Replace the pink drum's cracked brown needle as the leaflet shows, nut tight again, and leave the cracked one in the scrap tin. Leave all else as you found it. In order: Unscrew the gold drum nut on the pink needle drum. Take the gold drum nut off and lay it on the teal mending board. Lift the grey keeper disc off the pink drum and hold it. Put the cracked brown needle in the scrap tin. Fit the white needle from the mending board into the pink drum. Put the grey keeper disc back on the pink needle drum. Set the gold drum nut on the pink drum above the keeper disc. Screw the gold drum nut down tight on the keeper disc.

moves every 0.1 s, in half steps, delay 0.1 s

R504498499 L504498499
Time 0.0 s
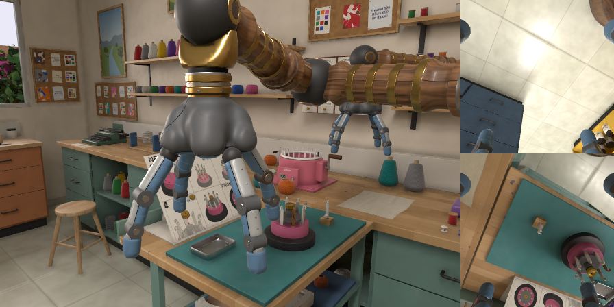C511 R606545522500600500415500448196t500390679i609500679m500609679r391500679e710486530 L493546358500600500585500552196t500610679i610500679m500390679r390500679e549495443

R504496499 L504494499
R504488499e496494501 L502488500e504494501
R502478500e496484501 L502478500e504484501
R502470498e496474501 L504470497e505474503
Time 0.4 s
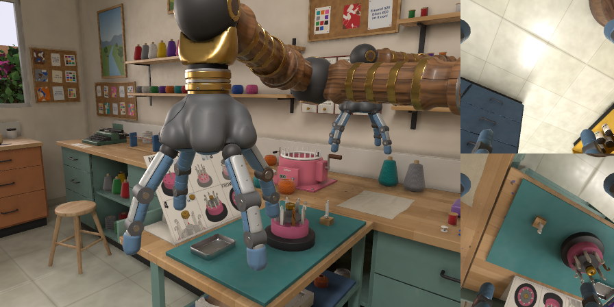C511 R606543523500600500415500448196t500390679i609500679m500609679r391500679e710484530 L493544358500600500585500552196t500610679i610500679m500390679r390500679e549492443

R504464497e496466501 L504462497e505466503
R504454499e496456501 L504452497e505456503
R504446499e496454499 L504446499e505452503
R504444499e494458499 L504444499e502458502
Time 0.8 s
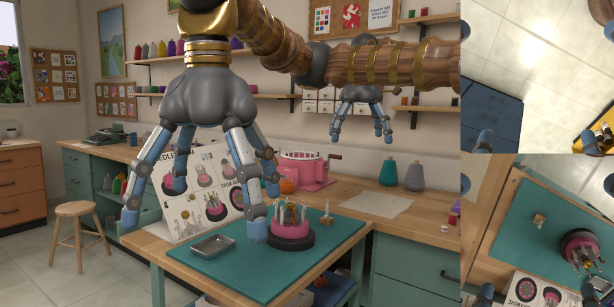C511 R606533522500600500415500448196t500390679i609500679m500609679r391500679e710474530 L493534358500600500585500552196t500610679i610500679m500390679r390500679e549483443

R504452499e496462499 L502450500e503462504
R502460500e496466499 L502460500e503466504
R502468500e496472501 L504468499e505472503
R504464497e496468501 L504462497e503468504
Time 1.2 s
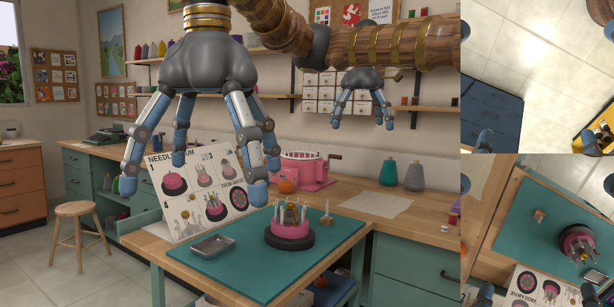C511 R606524523500600500415500448196t500390679i609500679m500609679r391500679e710466530 L493525358500600500585500552196t500610679i610500679m500390679r390500679e549474443

R504454497e496460501 L504454497e503460504
R504450499e496456499 L504452497e503456504
R504460499e496462499 L504460499e503462506
R504462499e496466501 L502460500e505466503
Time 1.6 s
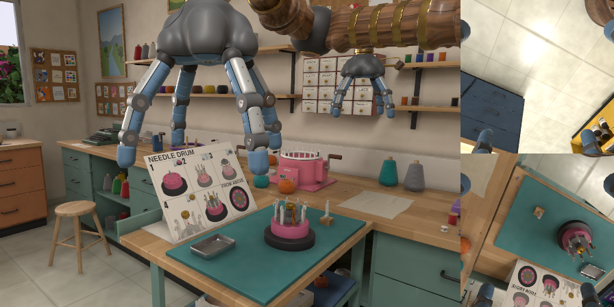C511 R606516522500600500415500448196t500390679i609500679m500609679r391500679e710459530 L493517358500600500585500552196t500610679i610500679m500390679r390500679e549467443

R504458499e496462501 L502456500e505464503
R504454499e496460501 L504454499e505460503
R504452497e494458499 L504452499e505458503
R504460497e494464499 L504458497e505464503
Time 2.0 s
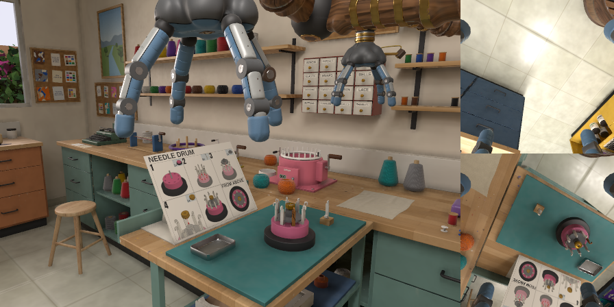C511 R606507523500600500415500448196t500390679i609500679m500609679r391500679e710450530 L493508358500600500585500552196t500610679i610500679m500390679r390500679e549458443

R504466497e494472501 L504464497e505472503
R502462500e494468501 L504462499e505468503
R502456500e496460501 L502458500e505460503
R504454499e496458499 L504454499e503456506
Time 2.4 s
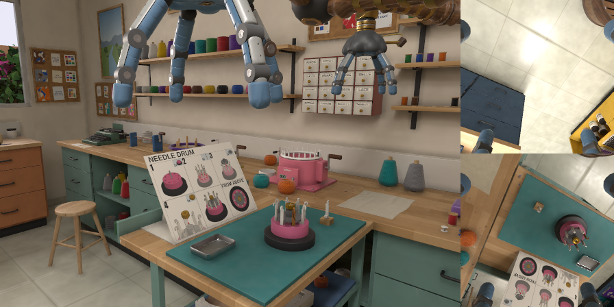C511 R606497522500600500415500448196t500390679i609500679m500609679r391500679e710439530 L493498358500600500585500552196t500610679i610500679m500390679r390500679e549447443

R506456499e496460501 L504454497e505460503
R504458497e496462501 L504456497e505462503
R504462497e496462501 L504460499e505464505
R504470499e496468501 L504468499e505470505
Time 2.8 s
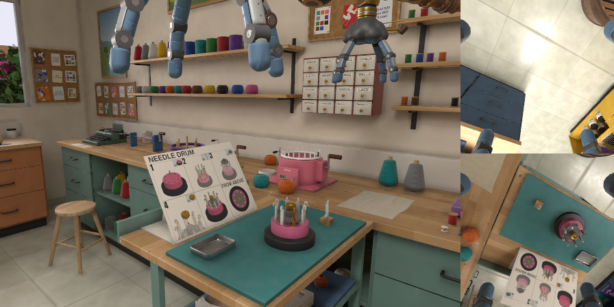C511 R606488522500600500415500448196t500390679i609500679m500609679r391500679e710429530 L493489358500600500585500552196t500610679i610500679m500390679r390500679e549438443

R504480499e496480501 L504480499e507482503
R504490499 L504490499
hold
hold
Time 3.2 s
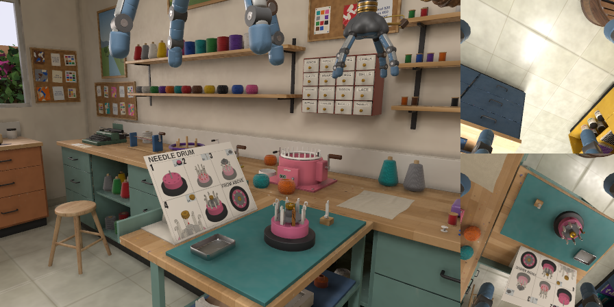C511 R606486522500600500415500448196t500390679i609500679m500609679r391500679e710426530 L493487358500600500585500552196t500610679i610500679m500390679r390500679e549435443

hold
hold
B501500501
B505502506
B511506514
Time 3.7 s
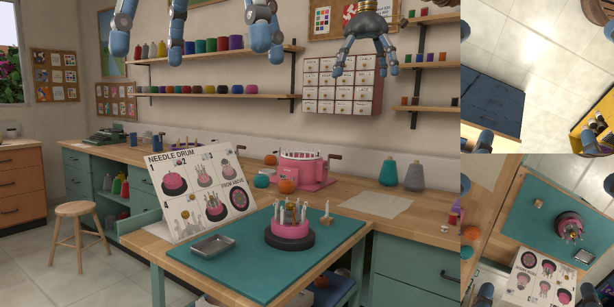C511 R606485522500600500415500448196t500390679i609500679m500609679r391500679e708426531 L493486358500600500585500553196t500610679i610500679m500390679r390500679e547435442

B518510523
B525514531
B531517539
B534519544
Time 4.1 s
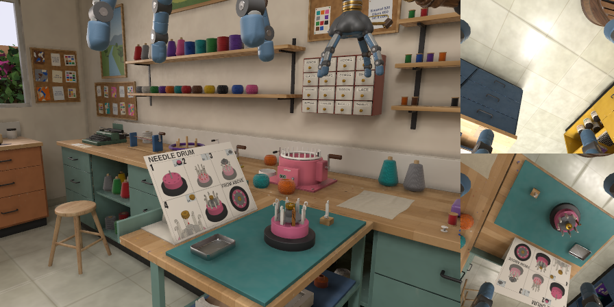C511 R586485521500600500419500441196t500390679i609500679m500609679r391500679e683427538 L486486348500600500581500559196t500610679i610500679m500390679r390500679e532435436

B536521547
B537522548
B537521548
B536520547
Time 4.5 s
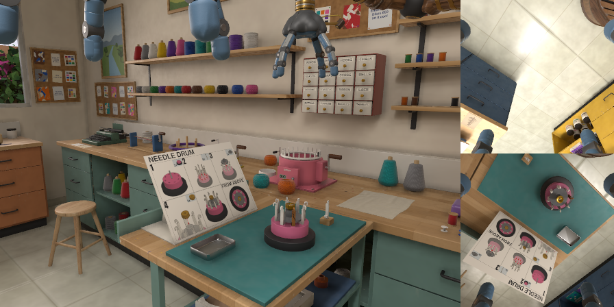C511 R548486514500600500428500430196t500390679i609500679m500609679r391500679e642426545 L474487328500600500571500570196t500610679i610500679m500390679r390500679e507435421

B533519543
B529517538
B524513531
B518509523
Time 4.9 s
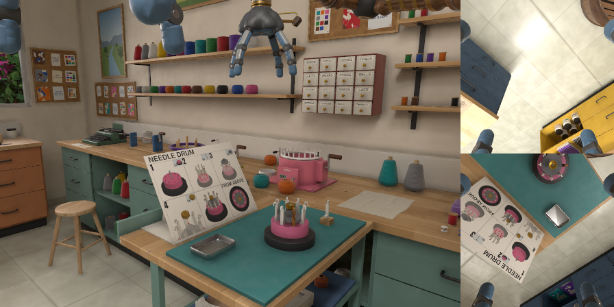C511 R519486504501600500437501422196t500390679i609500679m500609679r391500679e615426546 L467487312500600500563500578196t500610679i610500679m500390679r390500679e492435410

B511506514
hold
hold
hold
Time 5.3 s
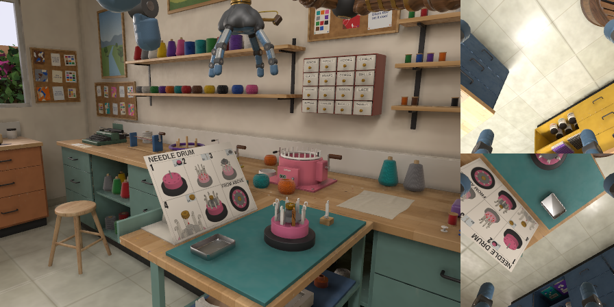C511 R508486500501600500441501420196t500390679i609500679m500609679r391500679e603426546 L465486305500600500559500581196t500610679i610500679m500390679r390500679e485434404

hold
hold
hold
hold
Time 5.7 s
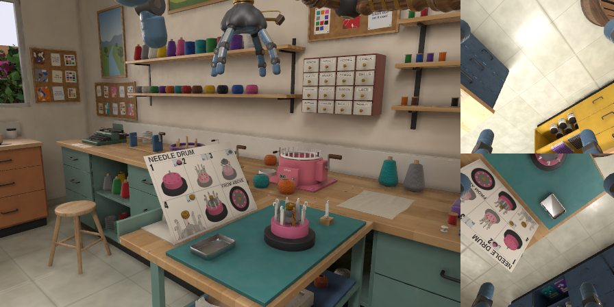C511 R509485500500600500441500420196t500390679i609500679m500609679r391500679e602426546 L466486305500600500559500581196t500610679i610500679m500390679r390500679e485435404

R504498499
hold
hold
Ri501500500r499500500
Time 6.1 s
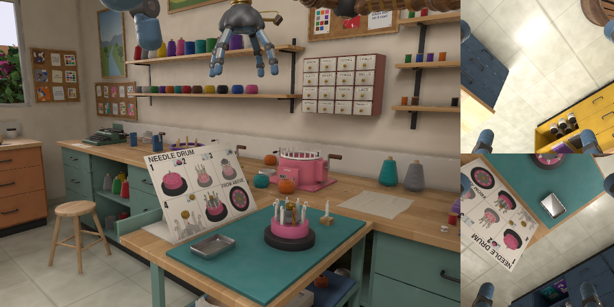C511 R509486500500600500441500420196t500390679i609500679m500609679r391500679e602426546 L465486305500600500559500581196t500610679i610500679m500390679r390500679e485435404

Ri507500497r493500497
Ri517500492r483500492
Ri526500486r474500486
Ri525500485r475500485
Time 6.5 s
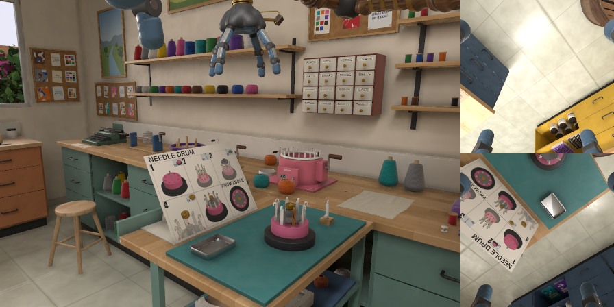C511 R509485500500600500441500420196t500390679i617500676m500609679r383500676e602426546 L465486305500600500559500581196t500610679i610500679m500390679r390500679e485435404

Ri520500486r480500486
hold
hold
hold
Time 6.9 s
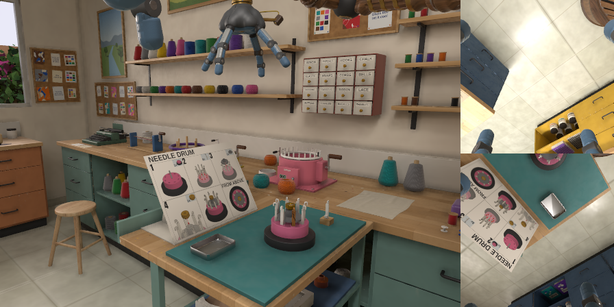C511 R509485500500600500441500420196t500390679i645500659m500609679r355500659e602426546 L465486305500600500559500581196t500610679i610500679m500390679r390500679e485435404

R511504502t500503500m500497500 L500500502498508502500t500497500i496500500m500504500r504500500e508484513
R519510505t500509500m500491500 L496500503495518507500t500491500i491500500m500509500r509500500e516466526
R534518509t500512500m500488500 L490500504490534512500t500488500i488500500m500512500r512500500e522476537
R551526512t500510500m500489500 L487500506484550517500t500490500i489500500m500511500r511500500e523518543
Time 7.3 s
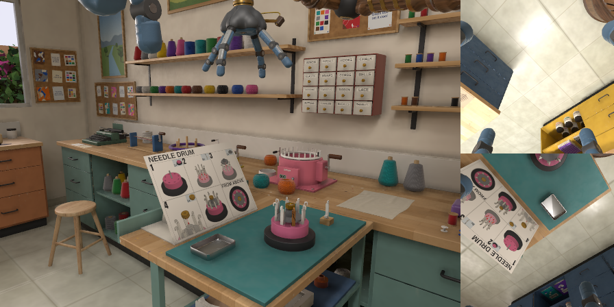C511 R511487500500600500441500420186t500397679i645500658m500603679r354500658e605428548 L464487305497600498567504574186t500603679i603500679m500397679r397500679e488429408

R568538520t500507500m500489500 L482502513477568522500t500493500i489500500m500511500r511500500e528544550
R578546522t500505500m500489500 L473500521470582525500t500495500i489500500m500511500r511500500e538544559
R589552524t500505500m500489500 L471494531465590524500t500495500i489500500m500511500r511500500e545540566
R595558525t500506500m500489500 L472492541461592520500t500494500i489500500m500511500r511500500
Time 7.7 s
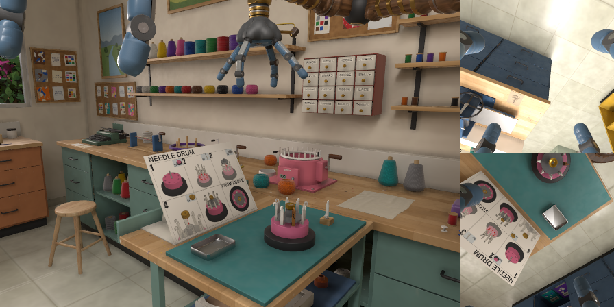C511 R526496504500600500441500420162t500407679i646500658m500588679r354500658e620434554 L457487308476596487593527525162t500593679i588500679m500412679r412500679e495437419

R597558527t500508500m500489500 L473490549456592517500t500492500i489500500m500511500r511500500e557558566
R597558525t500508500m500489500 L475490557454590515500t500491500i489500500m500512500r512500500e563566567
R597558525t500508500m500489500 L478488566452588514500t500491500i488500500m500512500r512500500e568578560
R597558525t500508500m500489500 L480490576449588510500t500491500i488500500m500512500r512500500e573586553
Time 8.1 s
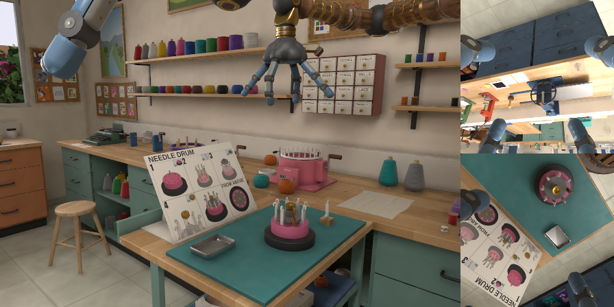C511 R546510510500600500441500420139t500417679i646500658m500575679r354500658e642442559 L450485319453586481580533450138t500583679i575500679m500425679r425500679e507451432

R597560525t500508500m500488500 L483496586447588509500t500491500i488500500m500512500r512500500e580598546
R595560523t500508500m500488500 L487500595447586509500t500491500i488500500m500512500r512500500e589606540
R595558523t500508500m500488500 L490504605444586507500t500491500i488500500m500512500r512500500e598612531
R595558523t500510500m500487500 L494510612444584505500t500489500i488500500m500512500r512500500e600614516
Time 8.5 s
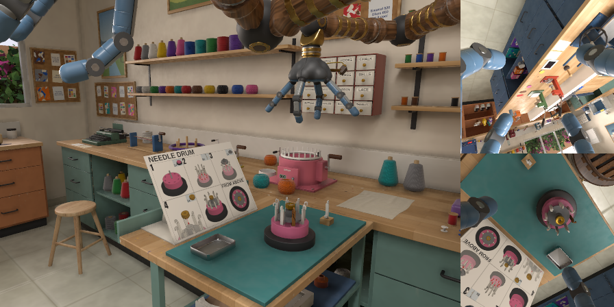C511 R568523516500600500441500419115t500427679i646500658m500561679r354500658e666450559 L446483340436575485527504404112t500571679i560500679m500440679r440500679e526474440

R595558521t500511500m500487500e602522482 L499518618444582503500t500488500i487500500m500513500r513500500e604616506
R595558521t500512500m500487500e601518476 L501524621446580503500t500488500i487500500m500513500r513500500e602610494
R595556523t500512500m500487500e602518469 L504526613456572501500t500487500i487500500m500513500r513500500e587592484
R591556522t500513500m500487500e600516466 L508528598464560500500t500487500i487500500m500513500r513500500e568584471
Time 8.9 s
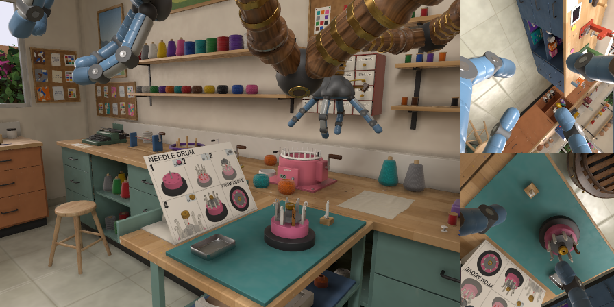C511 R589537522500600500441500419085t500441679i646500658m500546679r354500658e690454554 L445487368428570496468462413082t500556679i545500679m500455679r455500679e548497439

R577548516t500513499m500487499 L507526582472550500500t500487500i487500500m500513500r513500500e548594448
R563538512t500513499m500486499 L508526574476544500500t500487500i488500500m500511500r511500500e530602424
R557534513t500513500m500487500 L507528570477540498500t500487499i494500499m500506499e519598414
R559536513t500511500m500488500 L510534577477544498500t500487499i496500499m500504499r504500499e513590407
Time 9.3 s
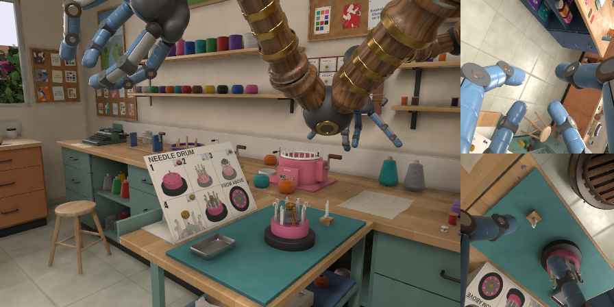C511 R604546526500600500441500419057t500456679i646500658m500532679r354500658e703456548 L447491385428570505443446438054t500542679i532500680m500468680r468500680e555514429

R561536515t500512500m500494500 L516538589477548498500t500496498i492500497m500509497r509500497e508582399
R563536514t500512500m500496499 L521540594477550498500t500501500i499500500m500501500r501500499e500572397
R559534515t500512500 L525542591479550495500t500497501e491556404
R546528511t500503498m500492497 L524544589481550495500t500492497i491500495m500509495r510500495e484542413
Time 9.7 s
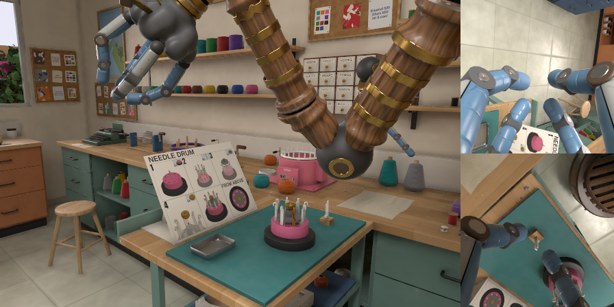C511 R618556530500600500441500420029t500473679i646500658m500521679r354500658e719457538 L452500408434573516425438478039t500533678i526500678m500474678r475500678e557535403

R531518505t500499500m500499500 L523542581485546494500t500500501i501500501m500499501r498500501e482530426
R516508501t500502500 L524540573489540494500t500501500i502500501m500498501r498500501e482522438
R508502499t500511496i497500503m500489494r503500503 L525536567491538495500t500494498i494500497m500506497r505500497e480516449
Rt500519490i493500506m500476485r507500506 L527534565493536495500t500498500i503500501m500497501r497500501e479512455
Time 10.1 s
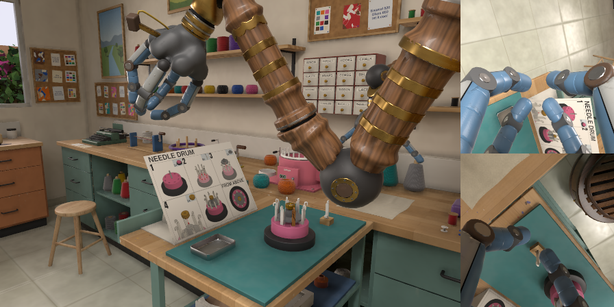C511 R624560532500600500441500420022t500477678i646500658m500519678r354500658e723457536 L458510427444579526421440512035t500530678i525500678m500475678r475500678e553540389

Rt500500501i501500499m500503501r499500499 L529532564493534495500t500497499i495500498m500505498r504500498e475506459
Rt500496503i502500498m500504503r498500498 L530532562495534495500t500503502i507500503m500493503r494500503e474502462
Rt500490506i500500499m500514508r500500499 L532534562495536493500i504500502m500495502e472502466
Rt500497502i502500498m500508504r498500498 L534534563495536493500i505500502m500495502e469498469
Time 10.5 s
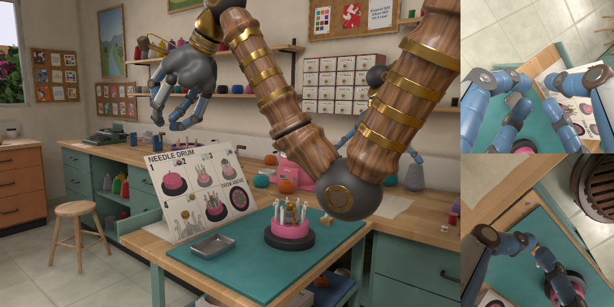C511 R625560532500600500441500420010t500483677i644500659m500512675r356500659e723457536 L464517441453582533425444534029t500526677i523500677m500477677r477500677e550541383

R500498498 L537534567496538490500e465494469
L542536572498540490500e461492472
L551540577498542488500e455488473
L559542580498546486500e447484474
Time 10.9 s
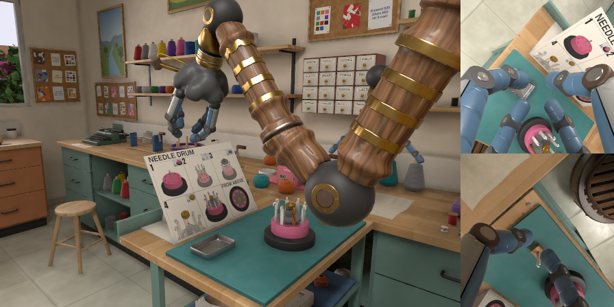C511 R625560532500600500441500420020t500480679i646500658m500519679r354500658e723457536 L476526460472587541438451561036t500528679i528500679m500473679r473500679e541540375

L568542584499548484500e439476475
L578546585501550480500e432470479
L588546581502552477500e422460480
L591544575502550475500e413450486
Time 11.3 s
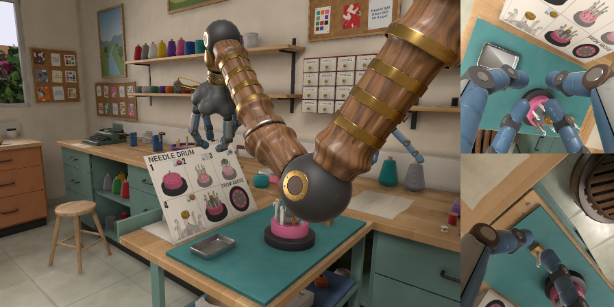C511 R625560532500600500441500420020t500480679i646500658m500520679r354500658e723457536 L495537480499589545459459582036t500528679i528500679m500473679r473500679e527534371

L582540560500542474500e414442494
L576534547498536476500e413434500
L574534535494530477500e420430509
L573538527490526477500e427426522
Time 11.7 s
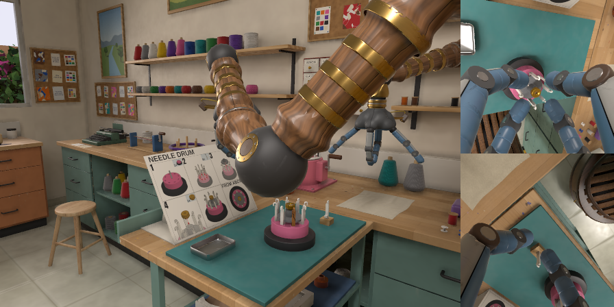C511 R624560532500600500441500420020t500480679i646500658m500520679r354500658e723457536 L516546494528588538481466592036t500528679i528500679m500473679r473500679e509520371

L577552514479518481500e446432543
L587578500460510490500e481456572
L583592489451492510500e511478581
L568590481451470536500
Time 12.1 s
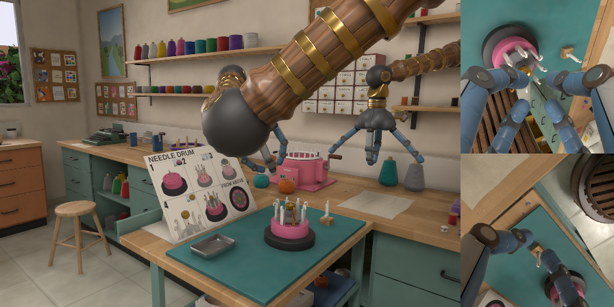C511 R624560532500600500441500420020t500480679i646500658m500520679r354500658e723457536 L535561495540590513490490599036t500528679i528500679m500473679r473500679e504511384

L548570482464460550500
L533542493483460547500
L520516501498470537500
L513506504501480522500
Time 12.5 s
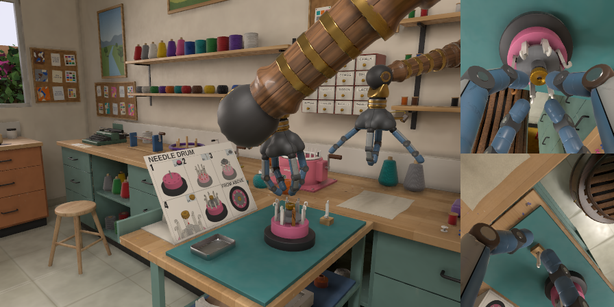C511 R625560532500600500441500420020t500480679i646500658m500520679r354500658e723457536 L544574493511599499466505594036t500528679i528500679m500473679r473500679e509511393

L507502503502490512500
hold
hold
hold
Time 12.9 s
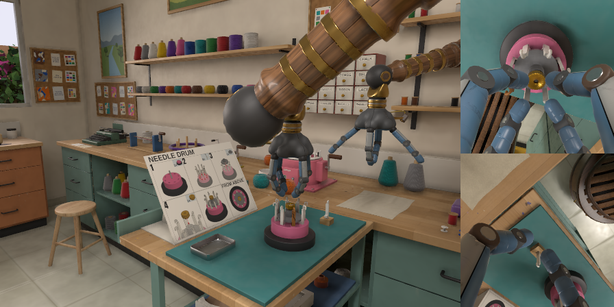C511 R624560532500600500441500420020t500480679i646500658m500520679r354500658e723457536 L546575494500600500457500590036t500528679i528500679m500473679r473500679e511511396

hold
hold
hold
R499496494 L499498494
hold
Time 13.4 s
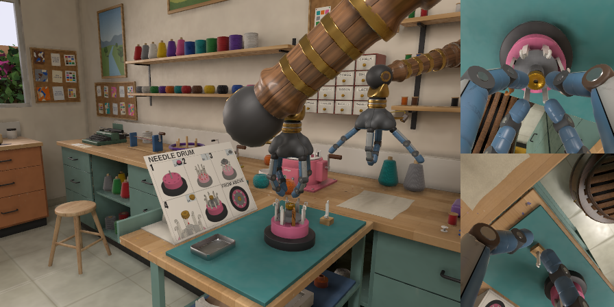C511 R624559532500600500441500420020t500480679i646500658m500520679r354500658e723457536 L546575494500600500457500590036t500528679i528500679m500473679r473500679e510511395

hold
R501498496
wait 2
L501500496500498500500
L501504496
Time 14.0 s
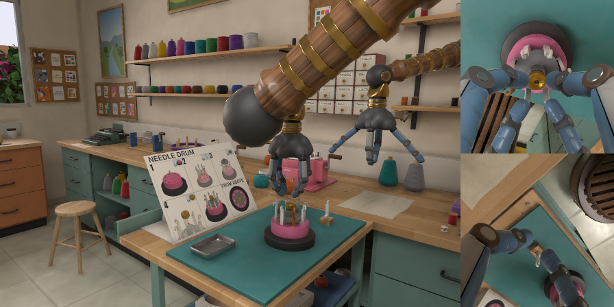C511 R624559532500600500441500420020t500480679i646500658m500520679r354500658e723457536 L546575494500600500457500590036t500528679i528500679m500473679r473500679e510511395

L503510495
L507516495500500502500
L507516495
L505512495
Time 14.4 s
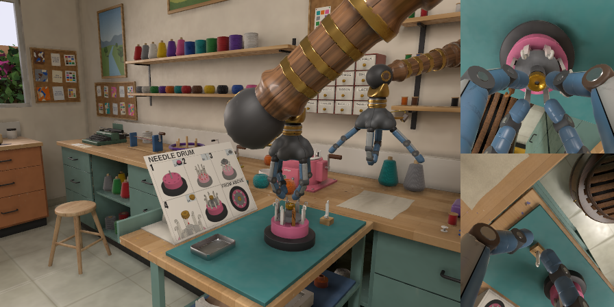C511 R624559532500600500441500420020t500480679i646500658m500520679r354500658e723457536 L546578493500600500456500590036t500528679i528500679m500473679r473500679e512512395

L501510496
L501514496
L499520496
L500522498
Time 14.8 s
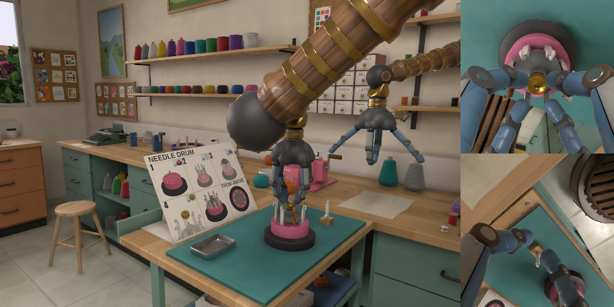C511 R624559532500600500441500420020t500480679i646500658m500520679r354500658e723457536 L547581493500600500456500590036t500528679i528500679m500473679r473500679e512514394

L500518498
L501510496
L501504496
hold
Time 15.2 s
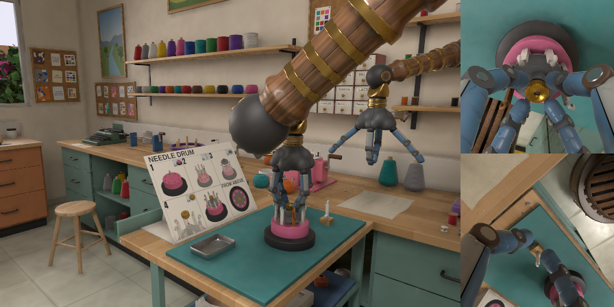C511 R624559532500600500441500420020t500480679i646500658m500520679r354500658e723457536 L547585493500600500456500590036t500528679i528500679m500473679r473500679e513514394

hold
hold
L502498498500498500500t500496500i495500500m500505500r504500500
hold
Lt500495500i495500500m500505500r505500500
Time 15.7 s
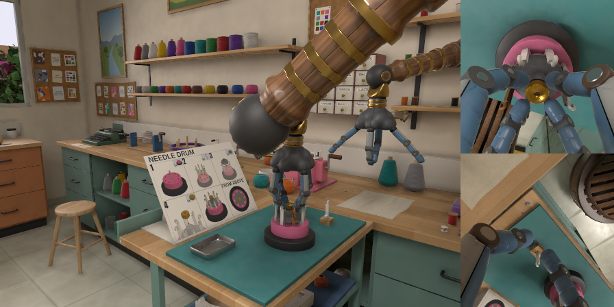C511 R624559532500600500441500420020t500480679i646500658m500520679r354500658e723457536 L547585493500600500456500590034t500527679i527500679m500473679r473500679e513514394

L499498496500498500500t500496500i498500500m500505500r505500500
Lt500501500i500500499m500501500r505500500
L502500498500498500500t500498499i496500498m500504498r503500498
L500500498500490500500t500493497i489500495m500510495r509500495
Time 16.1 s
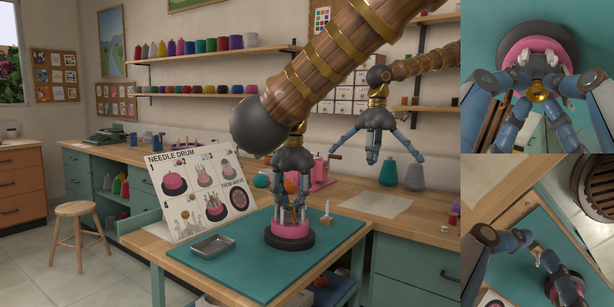C511 R624559532500600500441500420020t500480679i646500658m500520679r354500658e723457536 L547585493500600500455500589027t500524679i524500679m500477680r478500680e513514394

L499498496500478500500t500489495i484500493m500514493r512500493
L499498496500464500500t500491495m500514493
L500498498500450500500i486499493r512501493
L502498498502432500500m498513493
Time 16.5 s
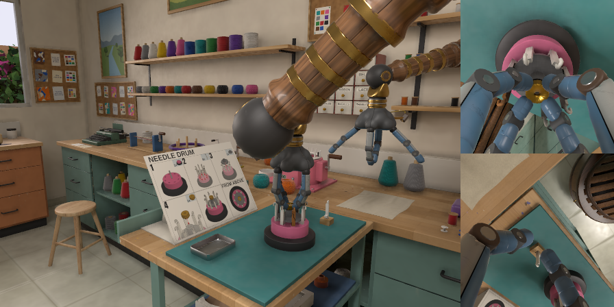C511 R624559532500600500441500420020t500480679i646500658m500520679r354500658e723457536 L547585493500600499437501578024t500522678i522502679m502479679r479498678e517518394

L501498496502418502500i487497493r512503494
L501498496500406502500t500491495i486496492m496514492r513504493
L502498498500396500500t500489495i484496492m498516492r515503492
L502498498500392500500t500488494i483497491m499517490r518502490
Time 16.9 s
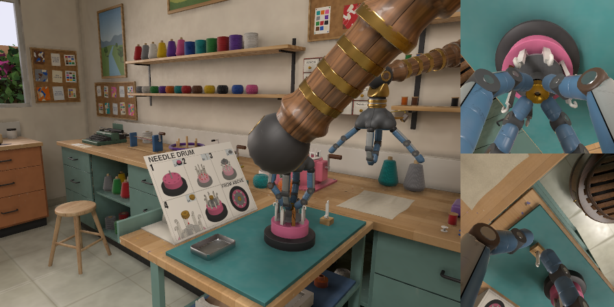C511 R624559532500600500441500420020t500480679i646500658m500520679r354500658e723457536 L547585493500600500403500523024t500522678i522501678m500479678r479500678e526526391

L502496498500392502500t500487494i482498491m499518490e541526504
L502498498500392502500
L502498498500392500500r518502490
L501496496500392500500
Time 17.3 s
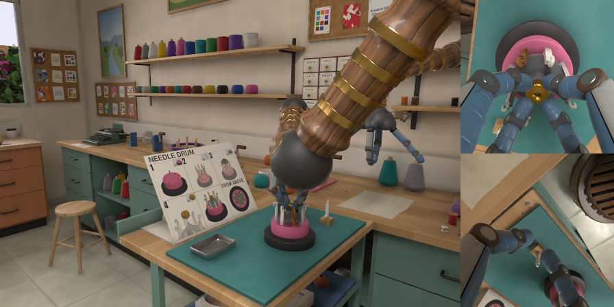C511 R624559532500600500441500420020t500480679i646500658m500520679r354500658e723457536 L547585493500600500412500452023t500522679i521501678m500479678r479500678e533531391

L501498496500392502500
L502498498500394502500
L502498498500396502500
L501498496500398500500e527508506
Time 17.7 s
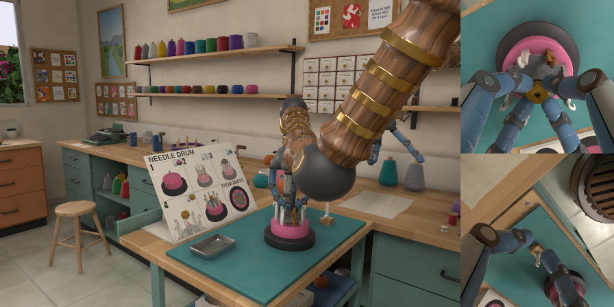C511 R624559532500600500441500420020t500480679i646500658m500520679r354500658e723457536 L547585493500600500485500401023t500522679i521500678m499479678r478500678e545536391

L501498496502398500500
L502498498500398502500
L504496497500398502500
L502496498500398500500
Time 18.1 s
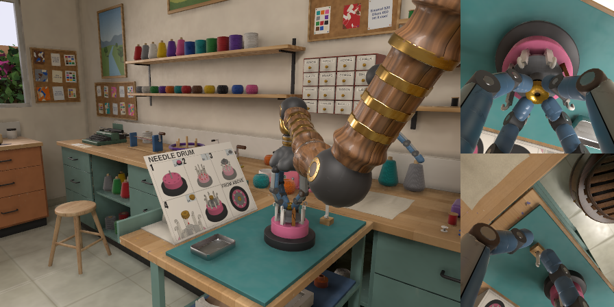C511 R624559532500600500441500420020t500480679i646500658m500520679r354500658e723457536 L547585493500600500559499420023t500521678i521500678m499479678r478500678e551538392

L501498496502398500500
L501498496500398502500
L504496497500400502500e515502508
L504498497500402502500
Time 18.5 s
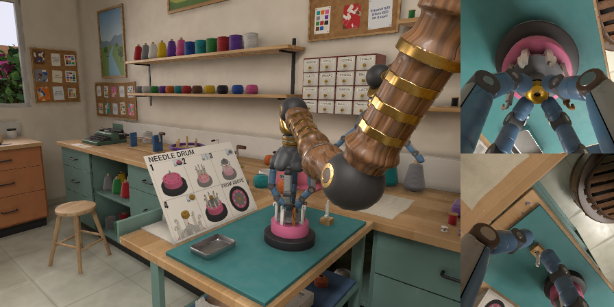C511 R625559532500600500441500420020t500480679i646500658m500520679r354500658e723457536 L547585493500600500599500485023t500521678i521500679m500479678r478500678e557540392

L502498498502402500500
L502496498502402500500
L504496497500402500500
L504498497500404502500
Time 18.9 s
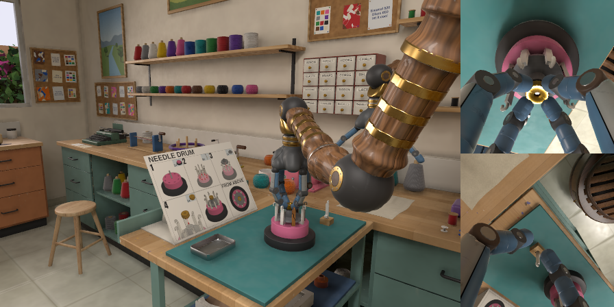C511 R624559532500600500441500420020t500480679i646500658m500520679r354500658e723457536 L546585493500600500587500549023t500521678i521500679m500479678r478500678e560540393

L504498497500412502500
L504496497500426500500
L504496497500456500500
hold
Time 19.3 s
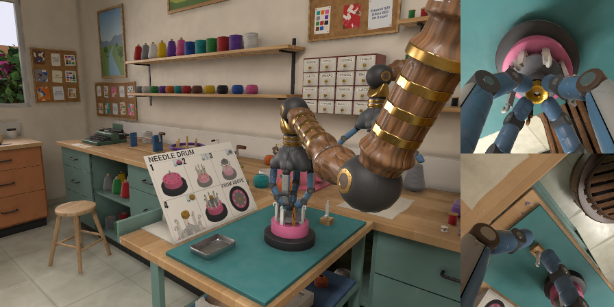C511 R624559532500600500441500420020t500480679i646500658m500520679r354500658e723457536 L546585493500600500534500594023t500521679i521500679m500479678r479500678e564541394

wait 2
Lt500494496i491499495m500510495r510502495
Lt500501500i499500500m500501500r501500500
L502496498i501500500m500499500r499500500
L502494498500508500500t500501500i501500500m500498500r498500500
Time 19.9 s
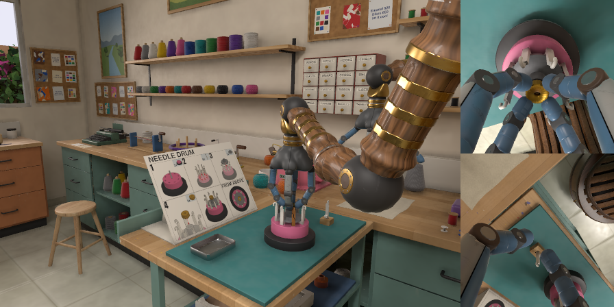C511 R624559532500600500441500420020t500480679i646500658m500520679r354500658e723457536 L547585493499600500532500595026t500523679i523500679m500478679r478500679e564541393

L502492498500536500500t500501499i501500499m500498499r498500499
L502490498502566500500t500502499i502500499m500498499r497500499e480494501
L500492498502586500500t500503500i502500499m500498500r497500500
L499496496500596498500t500502500
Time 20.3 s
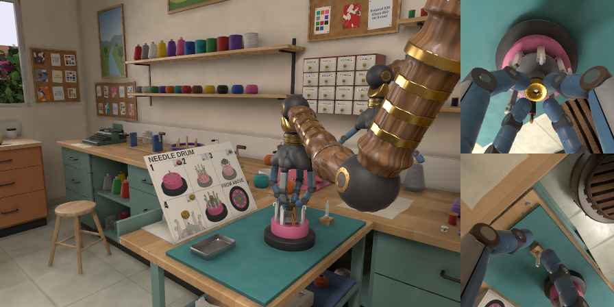C511 R625559532500600500441500420020t500480679i646500658m500520679r354500658e723457536 L547583493499600500562500578030t500525678i525500679m500475678r475500678e562541393

L499498496498600498500m500498500
L500498498500600500500t500501500m500498500
L500498498500600500500
L500498498500600500500r499500501
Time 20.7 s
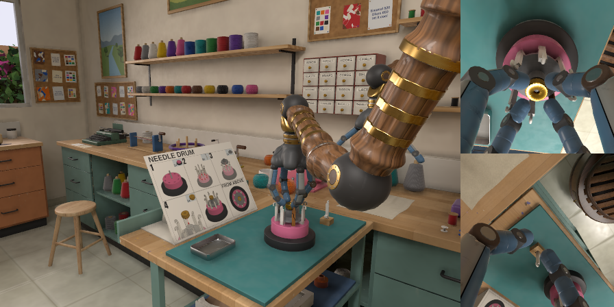C511 R624559532500600500441500420020t500480679i646500658m500520679r354500658e723457536 L547583493500600500600500504035t500527678i527500678m500473678r474500678e557540392

L499498496500600500500e470492501
L501498496500602498500
L500498498500600498500
L500498498500600500500
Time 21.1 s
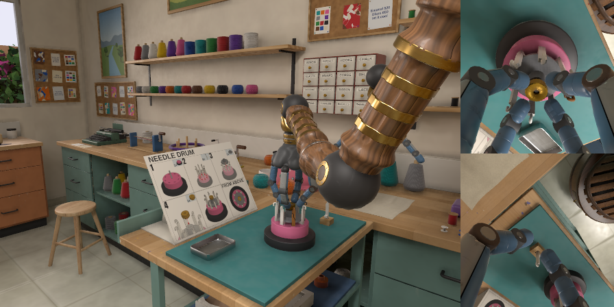C511 R624559532500600500441500420020t500480679i646500658m500520679r354500658e723457536 L547583493500600500580500440035t500527678i527500678m500473679r473500679e553539392

L499498496500600500500
L500498498500602500500
L500498498500604498500e460482504
L499498496498604498500
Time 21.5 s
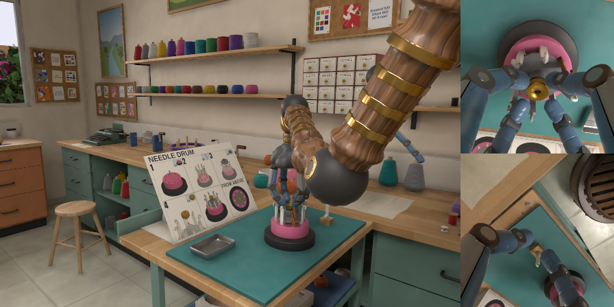C511 R624559532500600500441500420020t500480679i646500658m500520679r354500658e723457536 L547583493500600500515500401035t500527678i527500678m500473679r473500679e547537391

L499498496500604500500
L502498498500604500500
L500498498500606500500e452476506
L499498496500606498500
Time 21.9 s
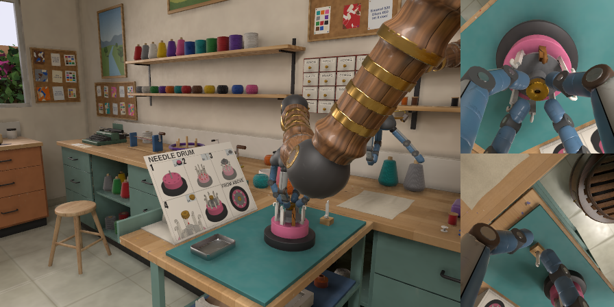C511 R624559532500600500441500420020t500480679i646500658m500520679r354500658e723457536 L547583493500600500439500421035t500527678i527500679m500473679r473500679e539534391

L499498496500606498500
L499496496500608500500
L500498498500610500500
L500498498500610498500
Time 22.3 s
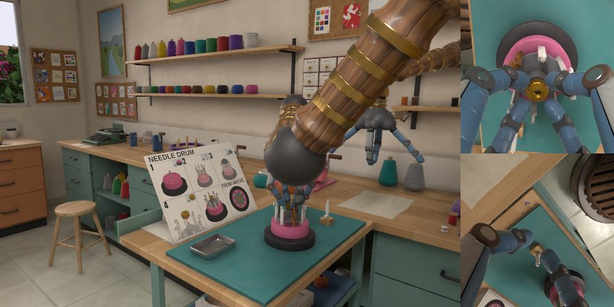C511 R624559532500600500441500420020t500480679i646500658m500520679r354500658e723457536 L547583493499600500400499492035t500527678i527500679m500473679r473500679e529528391

L500498498500608498500
L499498496500606500500e449454512
L499502496500598500500
L499506496500588498500
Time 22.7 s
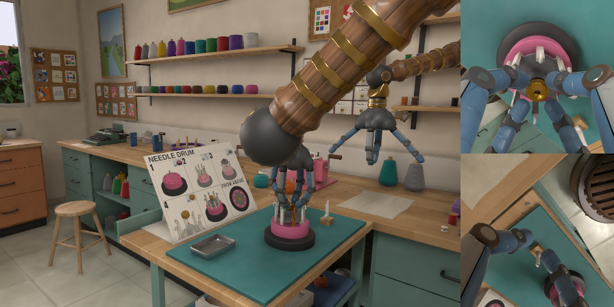C511 R624559532500600500441500420020t500480679i646500658m500520679r354500658e723457536 L546584493499600500432499574035t500527678i527500679m500473679r473500679e516517394

L501506496500562498500
L502500498500528498500
hold
hold
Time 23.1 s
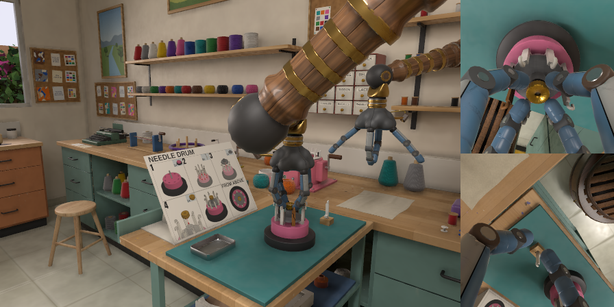C511 R624559532500600500441500420020t500480679i646500658m500520679r354500658e723457536 L547585493500600499456501590035t500527678i527500679m500473679r473500679e513514395

L499498496
Lt500496500i496500500m500504500r506500499
L499500496502498500500
Lt500496500i496500500m500504500r505500500
Li495500500m500505500r499500500
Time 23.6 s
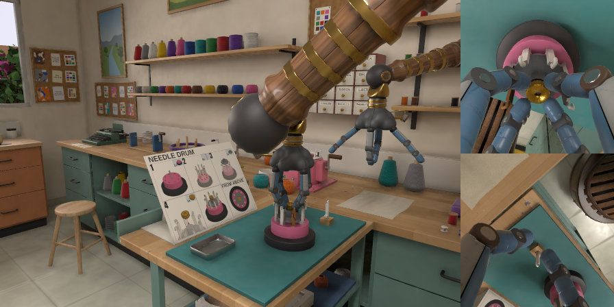C511 R624559532500600500441500420020t500480679i646500658m500520679r354500658e723457536 L546585493500600500455500589029t500524679i524500679m500476679r476500679e513514394

L500500498500498500500t500501500i498500500m500505500r499500500
Lt500499499i498500499m500502499r504500498
L502500498500480500500t500495498i494500497m500506496r510501496
L502498498500450502500t500492497i489500494m500511494r514500494
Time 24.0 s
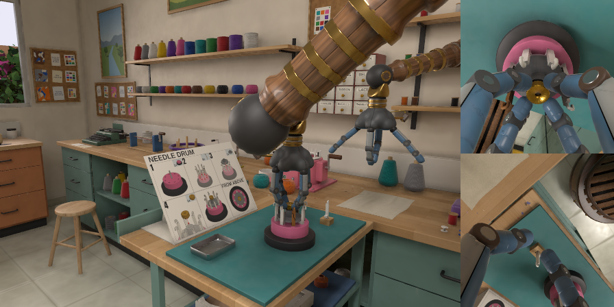C511 R624559532500600500441500420020t500480679i646500658m500520679r354500658e723457536 L546585493500600500453500588028t500524678i522500679m500477679r476499679e514515394

L500498498500424502500t500492497i488500494m499512494
L500498498500406500500t500492496i487499493m499513493r514501493
L501498496500396500500
L501498496500392502500r514502493
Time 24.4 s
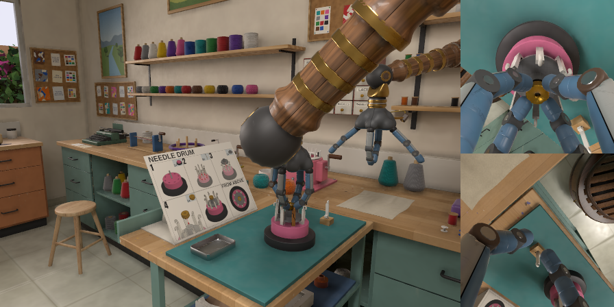C511 R624559532500600500441500420020t500480679i646500658m500520679r354500658e723457536 L546585493501600500411501545025t500522678i522500678m501478679r477498679e522523392

L500498498500390502500
L500498498500390502500
L500498498500390502500
L500498498500392502500
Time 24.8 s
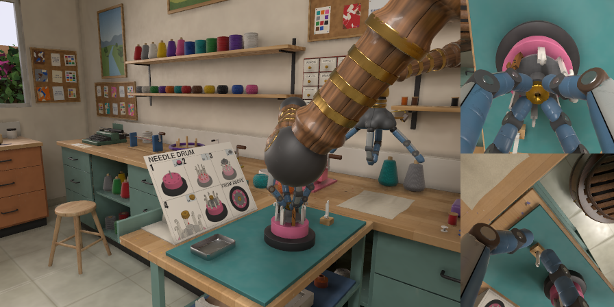C511 R625559532500600500441500420020t500480679i646500658m500520679r354500658e723457536 L547585493500600500407500463025t500522678i522500678m501478678r477499679e533531391

L499498496500394500500e537518504
L499498496500396500500
L499498496500396502500i487498493m497512494r514502493
L499498496500394502500
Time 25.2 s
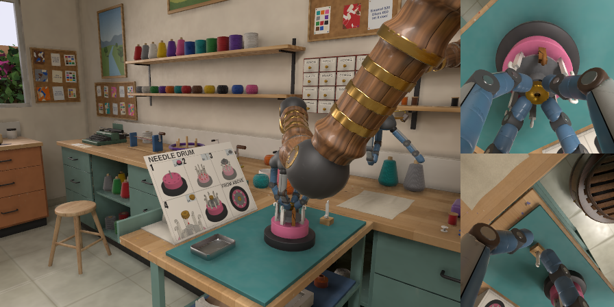C511 R625559532500600500441500420020t500480679i646500658m500520679r354500658e723457536 L547585493501600499454500411025t500522678i522500678m501478678r478499679e540534391

L499496496500394502500
L499498496500396502500
L499498496500398502500e523506504
L499496496502400500500
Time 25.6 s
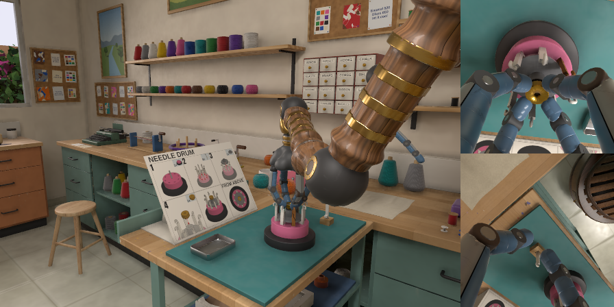C511 R625559532500600500441500420020t500480679i646500658m500520679r354500658e723457536 L547585493500600500541500409025t500522678i522499678m501478679r478499679e549538391

L499498496502400500500
L499498496500400500500
L499496496500400500500
L499498496500400502500
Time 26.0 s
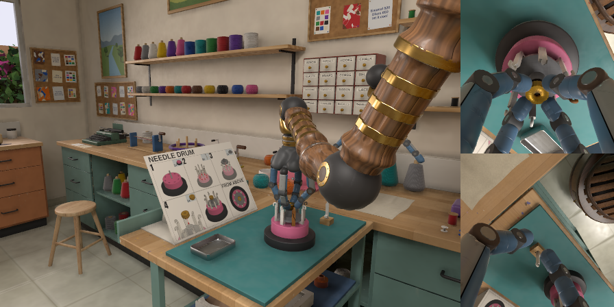C511 R624559532500600500441500420020t500480679i646500658m500520679r354500658e723457536 L546585493501600500589499455025t500522678i522499678m501478678r478499679e554539392

L501498496500400502500
L501496496500400500500
L501496496500400500500e511500506
L501498496500400502500
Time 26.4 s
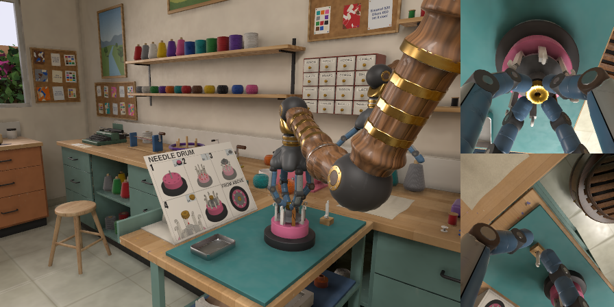C511 R624559532500600500441500420020t500480679i646500658m500520679r354500658e723457536 L546585493501600500592499539025t500523678i522499678m501478678r478499679e559540393

L501498496500400502500
L501496496500408500500t501491496m499510495r514500493
L501496496500424500500
L502498498500456502500
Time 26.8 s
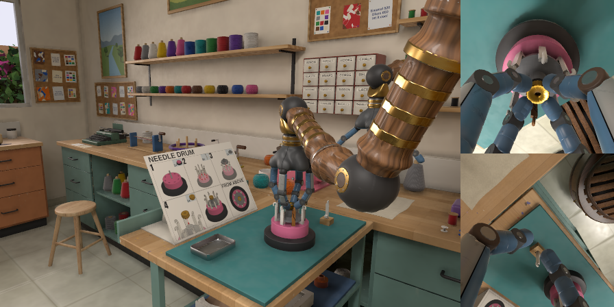C511 R624559532500600500441500420020t500480679i646500658m500520679r354500658e723457536 L546585493500600500544500590025t500523678i522500678m500478678r478500679e563541393

hold
hold
Lt501492496i489499495m498509496r513501494
Lt501494497i491499496m499508497r510501495
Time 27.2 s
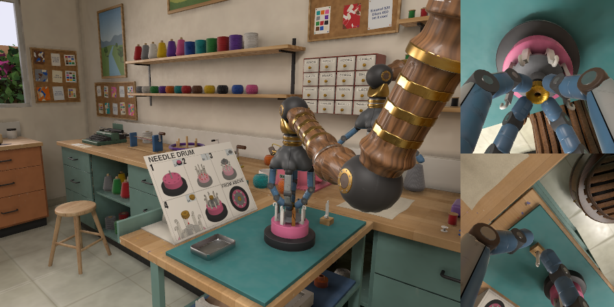C511 R624559532500600500441500420020t500480679i646500658m500520679r354500658e723457536 L546585493500600500532500595026t500523679i523500679m501478679r477499679e564541393

Lt500498499i497500499m500503499r504500499
Lt500501500i501500500m500500499r499500500
L501496496500502500500t500501500m500499500
L501494496500508500500t500502499i502500499m500498499r498500499
L502492498500534500500t500502499i502500499m500497499r498500499
L502492498500564500500m500498500r498500500
L500494498500586500500m500498500r498500500
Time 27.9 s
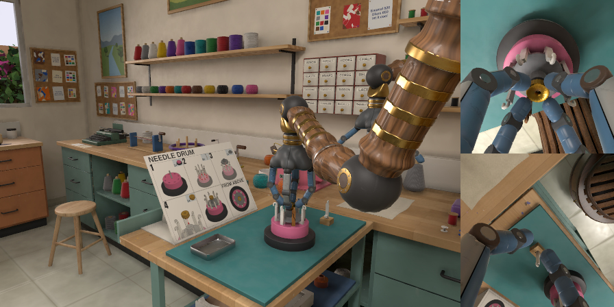C511 R624559532500600500441500420020t500480679i646500658m500520679r354500658e723457536 L546584493499600500549500587031t500526678i525500678m501475678r475499678e562541393

L500496498500596500500t500501501i502500501m500498501
L500496498500600498500r499501500e474494500
L499496496500600498500
L499498496500600500500m499499500
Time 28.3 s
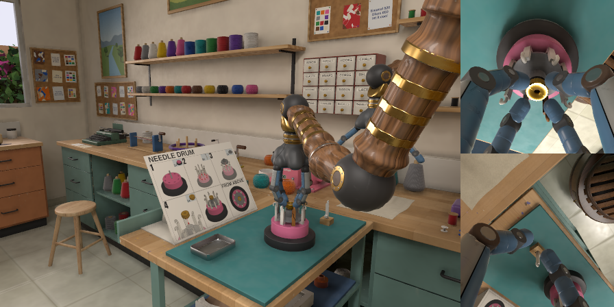C511 R624559532500600500441500420020t500480679i646500658m500520679r354500658e723457536 L547583493500600500591500541034t500527679i526500679m501473679r473499679e559540393

L502500498500600500500
L500498498500600498500
L499498496500602498500e468488501
L499498496500602500500
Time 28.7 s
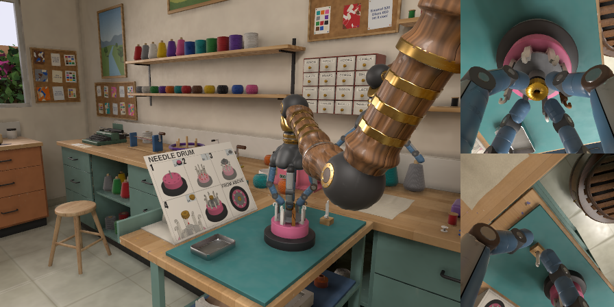C511 R624559532500600500441500420020t500480679i646500658m500520679r354500658e723457536 L547583493500600500594500466035t500527679i527500679m500473679r473500679e555539392

L500498498500600500500
L502498498500600498500
L500498498500600500500
L500498498500602500500e462484502
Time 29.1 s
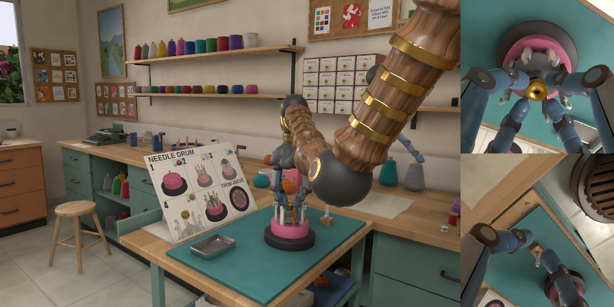C511 R624559532500600500441500420020t500480679i646500658m500520679r354500658e723457536 L546583493500600500534500406035t500527679i527500679m500473679r473500679e547537391

L501498496500604500500
L499498496500606500500
L501498496498606498500
L500498498498604498500
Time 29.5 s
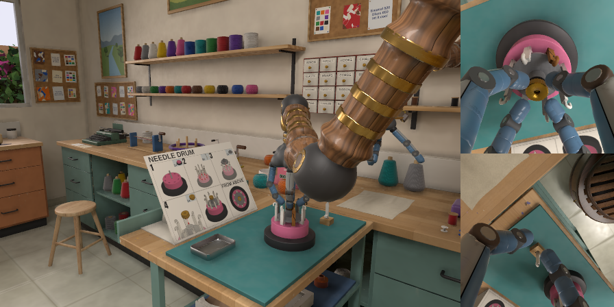C511 R624559532500600500441500420020t500480679i646500658m500520679r354500658e723457536 L547583493500600500456500410035t500527679i527500679m500473679r473500679e539533391

L500498498500604500500e450472506
L500498498500608500500
L499498496500610498500
L499498496500610498500
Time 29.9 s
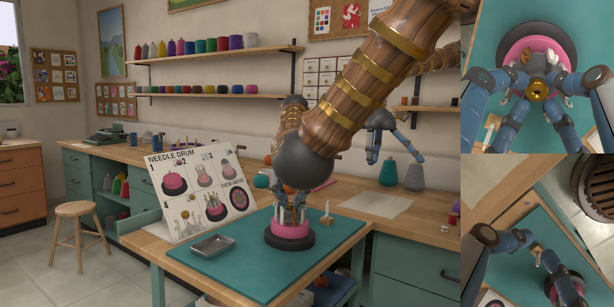C511 R624559532500600500441500420020t500480679i646500658m500520679r354500658e723457536 L546583493499600500408499461035t500527679i527500679m500473679r473500679e531529391

L499496496500610498500
L500496498500608498500
L502500498500606500500
L501502496500598500500
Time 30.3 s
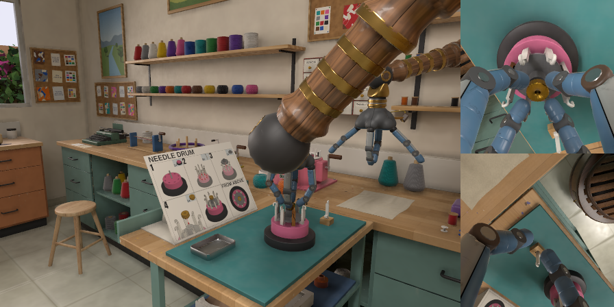C511 R624559532500600500441500420020t500480679i646500658m500520679r354500658e723457536 L546583493500600499410500543035t500527679i527500679m500473679r473500679e520521393

L499504496500586498500
L500506498500562498500
L500502498502528498500
hold
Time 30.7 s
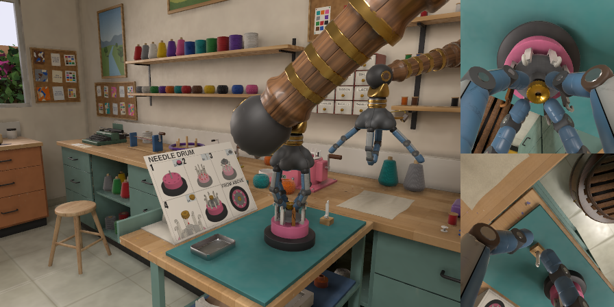C511 R624559532500600500441500420020t500480679i646500658m500520679r354500658e723457536 L546585493499600500456500590035t500527679i527500679m500473679r473500679e513514394

L501498496
hold
hold
Lt500497500i497500500m500502500r502500500
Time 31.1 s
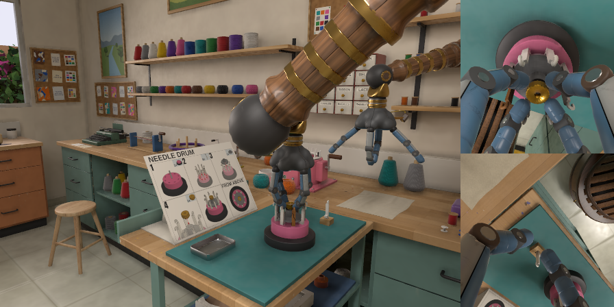C511 R624559532500600500441500420020t500480679i646500658m500520679r354500658e723457536 L546585493500600500456500590035t500527679i527500679m500473679r473500679e513515394

Lt500495500i495500500m500504500r504500500
L500500498500498500500t500495500i495500500m500505500r504500500
Lt500495500i495500500m500505500r505500500
L501498496t500499500i494500500m500505500r500499500
L501498496500492500500t500497498i496500498m500504498r504500498
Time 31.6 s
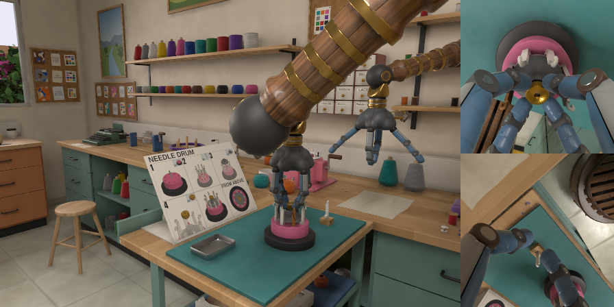C511 R624559532500600500441500420020t500480679i646500658m500520679r354500658e723457536 L546585493500600500455500589026t500522680i522500680m500477679r477500679e513515394

L501500496500466500500t500494496i491500494m500508495r509500495
L502498498500436500500t500493496i491500494m500508495r510500495
L502498498500412502500t500493496m500508495r510500495
L502498498500400502500t500492496i488499494m500510495r511501495e536532498
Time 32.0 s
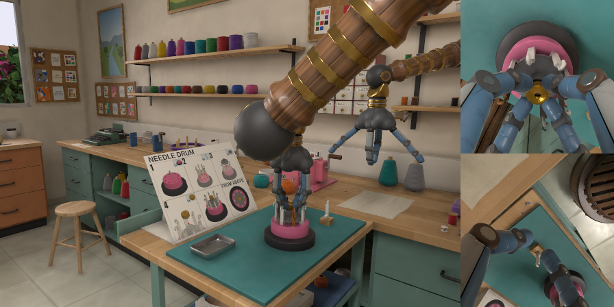C511 R624559532500600500441500420020t500480679i646500658m500520679r354500658e723457536 L546585493500600500434500575025t500522679i522500679m500478678r477500678e516518393

L502496498500394500500t500491496i487499493m499512494r512501494
L502496498500392500500
L502496498500390502500
L502496498500390502500
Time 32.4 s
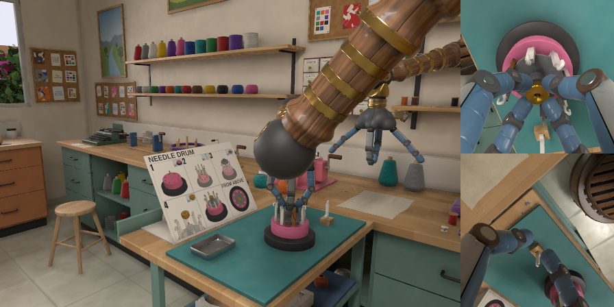C511 R624559532500600500441500420020t500480679i646500658m500520679r354500658e723457536 L546585493501600499400501494024t500521678i521500679m500478678r478500678e528528391

L502496498500390502500
L502496498500392502500
L500496498500394502500
L500496498502396502500e535514505
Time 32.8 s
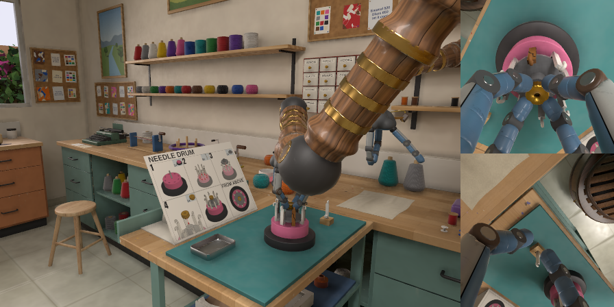C511 R624559532500600500441500420020t500480679i646500658m500520679r354500658e723457536 L547585493500600499437500422024t500521679i521500678m500478678r478500678e539534391

L500496498502396502500
L500496498500394500500
L500496498500394500500
L500496498500398502500
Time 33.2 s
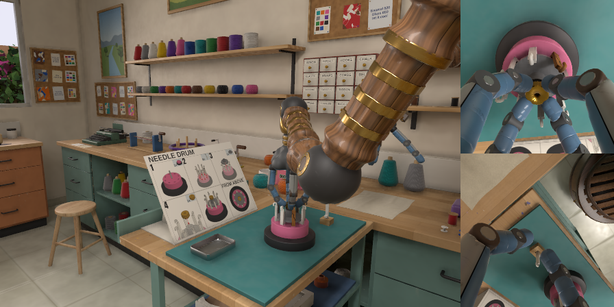C511 R625559532500600500441500420020t500480679i646500658m500520679r354500658e723457536 L547585493501600500503499400024t500521679i521500678m500478678r478500678e545536391

L499496496502400502500
L499496496502400502500e521504505
L499496496500398500500
L499496496500398500500
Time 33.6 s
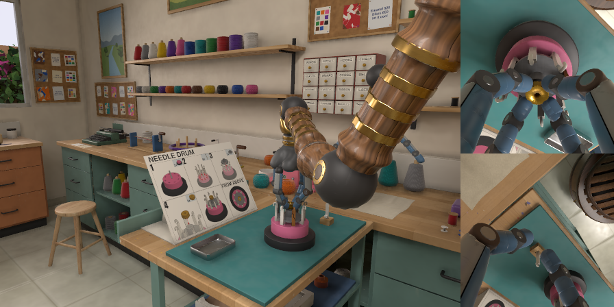C511 R625559532500600500441500420020t500480679i646500658m500520679r354500658e723457536 L547585493500600500579500438024t500521679i521500679m500478678r478500678e553539392

L499496496500400502500
L499496496500400502500
L499496496502400502500
L501496496502400502500
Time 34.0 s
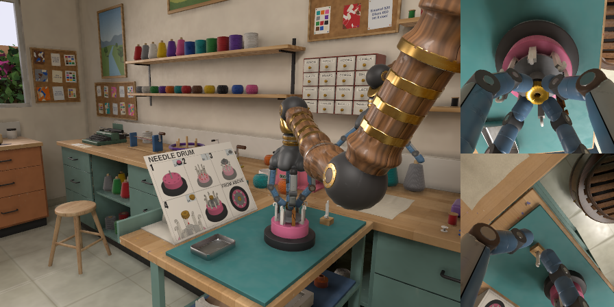C511 R625559532500600500441500420020t500480679i646500658m500520679r354500658e723457536 L547585493500600500599500511024t500522679i521500678m500478678r478500678e558540392

L501496496500400500500
L499496496500400500500i487499493m498511494r512502494e509500509
L501496496500404500500
L501496496500414502500
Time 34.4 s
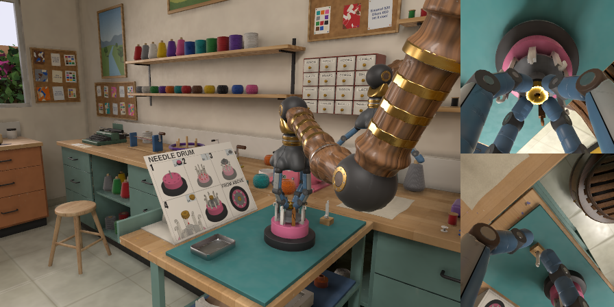C511 R624559532500600500441500420020t500480679i646500658m500520679r354500658e723457536 L546585493500600500564500577024t500522679i521500678m500478678r478501678e562541393

L501496496500438502500
L501496496500472500500
hold
hold
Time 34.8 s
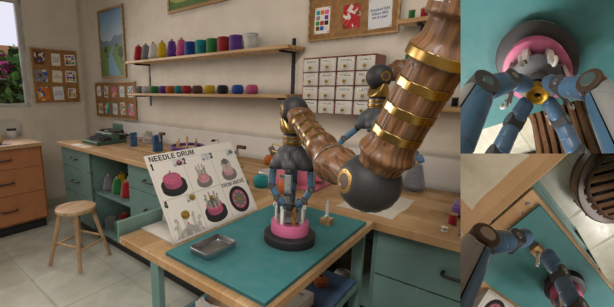C511 R624559532500600500441500420020t500480679i646500658m500520679r354500658e723457536 L546585493500600500532500595024t500522679i521500678m499478678r478501678e563541393

Lt500493496i490499495m500508496r509501495
Lt500498499i497500499m500503499r503500499
L501494496500504500500t500501500i501500500m500499500r499500500
L501492496500508500500t500501500i501500500m500499500r499500500
L502492498500534500500t500501499i502500499m500498499r498500499
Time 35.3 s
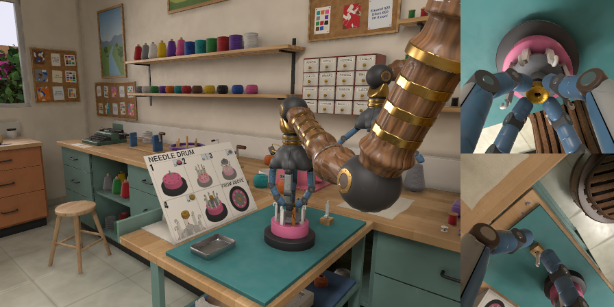C511 R624559532500600500441500420020t500480679i646500658m500520679r354500658e723457536 L546584493500600500533500595026t500523679i522500679m499477678r477501679e563541393

L502492498500564500500t500502499i502500499m500497499r498500499
L501494496500586500500t500503500i503500500m500497500r497500500
L499496496500596500500t500502500i502500500m500499500r499500500
L500498498500600500500t500501500i502500500m500499501r499500501
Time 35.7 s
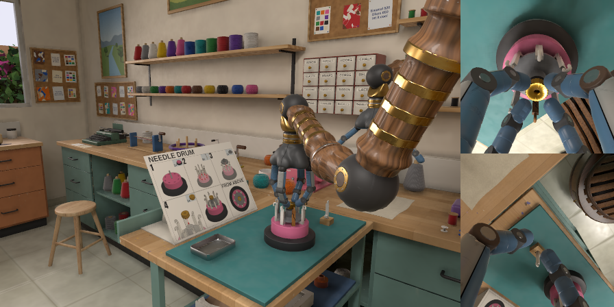C511 R624559532500600500441500420020t500480679i646500658m500520679r354500658e723457536 L547583493500600500569500572032t500526679i525500678m499475678r474501678e561540393

L500498498500602500500t500501500i501500500r499499501e472492500
L500498498500600500500
L499498496500600498500m501499500
L501498496500600498500
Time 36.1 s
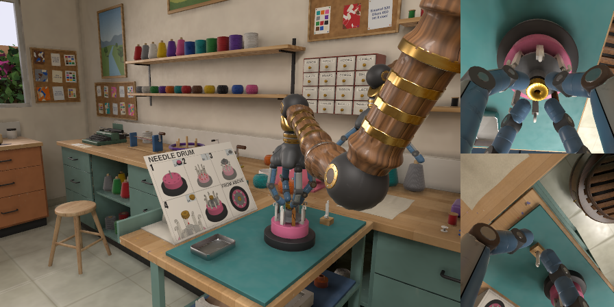C511 R624559532500600500441500420020t500480679i646500658m500520679r354500658e723457536 L547583493500600500600500494034t500527679i527500678m499474678r473500679e555539392

L500498498500600500500
L500498498500600500500
L500498498500600500500e466488503
L500498498500602500500
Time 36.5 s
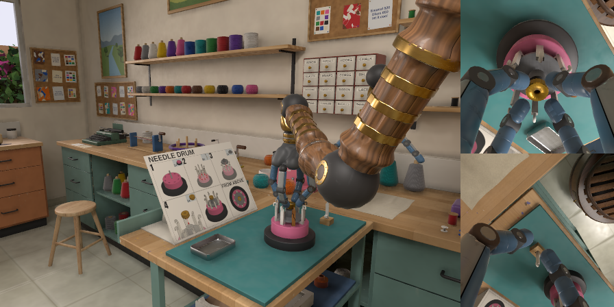C511 R624559532500600500441500420020t500480679i646500658m500520679r354500658e723457536 L546583493500600500574500433035t500527679i527500678m500473678r473500679e552538392

L499498496500602498500
L501498496500602498500
L501498496500604500500
L500498498500606500500e456478505
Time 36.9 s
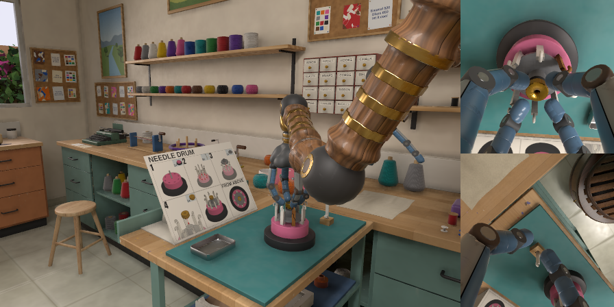C511 R624559532500600500441500420020t500480679i646500658m500520679r354500658e723457536 L547583493500600500505500400035t500527679i527500678m500473678r473500679e545536391

L500498498500606500500
L499498496500604500500
L501498496498604500500
L500498498498606498500
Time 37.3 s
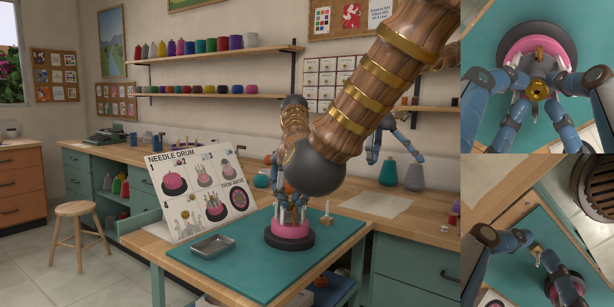C511 R624559532500600500441500420020t500480679i646500658m500520679r354500658e723457536 L547583493500600500424500435035t500527679i527500678m500473678r473500679e534531391

L500498498500610498500e447464509
L500498498500610498500
L499496496500610500500
L499496496500608498500
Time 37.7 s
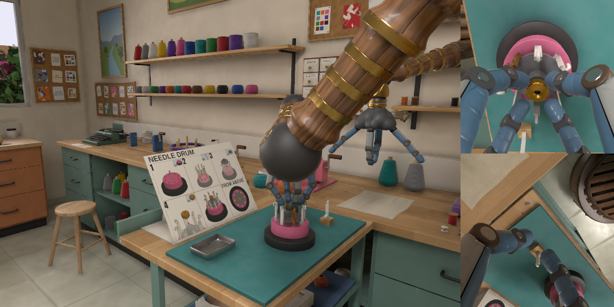C511 R624559532500600500441500420020t500480679i646500658m500520679r354500658e723457536 L546583493499600499401500513035t500527679i527500678m500473678r473500679e523523392

L501498496500606498500
L500502498500598498500
L500506498502588498500
L500506498502562500500
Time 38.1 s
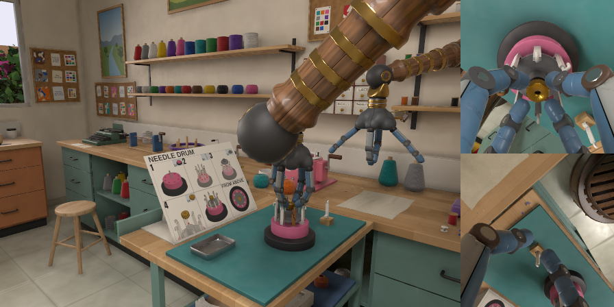C511 R624559532500600500441500420020t500480679i646500658m500520679r354500658e723457536 L546584493499600499439500579035t500527679i527500678m500473678r473500679e514515394

L501502496500528500500
L501498496
hold
hold
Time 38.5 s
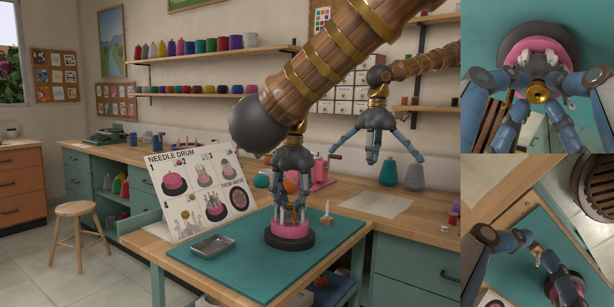C511 R624559532500600500441500420020t500480679i646500658m500520679r354500658e723457536 L546584493499600500456500590035t500527679i527500678m500473678r473500679e513514394

Lt500495500i496500500m500504500r505500500
L502500498502498500500
Lt500495500i496500500m500504500r506500500
L499498496500498500500t500500499i496500500m500504500r503500500
Lt500498499i498500499m500501499r503500498
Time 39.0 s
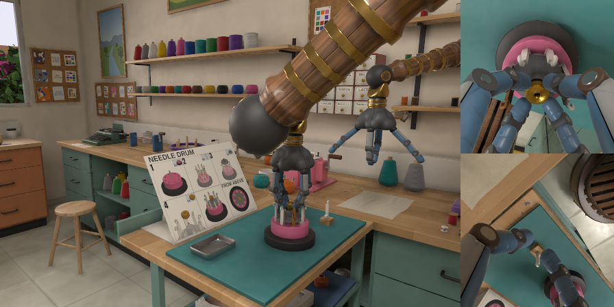C511 R624559532500600500441500420020t500480679i646500658m500520679r354500658e723457536 L547585493500600500455500590028t500523679i524500679m500476679r477500680e513514394

L502500498500492500500t500495498i494500497m500506497r508500496
L502500498500466500500t500492497i491500495m500508495r511500494
L499498496500436500500
L499498496500414500500i491499495m499509496r511501495
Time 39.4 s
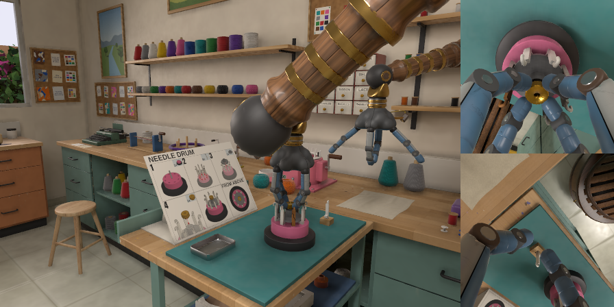C511 R624559532500600500441500420020t500480679i646500658m500520679r354500658e723457536 L547585493500600500445500584026t500522679i523500679m501477678r478499679e514516394

L501498496500400500500t500493496i489499494m498511495r513502493
L502498498500394502500t500492496i488499494m498512494r514502493e540534498
L502498498500390502500
L502496498500390502500
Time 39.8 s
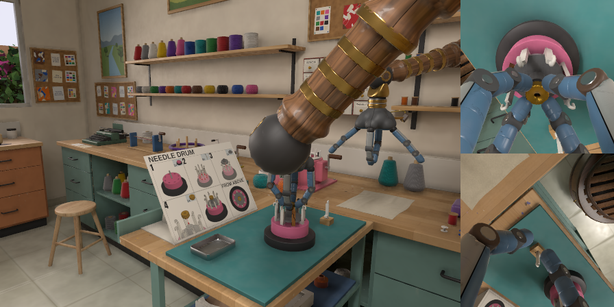C511 R624559532500600500441500420020t500480679i646500658m500520679r354500658e723457536 L546585493500600500401500515025t500522678i522500678m501477678r478499679e525526392

L502496498500390502500
L502498498500392500500
L502496498500394500500
L502496498500394502500
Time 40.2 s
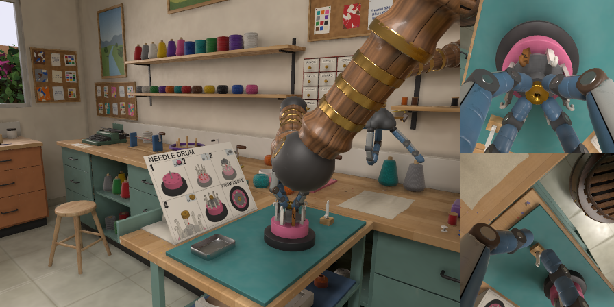C511 R624559532500600500441500420020t500480679i646500658m500520679r354500658e723457536 L546585493501600499423500437025t500522678i522501678m501478678r478500679e536533391

L502498498500394502500e535514503
L502496498502396502500
L502496498500396502500
L502496498500396500500
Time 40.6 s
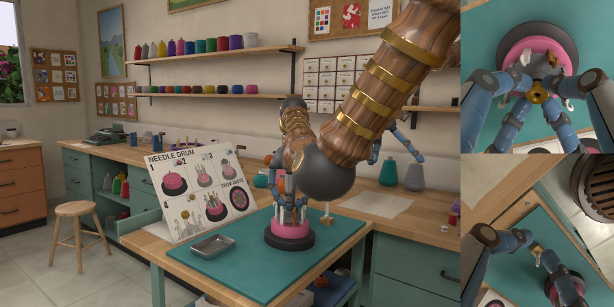C511 R624559532500600500441500420020t500480679i646500658m500520679r354500658e723457536 L546585493500600500492500400025t500522678i522500678m501478678r478500679e545536391

L502496498502396500500
L502496498502398502500
L502496498500400502500i488498494r513503493
L500496498500400500500e517502507
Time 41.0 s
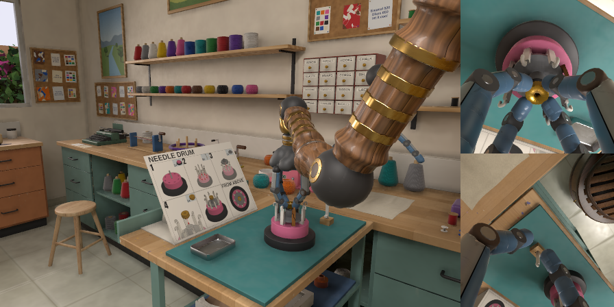C511 R624559532500600500441500420020t500480679i646500658m500520679r354500658e723457536 L547584493500600500565500424025t500522678i522500678m501478678r478500679e552539392

L500496498500400500500
L502496498500400502500
L502496498502400502500
L501496496502400502500
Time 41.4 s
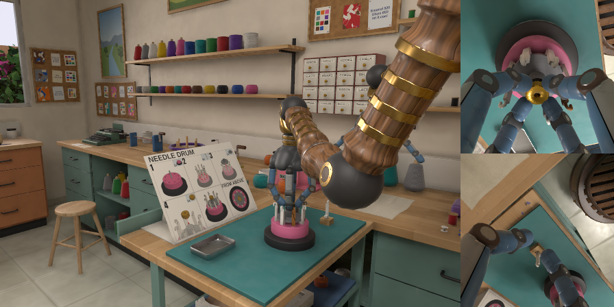C511 R624559532500600500441500420020t500480679i646500658m500520679r354500658e723457536 L547584493500600500600500491025t500522678i522500678m500478678r478500679e557540392

L501496496500398500500
L500496498500398500500
L502496498500400502500e511500506
L501496496500406502500
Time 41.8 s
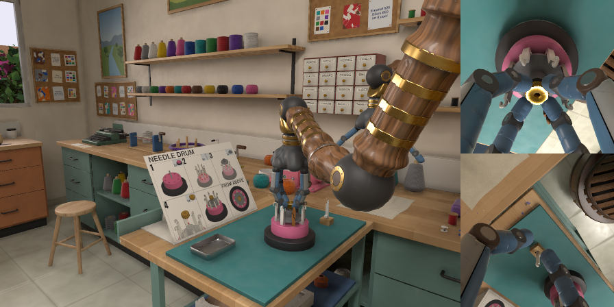C511 R624559532500600500441500420020t500480679i646500658m500520679r354500658e723457536 L547584493501600500583500556025t500522678i522500678m500478678r478500679e561540393

L501496496500414500500
L501496496500438500500
L501498496500472502500
hold
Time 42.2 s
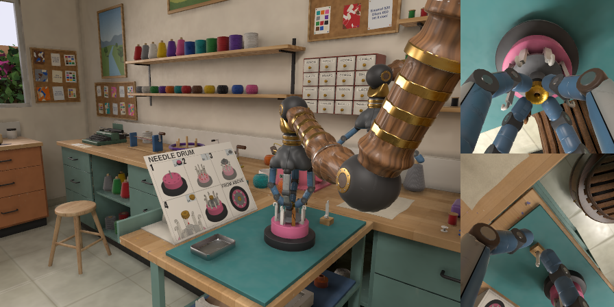C511 R624559532500600500441500420020t500480679i646500658m500520679r354500658e723457536 L546584493500600500533500595025t500522678i522500678m500478678r478500679e563541393

hold
Lt500494497i491499496m499508496r510501495
L502496498500502500500t500498499i497500499m500503499r503500499
Lt500501500i501500500m500499500r499500500
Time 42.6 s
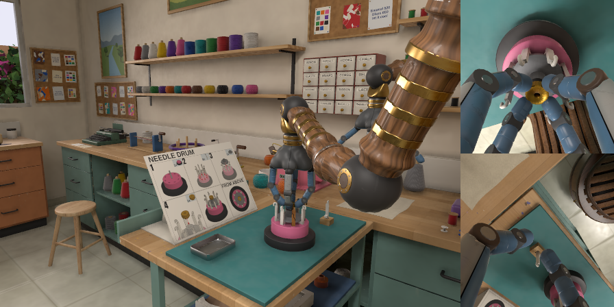C511 R624559532500600500441500420020t500480679i646500658m500520679r354500658e723457536 L547584493499600500532500595026t500522679i523500679m501477678r478500679e563541393

L499494496500508500500t500501500m500499500r499500500
L499492496500534500500t500502499i501500499m500499499r498500499
L500490498500564500500t500502499i502500499m500498499r498500499
L500492498500584500500t500502500m500498500
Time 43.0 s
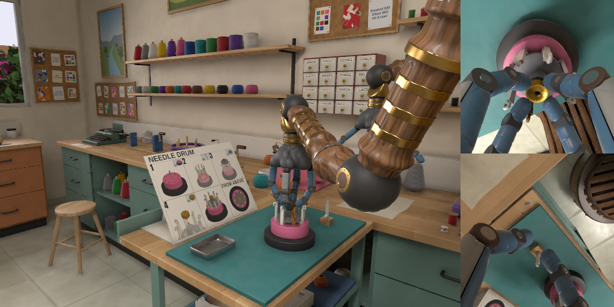C511 R625559532500600500441500420020t500480679i646500658m500520679r354500658e723457536 L547583493499600500556500583030t500525678i524500678m501475678r476500678e562541394

L499496496500592498500i502500500r498500500
L499498496500598498500t500501501i501500501r498500501
L500498498500602500500t500501500i501500501e472492500
L500498498500602500500m499499501
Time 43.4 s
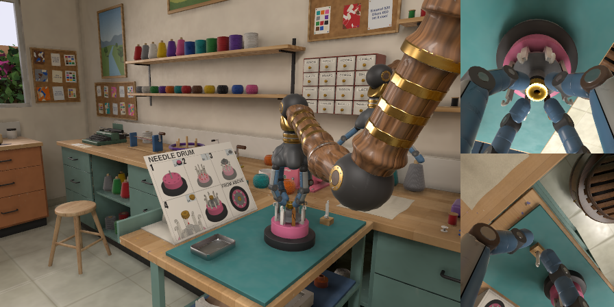C511 R624559532500600500441500420020t500480679i646500658m500520679r354500658e723457536 L547583493500600500594500533033t500526679i526500678m501474678r474500679e559540393

L501498496500600500500
L501500496500600498500
L500498498500602498500
L500498498500602500500
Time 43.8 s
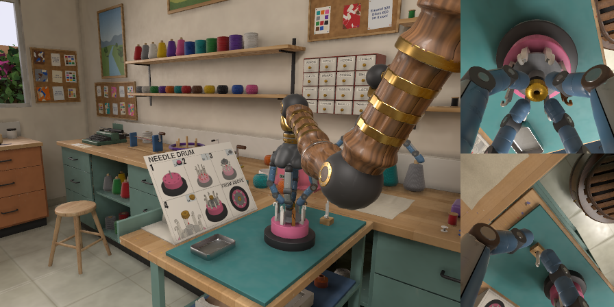C511 R624559532500600500441500420020t500480679i646500658m500520679r354500658e723457536 L547583493500600500586500448035t500527679i527500679m500473679r473500679e553539392

L500498498500602500500e466488501
L501498496500602500500
L499498496500602500500
L500500498500602498500
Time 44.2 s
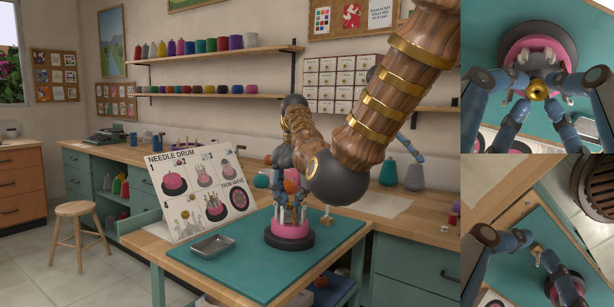C511 R624559532500600500441500420020t500480679i646500658m500520679r354500658e723457536 L547583493500600500524500403035t500527679i527500679m500473679r473500679e546537391

L500500498498604498500
L500498498500606500500e456478505
L501498496500606500500
L499496496500606500500
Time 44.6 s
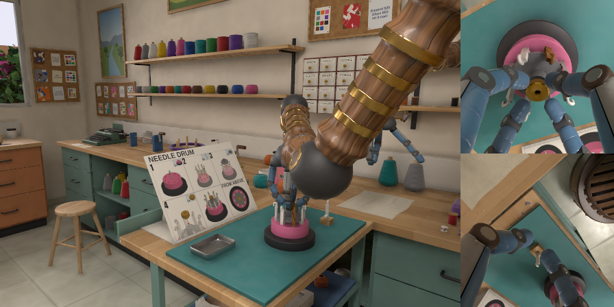C511 R624559532500600500441500420020t500480679i646500658m500520679r354500658e723457536 L546583493500600500455500411035t500527679i527500679m500473679r473500679e540534391

L500498498500606498500
L500498498500606498500
L501500496500606500500e449468508
L499500496500602500500
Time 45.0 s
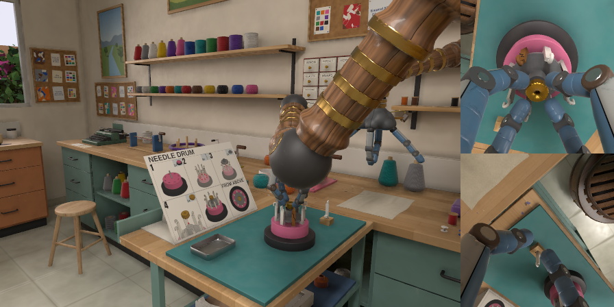C511 R624559532500600500441500420020t500480679i646500658m500520679r354500658e723457536 L547583493499600500402499482035t500527679i527500679m500473679r473500679e528527392

L499504496500590498500
L500506498500568498500
L502504498500534500500
L501498496500510500500
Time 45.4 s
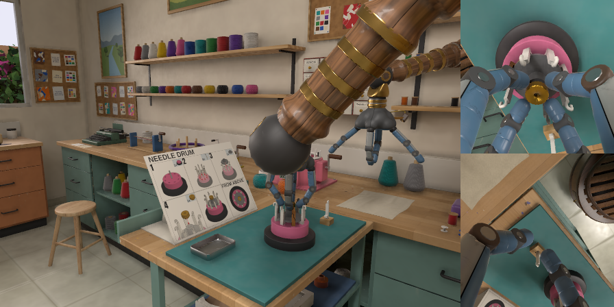C511 R624559532500600500441500420020t500480679i646500658m500520679r354500658e723457536 L546585493499600499405500532035t500527679i527500679m500473679r473500679e522523392

hold
hold
Lt500496500i496500500m500504500r505500500
L500500498500498500500i495500500m500505500
Lt500496500i495500500m500505500r506500500
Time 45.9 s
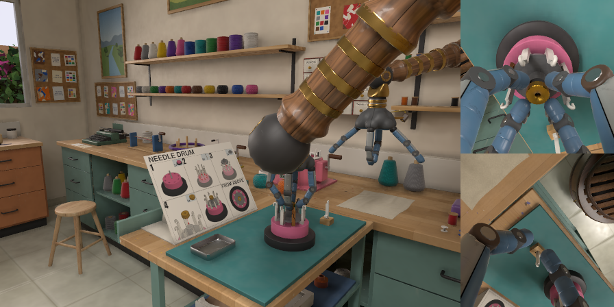C511 R624559532500600500441500420020t500480679i646500658m500520679r354500658e723457536 L547584493500600499405500532031t500525679i525500679m500475679r475500679e522523392

L502498498502498500500t500496501i495500500m500505500r503500500
Lt500499499i497500498m500504498r504500498
L499500496500492500500t500495497i491500495m500508495r509500495
L500500498500466500500t500492494i487500492m500513492r514500492
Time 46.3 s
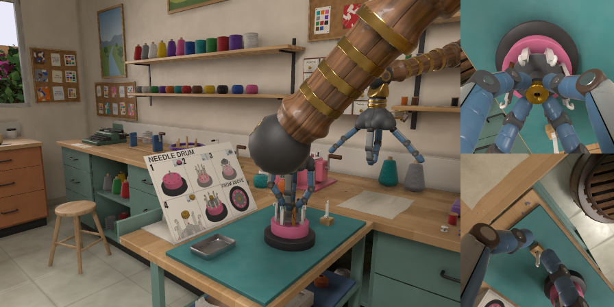C511 R624559532500600500441500420020t500480679i646500658m500520679r354500658e723457536 L547584493500600500405500531027t500523680i523500680m500477680r477500680e522523392

L500498498500436500500i487500493m500513493
L501496496500412500500
L501496496500398500500t500493497i487499494
L502496498500394502500
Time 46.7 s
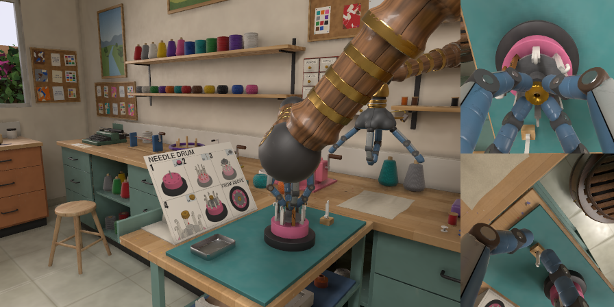C511 R624559532500600500441500420020t500480679i646500658m500520679r354500658e723457536 L547585493501600499402500478025t500522678i522501678m501478678r478500679e530529391

L502496498500394502500i487498494m498512494
L501496496500394502500e539518504
L501496496500392502500
L502496498500392502500
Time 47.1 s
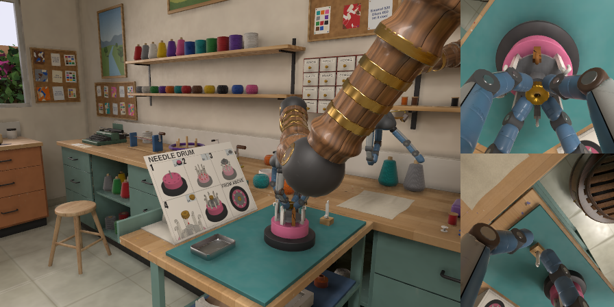C511 R624559532500600500441500420020t500480679i646500658m500520679r354500658e723457536 L547585493500600499450500414024t500522678i522500679m500478678r478500679e540534391

L502496498502394500500
L502496498502396500500
L502496498500398502500r513502493
L502496498500398502500e521504507
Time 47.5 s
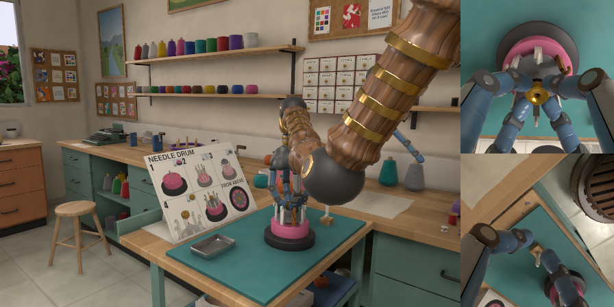C511 R624559532500600500441500420020t500480679i646500658m500520679r354500658e723457536 L547584493501600500519500402025t500522678i522500679m500478678r478500679e547537391

L502496498500398502500
L500496498500400500500
L501496496502400500500
L501496496502398502500
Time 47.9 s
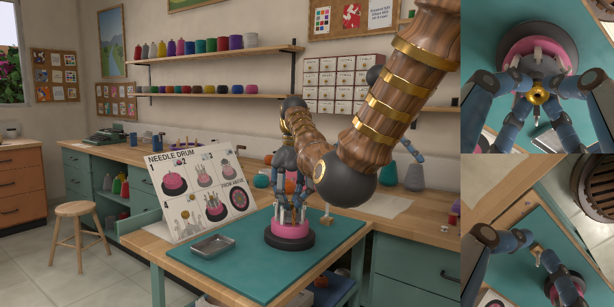C511 R624559532500600500441500420020t500480679i646500658m500520679r354500658e723457536 L546584493501600500587499451024t500522678i522500679m500478678r478501679e554539392

L502496498500398502500
L502496498500398500500
L502496498500398500500
L501498496500400502500
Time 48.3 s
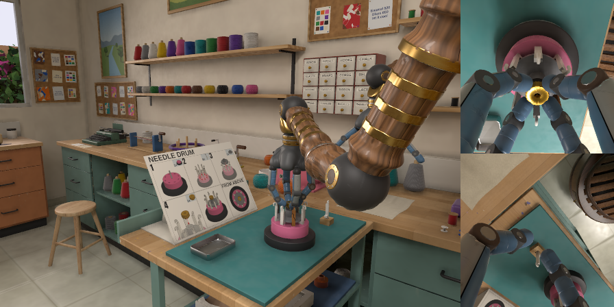C511 R624559532500600500441500420020t500480679i646500658m500520679r354500658e723457536 L547584493501600500598499518024t500522678i522500679m499478678r478501679e558540393

L501496496500402502500e511500506
L500494498500406500500
L500490498500414500500
L501488496500432502500
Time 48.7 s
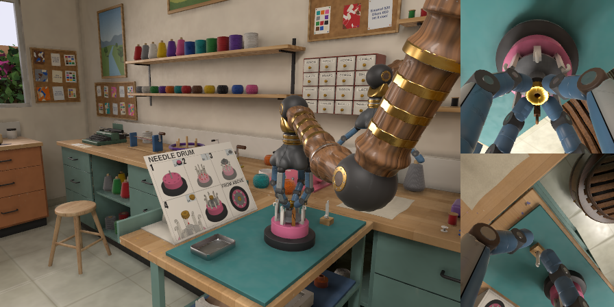C511 R624559532500600500441500420020t500480679i646500658m500520679r354500658e723457536 L547584493500600500560500580024t500522678i522500679m499478678r478501679e561540393

L501492496500466502500
hold
L500498498500500500500
hold
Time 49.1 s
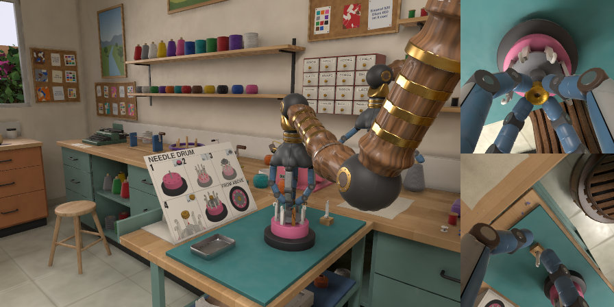C511 R625559532500600500441500420020t500480679i646500658m500520679r354500658e723457536 L547583493500600500532500595024t500522678i522500679m499478678r478501679e563540394

L500496498
L501490496
L501482496
L502474498
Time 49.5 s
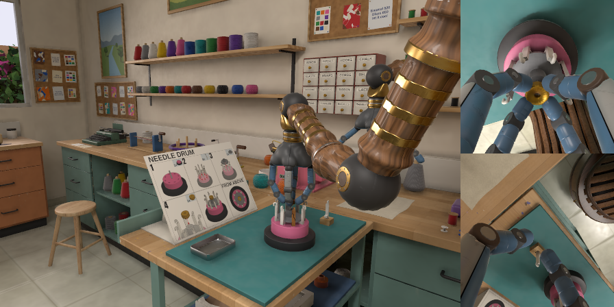C511 R624559532500600500441500420020t500480679i646500658m500520679r354500658e723457536 L547581493500600500532500595024t500522678i522500679m499478678r478501678e563540394

L497470494t500492496i487500493m501511494r512499494
L488476486
L480484477e474500488
L475492472e456498479
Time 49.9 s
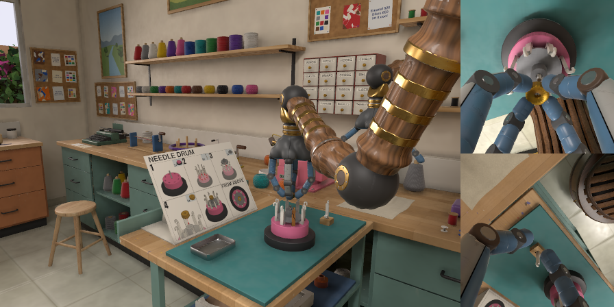C511 R625559532500600500441500420020t500480679i646500658m500520679r354500658e723457536 L545576492500600500532500595024t500522678i522500678m499478678r478501678e560540393

L471496468e453498475
L473498468e457498474
L473498468e461498474
L468498463e461498470
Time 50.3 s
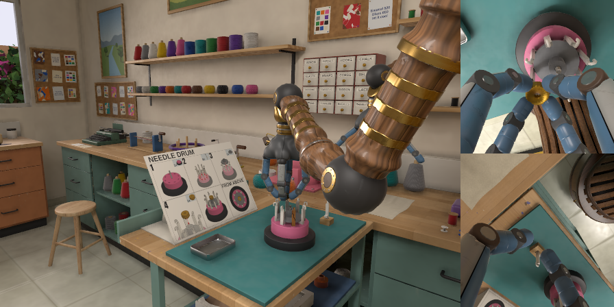C511 R624559532500600500441500420020t500480679i646500658m500520679r354500658e723457536 L540576486499600500532500595024t500522678i522500678m499478678r478501678e554540388

L461498456e458498464
L456500450e459498460
L451500445e465498457
L441504435e476502449
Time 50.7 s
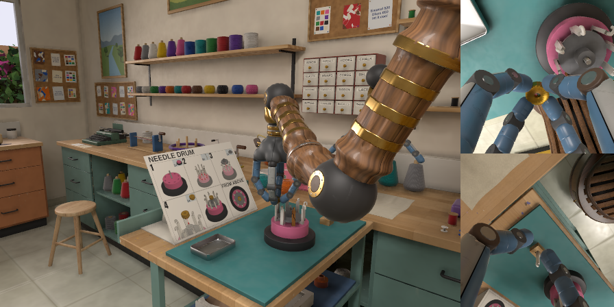C511 R625559532500600500441500420020t500480679i646500658m500520679r354500658e723457536 L531576477499600500532500595024t500522678i522500678m499478678r478501678e546541380

L433514426e489508445
L436536429e508514450
L448560443i487501493m501511495r512499494e524516460
L470584462e532514473
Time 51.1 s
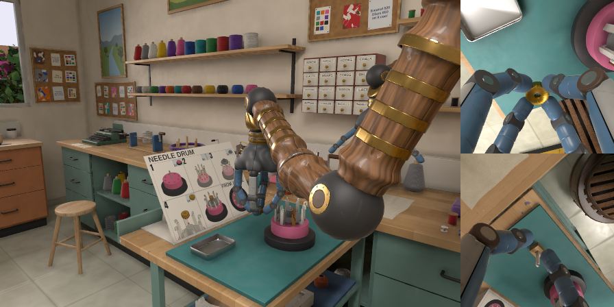C511 R624559532500600500441500420020t500480679i646500658m500520679r354500658e723457536 L516582462500600501532499595024t500522678i522500678m499478678r478501678e547544365

L485596480e532512483
L494594491e527510492
L499580496e522508497
L502560498e514504498
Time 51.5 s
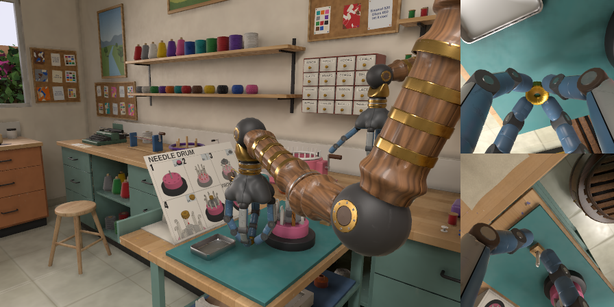C511 R625559532500600500441500420020t500480679i646500658m500520679r354500658e723457536 L513602458500600499532500595024t500522678i522500678m500478678r478500678e553546363

L502542498
L502522498
L502510498
hold
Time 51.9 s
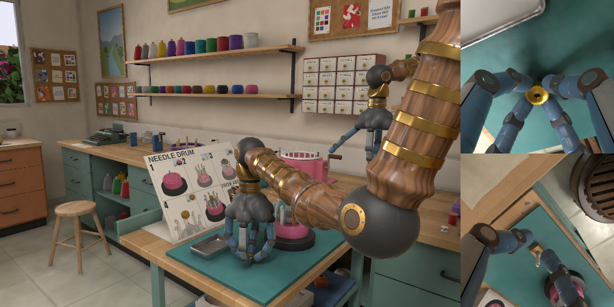C511 R624559532500600500441500420020t500480679i646500658m500520679r354500658e723457536 L513610458500600500532500595024t500522678i522500678m500478678r478500678e555547363

hold
Lm500510495
Lt500496498i494500497m500505498r506500498
Lt500501500i500500501m501500500r499500500
Li501500500m500499500
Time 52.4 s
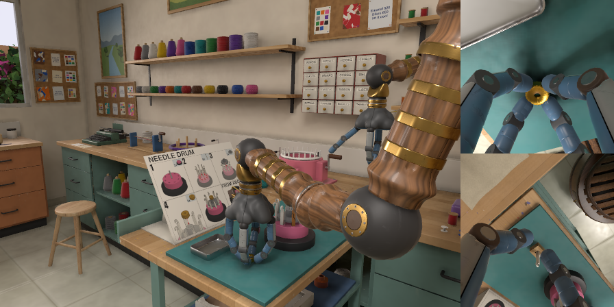C511 R624559532500600500441500420020t500480679i646500658m500520679r354500658e723457536 L513610458500600500532500595025t500522678i522500679m500478679r478500679e555547362

Lt500502500i501500500m500499500r498500500
L499490496t500502500i502500499m500498500r498500500
L499478496t500503499i503500499m500497499r497500499
L502458498t500509500i509500500m500491500r491500500
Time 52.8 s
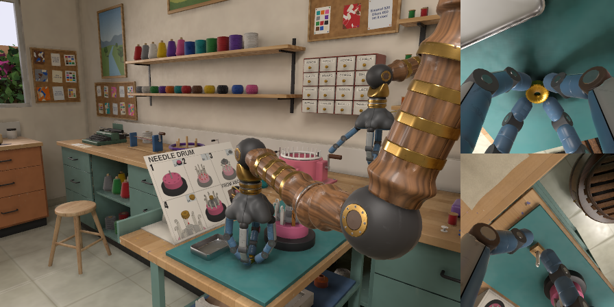C511 R624559532500600500441500420020t500480679i646500658m500520679r354500658e723457536 L513610458500600500532500595029t500525678i524500679m500476679r476500679e555547362

L502438498t500514500i514500500m500486500r486500500
L502418498t500517501i518500501m500482501r482500501
L502404500t500518500i519500500m500481500r481500500e459486511
L512406510t500516500i518500500m500482500r483500500e450482516
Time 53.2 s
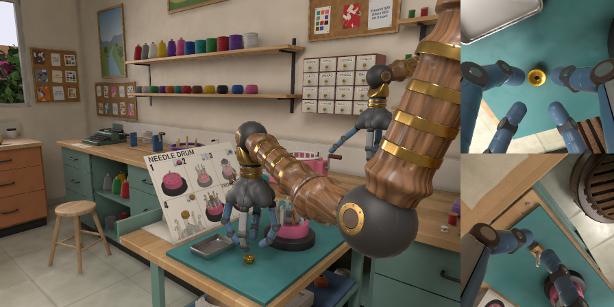C511 R624559532500600500441500420020t500480679i646500658m500520679r354500658e723457536 L513594458499600500532500595062t500542679i540500679m500460679r460500679e551546363

L524418523t500510500
L541440540
L556462558
L568482568e474478555
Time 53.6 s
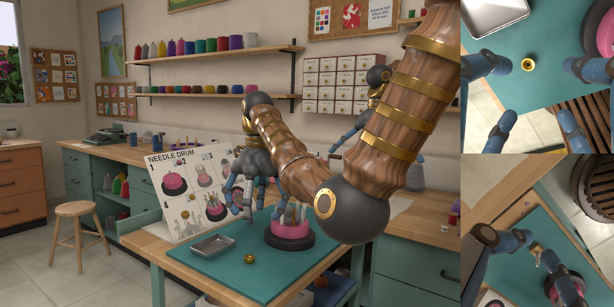C511 R624559532500600500441500420020t500480679i646500658m500520679r354500658e723457536 L520579465499600500532500595090t500555679i555500679m500446679r446500679e543542371

L572494571e479478556
L574500573e487478559
L572502571e494478562
L565502565e497480557
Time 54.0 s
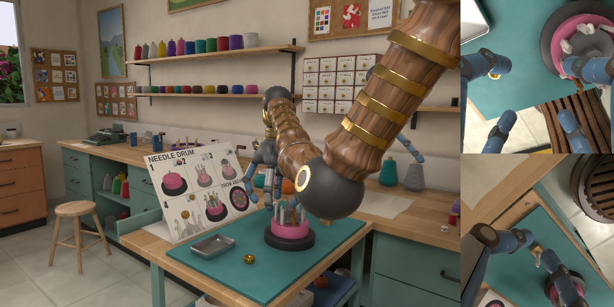C511 R624559532500600500441500420020t500480679i646500658m500520679r354500658e723457536 L536577482499600499532501595090t500555679i555500679m500445679r446500679e540537384

L553500552e500482549
L538498534e499486535
L524500521
L509500507
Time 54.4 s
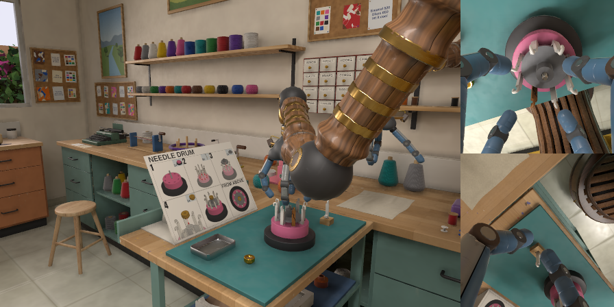C511 R624559532500600500441500420020t500480679i646500658m500520679r354500658e723457536 L546578492499600499532501595090t500555679i555500679m500445679r446500679e540534392

L502498500
hold
hold
L499502496502500500500
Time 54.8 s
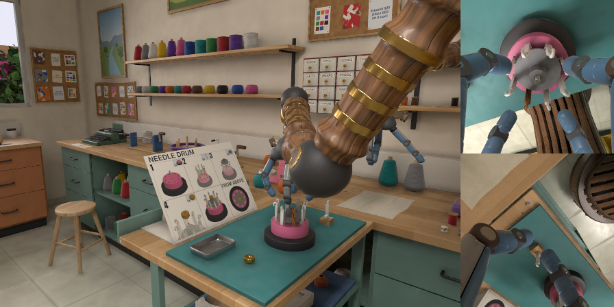C511 R624559532500600500441500420020t500480679i646500658m500520679r354500658e723457536 L547578493500600500532501595090t500555679i555500679m500445679r446500679e540534392

L499506496
L501510496
L502516498
L502524498
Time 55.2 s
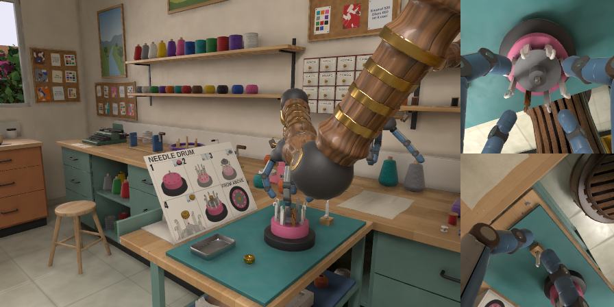C511 R624559532500600500441500420020t500480679i646500658m500520679r354500658e723457536 L547579493500600500532500595090t500555679i555500679m500445679r446500679e541534392

L500532498
L499536496
L501538496
L501538496502500500500
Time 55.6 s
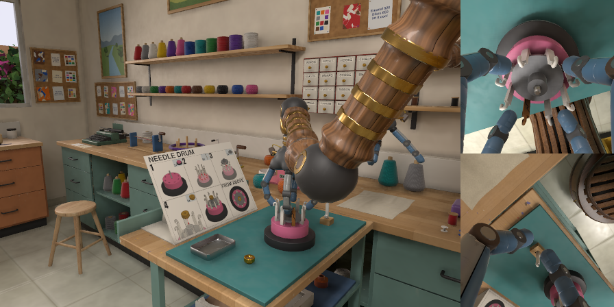C511 R624559532500600500441500420020t500480679i646500658m500520679r354500658e723457536 L547586493500600500532500595090t500555679i555500679m500445679r446500679e543536391

L501536496e499502496
L500524498e496498499
L498514498
L502506498
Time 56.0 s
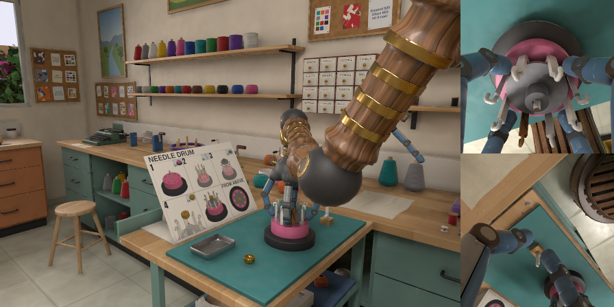C511 R624559532500600500441500420020t500480679i646500658m500520679r354500658e723457536 L546594493500600500532500595090t500555679i555500679m500445679r446500679e544537389

hold
hold
hold
Lt500495500i495500500m500505500r505500500
hold
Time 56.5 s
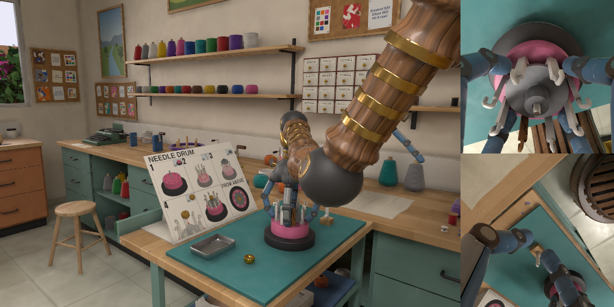C511 R624559532500600500441500420020t500480679i646500658m500520679r354500658e723457536 L547595493500600501532499595090t500555679i555500679m500445679r446500679e544537389

Lt500495500m500505500r505500500
Lt500496500i495500500m500505500r505500500
Lt500496500m500505500r505500500
Lt500501500i499500500m500501500r505500500
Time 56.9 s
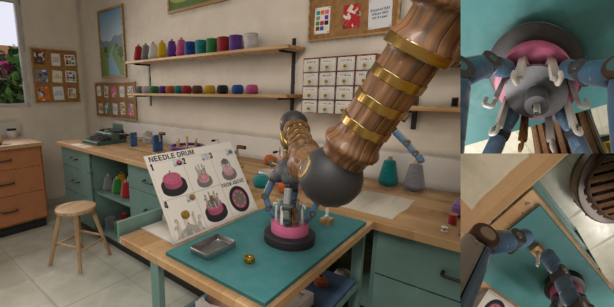C511 R624559532500600500441500420020t500480679i646500658m500520679r354500658e723457536 L547595493500600501532499595078t500548679i549500679m500451679r452500679e544537389

Lt500496499i494500498m500506498r506500498
Lt500491497i487500496m500513496r512500496
Lt500487496i481500494m500518494r517499494
Lr517499494
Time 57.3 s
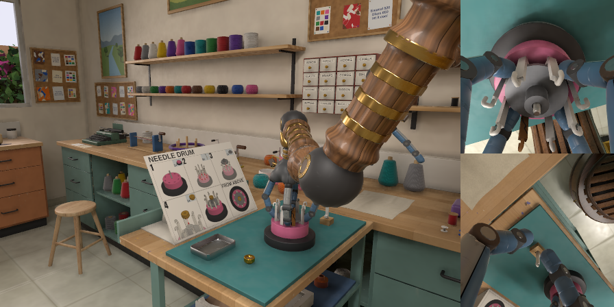C511 R624559532500600500441500420020t500480679i646500658m500520679r354500658e723457536 L547595493500600501532499595075t500547678i548500678m500452678r454501679e544537389

L499496496
L499490496
L500478498
L500466498
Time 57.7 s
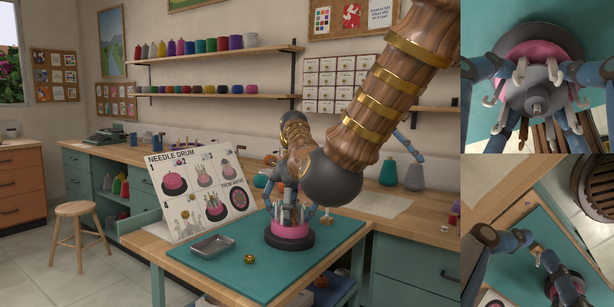C511 R624559532500600500441500420020t500480679i646500658m500520679r354500658e723457536 L547594493500600501532499595074t500547678i548500678m500453678r454500678e544537389

L500458498
L501452496
L501454496
L499460494
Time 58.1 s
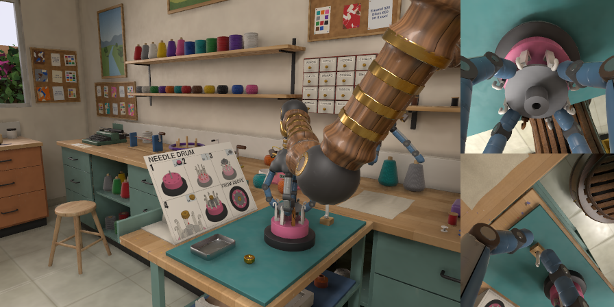C511 R624559532500600500441500420020t500480679i646500658m500520679r354500658e723457536 L547584493500600501532499595074t500547678i548500678m500453678r454500678e543536390

R495498495500502502500 L495470485
R488498488502504502500 L492478473e492502487
R474500478503508504500 L486484454e497510470
R456502465505514505500 L479482434e507520456
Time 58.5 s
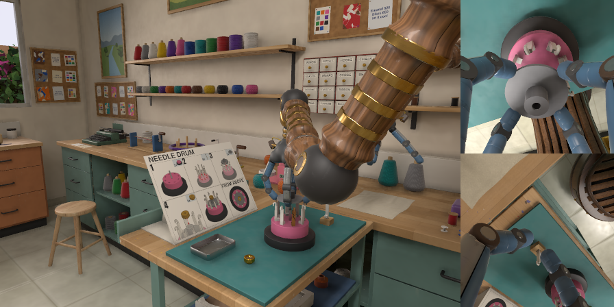C511 R623559530499600501439500421020t500480679i646500658m500520679r354500658e722459536 L545578489500600501532499595074t500547678i548500678m500453678r454500678e542537386

R447502460505518505500 L478482429e513522453
R447500462505518505500 L480486436e504514459
R452500465505516505500 L483488444e478500461
R454502465505516505500 L481488446e455490461
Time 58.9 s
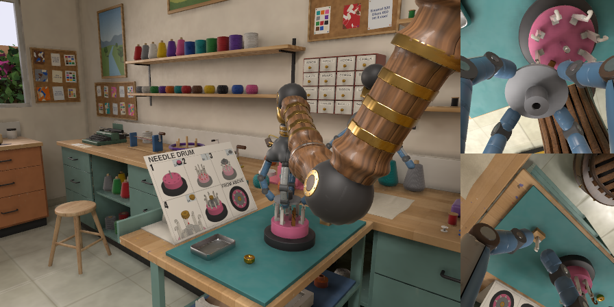C511 R611560523496600504429500430020t500480679i646500658m500520679r354500658e713470539 L541575476500600502532498595074t500547678i548500678m500453678r454500678e543541375

R449502462507516505500 L481486442e444484454
R443502459507518505500 L480486436i483499494m502517494e443482448
R438502455507520505500 L477486433e449482445
R434502452509522507500 L476484427e452482441
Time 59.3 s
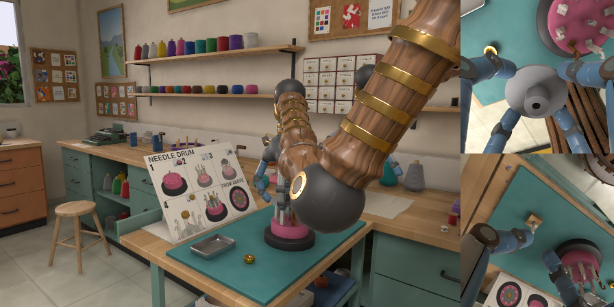C511 R599561515493599509420500440020t500480679i646500658m500520679r354500658e700482541 L537572463499600502532499595074t500547678i548500678m500453678r454500678e533538362

R427504447511524506500 L473480419e453480433
R420504442511526506500 L472480411e458478426
R413504439511526506500 L469478406e460474417
R411504435513528504500 L468478402e464472413
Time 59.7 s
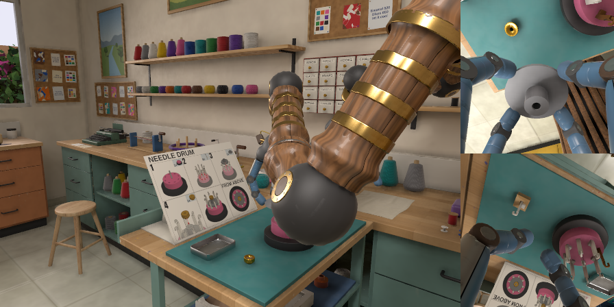C511 R585562506491598517411500454020t500480679i646500658m500520679r354500658e683495541 L532569448499600502532498595074t500547678i548500678m500453678r454500678e527535349

R411504435513530504500 L468478402e480476414
R413504435513528504500 L468478404e495480418
R422506442513524504500 L474480411e500482423
R431508450513522504500 L475482421e501482431
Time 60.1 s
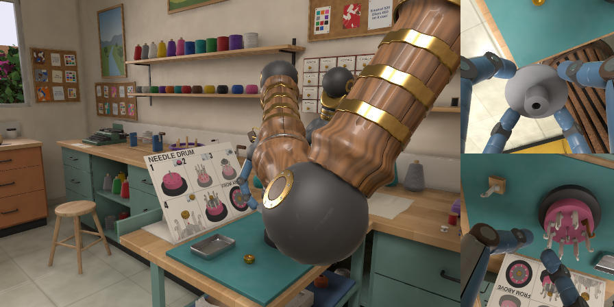C511 R565563493493596527403500475020t500480679i646500658m500520679r354500658e653511534 L525564428500600502532498595074t500547678i548500678m500453678r454500678e523531329

R440514457511520502500e398510472 L478482427e502480437
R450528464509516503500e404480493 L479484434
R459542472507512503500e418464507 L483488444
R475552484502506502500e442460515 L490490461
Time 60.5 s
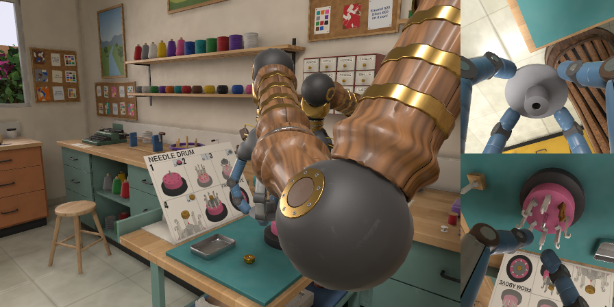C511 R550568482497593536400500492020t500480679i646500657m500520679r354500658e625512528 L519560410500600502532498595074t500547678i548500678m500453678r454500678e525526310

R491552495500502502500e463460520 L495494479
R500538500e480468517 L501496492
R505520503e492478511
R504508501e497490507
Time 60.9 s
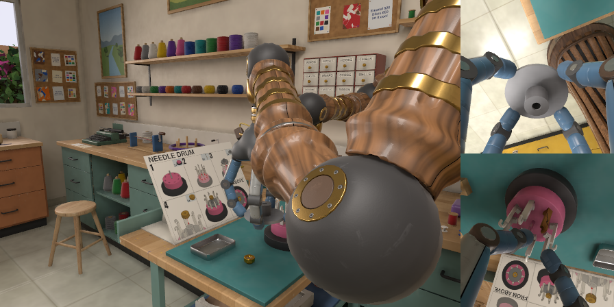C511 R547577481498592538400500494020t500480679i646500657m500520679r354500658e620507530 L517559406500600501532499595074t500547678i548500678m500453678r454500678e525524308

hold
hold
hold
hold
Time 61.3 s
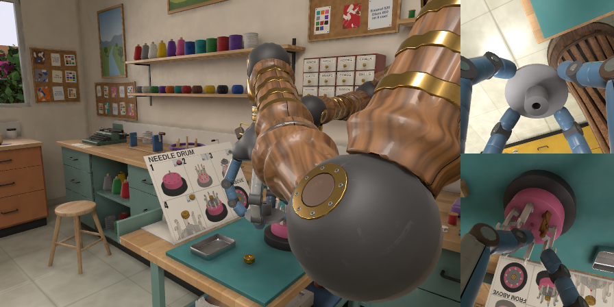C511 R547578481497593537400500494020t500480679i646500657m500520679r354500658e619505531 L517559406500600501532499595074t500547678i548500678m500453678r454500678e525525308

hold
R504500501 L505498503
R507500503
L504498501
hold
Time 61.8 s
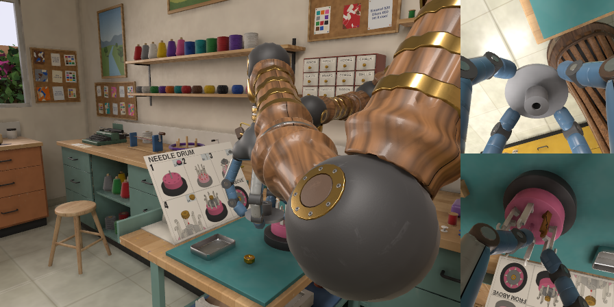C511 R548578481497593537400500494020t500480679i646500657m500520679r354500658e620505531 L518559406500600501532499595074t500547678i548500678m500453678r454500678e525525308

hold
hold
R502502500
R502506500
R502510500502502500500
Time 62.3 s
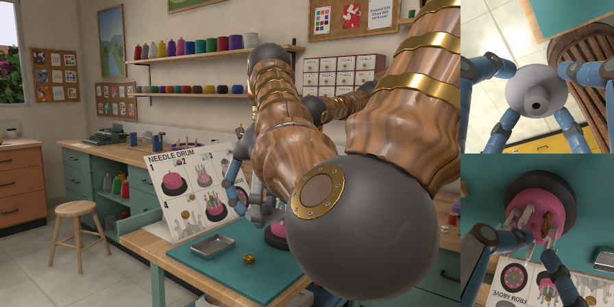C511 R548579481497593537400500494020t500480679i646500657m500520679r354500658e620506531 L518559406500600501532499595074t500547678i548500678m500453678r454500678e525525308

R502516500
R502520498 Lm500516495r516500494
R502520500
R502520500500500500500
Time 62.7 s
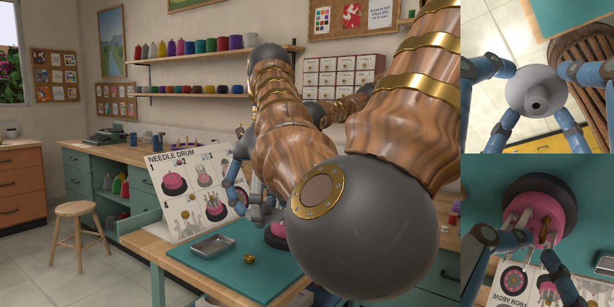C511 R548583481498592538400500495020t500480679i646500657m500520679r354500658e620507530 L518559406500600501532499595074t500547678i548500678m500453678r454501678e525525308

R502520500
R502516500
R504510499
R504504499
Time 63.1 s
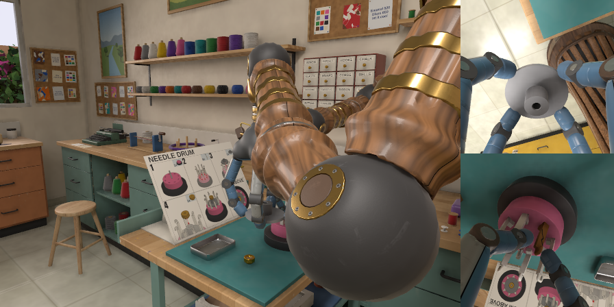C511 R547587481498592538400500495020t500480679i646500657m500520679r354500658e620508529 L518559406500600501532499595074t500547678i548500678m500453678r454501678e525525308

hold
hold
Rt500504500m500495500
hold
Rt500505500m500495500 Lm502516495
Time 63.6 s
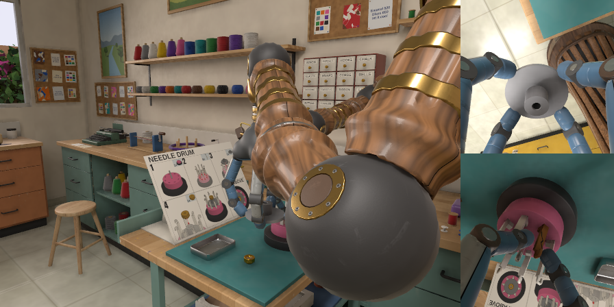C511 R548587481498592538400500495014t500483679i646500657m500517679r354500658e620508529 L518559406500600501532499595074t500547678i548500678m500453678r454501678e525525308

Rt500505500m500494500
Rt500504500m500495500
Rt500505500m500494499
Rt500503498i499500501m500494496r501500501
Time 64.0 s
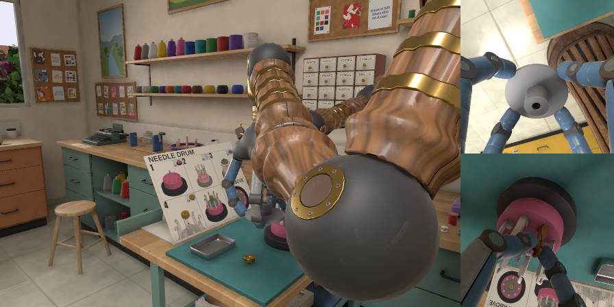C511 R548587481498592538400500495007t500486679i646500657m500513680r354500658e620508529 L518559406500600501532499595074t500547678i548500678m500453678r454501678e525525308

Rt500509494i494500505m500486491r506500505
Rt500514490i492500506m500478485r508500506
Ri492500506r508500506
R502496500t500514491i492500506m500478486r508500506
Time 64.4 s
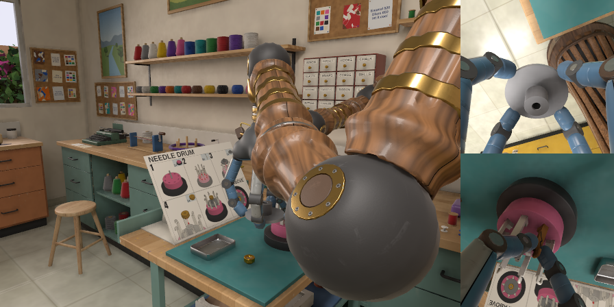C511 R548587481498592538400500495004t500488678i638500663m500511678r362500663e620508529 L518559406500600501532499595074t500547678i548500678m500453678r454501678e525525308

R502492500i492500505r508500505
R504484499i492500505r508500505
R504476499i492500505r508500505
R502464502i493500504r508500504e486476512
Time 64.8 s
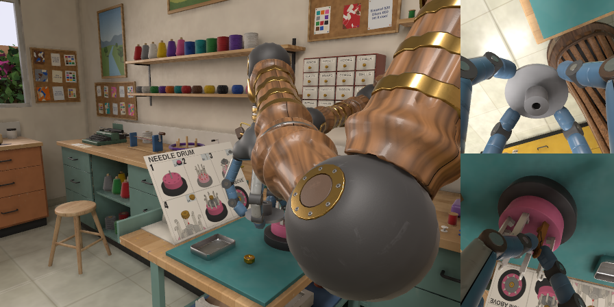C511 R548584481498592538400500495004t500488678i629500669m500511678r371500669e620508529 L518559406500600501532499595074t500547678i548500678m500453678r454501678e525525308

R502452502i493500504r507500504e473454523
R502438500i493500504r506500504e462436530
R502424500e468442527
R496426501498494498500i494500503r506500503e481458519
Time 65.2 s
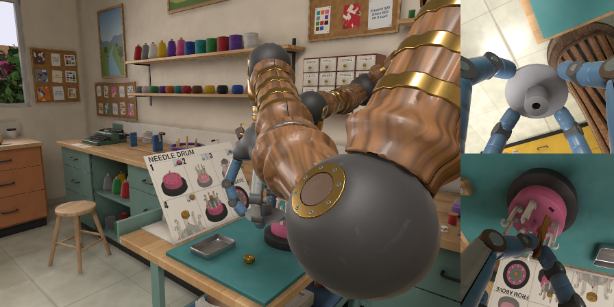C511 R548571481498592538400500494004t500488678i621500674m500511678r379500674e614496535 L518559406500600501532499595074t500547678i548500678m500453678r454501678e525525308

R490442500498484498500i495500503r506500503e488464516
R476464502496468499500e491458520
R462484500491448497500e494450525
R448494502489432496500e495440529
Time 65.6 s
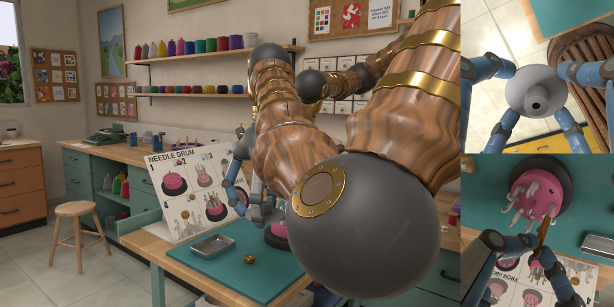C511 R542563481490594533405501470004t500488678i616500677m500511678r384500677e612487540 L518559406500600501532499595074t500547678i548500678m500453678r454501678e525525308

R436498502487422494500
R432498503487416492500
R434498503489416492500
R438496502491420491500e479444509
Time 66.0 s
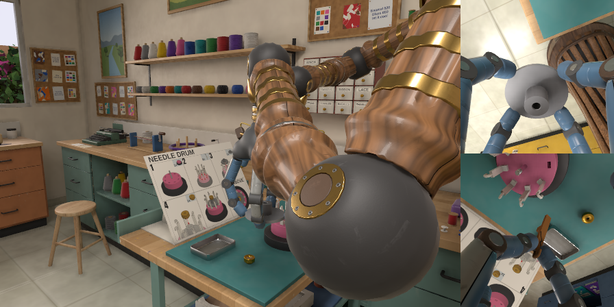C511 R528563481482597518433502426004t500488678i616500677m500511678r384500677e610477543 L518559406500600501532499595074t500547678i548500678m500453678r454501678e525525308

R438496502492424491500e468448501
R439498502494426491500e460456492 Li482500494r516499495
R439498500494428491500e455464485
R439500500496428490500
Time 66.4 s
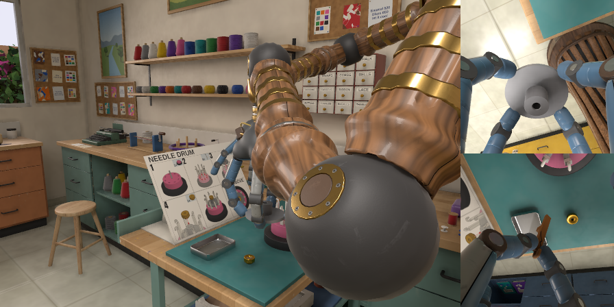C511 R513563481486599502492501400004t500488678i616500677m500511678r384500677e600463543 L518559406500600501532499595074t500547678i548500678m500453678r454500678e525525308

R441504499500428490500
R441506499502430489500
R441520499503428491500
R443540499505428491500e432512442
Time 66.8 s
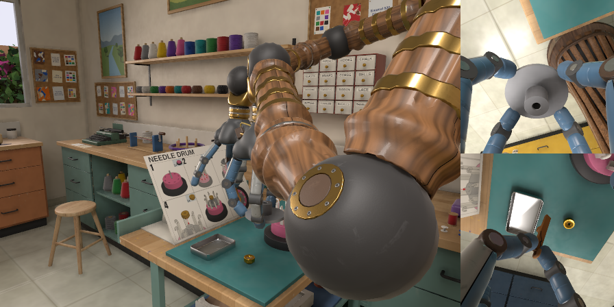C511 R499565480495600497546500411004t500488678i616500677m500511678r384500677e587461534 L518559406500600501532499595074t500547678i548500678m500453678r454500678e525525308

R453560499507440493500e438522439
R465574497506456497500e455538444
R482576499504474499500e473546456
R496568503502488502500e487544470
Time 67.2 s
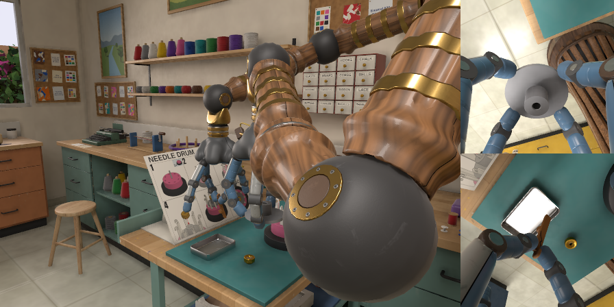C511 R491581480501600500574499432004t500488678i616500677m500511678r384500677e576468522 L517559406500600501532499595074t500547678i548500678m500453678r454500678e525525308

R504550501e497534482
R506532501
R504516501
hold
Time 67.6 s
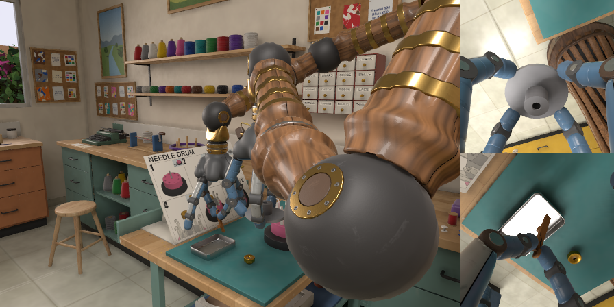C511 R491589480500600500575500433004t500488678i616500677m500511678r384500677e576473520 L518559406500600501532499595074t500547678i548500678m500453678r454500678e525524308

hold
R504498499
Rt500513492m501480487
R504502499t500511493m501482489
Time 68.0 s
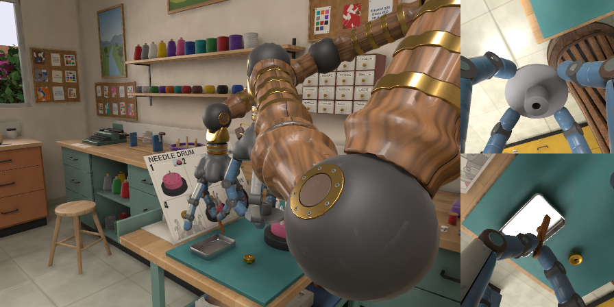C511 R491589480500600500575500433004t500488678i616500677m500511678r384500677e576473520 L518559406500600501532499595074t500547678i548500678m500453678r454500678e525524308

R504506501t500510495m501484491
R506514501t500509495m500486492
R506522501
R504526501t500509495m500487492
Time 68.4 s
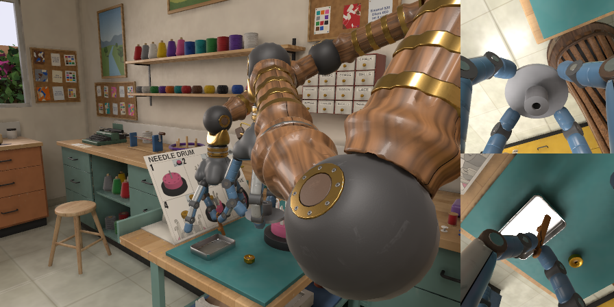C511 R491592480500600500575500433005t500487678i616500677m500512679r384500677e577475519 L518559406500600501532499595074t500547678i548500678m500453678r454500678e525524308

R504526501m500487493
R502520500t500508495m500488493
R500514498
R494512491
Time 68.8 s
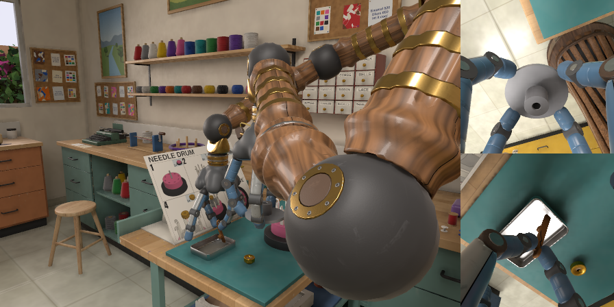C511 R491597480500600500575500433005t500487678i616500677m500512679r384500677e576478517 L518559406500600501532499595074t500547678i548500678m500453678r454500678e525524308

R489512483t500508496
R487514480e477510467
R485518480
R487520482
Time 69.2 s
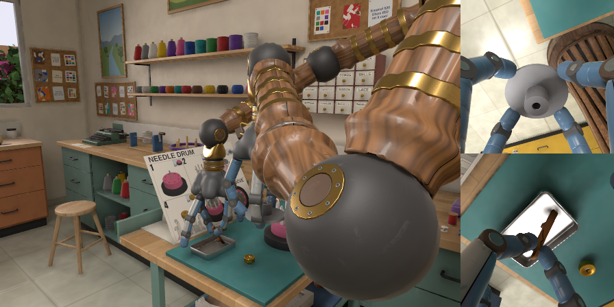C511 R487601476500600500575500433005t500487678i616500677m500512679r384500677e572480511 L518559406500600501532499595074t500547678i548500678m500453678r454500678e525525308

R489522483500502500500
R490522485
R492522487
R494520489
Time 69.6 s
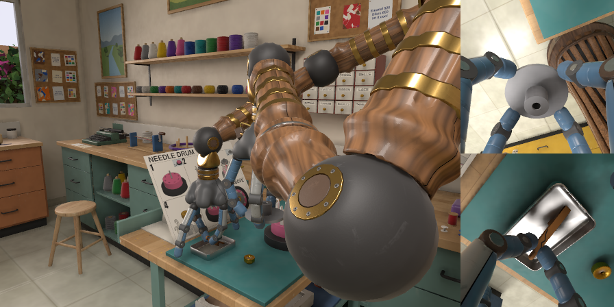C511 R484605473501600500574500433004t500488678i616500677m500511678r384500677e570483506 L518559406500600501532499595074t500547678i548500678m500453678r454500678e525525308

R497516492
hold
R502500500m500490494
hold
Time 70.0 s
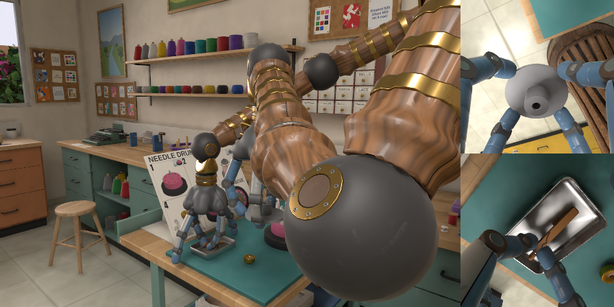C511 R483608472500600500574500433004t500488678i616500677m500511678r384500677e569486502 L518559406500600501532499595074t500547678i548500678m500453678r454500678e525525308

hold
Rt500507496m500491495
R504500499500498500500t500503498m500495498
Rt500499500m500499500
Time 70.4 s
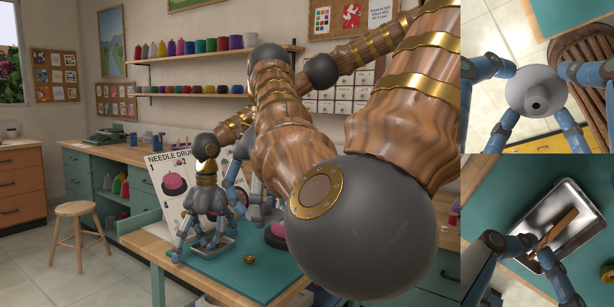C511 R483609472500600500574500433006t500487678i616500677m500512679r384500677e569486502 L518559406500600501532499595074t500547678i548500678m500453678r454500678e525525308

R502498500m500500499
R502494502t500499500m500501499
R504490501t500499499m500502499
R504480501t500497499m500504499
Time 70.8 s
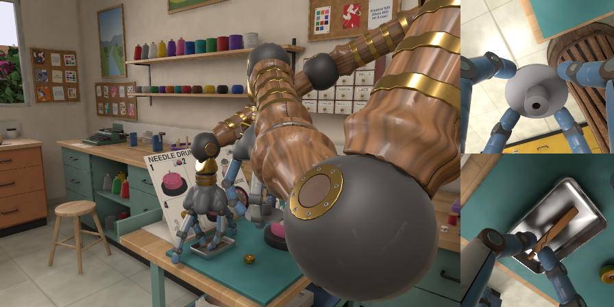C511 R483608472500600500575500433009t500485679i616500677m500514678r384500677e569486502 L518559406500600501532499595074t500547678i548500678m500453678r454500678e525525308

R502468500t500495500i515500492m500506500r485500492e495480509
R502454500i519500489r480500489e494472515
R504440499500502500500i519500489r480500488e497468521
R504418501i516500489r484500489e500456528
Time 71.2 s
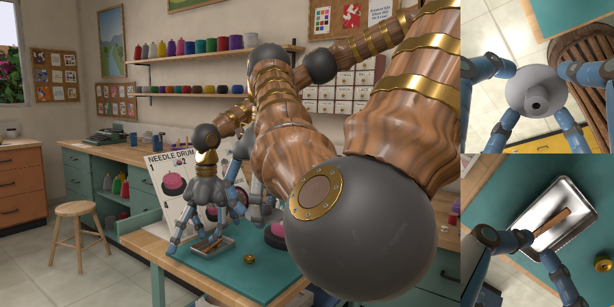C511 R483599472500600500574500433020t500481679i633500668m500520678r366500667e569479508 L518559406500600501532499595074t500547678i548500678m500453678r454500678e525525308

R504400501i511500491r489500491e503448534 Lt501488496i482498494m500516495r516500495
R515390508498500500500i507500494r493500494e509442545
R531390515i504500496e523438557
R549404527496498501500r498500498e543446568 L504498501
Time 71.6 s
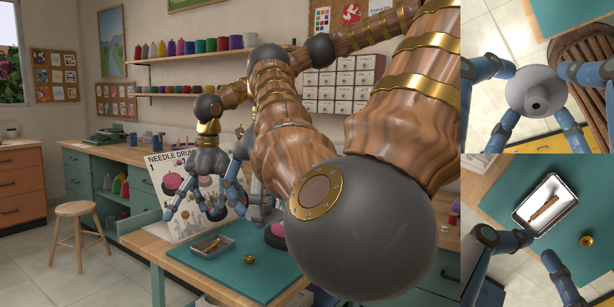C511 R486576473498600500574501433020t500480679i644500659m500520678r355500659e573466519 L518559406500600501532499595074t500546678i548500678m499453678r454501678e525525308

R568424534494498503500e561458575
R586450545492500503500i501500499e578470581
R597472551490500504500e594486580
R604488554490500504500e603496575
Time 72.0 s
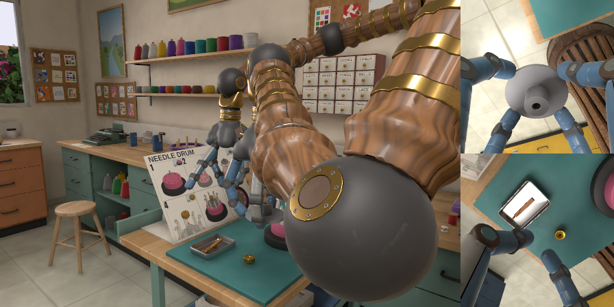C511 R501565481495600497574501433020t500480679i645500658m500520678r354500658e585459533 L518559406500600501532499595074t500546678i548499678m499453678r454501678e525525308

R604496554492500503500e608496568
R606502554492500503500e611500559 Li482500494m502517495
R604500552491500506500e620500554
R604500552491500506500e623502545
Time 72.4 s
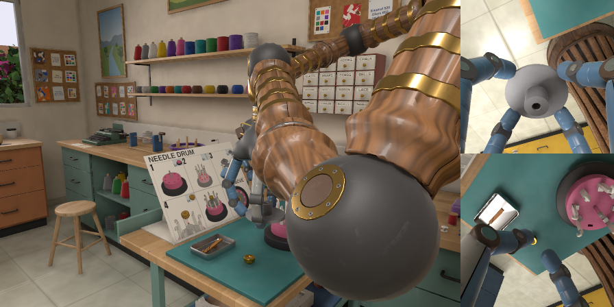C511 R525564494490599490574501433020t500480679i645500658m500520678r354500658e616457552 L518559406500600501532499595074t500546678i548500678m500453678r454501678e525525308

R604500554493500505500e623498537
R604500554493500505500e624494529
R602498553493500505500e627494520
R604500552492500503500e626490512
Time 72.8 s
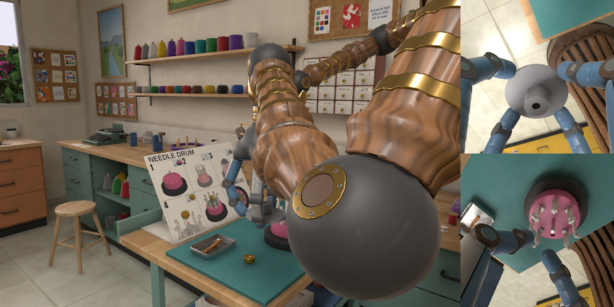C511 R548564506485598485574501433020t500480679i645500658m500520678r354500658e645456559 L518559407500600501532499595074t500546678i548500678m500453678r454501678e525525308

R602500553493500505500e628490504
R602502553493500505500e627488496 Li482500494r515499495
R601506551491500506500e621490487
R595520548493500505500e606498481
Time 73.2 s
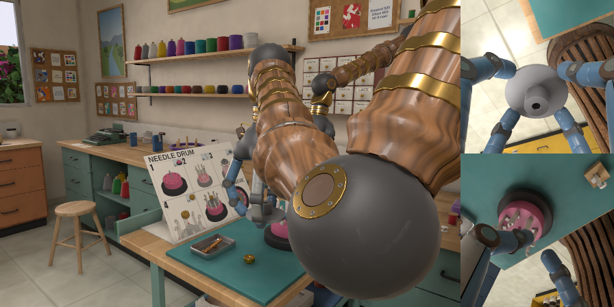C511 R567564516481596480574501433020t500480679i645500658m500520678r354500658e668453559 L518559407500600501532499595074t500546678i548500678m500453678r454500678e525525308

R584538541494500503500e588508480
R564560532494500503500e558528481
R546574523
R526576512498500500500
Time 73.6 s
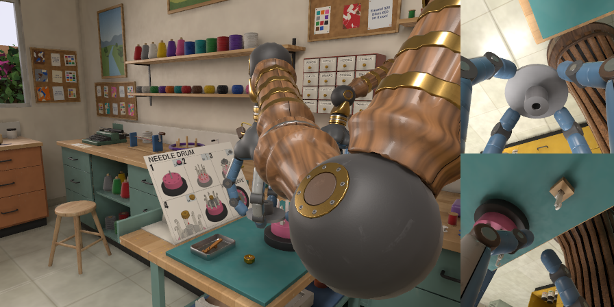C511 R585577525478594475575500433020t500480679i646500658m500520678r354500658e690458553 L518559407500600501532499595074t500546678i548500678m500453678r454500678e525525309

R511566504
R506546499
R504526497
R501510496
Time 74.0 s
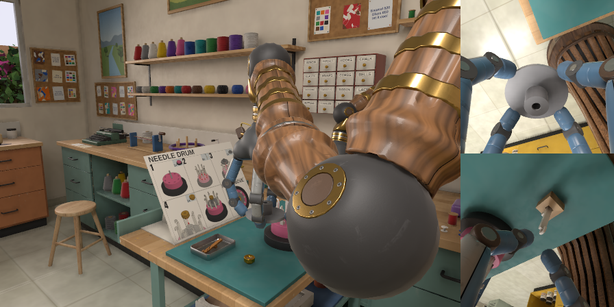C511 R586588526478594474575500434020t500480679i646500658m500520678r354500658e690465552 L518559407500600501532499595074t500546678i548500678m500453678r454500678e525525309

hold
R500498498
hold
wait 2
R499498496
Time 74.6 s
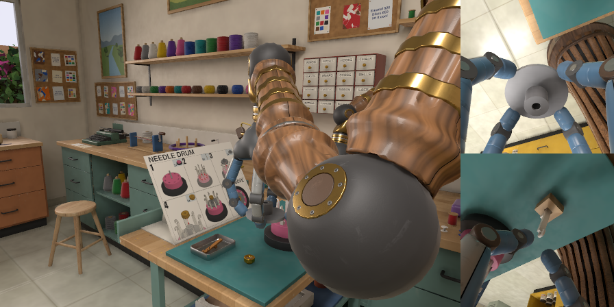C511 R586589526478594475575500433020t500480679i646500658m500520678r354500658e689466552 L518559407500600501532499595074t500546678i548500678m500453678r454500678e525525309

R497496494
hold
hold
hold
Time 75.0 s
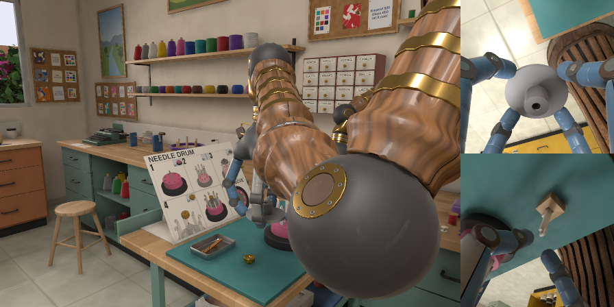C511 R586588525478594475575500433020t500480679i646500658m500520678r354500658e689466552 L518559407500600501532499595074t500546678i548500678m500453678r454500678e525525309

R502502498
R502506500
R500512500
R500516498
R500518498
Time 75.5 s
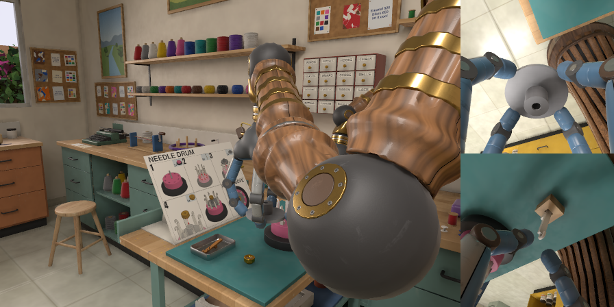C511 R586590526478594475575500433020t500480679i646500658m500520678r354500658e689468551 L518559407500600501532499595074t500546678i548500678m500453678r454500678e525525309

R502520498
R502522498
R502520498
R502514498
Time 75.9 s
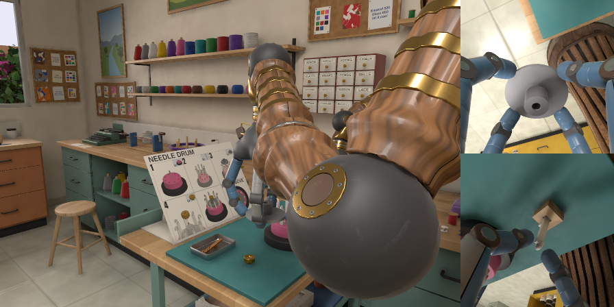C511 R586595526478594474575500433020t500480679i646500658m500520678r354500658e688471551 L518559407500600501532499595074t500546678i548500678m500453678r454500678e525525309

R502510498
hold
hold
hold
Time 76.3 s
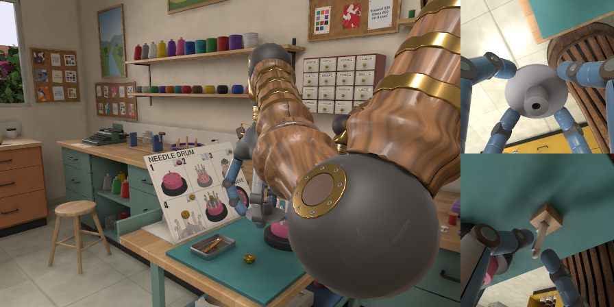C511 R586597526478594475575500433020t500480679i646500658m500520678r354500658e687472550 L518559407500600501532499595074t500546678i548500678m500453678r454500678e525525309

Rt500505500m500496500
R500498498
Rt500505500m500496500
Rt500505500m500495500
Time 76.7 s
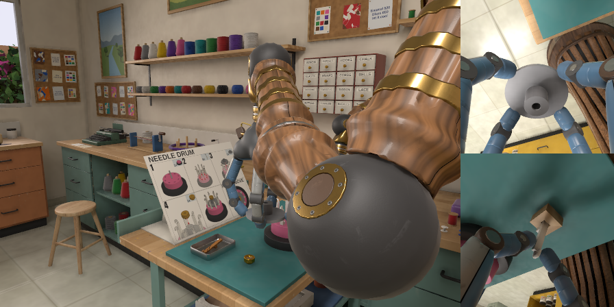C511 R586597526478594475575500433012t500485679i646500658m500517679r354500658e687472550 L518559407500600501532499595074t500546678i548500678m500453678r454500678e525525309

Rt500505500m500495500
Rt500505500m500495500
Rt500503498i500500501m500495497
Rt500508494i496500504m500487491r505500505
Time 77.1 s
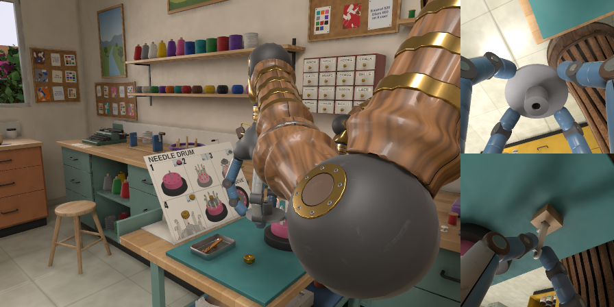C511 R586597526478594475575500433007t500488680i646500657m500514680r354500658e687472550 L518559407500600501532499595074t500546678i548500678m500453678r454500678e525525309

Rt500513491i492500506m500479486r508500506
Rt500515490i492500506m500479486r508500506
R502496498t500514491i492500506r508500506
R502490498i492500506r508500506
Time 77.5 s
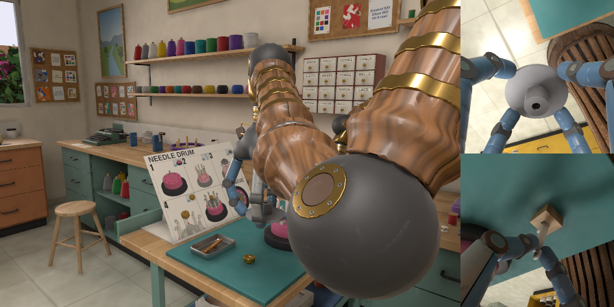C511 R586597526478594475575500433004t500489678i637500664m501513678r363500665e687472550 L518559407500600501532499595074t500546678i548500678m500453678r454500678e525525309

R500480498i492500505r508500505
R500470498i492500505r508500505
R502458498i492500505r508500505e503470508
R501446496i492500505r508500505e506460509
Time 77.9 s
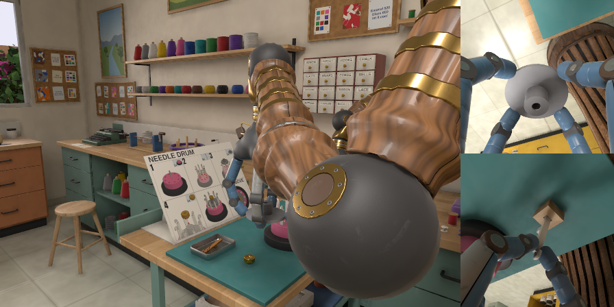C511 R586591526477594475575500433004t500489678i627500671m501513678r373500671e689468551 L518559407500600501532499595074t500546678i548500678m500453678r454500678e525525309

R500428498i491500505r509500505e509454509
R499412496500500500500i492500504e513444508
R496408490500508500500e515444506
R489412482500522500500i496500502r504500501e516458501
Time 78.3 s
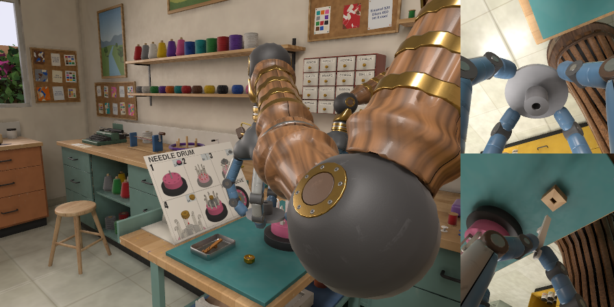C511 R585573525477594476573501431004t500489678i618500676m501513678r381500676e692456553 L518559407500600501532499595074t500546678i548500678m500453678r454500678e525525309

R481432471498536500500e527506490
R474458462498550500500e529556479
R469478456498558502500e519576477
R466490455500560502500e502586477
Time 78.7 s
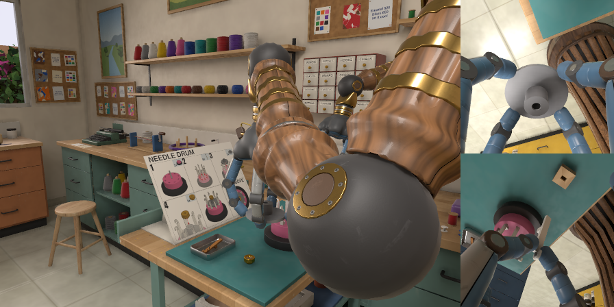C511 R580563519469594485545500410004t500489678i615500677m501513678r385500677e698463549 L518559407500600501532499595074t500546678i548500678m500453678r454500678e525525309

R464498453500562502500
R464500453500562502500
R462500451500566502500
R459500448500572502500
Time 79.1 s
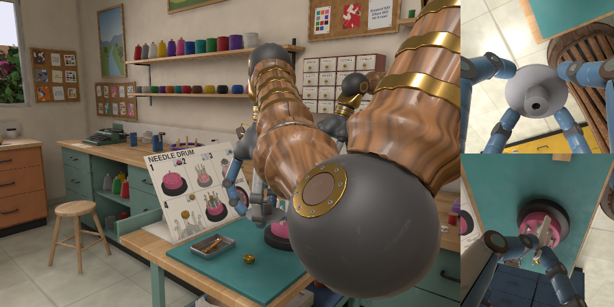C511 R572563510465594501498500400004t500489678i615500677m501513678r385500677e694485543 L518559407500600501532499595074t500546678i548500678m500453678r454500678e525525309

R457502444502574500500
R457502444502572500500e406628444
R459502446502570500500e394608448
R459502448502570500500e386594445
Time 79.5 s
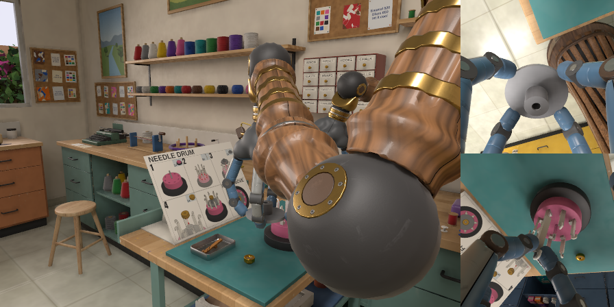C511 R563563499470594519446499416004t500489678i615500677m501513678r385500677e676510532 L518559407500600501532499595074t500546678i548500678m500453678r454500678e525525309

R464502453504562499500
R474502462504548499500
R479502469502538500500
R481502473502536500500
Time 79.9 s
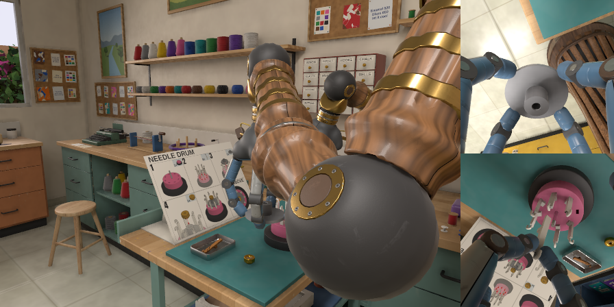C511 R556563492480593529418500443004t500489678i615500677m501513678r385500677e658525520 L518559406500600501532499595074t500546678i548500678m500453678r454500678e525525309

R481502473502536500500e438534455
R481504471502536500500e422490508
R479502473502536500500e403438562
R478500477502536500500e394416574
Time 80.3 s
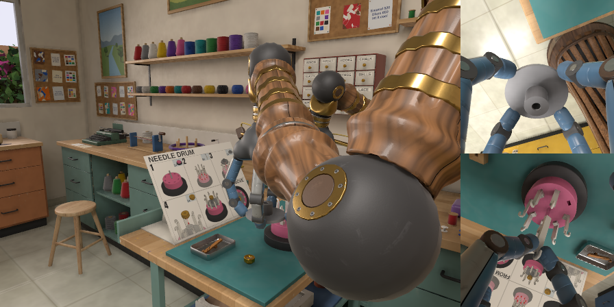C511 R552564487488593534406501465004t500489678i615500677m501513678r385500677e647528516 L518559406500600501532499595074t500546678i548500678m500453678r454500678e525525309

R480500477500536500500e397420555
R484498478500530500500m499480488e416440532
R487496482498524500500e438458516
R494498487498516500500e463474508
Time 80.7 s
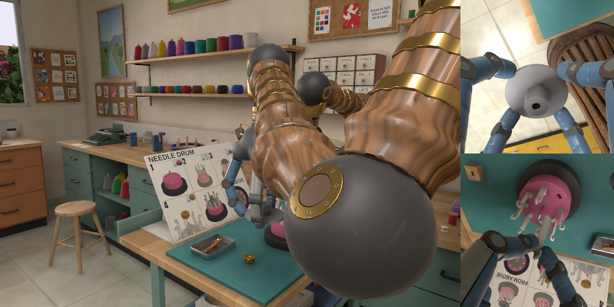C511 R548564482497592538401501490004t500489678i615500677m501513678r385500677e625512528 L518559407500600501532499595074t500546678i548500678m500453678r454500678e525525309

hold
hold
hold
R502498500
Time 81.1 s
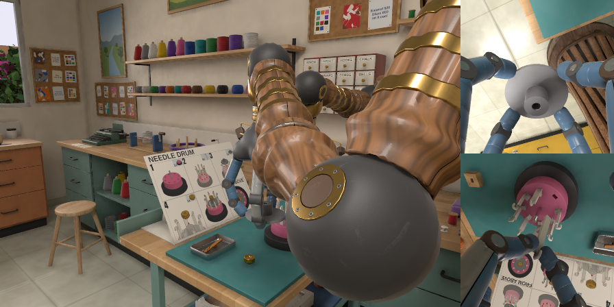C511 R547564481499593538400501495004t500489678i615500677m500513678r385500677e621509529 L518559406500600501532499595074t500546678i548500678m500453678r454500678e525525308

hold
R502502500e497490509
R504506501498500502500e496482513
R505510503e498480514
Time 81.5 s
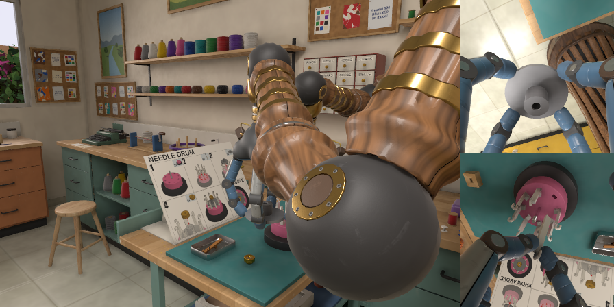C511 R547564481498593537400500495004t500489678i615500677m500513678r385500677e620507530 L518559406500600501532499595074t500546678i548500678m500453678r454500678e525525309

R504518501e496480515
R504530501498500500500e492476515
R502540502e488472516
R502548500e484470515
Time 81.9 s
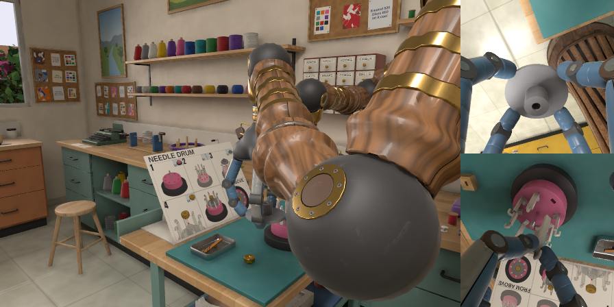C511 R547571482498593537400500495004t500489678i615500677m500513678r385500677e618502533 L518559406500600501532499595074t500546678i548500678m500453678r454500678e525525308

R502546500e483474511
R502534500e491488506
R504522499
hold
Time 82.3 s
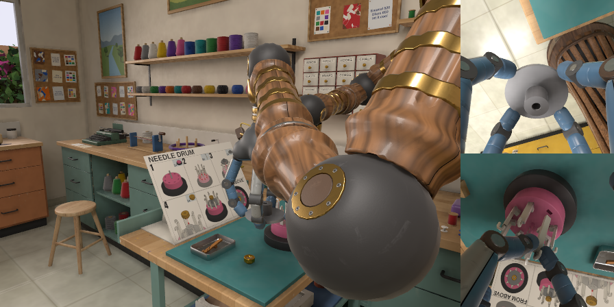C511 R547579482498593536400500495004t500489678i615500677m500513678r385500677e616499534 L518559406500600501532499595074t500546678i548500678m500453678r454500678e525525308

hold
hold
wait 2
R504500501
hold
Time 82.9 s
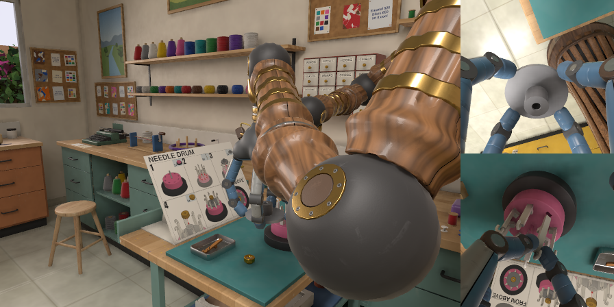C511 R547579482498593536400500495004t500489678i615500677m500513678r385500677e616499534 L518559406500600501532499595074t500546678i548500678m500453678r454500678e525525308

hold
Lt501489496i481499494r514499496
R502500500
R502502500
R502504500
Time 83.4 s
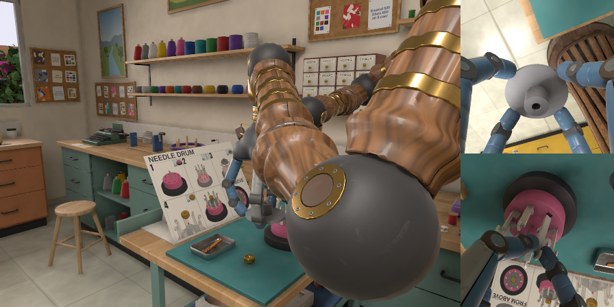C511 R548580482498593536400500495004t500489678i615500677m500513678r385500677e617499534 L518559406500600501532499595074t500546678i548500678m500452679r454500679e525525308

R502506498502500502500
R504508497
R504508499
R502508500
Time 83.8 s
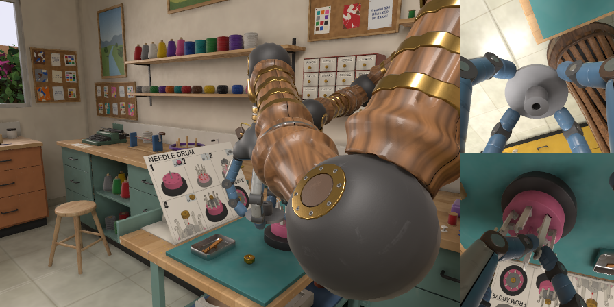C511 R548581482497593537400499495004t500489678i615500677m500513678r385500677e616500534 L518559406500600501532499595074t500546678i548500678m500452679r454500679e525525308

R502508500
R502508500
R502510500
R502510500
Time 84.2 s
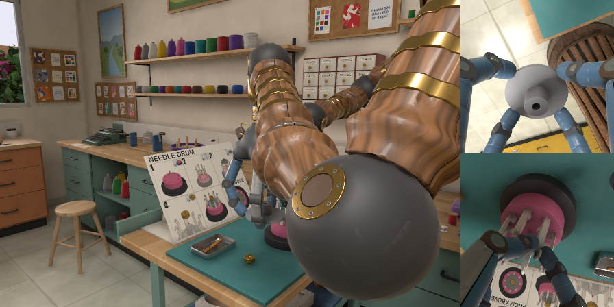C511 R548583482497593537400499495004t500489678i615500677m500513678r385500677e616501533 L518559406500600501532499595074t500546678i548500678m500452679r454500679e525525308

R502508500
R504508499
R504510499
R502510502
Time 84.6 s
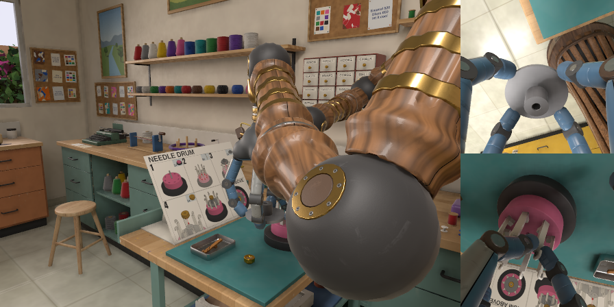C511 R547586481497593537400499495004t500489678i615500677m500513678r385500677e617502533 L518559406500600501532499595074t500546678i548500678m500452679r454500679e525525308

R502508502
R502506500
R502506500
hold
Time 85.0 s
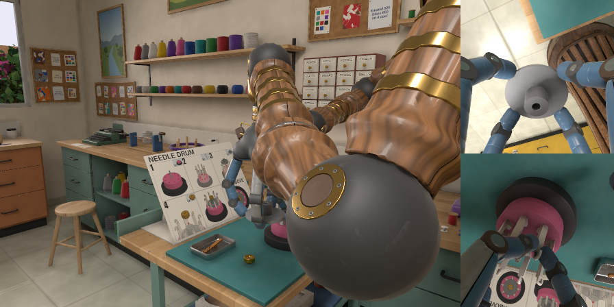C511 R547588482497593537400499495004t500489678i615500677m500513678r385500677e617502532 L518559406500600501532499595074t500546678i548500678m500452679r454500679e525525308

Rt500513492m500479487 Lm501518494
hold
hold
R502502500500498500500t500509495m500485491
Rt500503499m500495498
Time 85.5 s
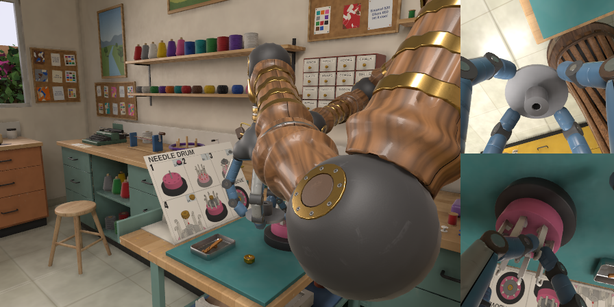C511 R547588482497593537400499494004t500489678i615500677m500513678r385500677e617502532 L518559406500600501532499595074t500546678i547500678m499452678r453500679e525525308

Rt500499500m500501500
Rt500499499
R502498500t500498499m500502499
R502492500t500498500m500502500
R504482499t500494500i509500496m500505500r491500496
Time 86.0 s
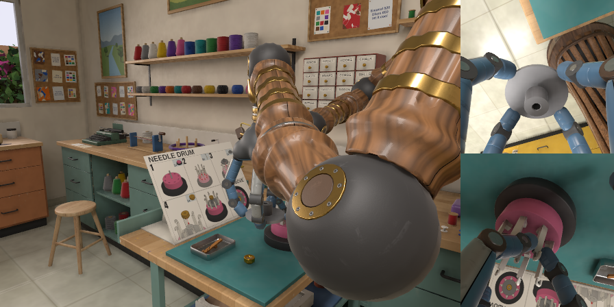C511 R547588482497593537400499494009t500487678i615500677m500515678r385500677e617502532 L518559406500600501532499595074t500546678i547500678m499452678r453500679e525525309

R504468499i517500491r484500492e495486509
R502448502t500496501i517500490r479500488e492478511
R502432502i515500490r481500487e490470516
R509422505498502500500i514500490r486500490e476434530 L505500507
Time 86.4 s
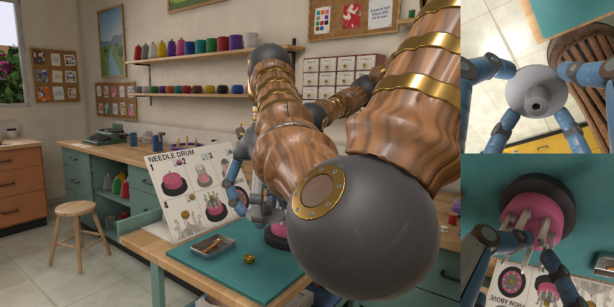C511 R547579482497593537400499494019t500481679i632500669m500520678r366500667e616498535 L518559406500600501532499595074t500546678i547500678m499452678r453500679e525525308

R518422509498502498500i512500491r491500493e467400544 L509502519
R534440521496500499500e501418544 L514504536
R550464533494500499500i503500497e549456543 L521506553
R570482547489500498500i502500498r499500499e590472546 L530508574e480514576
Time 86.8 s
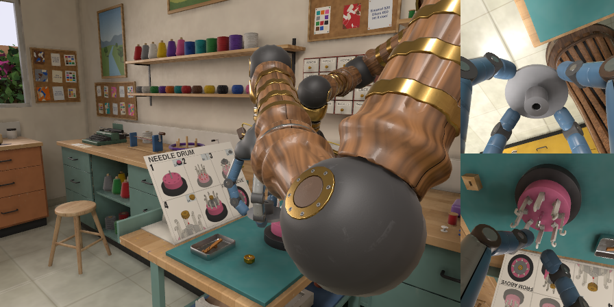C511 R552565485497594535400499494020t500481679i644500659m500520678r356500659e618482544 L519560412500600501532499595074t500546678i547500678m499452678r453500679e524527317

R586490557488500498500r498500498e615472548 L534510588e476512589
R593494562488500498500i504500496e633468544 L536512596e481512596
R595494562488500498500e641462536 L536514600e488512601
R595494562486500498500r497500497e646454527 L536514600e492508601
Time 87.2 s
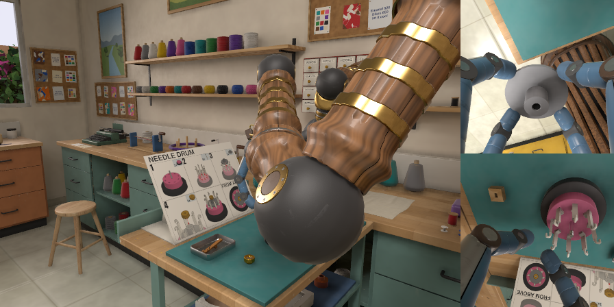C511 R568563495497596528400499494020t500481679i643500660m500520678r356500660e638477552 L525562429501600500532500595074t500546678i547500678m499452678r453500679e520529332

R595494560486502498500i504500496e649448517 L536514598t501489497i482501494m502518494r515498495e496506600
R592492558488502498500i503500497 L534512596e507506596
R590492558488500498500 L533512594e519508594
R586494557488500498500 L533512592e526508589
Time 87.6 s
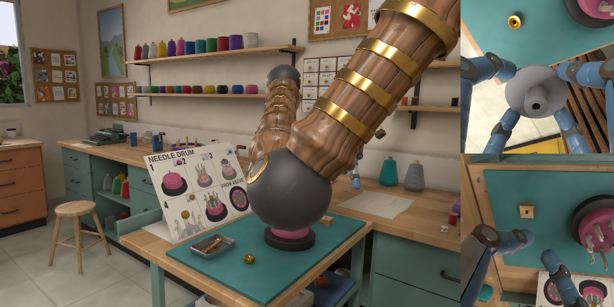C511 R591562510498599516400499494020t500481679i643500660m500520678r357500660e678463555 L534566454501600499532501595074t500546678i548500678m500452678r454500678e521532360

R586494555488500498500 L531512590e528506585
R583494552488500500500i503500497 L528512589e527502583
R581494552488500500500 L530512588e529498580
R574492547490500500500 L528514585e528494574
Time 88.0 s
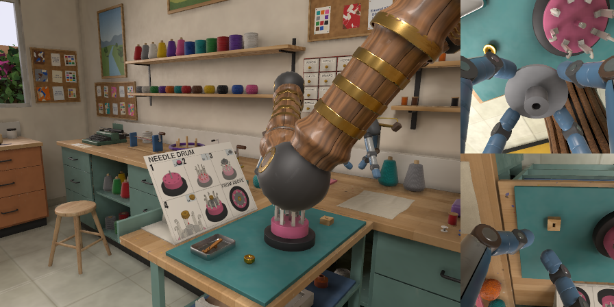C511 R610561523499600507400499494020t500481679i642500661m500520678r357500660e704450549 L541569474501600499532501595074t500546678i548500678m500452678r454500678e527532379

R563494541492502499500i503500497 L526520577e525490567
R547496529494502499500 L520526564e519490554
R531496517496500499500i503500497 L514530548t501489496i482499494r515500495e514492536
R517496507i503500497 L507526529e509496521
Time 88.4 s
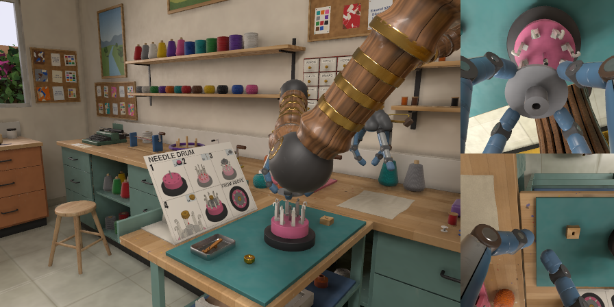C511 R622560531499600501400499494020t500481679i640500663m500520678r357500660e715442543 L547575490500600499532501595074t500546678i548500678m500452678r454500678e532530391

R506498501i503500497 L502518514
Ri506500494 L498508502
hold
L500498498
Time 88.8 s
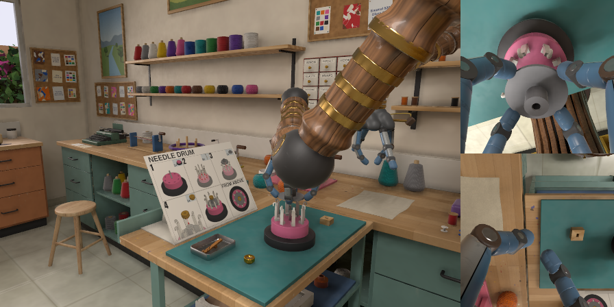C511 R624560532499600500400499494020t500481679i639500664m500520678r357500660e716441542 L547578494500600500532500595074t500546678i548500678m500452678r454500678e533530392

hold
hold
hold
R499498496
R497498494 L497496494
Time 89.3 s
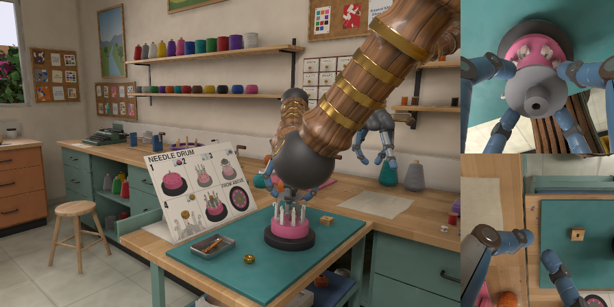C511 R624560532499600500400499494020t500481679i640500663m500520678r357500660e716441543 L547578494500600501532499595074t500546678i548500678m500452678r454500678e533530392

L497496492
R499498494 L499498494
hold
hold
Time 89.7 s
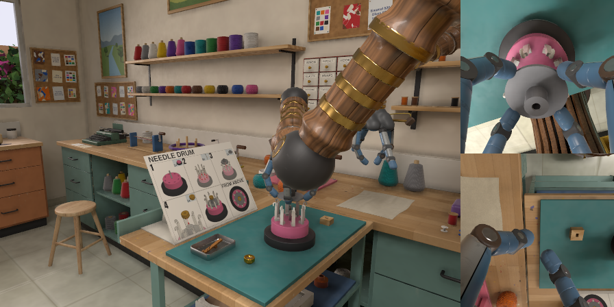C511 R623560532499600500400499494020t500481679i640500663m500520678r357500660e716441543 L547578493500600501532499595074t500546678i548500678m500452678r454500678e533530392

L502500498
L501504496
L501508496
L501512496
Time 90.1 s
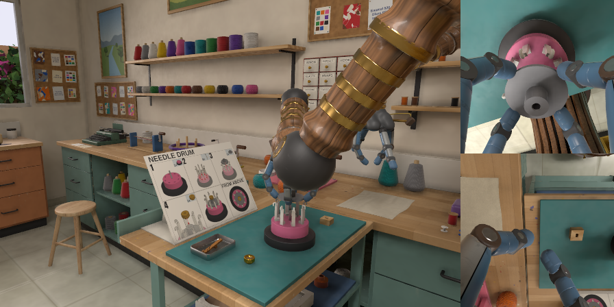C511 R623560532499600500400499494020t500481679i640500663m500520678r357500660e716442543 L547579493500600501532499595074t500546678i548500678m500452678r454500678e533530391

L501516496
L501516496
L502514498
L500510498
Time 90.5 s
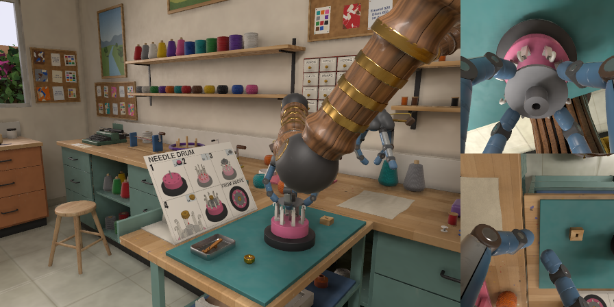C511 R623560531499600500400499494020t500481679i640500663m500520678r357500660e716442543 L547583493500600501532499595074t500546678i548500678m500452678r454500678e534531391

L495504497
L493500495
L497498492
L500496490
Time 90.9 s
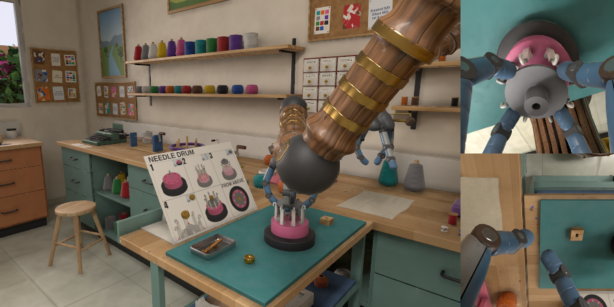C511 R623560532499600500400499494020t500481679i640500663m500520678r357500660e716442543 L546584493500600501532499595074t500546678i548500678m500452678r454500678e534532390

L503498491
L507498493
L510498496
L510498500
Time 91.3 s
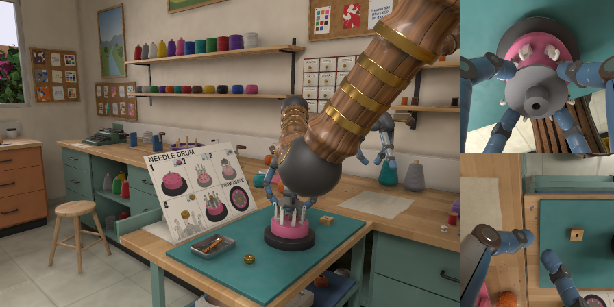C511 R623560531499600500400499494020t500481679i640500663m500520678r357500660e716441543 L547584492500600501532499595074t500546678i548500678m500452678r454500678e535532389

L507498503
L503498506
L501498506
L499498504e488490512
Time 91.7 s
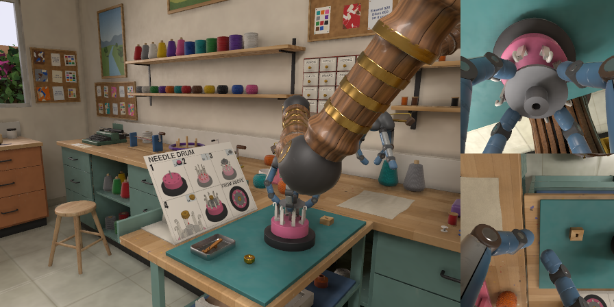C511 R623560532499600500400499494020t500481679i640500663m500520678r357500660e716442543 L548584493500600500532499595074t500546678i548500678m500452678r454500678e535532390

L494498503e487490510
L490498500
L491498497
L493498495
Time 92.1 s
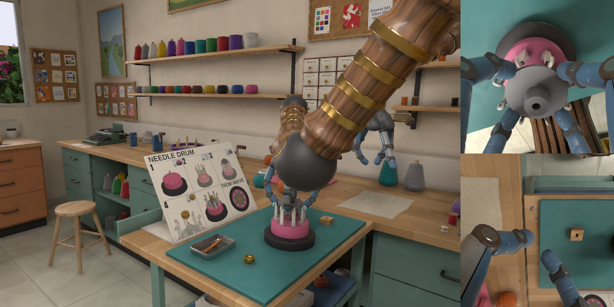C511 R623560532499600500400499494020t500481679i640500663m500520678r357500660e716442543 L546584494500600500532500595074t500546678i548500678m500452678r454500678e533531391

L496498490
L498498488
L502498489
L505498493
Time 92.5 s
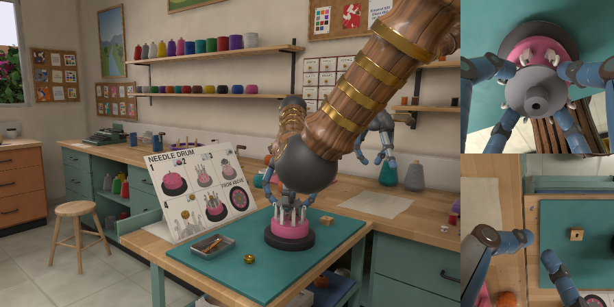C511 R623560531499600500400499494020t500481679i640500663m500520678r357500660e716442543 L546584493500600501532499595074t500546678i548500678m500452678r454500678e534531390

L506498497
L504498499
L502498500
hold
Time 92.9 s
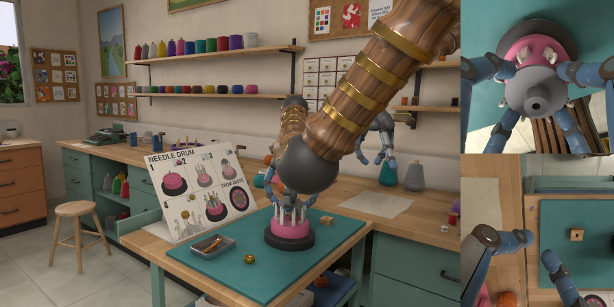C511 R623560532499600500400499494020t500481679i640500663m500520678r357500660e716442543 L547584493500600501532499595074t500546678i548500678m500452678r454500678e534531390

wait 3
L501500496
L502502498500502502500
L500504498
L499504496
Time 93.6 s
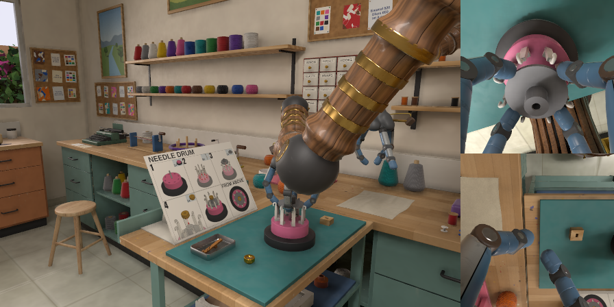C511 R623560531499600500400499494020t500481679i640500663m500520678r357500660e716442543 L547584493499600501533500594074t500546678i548500678m500452678r454500678e534531390

L501508496
L502508498t501490496m501519493r516498495
L500510498
L499510496
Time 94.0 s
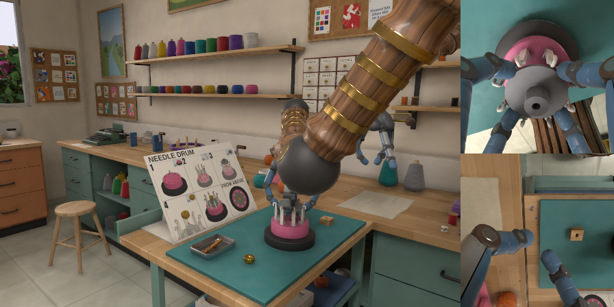C511 R623560532499600500400499494020t500481679i640500663m500520678r357500660e716442543 L547586493499600501533500594074t500546678i548500678m500453678r454500678e535532390

L501510496
L501508496
L500508498
L500510498
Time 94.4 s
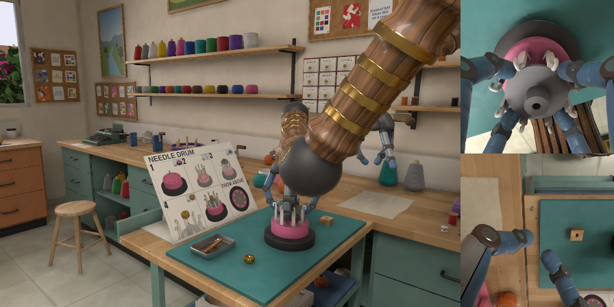C511 R623560532499600500400499494020t500481679i640500663m500520678r357500660e716442543 L547589493499600501533500594074t500547678i548500678m500453678r454500678e535532390

L501510496
L501510496
L499510496
L502510498
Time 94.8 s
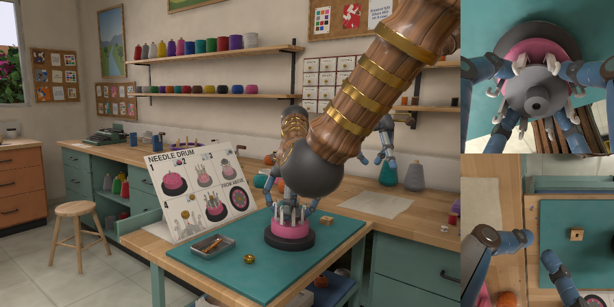C511 R623560532499600500400499494020t500481679i640500663m500520678r357500660e716442543 L547592493499600501533500594074t500547678i548500678m500453678r454500678e536533389

L502510498e496496503
L501510496e494496503
L499510496
L499508496t501489497i483499495m501518494r515499495
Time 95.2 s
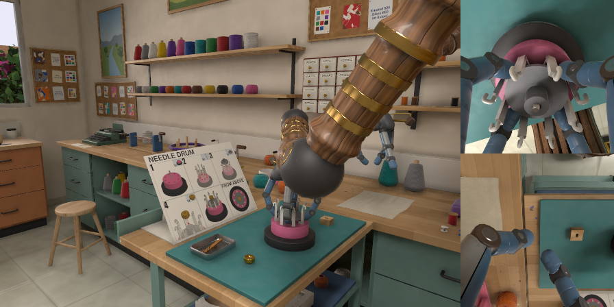C511 R623560532499600500400499494020t500481679i640500663m500520678r357500660e716442543 L547594493499600501533500594074t500547678i548500678m500453678r454500678e536533389

L502504498
L502502498
Lt501489497i482499494
hold
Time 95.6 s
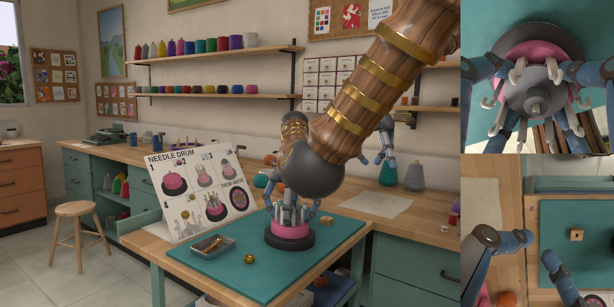C511 R624560531499600500400499494020t500481679i640500663m500520678r357500660e716442543 L547595493499600501533500594074t500546678i548500678m500453678r454500678e536533389

hold
L500498498
hold
hold
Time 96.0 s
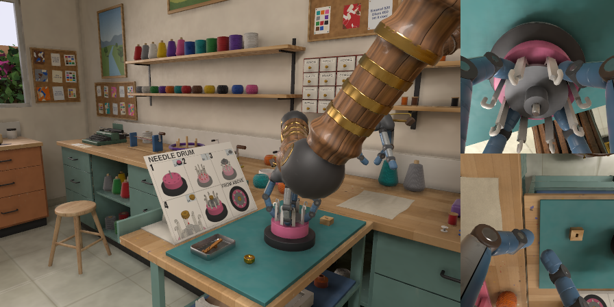C511 R623560532499600500400499494020t500481679i640500663m500520678r357500660e715442543 L547595493499600501533500594074t500547678i548500678m500453678r454500678e536533389

hold
hold
hold
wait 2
L499500496t501492498i487500496m501513496r511500497
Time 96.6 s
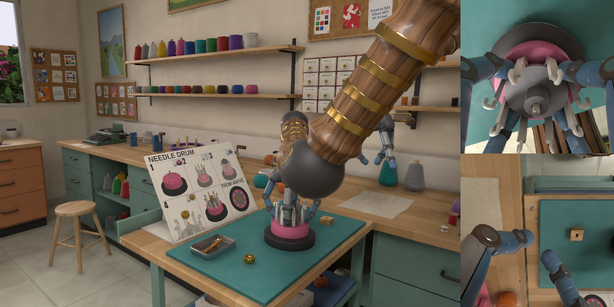C511 R623560532499600500400499494020t500481679i640500663m500520678r357500660e716442543 L547595493499600501533500594074t500547678i548500678m500453678r454500678e536533389

L499502496t500498499i496500499m500504499r503500499
Lt500501500i501500500m500499500r499500500
Lt500501500i501500500m500499500r499500500
L501494496t500502500i502500500m500498500r498500500
L501482496t500502500i502500500m500498500r498500500
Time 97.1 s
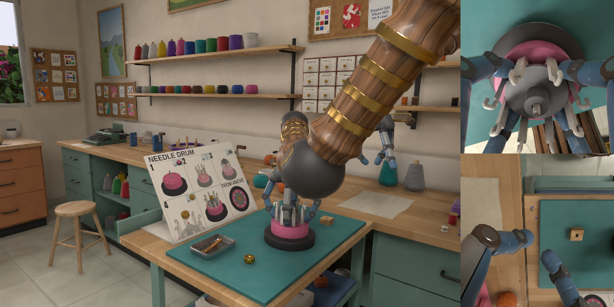C511 R623560531499600500400499494020t500481679i640500663m500520678r357500660e716442543 L547595493499600501533500594078t500548679i550500679m500451678r452500679e536533389

L500460498t500505500i505500500m500495500r494500500
L500442498t500505500i504500500
L501436496e482484515
L499442494e480484513
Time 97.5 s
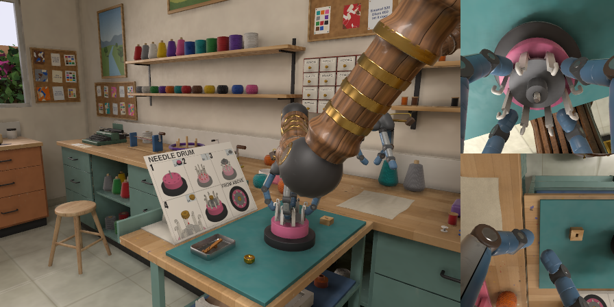C511 R623560532499600500400499494020t500481679i640500663m500520678r357500660e716442543 L547586493499600501533499594088t500554679i554500679m500446679r447500679e534532390

L488458486
L477476473
L461488456
L444496438e490512449
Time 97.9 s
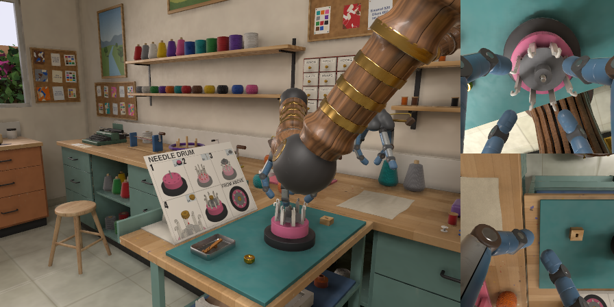C511 R623560532499600500400499494020t500481679i640500663m500520678r357500660e716442543 L543578489499600501533499594089t500555679i554500679m500446679r446500679e532532386

L431498426500502498500e488514439
L426498419498504498500e492514436
L424498419e496512438
L427502421e499510441
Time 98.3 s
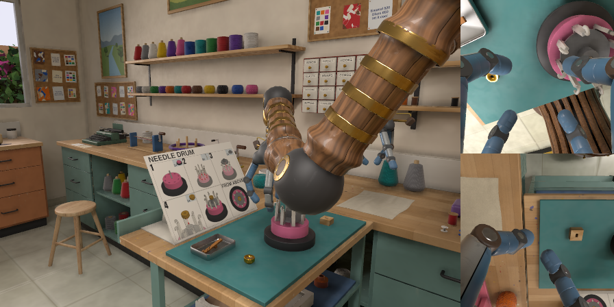C511 R623560531499600500400499494020t500481679i640500663m500520678r357500660e716441543 L528577474500600501535499594089t500555679i554500679m500446679r446500679e532536370

L436512429e502510449
R502498498 L448526441498502500500e506510459
L465546459e511508470
L480562475e515508481
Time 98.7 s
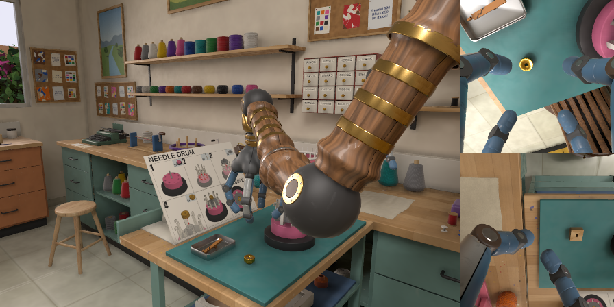C511 R624560532499600500400499494020t500481679i640500663m500520678r357500660e716441543 L515582460500600501536499593089t500555679i555500679m500446679r446500679e534539359

L492566489
L497562494
L499544496
L502526498
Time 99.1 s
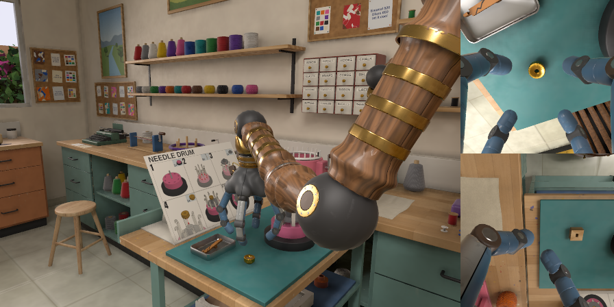C511 R624560532499600500400499494020t500481679i640500663m500520678r357500660e716441543 L513596458501600500536500593089t500555679i555500679m500446679r446500679e539542358

L502510498500500502500
L501502496
hold
hold
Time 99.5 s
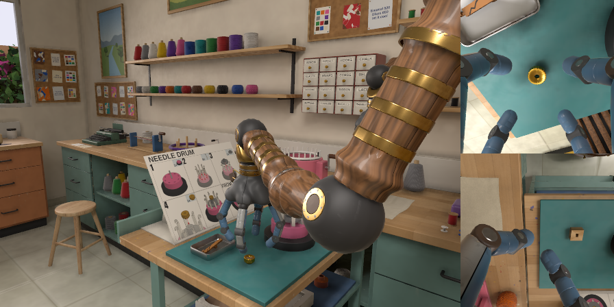C511 R624560532499600500400499494020t500481679i640500663m500520678r357500660e716441543 L513598458500600500536500593089t500555679i555500679m500446679r446500679e539542358

hold
hold
L502498498
hold
L502500498
L502500498
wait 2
L499504496t500495500i495500500m500505500r505500500
L499512496t500489500i489500500m500511500r511500500
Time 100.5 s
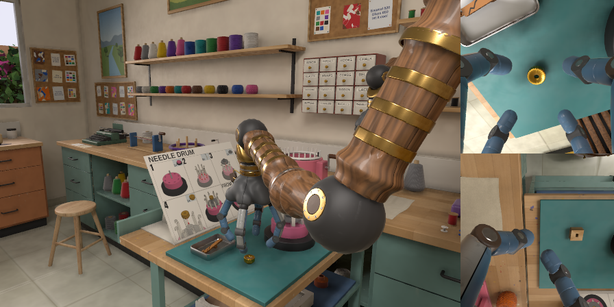C511 R624560532499600500400499494020t500481679i640500663m500520678r357500660e716441543 L513598458500600500536500593089t500555679i555500679m500446679r446500679e540542358

L500522498t500489500i488500500m500511500r511500500e494498501
L500528498t500489500i488500500m500511500r512500500
L499530496t500489500i488500500m500511500r512500500
L501530496t500489500i488500500m500511500r512500500
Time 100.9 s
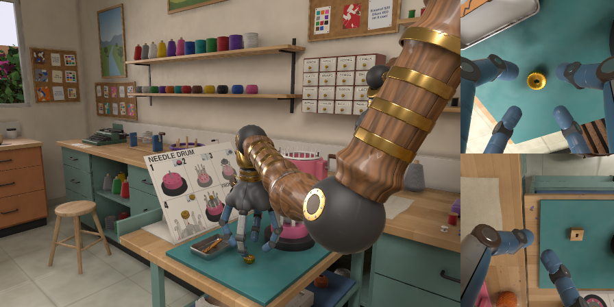C511 R624560532499600500400499494020t500481679i640500663m500520678r357500660e716441543 L513604458500600500536500593062t500540679i541500679m500458679r459500679e540542357

L501528496500500500500t500499499i497500499m500503499r503500499
L499524496t500495498i491500497m500509497r508500497
L499518496t500497500i497500500m500504500r503500500
L500510498t500497500i495500499m500504499r504500499
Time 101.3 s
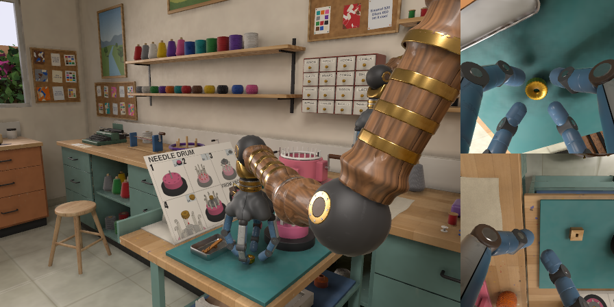C511 R624560532499600500400499494020t500481679i640500663m500520678r357500660e716441543 L513609458500600500536500593049t500534678i533500678m500466678r467500678e542543358

L500504498t500494498i491500497m500508497r509500497
Lt500501501i501500501m500499501r499500501
Lt500498499i497500499m500503499r503500499
Lt500502502i505500503m500496503r495500503
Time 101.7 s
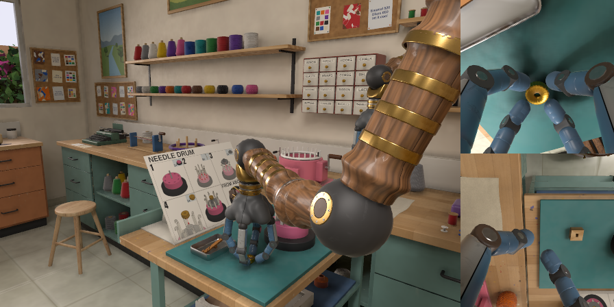C511 R624560532499600500400499494020t500481679i640500663m500520678r357500660e716441543 L513611458500600500536500593036t500528677i525500676m500473676r474500676e542543358

Lt500500501i501500502m500499502r499500502
Lt500498502i498500502m500501502r501500502
Lt500496500i495500500m500504500r504500500
Lt500495500i494500500m500505500r506500500
Lt500495500i494500500m500505500r505500500
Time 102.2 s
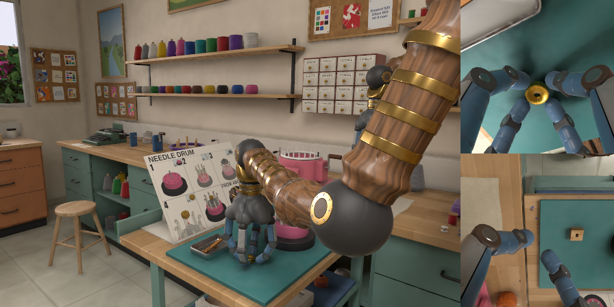C511 R624560532499600500400499494020t500481679i640500663m500520678r357500660e716441543 L513611458500600500536500593034t500527679i525500679m500473679r473500679e542543358

Lt500495500i494500500m500505500r505500500
Lt500495500i499500499m500505500r506500500
Lt500499499i497500498m500501499r502500499
Lt500496498i492500496m500506497r507500496
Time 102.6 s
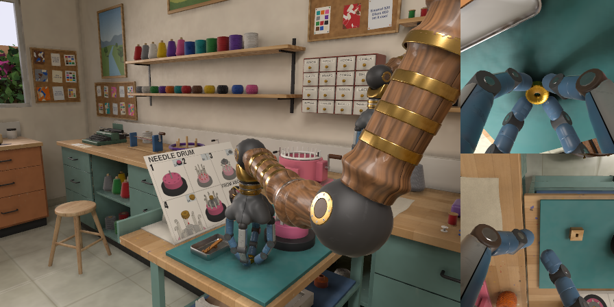C511 R624560532499600500400499494020t500481679i640500663m500520678r357500660e716441543 L513611458500600500536500593026t500523680i523500680m500477680r477500680e542543358

Lt500493496i487500494m500510494r511500494
L502498498
L502486498e486494502
L499470496i489500495m501509496
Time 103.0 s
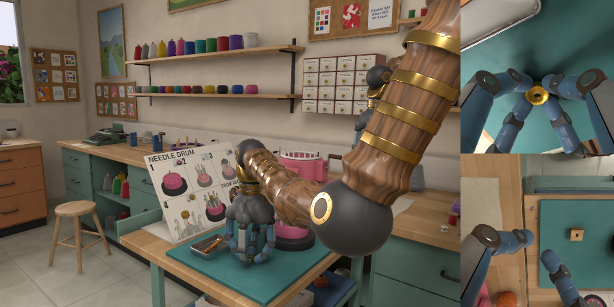C511 R623560532499600500400499494020t500481679i640500663m500520678r357500660e716441543 L513611458500600500536500593025t500522679i521500679m500478678r478500679e542543358

L499446496
L502426498
L502408498e467484509
L504398499t500493496i487500494m500511495r512500494e457480513
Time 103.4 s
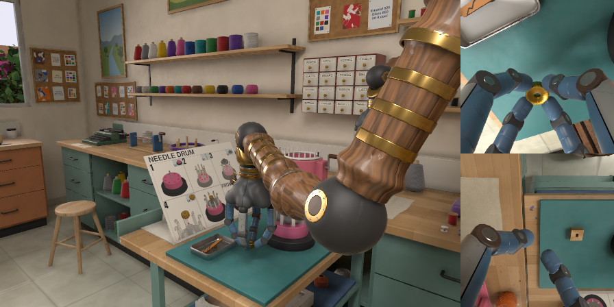C511 R624560532499600500400499494020t500481679i640500663m500520678r357500660e716441543 L513595458500600500536500593025t500522679i522500679m500478679r478500679e538541358

L511404508t500492496i485500493m500512494r513500493e459478525
L524420523t500491496m500513494r514500493e466478538
L539444538500498498500e471480549
L555468554r514500493e481482558
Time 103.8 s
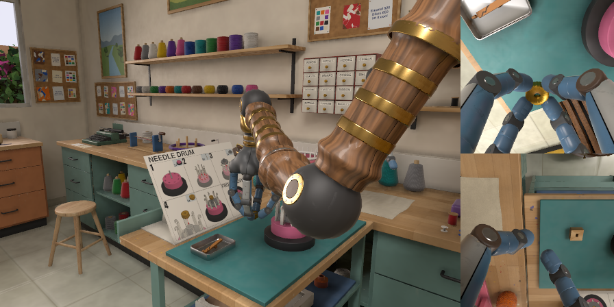C511 R623560531499600500400500494020t500481679i640500663m500520678r357500660e716441543 L518577463500600500535500594024t500521679i521500679m500478679r478500679e532537364

L568484568i485500492e489482569
L577494575500498500500e496480576
L579498576e500480577
L577498575502498500500e504478576
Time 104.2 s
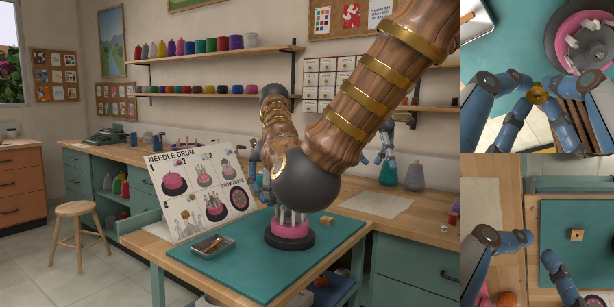C511 R624560532500600500400500494020t500481679i640500663m500520678r357500660e716441543 L534575480500600499534501594024t500521679i521500679m500478679r478500679e530533380

L565500565e504480566
L553502550e507484554
L536510533504498499500e508490535
L521516519
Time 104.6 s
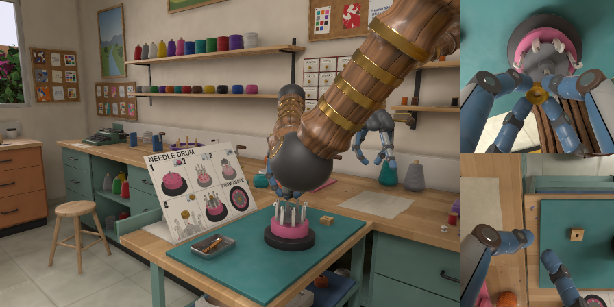C511 R624560532499600500400499494020t500481679i640500663m500520678r357500660e716441543 L546577492500600499533501595024t500521679i521500679m500478679r478500679e532530391

L509516507
L502514500t500493496i487499494m500511495r512501494
Lt500494497i489499495m500509496r511501495
Lr510501495
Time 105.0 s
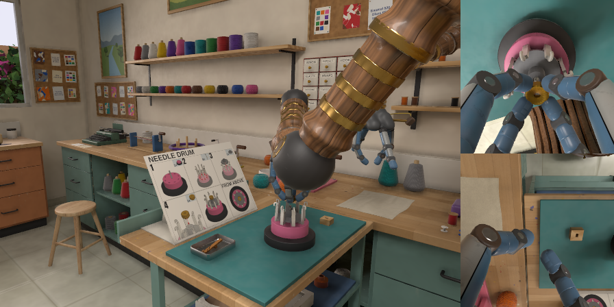C511 R623560531499600500400499494020t500481679i640500663m500520678r357500660e716441543 L547580493500600500532500595024t500522679i522500680m500478679r478500679e533530392

Lr510500495
Lm500509495
hold
L501500496
L501504496
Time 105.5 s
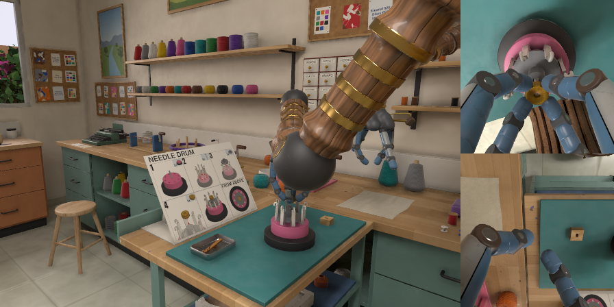C511 R624560532499600500400499494020t500481679i640500663m500520678r357500660e716441543 L547580493500600500532500595024t500522679i522500680m500478679r478500679e533530391

L499506496
L500508498
L500510498
L501510496
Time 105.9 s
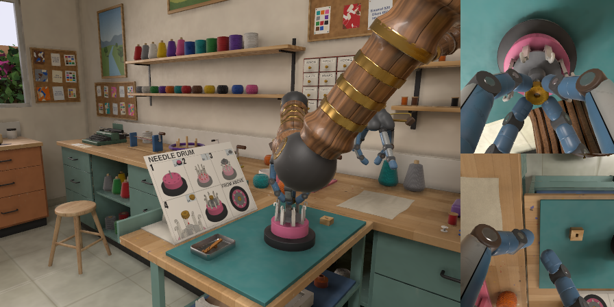C511 R624560532499600500400499494020t500481679i640500663m500520678r357500660e716441543 L547581493500600500532500595025t500522679i522500680m500478679r478500679e533531391

L501508496
L501508496
L501510496t500493496i487501493m500510495r511500494
L501508496t500492496i486501493m500512495r513500494
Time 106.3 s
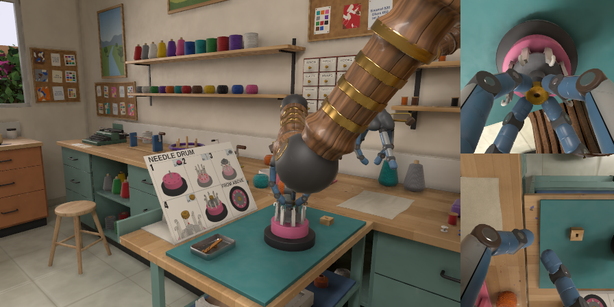C511 R624560532499600500400499494020t500481679i640500663m500520678r357500660e716441543 L547584493500600500532500595024t500522679i522500680m500478678r478500679e534531391

Lt500491495i484500492m500513494r514500493
Li485500493
hold
Li485500492
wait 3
L501500496500502500500
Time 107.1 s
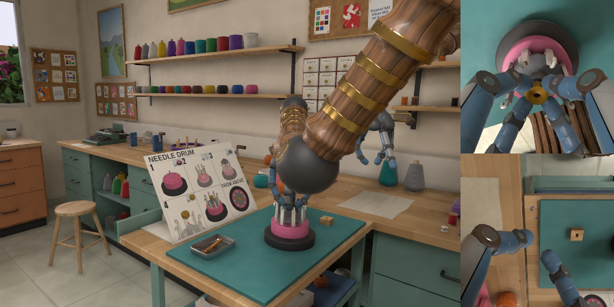C511 R623560532499600500400499494020t500481679i640500663m500520678r357500660e716441543 L547584493500600500532500595024t500522678i522500679m500478679r478500679e534532391

hold
hold
L503500495500504500500
L503500495500516500500
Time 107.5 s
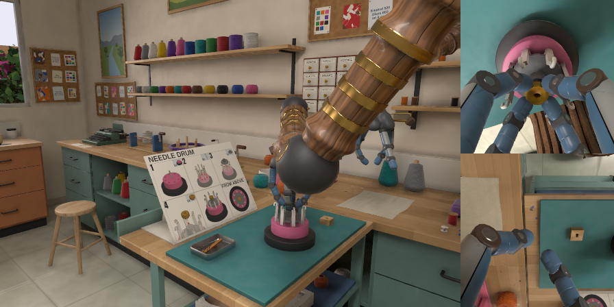C511 R624560532499600500400499494020t500481679i640500663m500520678r357500660e716441543 L547584493500600500533500594024t500522678i522500679m500478679r478500679e534531391

L501500496500530500500
L501500496500550500500e473480508
L501500496500570498500
L501500496498588498500e459470511
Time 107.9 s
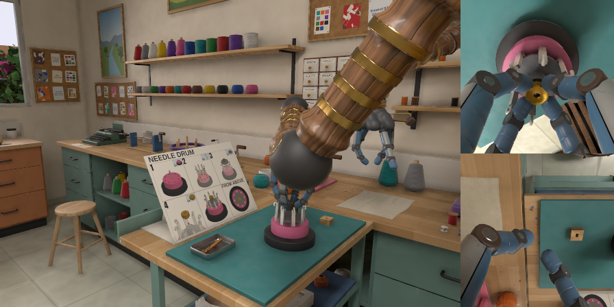C511 R624560532499600500400499494020t500481679i640500663m500520678r357500660e716441543 L547584493499600500560500580024t500521678i522500679m500478679r478500679e531530391

L501500496500602500500
L501500496500606500500e451460512
L501498496500606498500
L501500496498608498500e454454517
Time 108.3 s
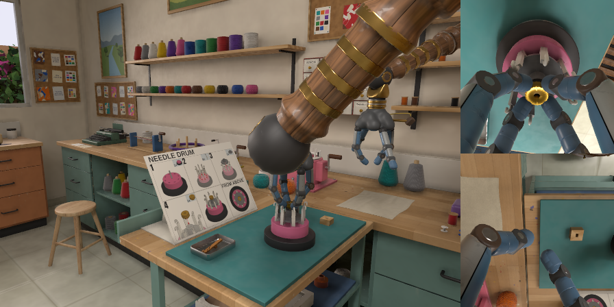C511 R624560532499600500400499494020t500481679i640500663m500520678r357500660e716441543 L547585493499600500600501506024t500521678i522500679m500478679r478500679e519521392

L501500496500608498500
L501498496500606498500e460454518
L502498498500604498500
L502500498500602500500e467452521
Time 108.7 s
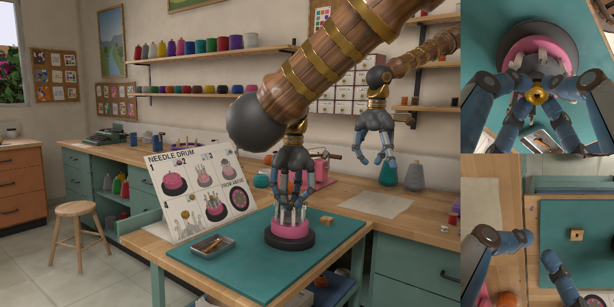C511 R623560532499600500400499494020t500481679i640500663m500520678r357500660e716441543 L547585493500600500573500431024t500521678i521500679m499478679r478500679e510511395

L502498498500602500500
L500498498498602498500
L500498498498602498500e475452522
L502498498500602500500
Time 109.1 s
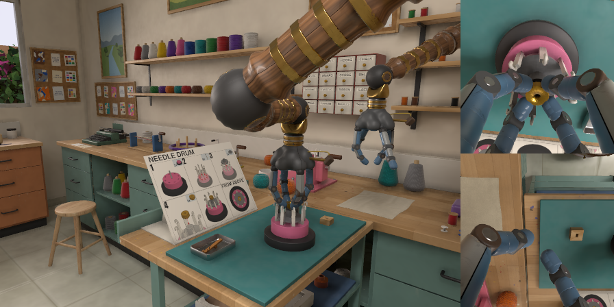C511 R624560532499600500400499494020t500481679i640500663m500520678r357500660e716441543 L547585493500600500503500400024t500521678i521500679m499478679r478501679e503501399

L502498498500602500500e481454521
L502498498500602498500
L502498498500600498500e485458523
L502498498500600500500
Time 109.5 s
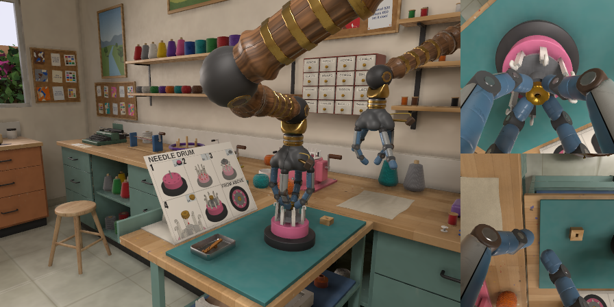C511 R623560531499600500400499494020t500481679i640500663m500520678r357500660e716441543 L547585493500600500432500426024t500522678i521500679m499478679r478501679e499491403

L502498498500598500500
L502498498500598500500e494462523
L502498498500598500500
L502498498500598500500
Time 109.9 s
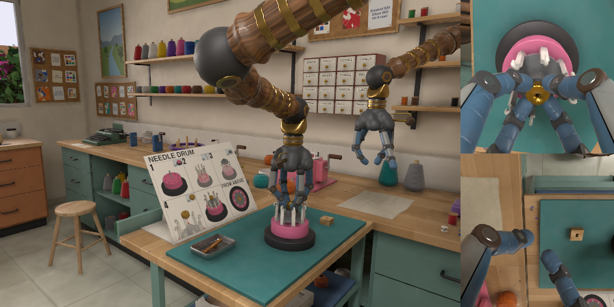C511 R623560532499600500400499494020t500481679i640500663m500520678r357500660e716441543 L547585493500600500401500484024t500522678i521500679m499479679r478501679e497485406

L502498498500598500500e500468522
L502498498500598500500
L502498498500598500500t501491496i486501494m501512494
L502498498500592500500e501472520
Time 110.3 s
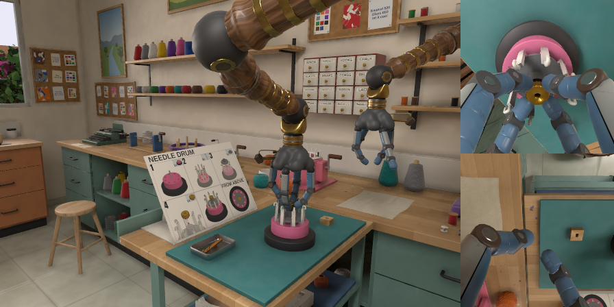C511 R623560532499600500400499494020t500481679i640500663m500520678r357500660e716441543 L547585493500600500422500563024t500522678i521500679m500479679r478501679e496476410

L502498498500582500500
L502498498500558500500
L502498498500526500500
hold
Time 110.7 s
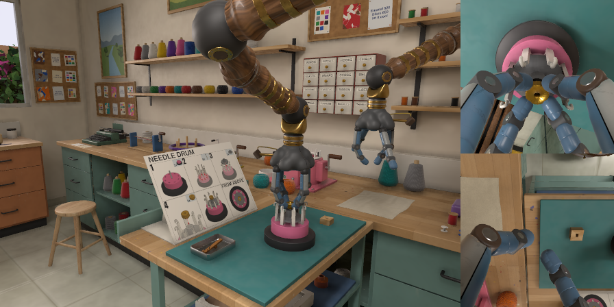C511 R624560532499600500400499494020t500481679i640500663m500520678r357500660e716441543 L547585493499600500457500590024t500522679i522501680m500478679r479501679e496472412

hold
Lt500494497i489500495m500509496r510500495
L501498496500496498500t500498499i497500499m500503499r503500499
Lt500501500i501500500m500499500r499500500
L501496496500492500500t500501500i501500500m500499500r499500500
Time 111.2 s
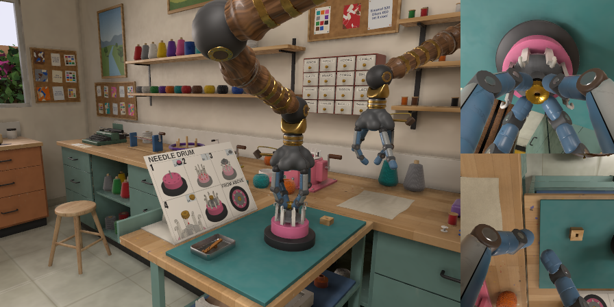C511 R624560532499600500400499494020t500481679i640500663m500520678r357500660e716441543 L547584493500600500456500590026t500523679i523501680m501478679r478501679e496472412

L502492498500466500500t500502500i502500500m500498500r498500500e502504498
L502492498502434500500t500502499i502500499m500497499r498500499e501512494
L499494496502414500500t500503499i503499499m500496499r496500499e503524491
L499496496500408500500t500502500i503499499m500497500r497500500
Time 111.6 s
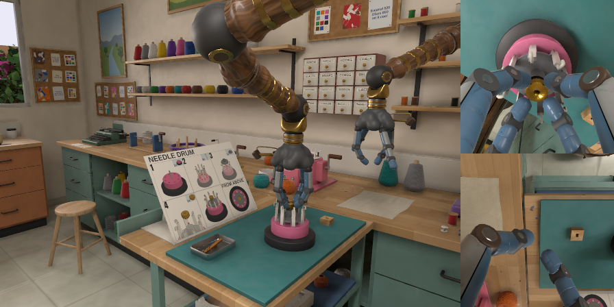C511 R624560532499600500400499494020t500481679i640500663m500520678r357500660e716441543 L547583493500600500422500563032t500526679i526501680m501475678r475501678e496474410

L499496496500404500500i504499499
L500498498500402500500i501500499e507530491
L500500498500404500500
L502498498500404500500i499500500r499499500
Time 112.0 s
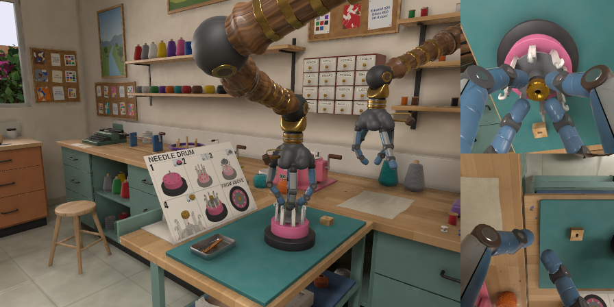C511 R624560532499600500400499494020t500481679i640500663m500520678r357500660e716441543 L547583493501600500400501494035t500527679i528500679m501473679r473501679e496481407

L501498496500404502500e510534488
L501498496500402502500
L500498498500400500500e514536488
L499500496500400500500
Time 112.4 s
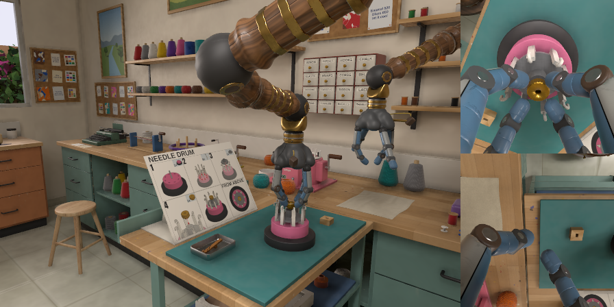C511 R624560532499600500400499494020t500481679i640500663m500520678r357500660e716441543 L547583493500600500425500434035t500527679i528500679m501473679r473500679e498488404

L499500496500400500500
L502500498500400500500e518540489
L502498498500400502500
L502498498500400502500
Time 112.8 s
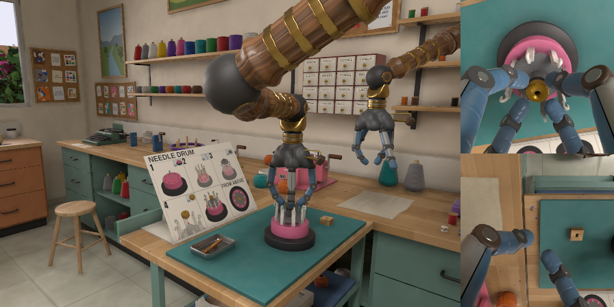C511 R623560532499600500400499494020t500481679i640500663m500520678r357500660e716441543 L547583493500600499501499400035t500527679i528500679m501473679r472500679e502499400

L501498496502400502500e526542488
L499498496502400502500
L499498496500398500500e531540491
L502500498500396500500
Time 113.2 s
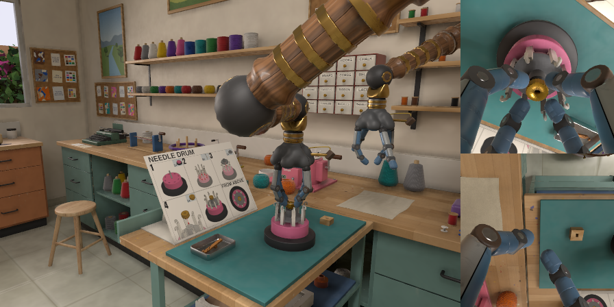C511 R624560531499600500400499494020t500481679i640500663m500520678r357500660e716441543 L547583493501600500571499430035t500527679i528500679m501473679r472500679e509509396

L500500498500396502500e535542492
L501500496500396502500
L501498496500394502500e541540493
L502498498500394502500
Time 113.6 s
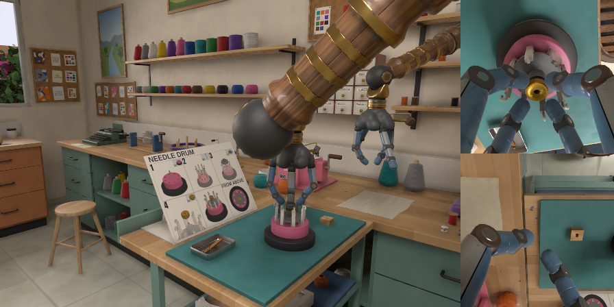C511 R624560532499600500400499494020t500481679i640500663m500520678r357500660e716441543 L547583493501600499600499503035t500527679i528500679m501473679r472500679e517519393

L502498498502396502500e544536495
L503500495502394502500
L502500498500392502500e546534499
L502506498500402502500
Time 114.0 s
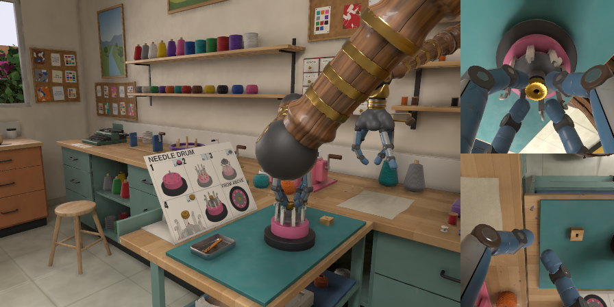C511 R624560532499600500400499494020t500481679i640500663m500520678r357500660e716441543 L547583493501600500566500575035t500527679i528500679m501473679r472500679e527527391

L500508498500420502500e535520501
L501506496500452502500
hold
hold
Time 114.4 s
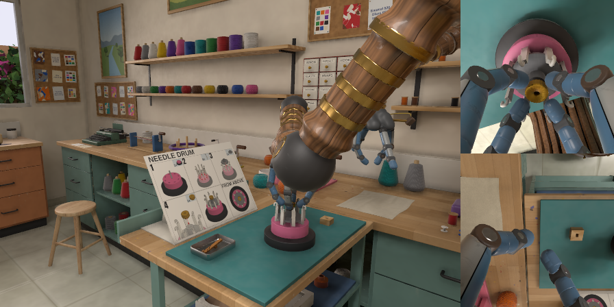C511 R624560532499600500400499494020t500481679i640500663m500520678r357500660e716441543 L547584493500600500532500595035t500527679i528500679m501473679r472500679e533530391

L500498498t500498500i498500500m499502500r502500500
Lt500495500i495500500m499505500r505500500
Lt500495500
L500500498500502500500t500495500i495500500m500505500r505500500
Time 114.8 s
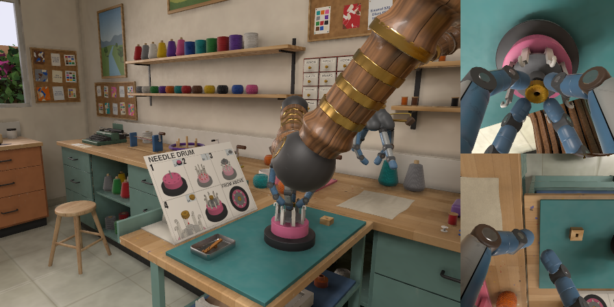C511 R623560532499600500400499494020t500481679i640500663m500520678r357500660e716441543 L547584493500600500533500595029t500524679i525500679m500476679r475500679e533530391

Lt500500499i499500500m500501500r505500500
L501498496500508500500t500498499i497500499m500503499r503500499
L501500496500534500500t500494497i492500496m500508496r507500496
L500500498500564500500t500490496i486500493m500513493r511500493e468480505
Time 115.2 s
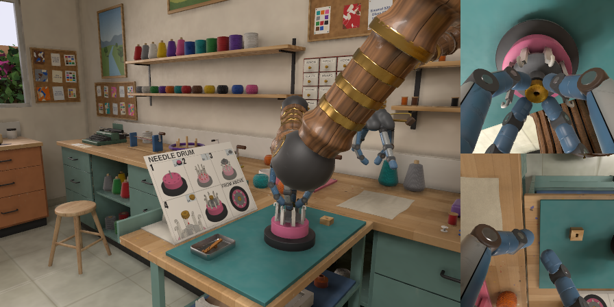C511 R624560532499600500400499494020t500481679i640500663m500520678r357500660e716441543 L547584493500600500544501590026t500522679i524500679m499477679r478500679e531530391

L500498498500590498500t500490495i485501492m501514492r512500493
L500498498500604498500m502514493r512499494e453464510
L500498498500606498500
L500496498500606500500m503514493e451456512
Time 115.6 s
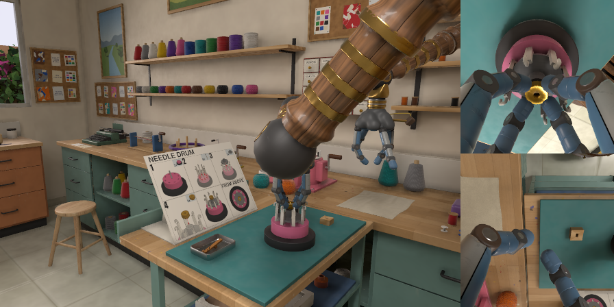C511 R623560532499600500400499494020t500481679i640500663m500520678r357500660e716441543 L547584493500600499593500537024t500521678i522499678m498478679r478500678e522523392

L500496498500606500500i487503494
L500496498500606498500e456454515
L500496498500606498500
L502496498500604498500e462452518
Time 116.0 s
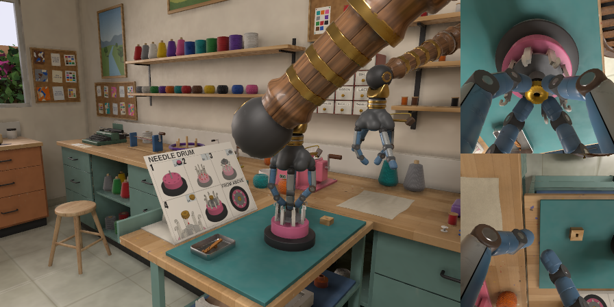C511 R624560532499600500400499494020t500481679i640500663m500520678r357500660e716441543 L547584493499600500594501467024t500521679i522499679m499478679r478500678e514516394

L502496498500604498500r512498493
L502496498500606498500e469450521
L502496498500606498500
L502496498500602500500e475452522
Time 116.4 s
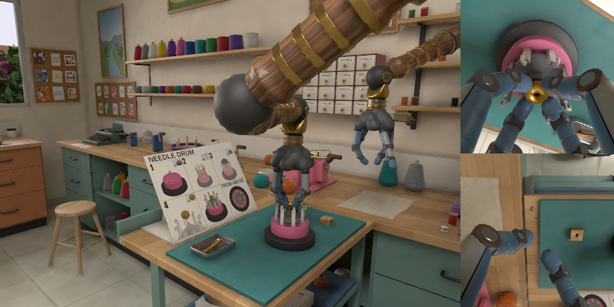C511 R623560532499600500400499494020t500481679i640500663m500520678r357500660e716441543 L547584493500600500532500405024t500521678i522499679m499478679r478500678e505503398

L502496498500600500500
L502496498500602498500
L502496498500602498500i487503493m504514493r512497494e481454521
L502496498500600500500
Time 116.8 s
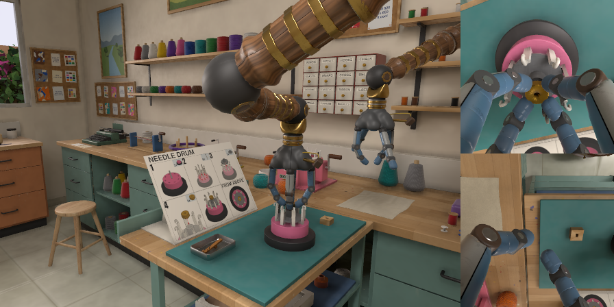C511 R623560532499600500400499494020t500481679i640500663m500520678r357500660e716441543 L547585493500600500465500406024t500521679i522499679m499478679r478500678e501496400

L502496498500600500500
L502496498500600500500e492460524
L502496498500598500500
L501496496500598500500
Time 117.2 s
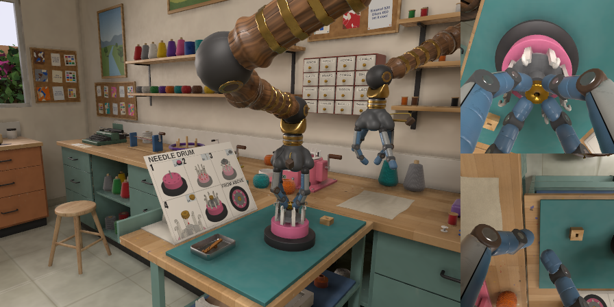C511 R624560532499600500400499494020t500481679i640500663m500520678r357500660e716441543 L547585493500600500406500465024t500522679i523500679m500478678r479500678e497485406

L501496496500596500500e495464521
L501496496500596500500
L501496496500596500500
L501496496500596500500e499468518
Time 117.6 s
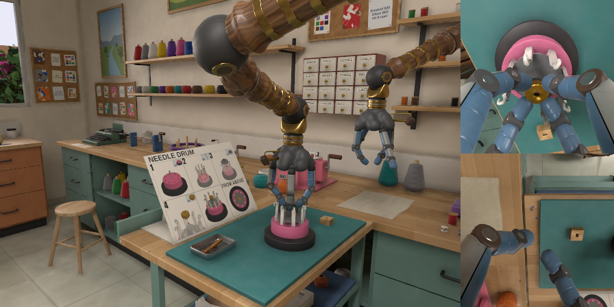C511 R624560532499600500400499494020t500481679i640500663m500520678r357500660e716441543 L547585493500600500407500537024t500522679i523500679m500478678r479499678e496478409

L501496496500596500500
L501496496500588500500
L499496496500576500500e503480516
L499496496500546500500
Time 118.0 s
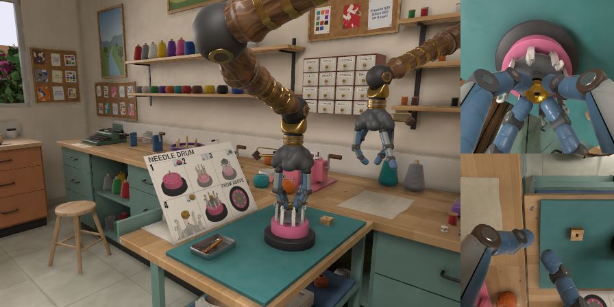C511 R624560532499600500400499494020t500481679i640500663m500520678r357500660e716441543 L547585493500600500445500583024t500522679i523501679m500478678r479499678e496473412

hold
Lr511499495
hold
Lt500493497i489501495m502510495r508499496
Lt500498499i496500498m501503498r503500498
Lt500501500i501500500m500499500r499500500
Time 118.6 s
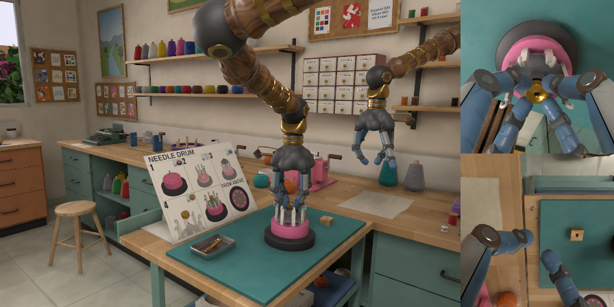C511 R624560532499600500400499494020t500481679i640500663m500520678r357500660e716441543 L547585493500600500456500590025t500522679i523501679m500478679r479499678e496471413

L500494498500498500500t500501500i501500500m500499500
L500492498500492500500t500502500i502500500m500498500r499500500
L501492496500466500500t500502499i502500499r498500499
L501494496500436500500t500503499i503500499m500498499r497500499e501516492
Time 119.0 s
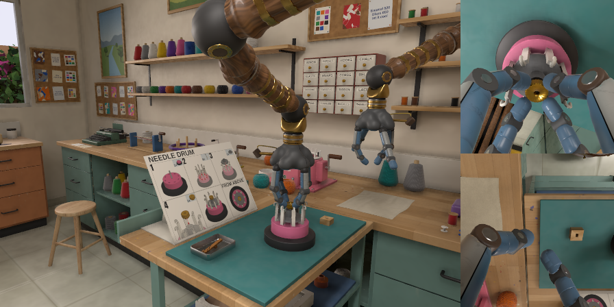C511 R624560532499600500400499494020t500481679i640500663m500520678r357500660e716441543 L547583493500600500446500584030t500525679i525500679m500475679r476499678e496472412

L502496498500416500500t500502500i502500500m500498500
L500494498500408500500e505524493
L501498496500404500500r499500501
L500498498502404500500m500499500
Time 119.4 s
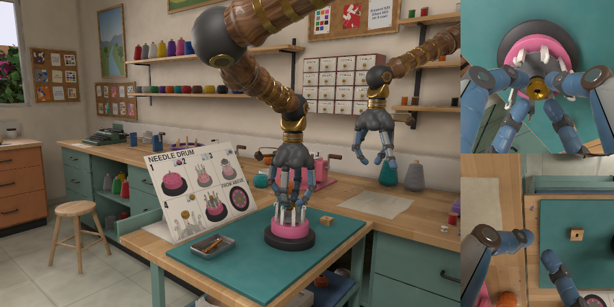C511 R624560532499600500400499494020t500481679i640500663m500520678r357500660e716441543 L547583493500600500405500531034t500527679i527500679m500474679r474499678e496477409

L502500498500404500500r499501501e506532489
L500498498500404500500
L502498498500404502500
L501498496500402502500e513534490
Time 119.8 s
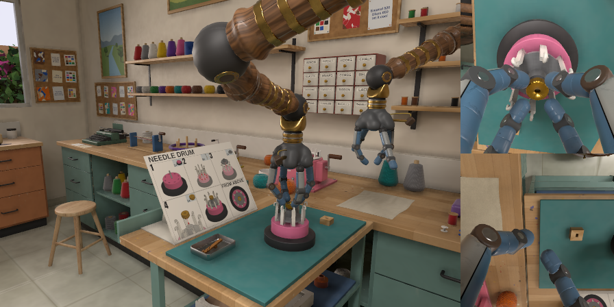C511 R624560532499600500400499494020t500481679i640500663m500520678r357500660e716441543 L547583493500600500409500459034t500527679i527500679m500473679r473500679e497485405

L501500496500400500500
L499500496500400500500e514538488
L500500498500400500500
L502498498502400502500e518538489
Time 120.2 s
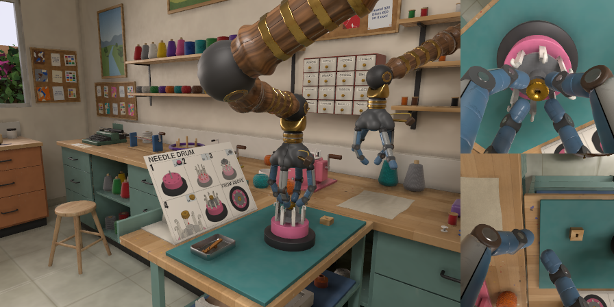C511 R624560532499600500400499494020t500481679i640500663m500520678r357500660e716441543 L547583493500600500463500407034t500527679i527500679m500473679r473500679e500493402

L501500496500400502500
L501498496500400500500e522540488
L502498498500398500500
L500498498502398502500e527542490
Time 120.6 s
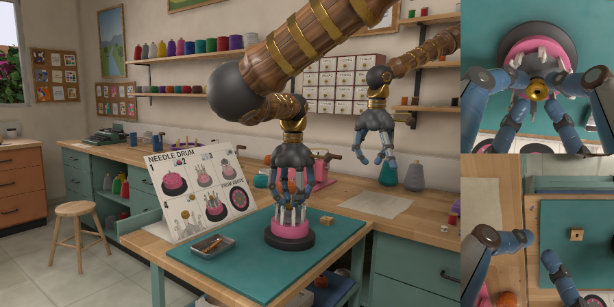C511 R624560532499600500400499494020t500481679i640500663m500520678r357500660e716441543 L547583493501600500530499405034t500527679i527500679m500473679r473500679e503500399

L499500496502398502500
L501498496500398500500e533544491
L502500498500396500500
L502500498500394502500e538542494
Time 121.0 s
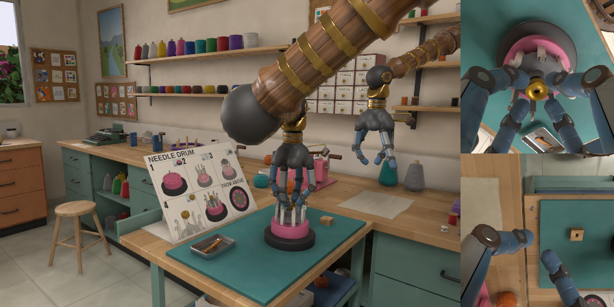C511 R624560532499600500400499494020t500481679i640500663m500520678r357500660e716441543 L547583493501600500593499463034t500527679i527500679m500473679r473500679e512513395

L501500496500394502500
L502498498500396502500e541538493
L502498498500396502500
L502500498500394502500e546536497
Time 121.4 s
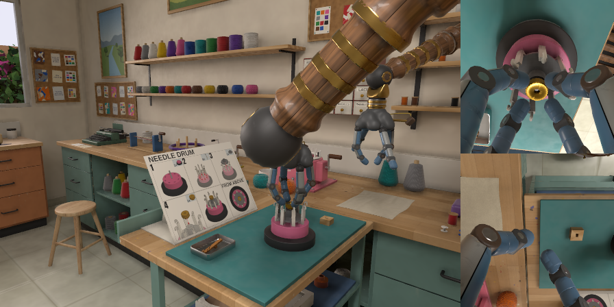C511 R624560532499600500400499494020t500481679i640500663m500520678r357500660e716441543 L547582493501600499591500542034t500527679i527500679m500473679r473500679e521522393

L501502496502392502500
L501504496502402502500e542530497
L501508496500420502500
L500506498500452502500
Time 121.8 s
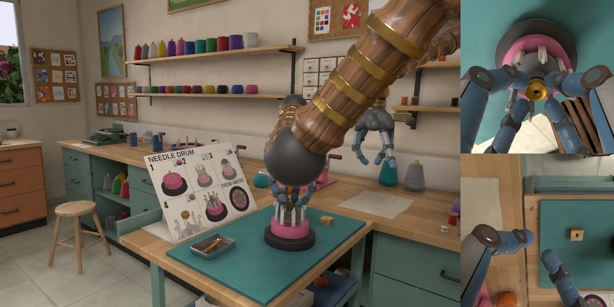C511 R624560532499600500400499494020t500481679i640500663m500520678r357500660e716441543 L547583493501600500545500589034t500527679i527500679m500473679r473500679e529528391

L502502498
hold
hold
L500498498t500495500i495500500m500504500r505500500
hold
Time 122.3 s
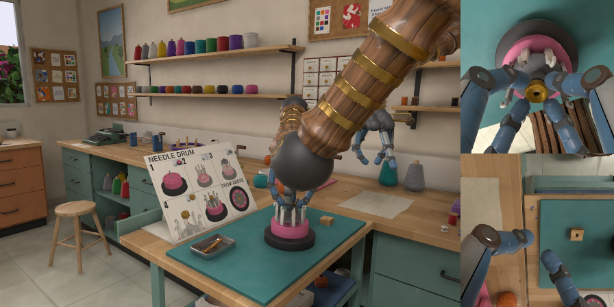C511 R623560532499600500400499494020t500481679i640500663m500520678r357500660e716441543 L547584493500600500532500595034t500527679i527500679m500473679r473500679e532530391

Lt500495500i495500500m500505500r505500500
L500498498500502500500t500499500m500505500r506500500
Lt500498499i496500499m500502499r503500499
L501500496500506500500t500494497i492500496m500507496r508500496
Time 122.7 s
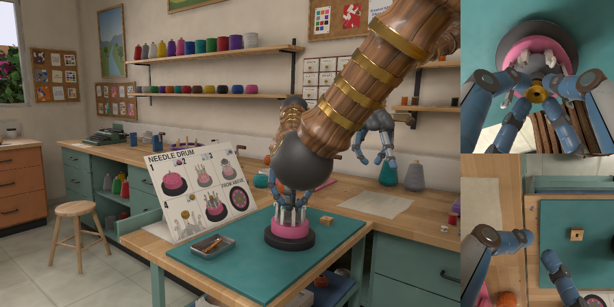C511 R624560532499600500400499494020t500481679i640500663m500520678r357500660e716441543 L547584493500600500533500594027t500523680i524500680m500476680r477500680e531530391

L501500496500534500500t500491495i487500493m500512493r512500492
L500500498500566500500t500493496i490500494m500509495r509499494
L500498498500590500500i490500495r509499495e461470508
L499496496500604500500t500493496i488501494m501511494r512500494
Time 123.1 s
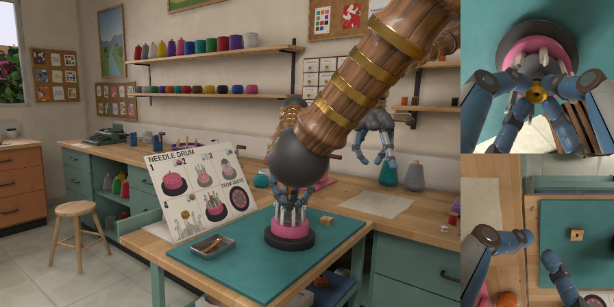C511 R624560532499600500400499494020t500481679i640500663m500520678r357500660e716441543 L547585493500600500563500577025t500521678i522500679m500477678r478500678e527526392

L499498496500608498500t500492496i487501493m501513493r513500493e451460512
L500498498500606498500m501512494
L500496498500604498500r513500494e454454515
L500496498500604498500i488500494
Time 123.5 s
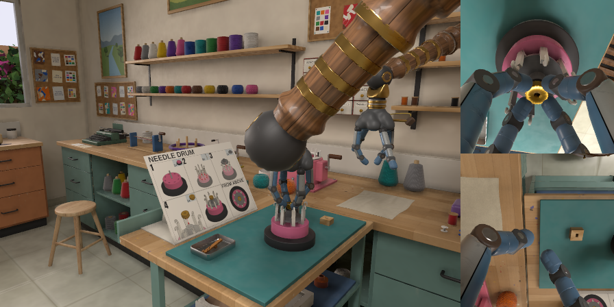C511 R623560532499600500400499494020t500481679i640500663m500520678r357500660e716441543 L547585493500600500600500507024t500521678i522500678m500477678r478500678e516518393

L500496498500606500500e458452519
L500496498500606500500
L500496498500604498500e465450520
L500496498500602498500
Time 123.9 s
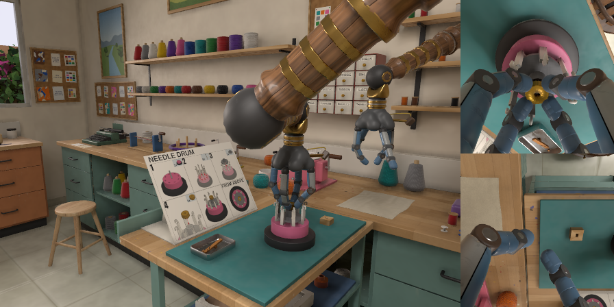C511 R624560532499600500400499494020t500481679i640500663m500520678r357500660e716441543 L547585493499600500574500433024t500521678i522500678m500478678r478501679e508508396

L500496498500602498500e473452521
L502496498500600498500
L502496500500600500500e479454522
L502496500500600500500
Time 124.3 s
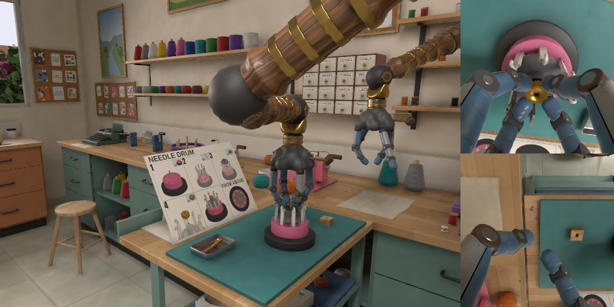C511 R623560532499600500400499494020t500481679i640500663m500520678r357500660e716441543 L547585493500600500515500401024t500521678i522500678m500478678r478501679e503501399

L502496498500602500500e483456523
L502496498500602498500
L502496498500600498500e489460522
L502496498500600500500
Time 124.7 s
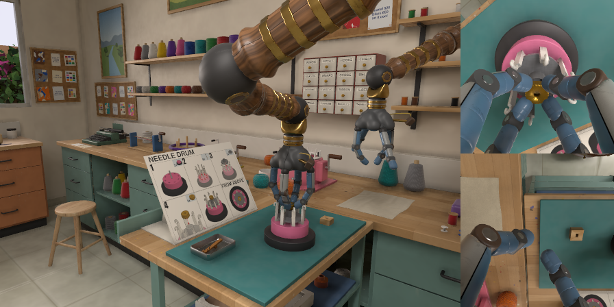C511 R623560532499600500400499494020t500481679i640500663m500520678r357500660e716441543 L547585493500600500441500419024t500522678i522500678m500478678r478501679e499491403

L502496498500598500500e491460522
L502496498500598500500
L502496498500596500500i487501494r513499493
L502496498500596498500e497466519
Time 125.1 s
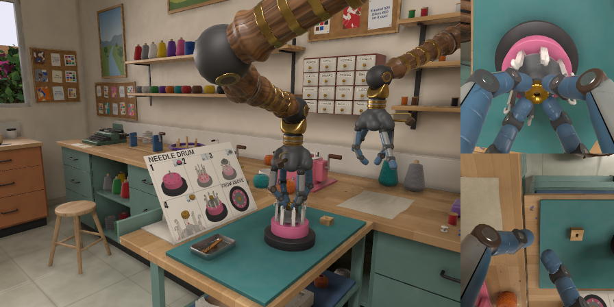C511 R624560532499600500400499494020t500481679i640500663m500520678r357500660e716441543 L547585493499600500400499490024t500522678i522500678m500478678r479501679e497481408

L502496498500596498500
L502496498500596500500
L501496496500596500500e501470520
L501496496500590500500
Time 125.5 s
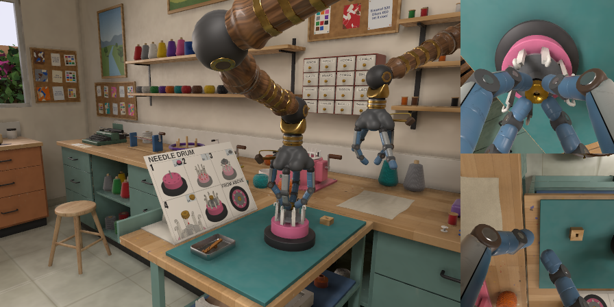C511 R624560532499600500400499494020t500481679i640500663m500520678r357500660e716441543 L547585493500600500420500560024t500522679i523501679m501478678r479500678e496474411

L501496496500578500500
L499496496500548500500
hold
Lt500492496i488500494m499509496r510500495
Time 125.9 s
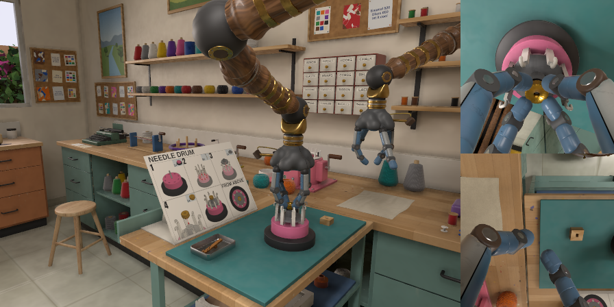C511 R624560532499600500400499494020t500481679i640500663m500520678r357500660e716441543 L547585493500600500455500589024t500522678i523501679m501478678r479500678e496471413

Lt500494497i491500495m499507497r508500496
hold
L502496498
Lt500497499i495500498m500504498r505500498
Lt500499500i499500500m500501500r501500500
Lt500501500i501500500m500499500r499500500
L499494496t500501500i501500500m500499500r498500500
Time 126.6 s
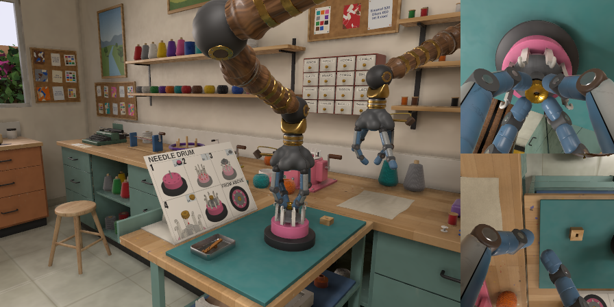C511 R623560532499600500400499494020t500481679i640500663m500520678r357500660e716441543 L547585493500600500455500590027t500523679i524501679m501477679r478500679e496471413

L499492496500484500500t500502499i502500499m500498499r498500499e500498502
L499492496500452500500t500503499i502500499m500497499r497500499e499504496
L502494498502426500500m500498500r497500500e501518492
L502496498502412500500t500502500i502500500
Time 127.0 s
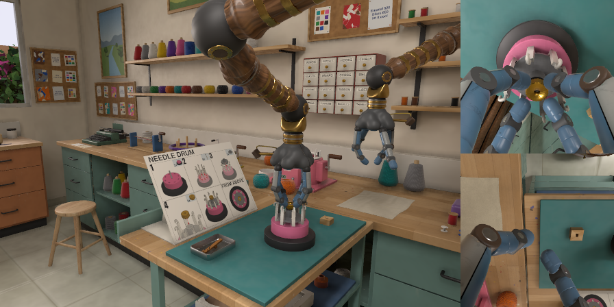C511 R624560532499600500400499494020t500481679i640500663m500520678r357500660e716441543 L547583493500600500429500571033t500526678i526501678m501474678r475500678e496472411

L499496496500406500500m499499501e504530489
L499498496500404500500i501499500
L502498498500404500500r499500500e507528491
L502500498500404500500
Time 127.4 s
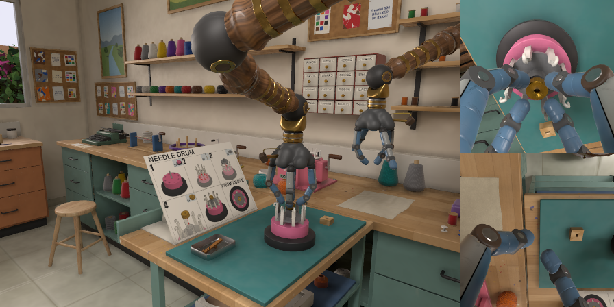C511 R623560532499600500400499494020t500481679i640500663m500520678r357500660e716441543 L547583493500600500400500505034t500527678i527500678m500473679r473500679e496479408

L500498498500404500500
L501500496500402500500e510536488
L501498496500402500500
L500498498500400502500
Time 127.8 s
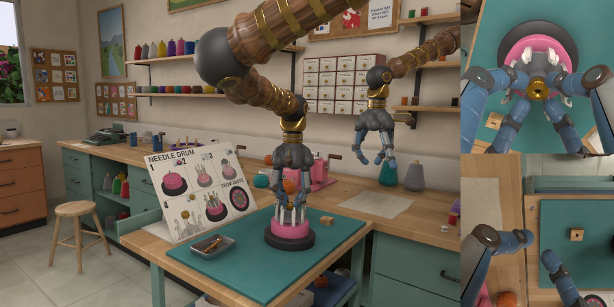C511 R624560532499600500400499494020t500481679i640500663m500520678r357500660e716441543 L547583493500600500423500436034t500527678i527500678m500473679r473500679e498487404

L501500496500400502500e517538489
L501500496500400500500
L500498498502400500500e518540487
L500500498500400502500
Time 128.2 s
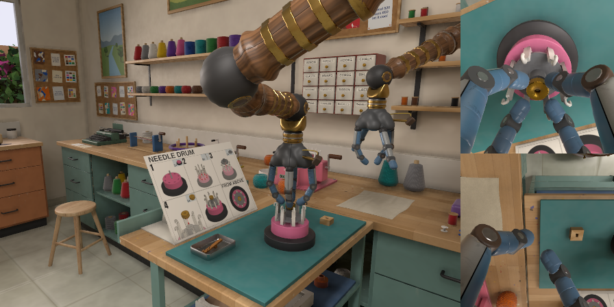C511 R624560532499600500400499494020t500481679i640500663m500520678r357500660e716441543 L547583493500600500490500401034t500527678i527500678m500473679r473500679e501496400

L502498498500400502500e523540490
L501500496500398500500
L501498496500398500500e526542488
L501500496502398502500
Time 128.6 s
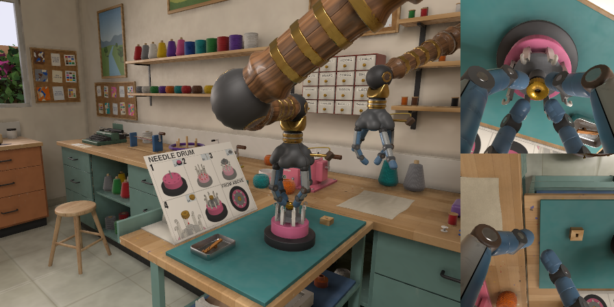C511 R624560532499600500400499494020t500481679i640500663m500520678r357500660e716441543 L547583493501600499563499422034t500527678i527500678m500473679r473500679e506506397

L502500498502396502500e533542491
L500500498500396500500
L500498498500396500500
L501498496500394502500e541540493
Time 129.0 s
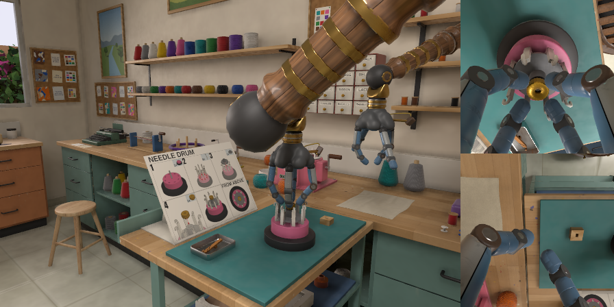C511 R624560532499600500400499494020t500481679i640500663m500520678r357500660e716441543 L547583493501600500598499481034t500527678i527500678m500473679r473500679e512513395

L501498496500394502500
L502500498500394502500e544536497
L504502497500394502500
L502502498500396502500e544532499
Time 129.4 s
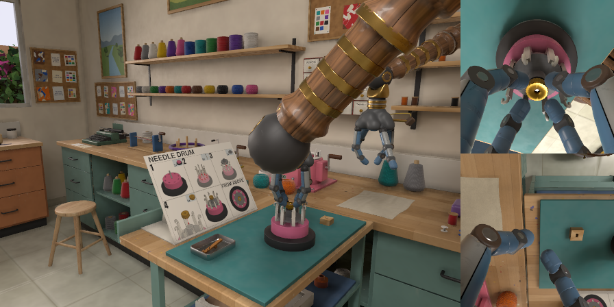C511 R624560532499600500400499494020t500481679i640500663m500520678r357500660e716441543 L547583493501600500575500566034t500527678i527500678m500473679r473500679e524525392

L501506496500408502500
L501506496500432502500
L501504496500466502500
hold
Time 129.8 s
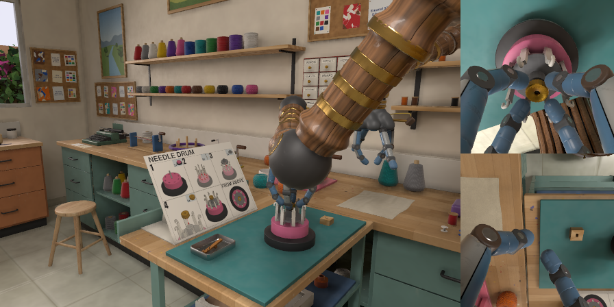C511 R624560532499600500400499494020t500481679i640500663m500520678r357500660e716441543 L547584493501600499533500594034t500527678i527500678m500473679r473500679e531529391

hold
Lt500499500i499500500m500502500r501500500
L500500498t500496500i496500500m500505500r504500500
hold
L502498498500502500500t500496500i496500500m500505500r505500500
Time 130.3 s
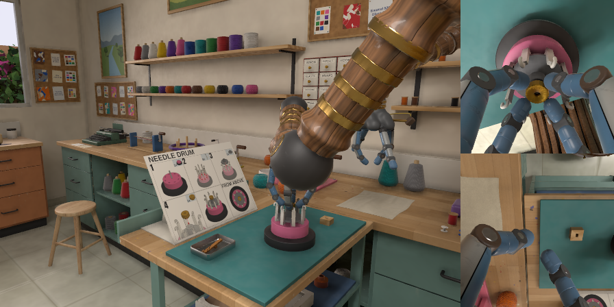C511 R623560532499600500400499494020t500481679i640500663m500520678r357500660e716441543 L547585493500600500532500595028t500524678i525500679m500476679r475500679e532530391

Lt500498500i496500500m500501499r505500500
L502498498502508500500t500501500i498500500m500500499r502500500
L500500498502534500500t500497498i495500497m500507496r505500497
L499500496500564500500t500494497i491500495m500512495r509500495
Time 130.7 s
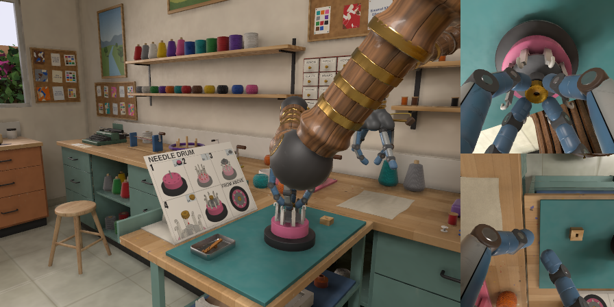C511 R624560532499600500400499494020t500481679i640500663m500520678r357500660e716441543 L547585493500600500544500590027t500523678i523499679m499476679r477500679e531529391

L501498496500590500500t500491496i487501493m501516493r513500493e461470510
L500498498500604500500r512499493
L500498498500608500500m501514493r512498494e452460514
L500496498500606498500
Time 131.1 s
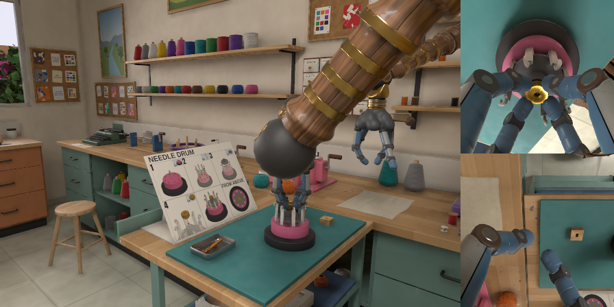C511 R623560532499600500400499494020t500481679i640500663m500520678r357500660e716441543 L547585493499600500593501536024t500521678i522499678m499478679r478501678e521522392

L500496498500604498500i489501494e454456515
L500496498500606498500
L500496498500606498500e460452518
L500496498500604498500
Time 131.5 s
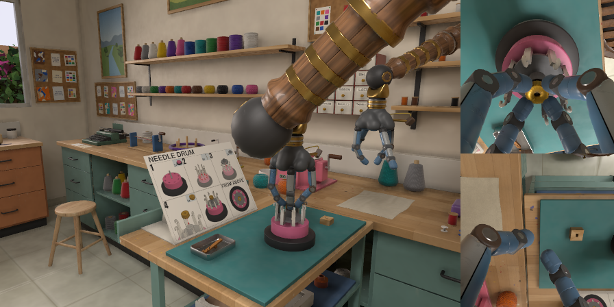C511 R624560532499600500400499494020t500481679i640500663m500520678r357500660e716441543 L547585493500600500591500458024t500521678i522500678m499478679r478501678e512513395

L500496498500604500500e465450520
L502496498500602500500
L502496498500602498500e473452521
L500496498500602498500
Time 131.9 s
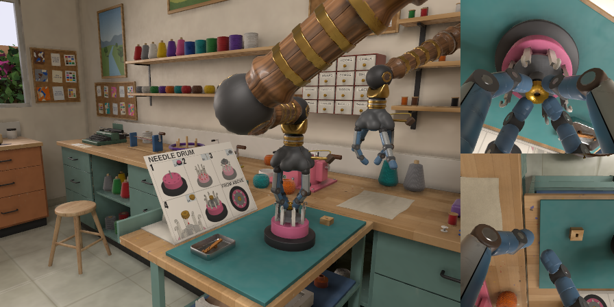C511 R624560532499600500400499494020t500481679i640500663m500520678r357500660e716441543 L547585493499600500534500406024t500522678i522500678m499478678r478501678e505503398

L500496498500600498500e479454522
L502496498500600500500
L502496498500600500500e483456523
L502496498500600500500
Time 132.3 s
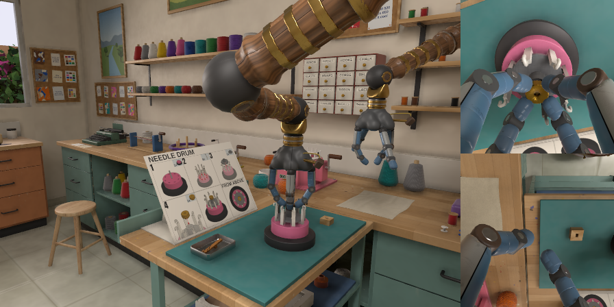C511 R624560532499600500400499494020t500481679i640500663m500520678r357500660e716441543 L547585493499600500467500405024t500522678i522500678m499478678r478501678e501496401

L502496498500600498500
L502496498500600498500e490458524
L502496498500600500500
L502496498500598500500
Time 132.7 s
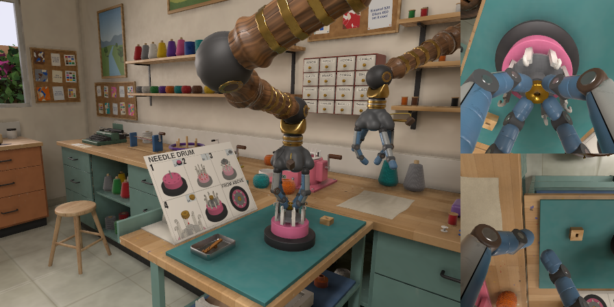C511 R623560532499600500400499494020t500481679i640500663m500520678r357500660e716441543 L547585493500600500411500455024t500522678i522500678m499478678r478501678e498487405

L502496498500596500500e497466521
L502496498500596500500
L502496498500596500500
L502496498500596500500r511497494e499468520
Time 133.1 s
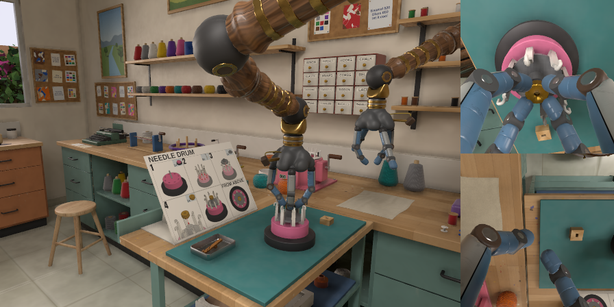C511 R623560532499600500400499494020t500481679i640500663m500520678r357500660e716441543 L547585493500600500404500527024t500522678i522500678m500478678r479501678e497479409

L500496498500596500500
L502496498500590500500
L500496498500578500500e502478514
L500496498500548500500
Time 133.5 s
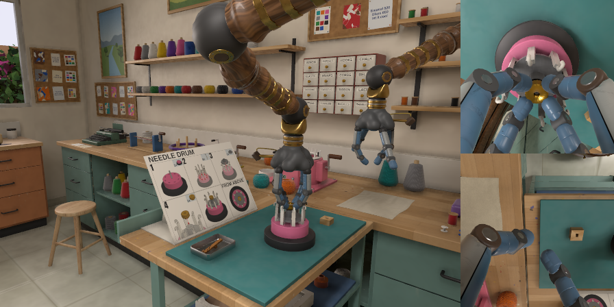C511 R624560532499600500400499494020t500481679i640500663m500520678r357500660e716441543 L547585493500600500444500583024t500522678i523500678m500478678r479501678e496473412

hold
L500496498500502500500
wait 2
Lt500493496i491500496m500512494r508499496
Lt500498499i497500499m500505498r503499499
L502494498500498500500t500501500i501500500m500499500r499500500
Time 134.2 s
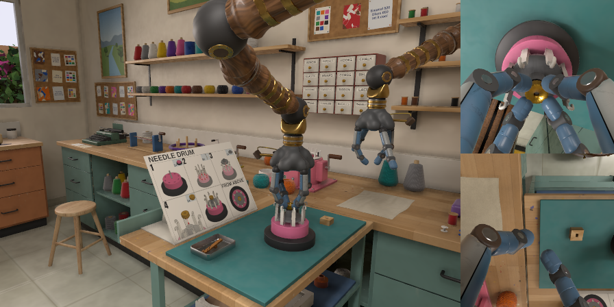C511 R624560532499600500400499494020t500481679i640500663m500520678r357500660e716441543 L547585493500600500456500590024t500521678i523500678m500478679r478501678e496471413

L501492496500492500500t500501500
L501490496502466500500t500502499i501500499m500499499r498500499
L499492496502436500500t500502500i502500500m500498500r498500500e499514492
L499496496500416500500t500503500i502500500m500498500r497500500e503520493
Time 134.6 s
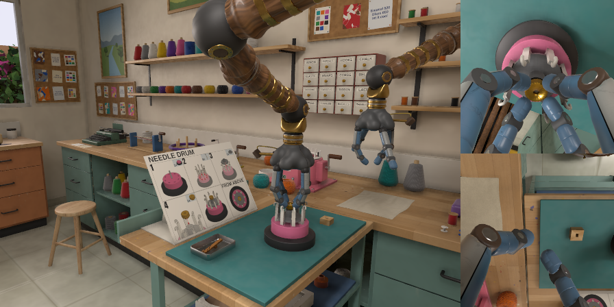C511 R624560532499600500400499494020t500481679i640500663m500520678r357500660e716441543 L547583493500600500440500580028t500523678i524500678m500476679r477501678e496472411

L500496498500408500500m500497500
L502498498500404500500t500502500i501500500r498500500
L501500496500404500500t500501501r498500501e507530491
L501500496500404500500t500501501
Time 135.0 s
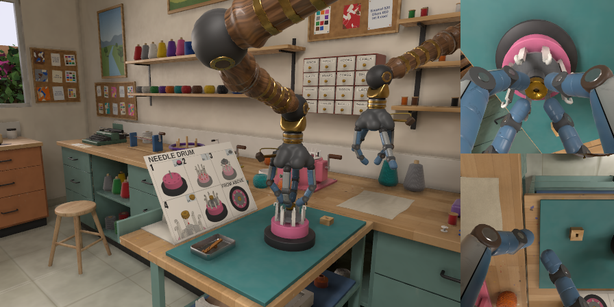C511 R624560532499600500400499494020t500481679i640500663m500520678r357500660e716441543 L547583493500600500402500522034t500526678i526500678m500473679r474501678e496479408

L500498498500404500500i501500500
L501498496500404500500e511536490
L501498496500402502500
L502498498500400502500e513534490
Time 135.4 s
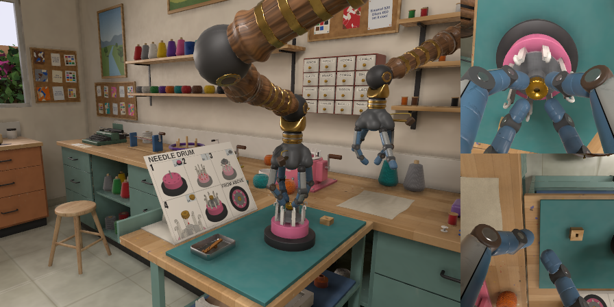C511 R624560532499600500400499494020t500481679i640500663m500520678r357500660e716441543 L547583493500600500409500459035t500527679i527500678m500473679r473501679e497484406

L502500498500400500500
L500498498502400500500e514538488
L499500496500400500500
L499500496500400500500
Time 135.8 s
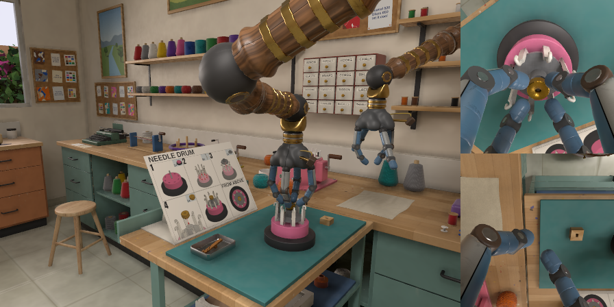C511 R624560532499600500400499494020t500481679i640500663m500520678r357500660e716441543 L547583494500600500464500407035t500527679i527500678m500473679r473501679e500493402

L501500496500398502500e522540488
L502498498500398502500
L502498498502400502500e527540490
L501500496502400500500
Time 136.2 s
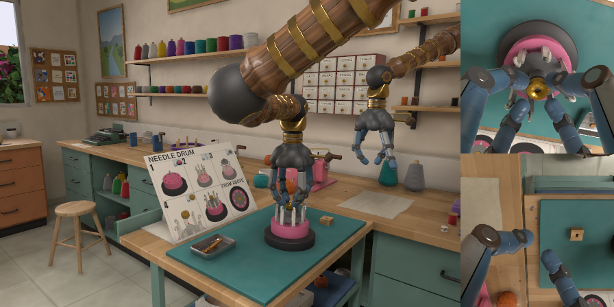C511 R624560532499600500400499494020t500481679i640500663m500520678r357500660e716441543 L547583493500600500539500408035t500527679i527500678m500473679r473501679e504502399

L499498496500396500500e533542489
L499500496500394500500
L502500498500396502500e538542494
L502500498500396502500
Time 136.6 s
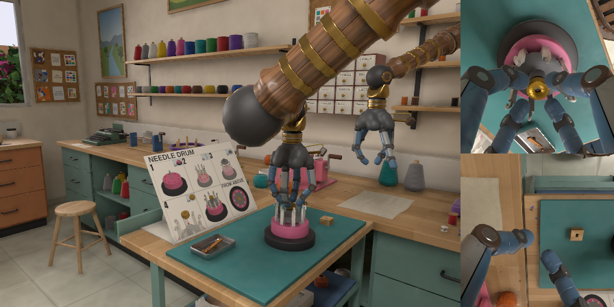C511 R624560532499600500400499494020t500481679i640500663m500520678r357500660e716441543 L547583493501600500596499473035t500527679i527500678m500473679r473501679e513515394

L502498498500394502500e542540495
L501498496500394502500
L502498498500394502500e544536497
L502502498500394502500
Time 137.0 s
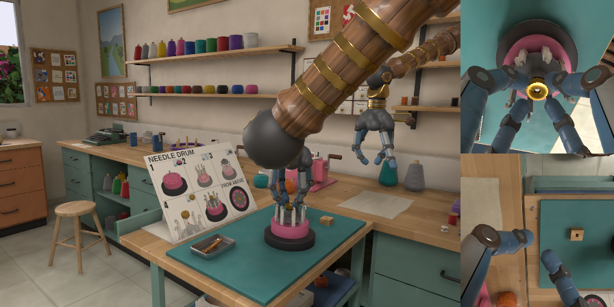C511 R624560532499600500400499494020t500481679i640500663m500520678r357500660e716441543 L546583493501600499591500543035t500527679i527500678m500473679r473501679e521522393

L502506498500404502500e542528497
L503508495500420502500
L499504496500452502500
L502502498500482502500
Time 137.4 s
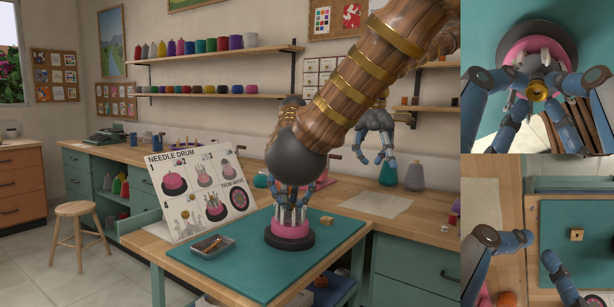C511 R624560532499600500400499494020t500481679i640500663m500520678r357500660e716441543 L547584493501600499539500592035t500527679i527500678m500473679r473501679e530529391

hold
hold
L499498496502502500500t500498500i499500500m500502500r503499500
Lt500495500i496500500m500504500r505499500
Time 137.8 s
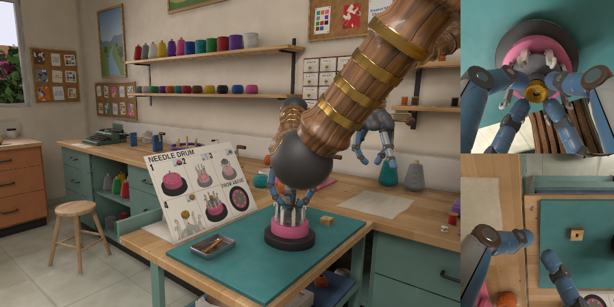C511 R624560532499600500400499494020t500481679i640500663m500520678r357500660e716441543 L547585493500600499532501595035t500527679i527500678m500473679r473501679e532530391

L499498496500502500500t500495500m500504500r505500500
Lt500495500i496500501m500505500r506500500
L500500498500502500500t500500499i496500500m500505500r501500499
L500500498500508500500t500497498i497500498m500504498r505500497
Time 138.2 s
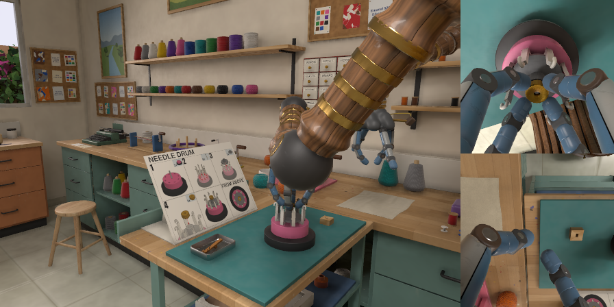C511 R624560532499600500400499494020t500481679i640500663m500520678r357500660e716441543 L547585493500600500533500595028t500523680i524500679m500476679r477500680e531530391

L499500496500534500500t500491495i489500493m500512493r513500492
L502500498500564500500t500485493i482501490m500519489r521500489
L502498498500586500500i482501490m501519489r521499489
L500496498502600500500t500485492i480501489m501521488r522499488e455466509
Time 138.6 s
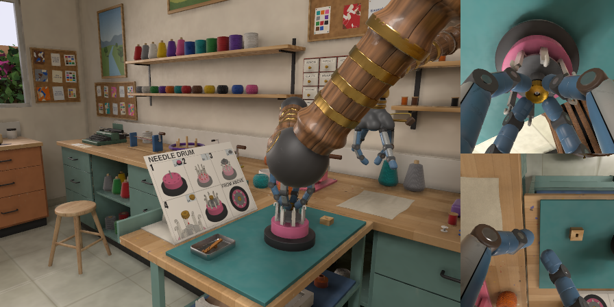C511 R624560532499600500400499494020t500481679i640500663m500520678r357500660e716441543 L547585493500600499556500583025t500522678i522499678m500477678r478500678e529528391

L499496496502604500500
L500496498500604500500e452458514
L500496498500604498500
L500496498500602498500e456452517
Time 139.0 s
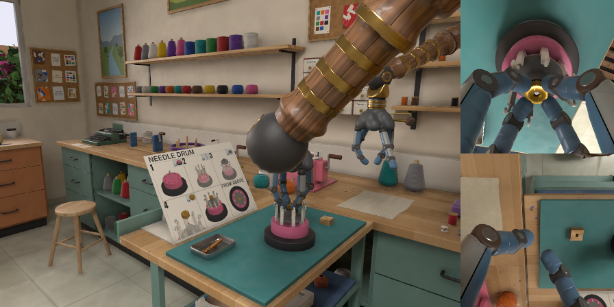C511 R624560531499600500400499494020t500481679i640500663m500520678r357500660e716441543 L547585493499600500598501520024t500521678i522499678m500477678r478500678e519521393

L500496498500602500500
L500496498500604500500
L500496498500604498500e465452520
L500496498500604498500
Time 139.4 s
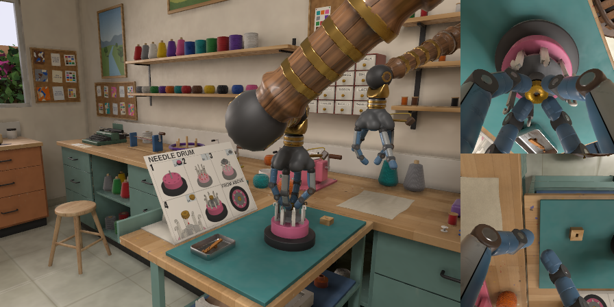C511 R624560532499600500400499494020t500481679i640500663m500520678r357500660e716441543 L547585493499600500577500436024t500521678i522499678m500477678r478500678e508509396

L500496500500604498500e471450523
L500496500500604500500
L500496500500602500500e477452524
L502496500500598498500
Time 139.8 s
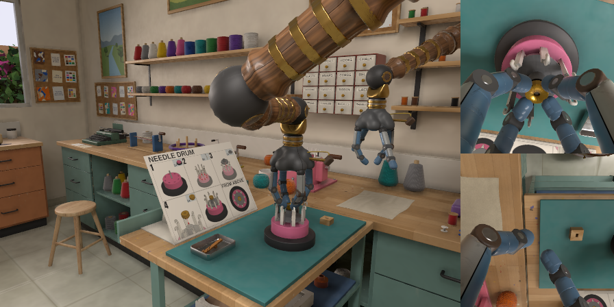C511 R623560532499600500400499494020t500481679i640500663m500520678r357500660e716441543 L547585493499600500518500402024t500521678i522499678m499478678r479501678e504501399

L502496498500598498500
L502496498500600500500i480503489m502521488r521497488e485456523
L502496498500600500500
L502496498500598500500e489458522
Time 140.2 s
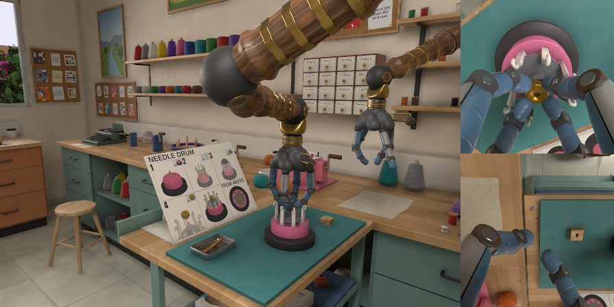C511 R623560532499600500400499494020t500481679i640500663m500520678r357500660e716441543 L546585493500600500437500422024t500521678i522499678m499478678r479501678e499489404

L502496498500584500500t500486493i481504490m504520489r520496489
L502496498500568500500t500487493i482504490
L502496498500558498500t500489494i486505492m505516491r516495491
L502496498500556498500i485505492e498478514
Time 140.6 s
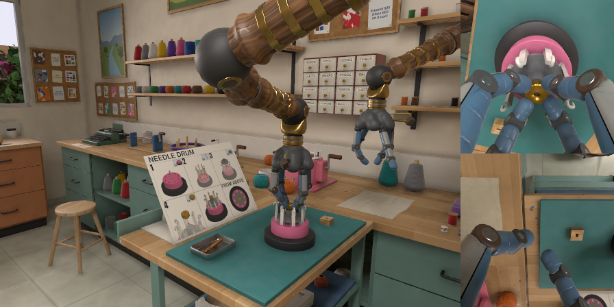C511 R624560532499600500400499494020t500481679i640500663m500520678r357500660e716441543 L547585493500600500404500471024t500521679i522498678m498478678r479502678e497484406

L502496498500554500500t500487493i483505490m505518489r519494490
L502496498500554500500t500486492i481505489m505520488r521494489
L502496498500556500500t500485492i480506489m506520488
L501496496500556500500r520493489e498478512
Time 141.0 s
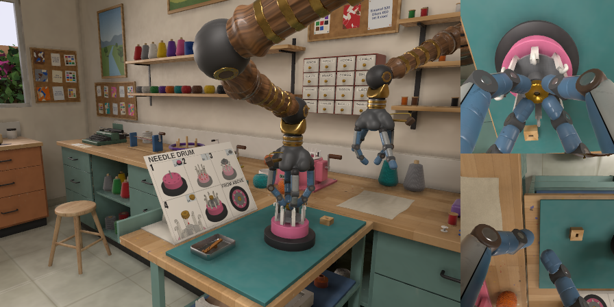C511 R623560532499600500400499494020t500481679i640500663m500520678r357500660e716441543 L547585493500600500400500507023t500521678i522498678m498479678r479502678e497480408

L501496496500556500500i480508489m507520489
L502496498500556500500
L502496498500540500500i481509489m509520488r520491488
hold
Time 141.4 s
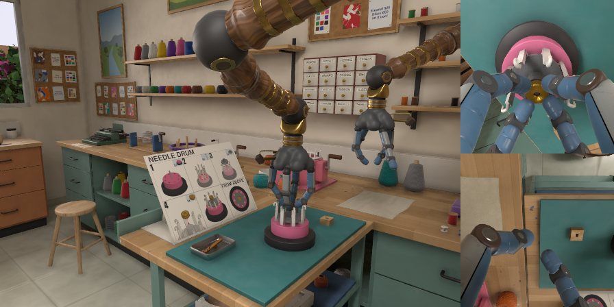C511 R624560532499600500400499494020t500481679i640500663m500520678r357500660e716441543 L547585493500600500411500546023t500521679i522497678m497478678r479503678e496476410

Li480511489r520489489
hold
Lt499486493i481506490m505518490r518495490
Lt500494497i491504496m504508496r508496496
Lt500501500i500500499m499500500r499500500
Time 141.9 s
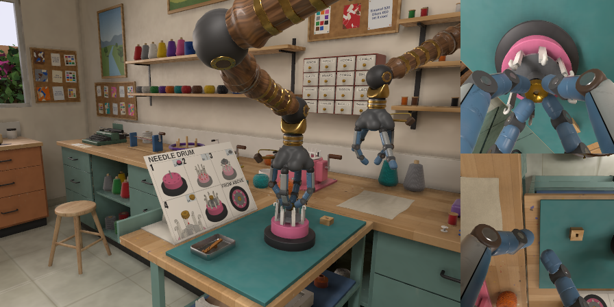C511 R624560532499600500400499494020t500481679i640500663m500520678r357500660e716441543 L547585494500600500414500552023t500521679i522497678m497479678r480503678e496476411

Li501500500m500499500
Lt500501500i501501500m500498500r498499500
L499494496t500502500i502501500m501498500r498499500
L499486496t500503499i504501499m501496499r496499499
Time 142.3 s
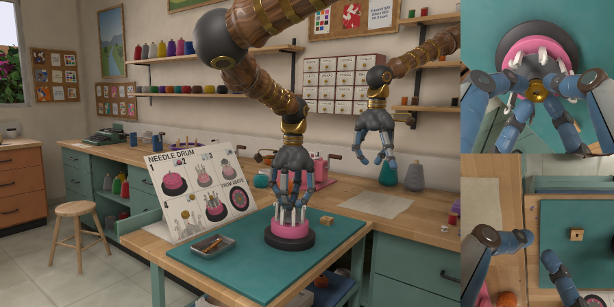C511 R624560532499600500400499494020t500481679i640500663m500520678r357500660e716441543 L547584493500600500415500552028t500524679i524496678m496476678r477503679e496476410

L499472496t500505499i505502500m502495500r494498499
L500458498i503502501m502496501r495498500e492474503
L499454494t500502500i501502501m502498501r497498501e490470502
L498454490i500502501m502499501e489474496
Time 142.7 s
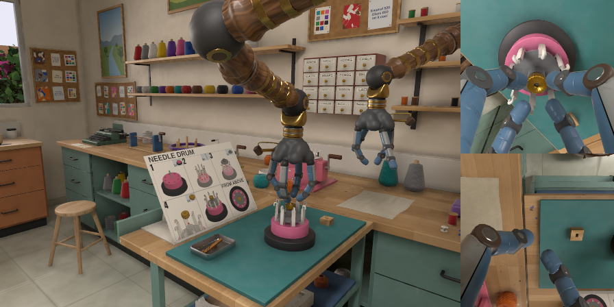C511 R624560532499600500400499494020t500481679i640500663m500520678r357500660e716441543 L546577493500600500415500553038t500529678i529499679m499472678r472501678e494471410

L495458481e486478488
L494462473i500501500
L490462465
L485458460
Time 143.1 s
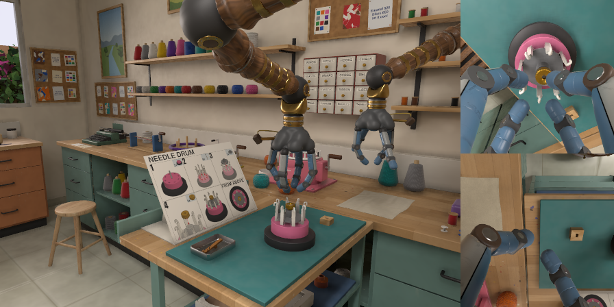C511 R624560532499600500400499494020t500481679i640500663m500520678r357500660e716441543 L545569489500600500415500553038t500529678i528500679m500471679r471500679e491467407

L487460459
L490466465
L494476475
L495486485
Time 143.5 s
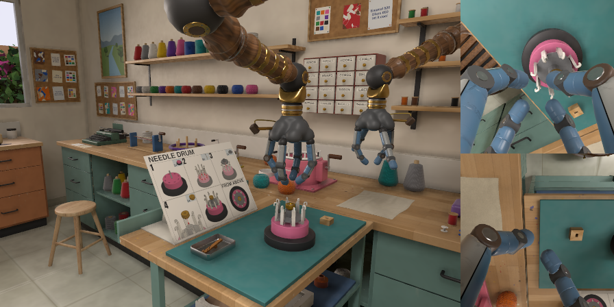C511 R623560531499600500400499494020t500481679i640500663m500520678r357500660e716441543 L543561481500600500415500553038t500529678i528500679m500471679r471500679e485462399

L498492490
hold
hold
hold
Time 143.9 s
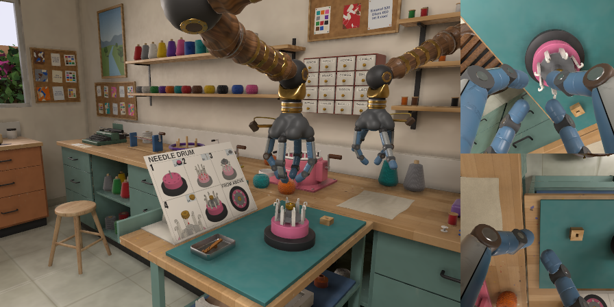C511 R624560532499600500400499494020t500481679i640500663m500520678r357500660e716441543 L542560480500600500415500553038t500529678i528500679m500471679r471500679e485461398

hold
hold
hold
hold
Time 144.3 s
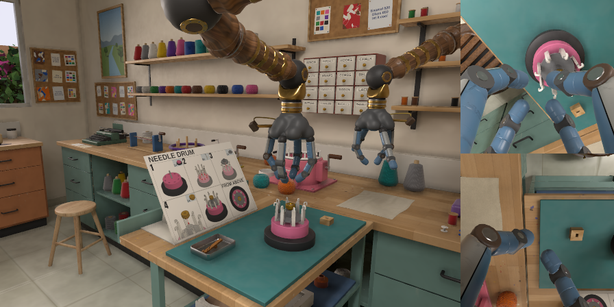C511 R624560532499600500400499494020t500481679i640500663m500520678r357500660e716441543 L542560480500600500415500553038t500529678i528500679m500471679r471500679e485461398

hold
hold
hold
hold
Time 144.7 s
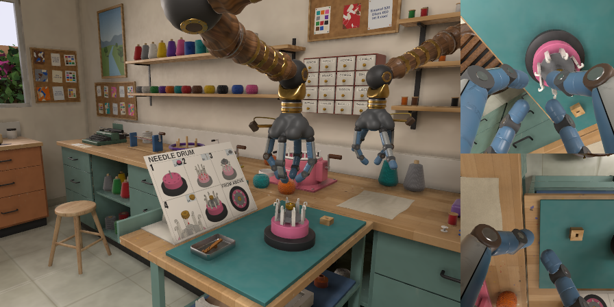C511 R624560532499600500400499494020t500481679i640500663m500520678r357500660e716441543 L542560480500600500415500553038t500529678i528500679m500471679r471500679e485461398

done
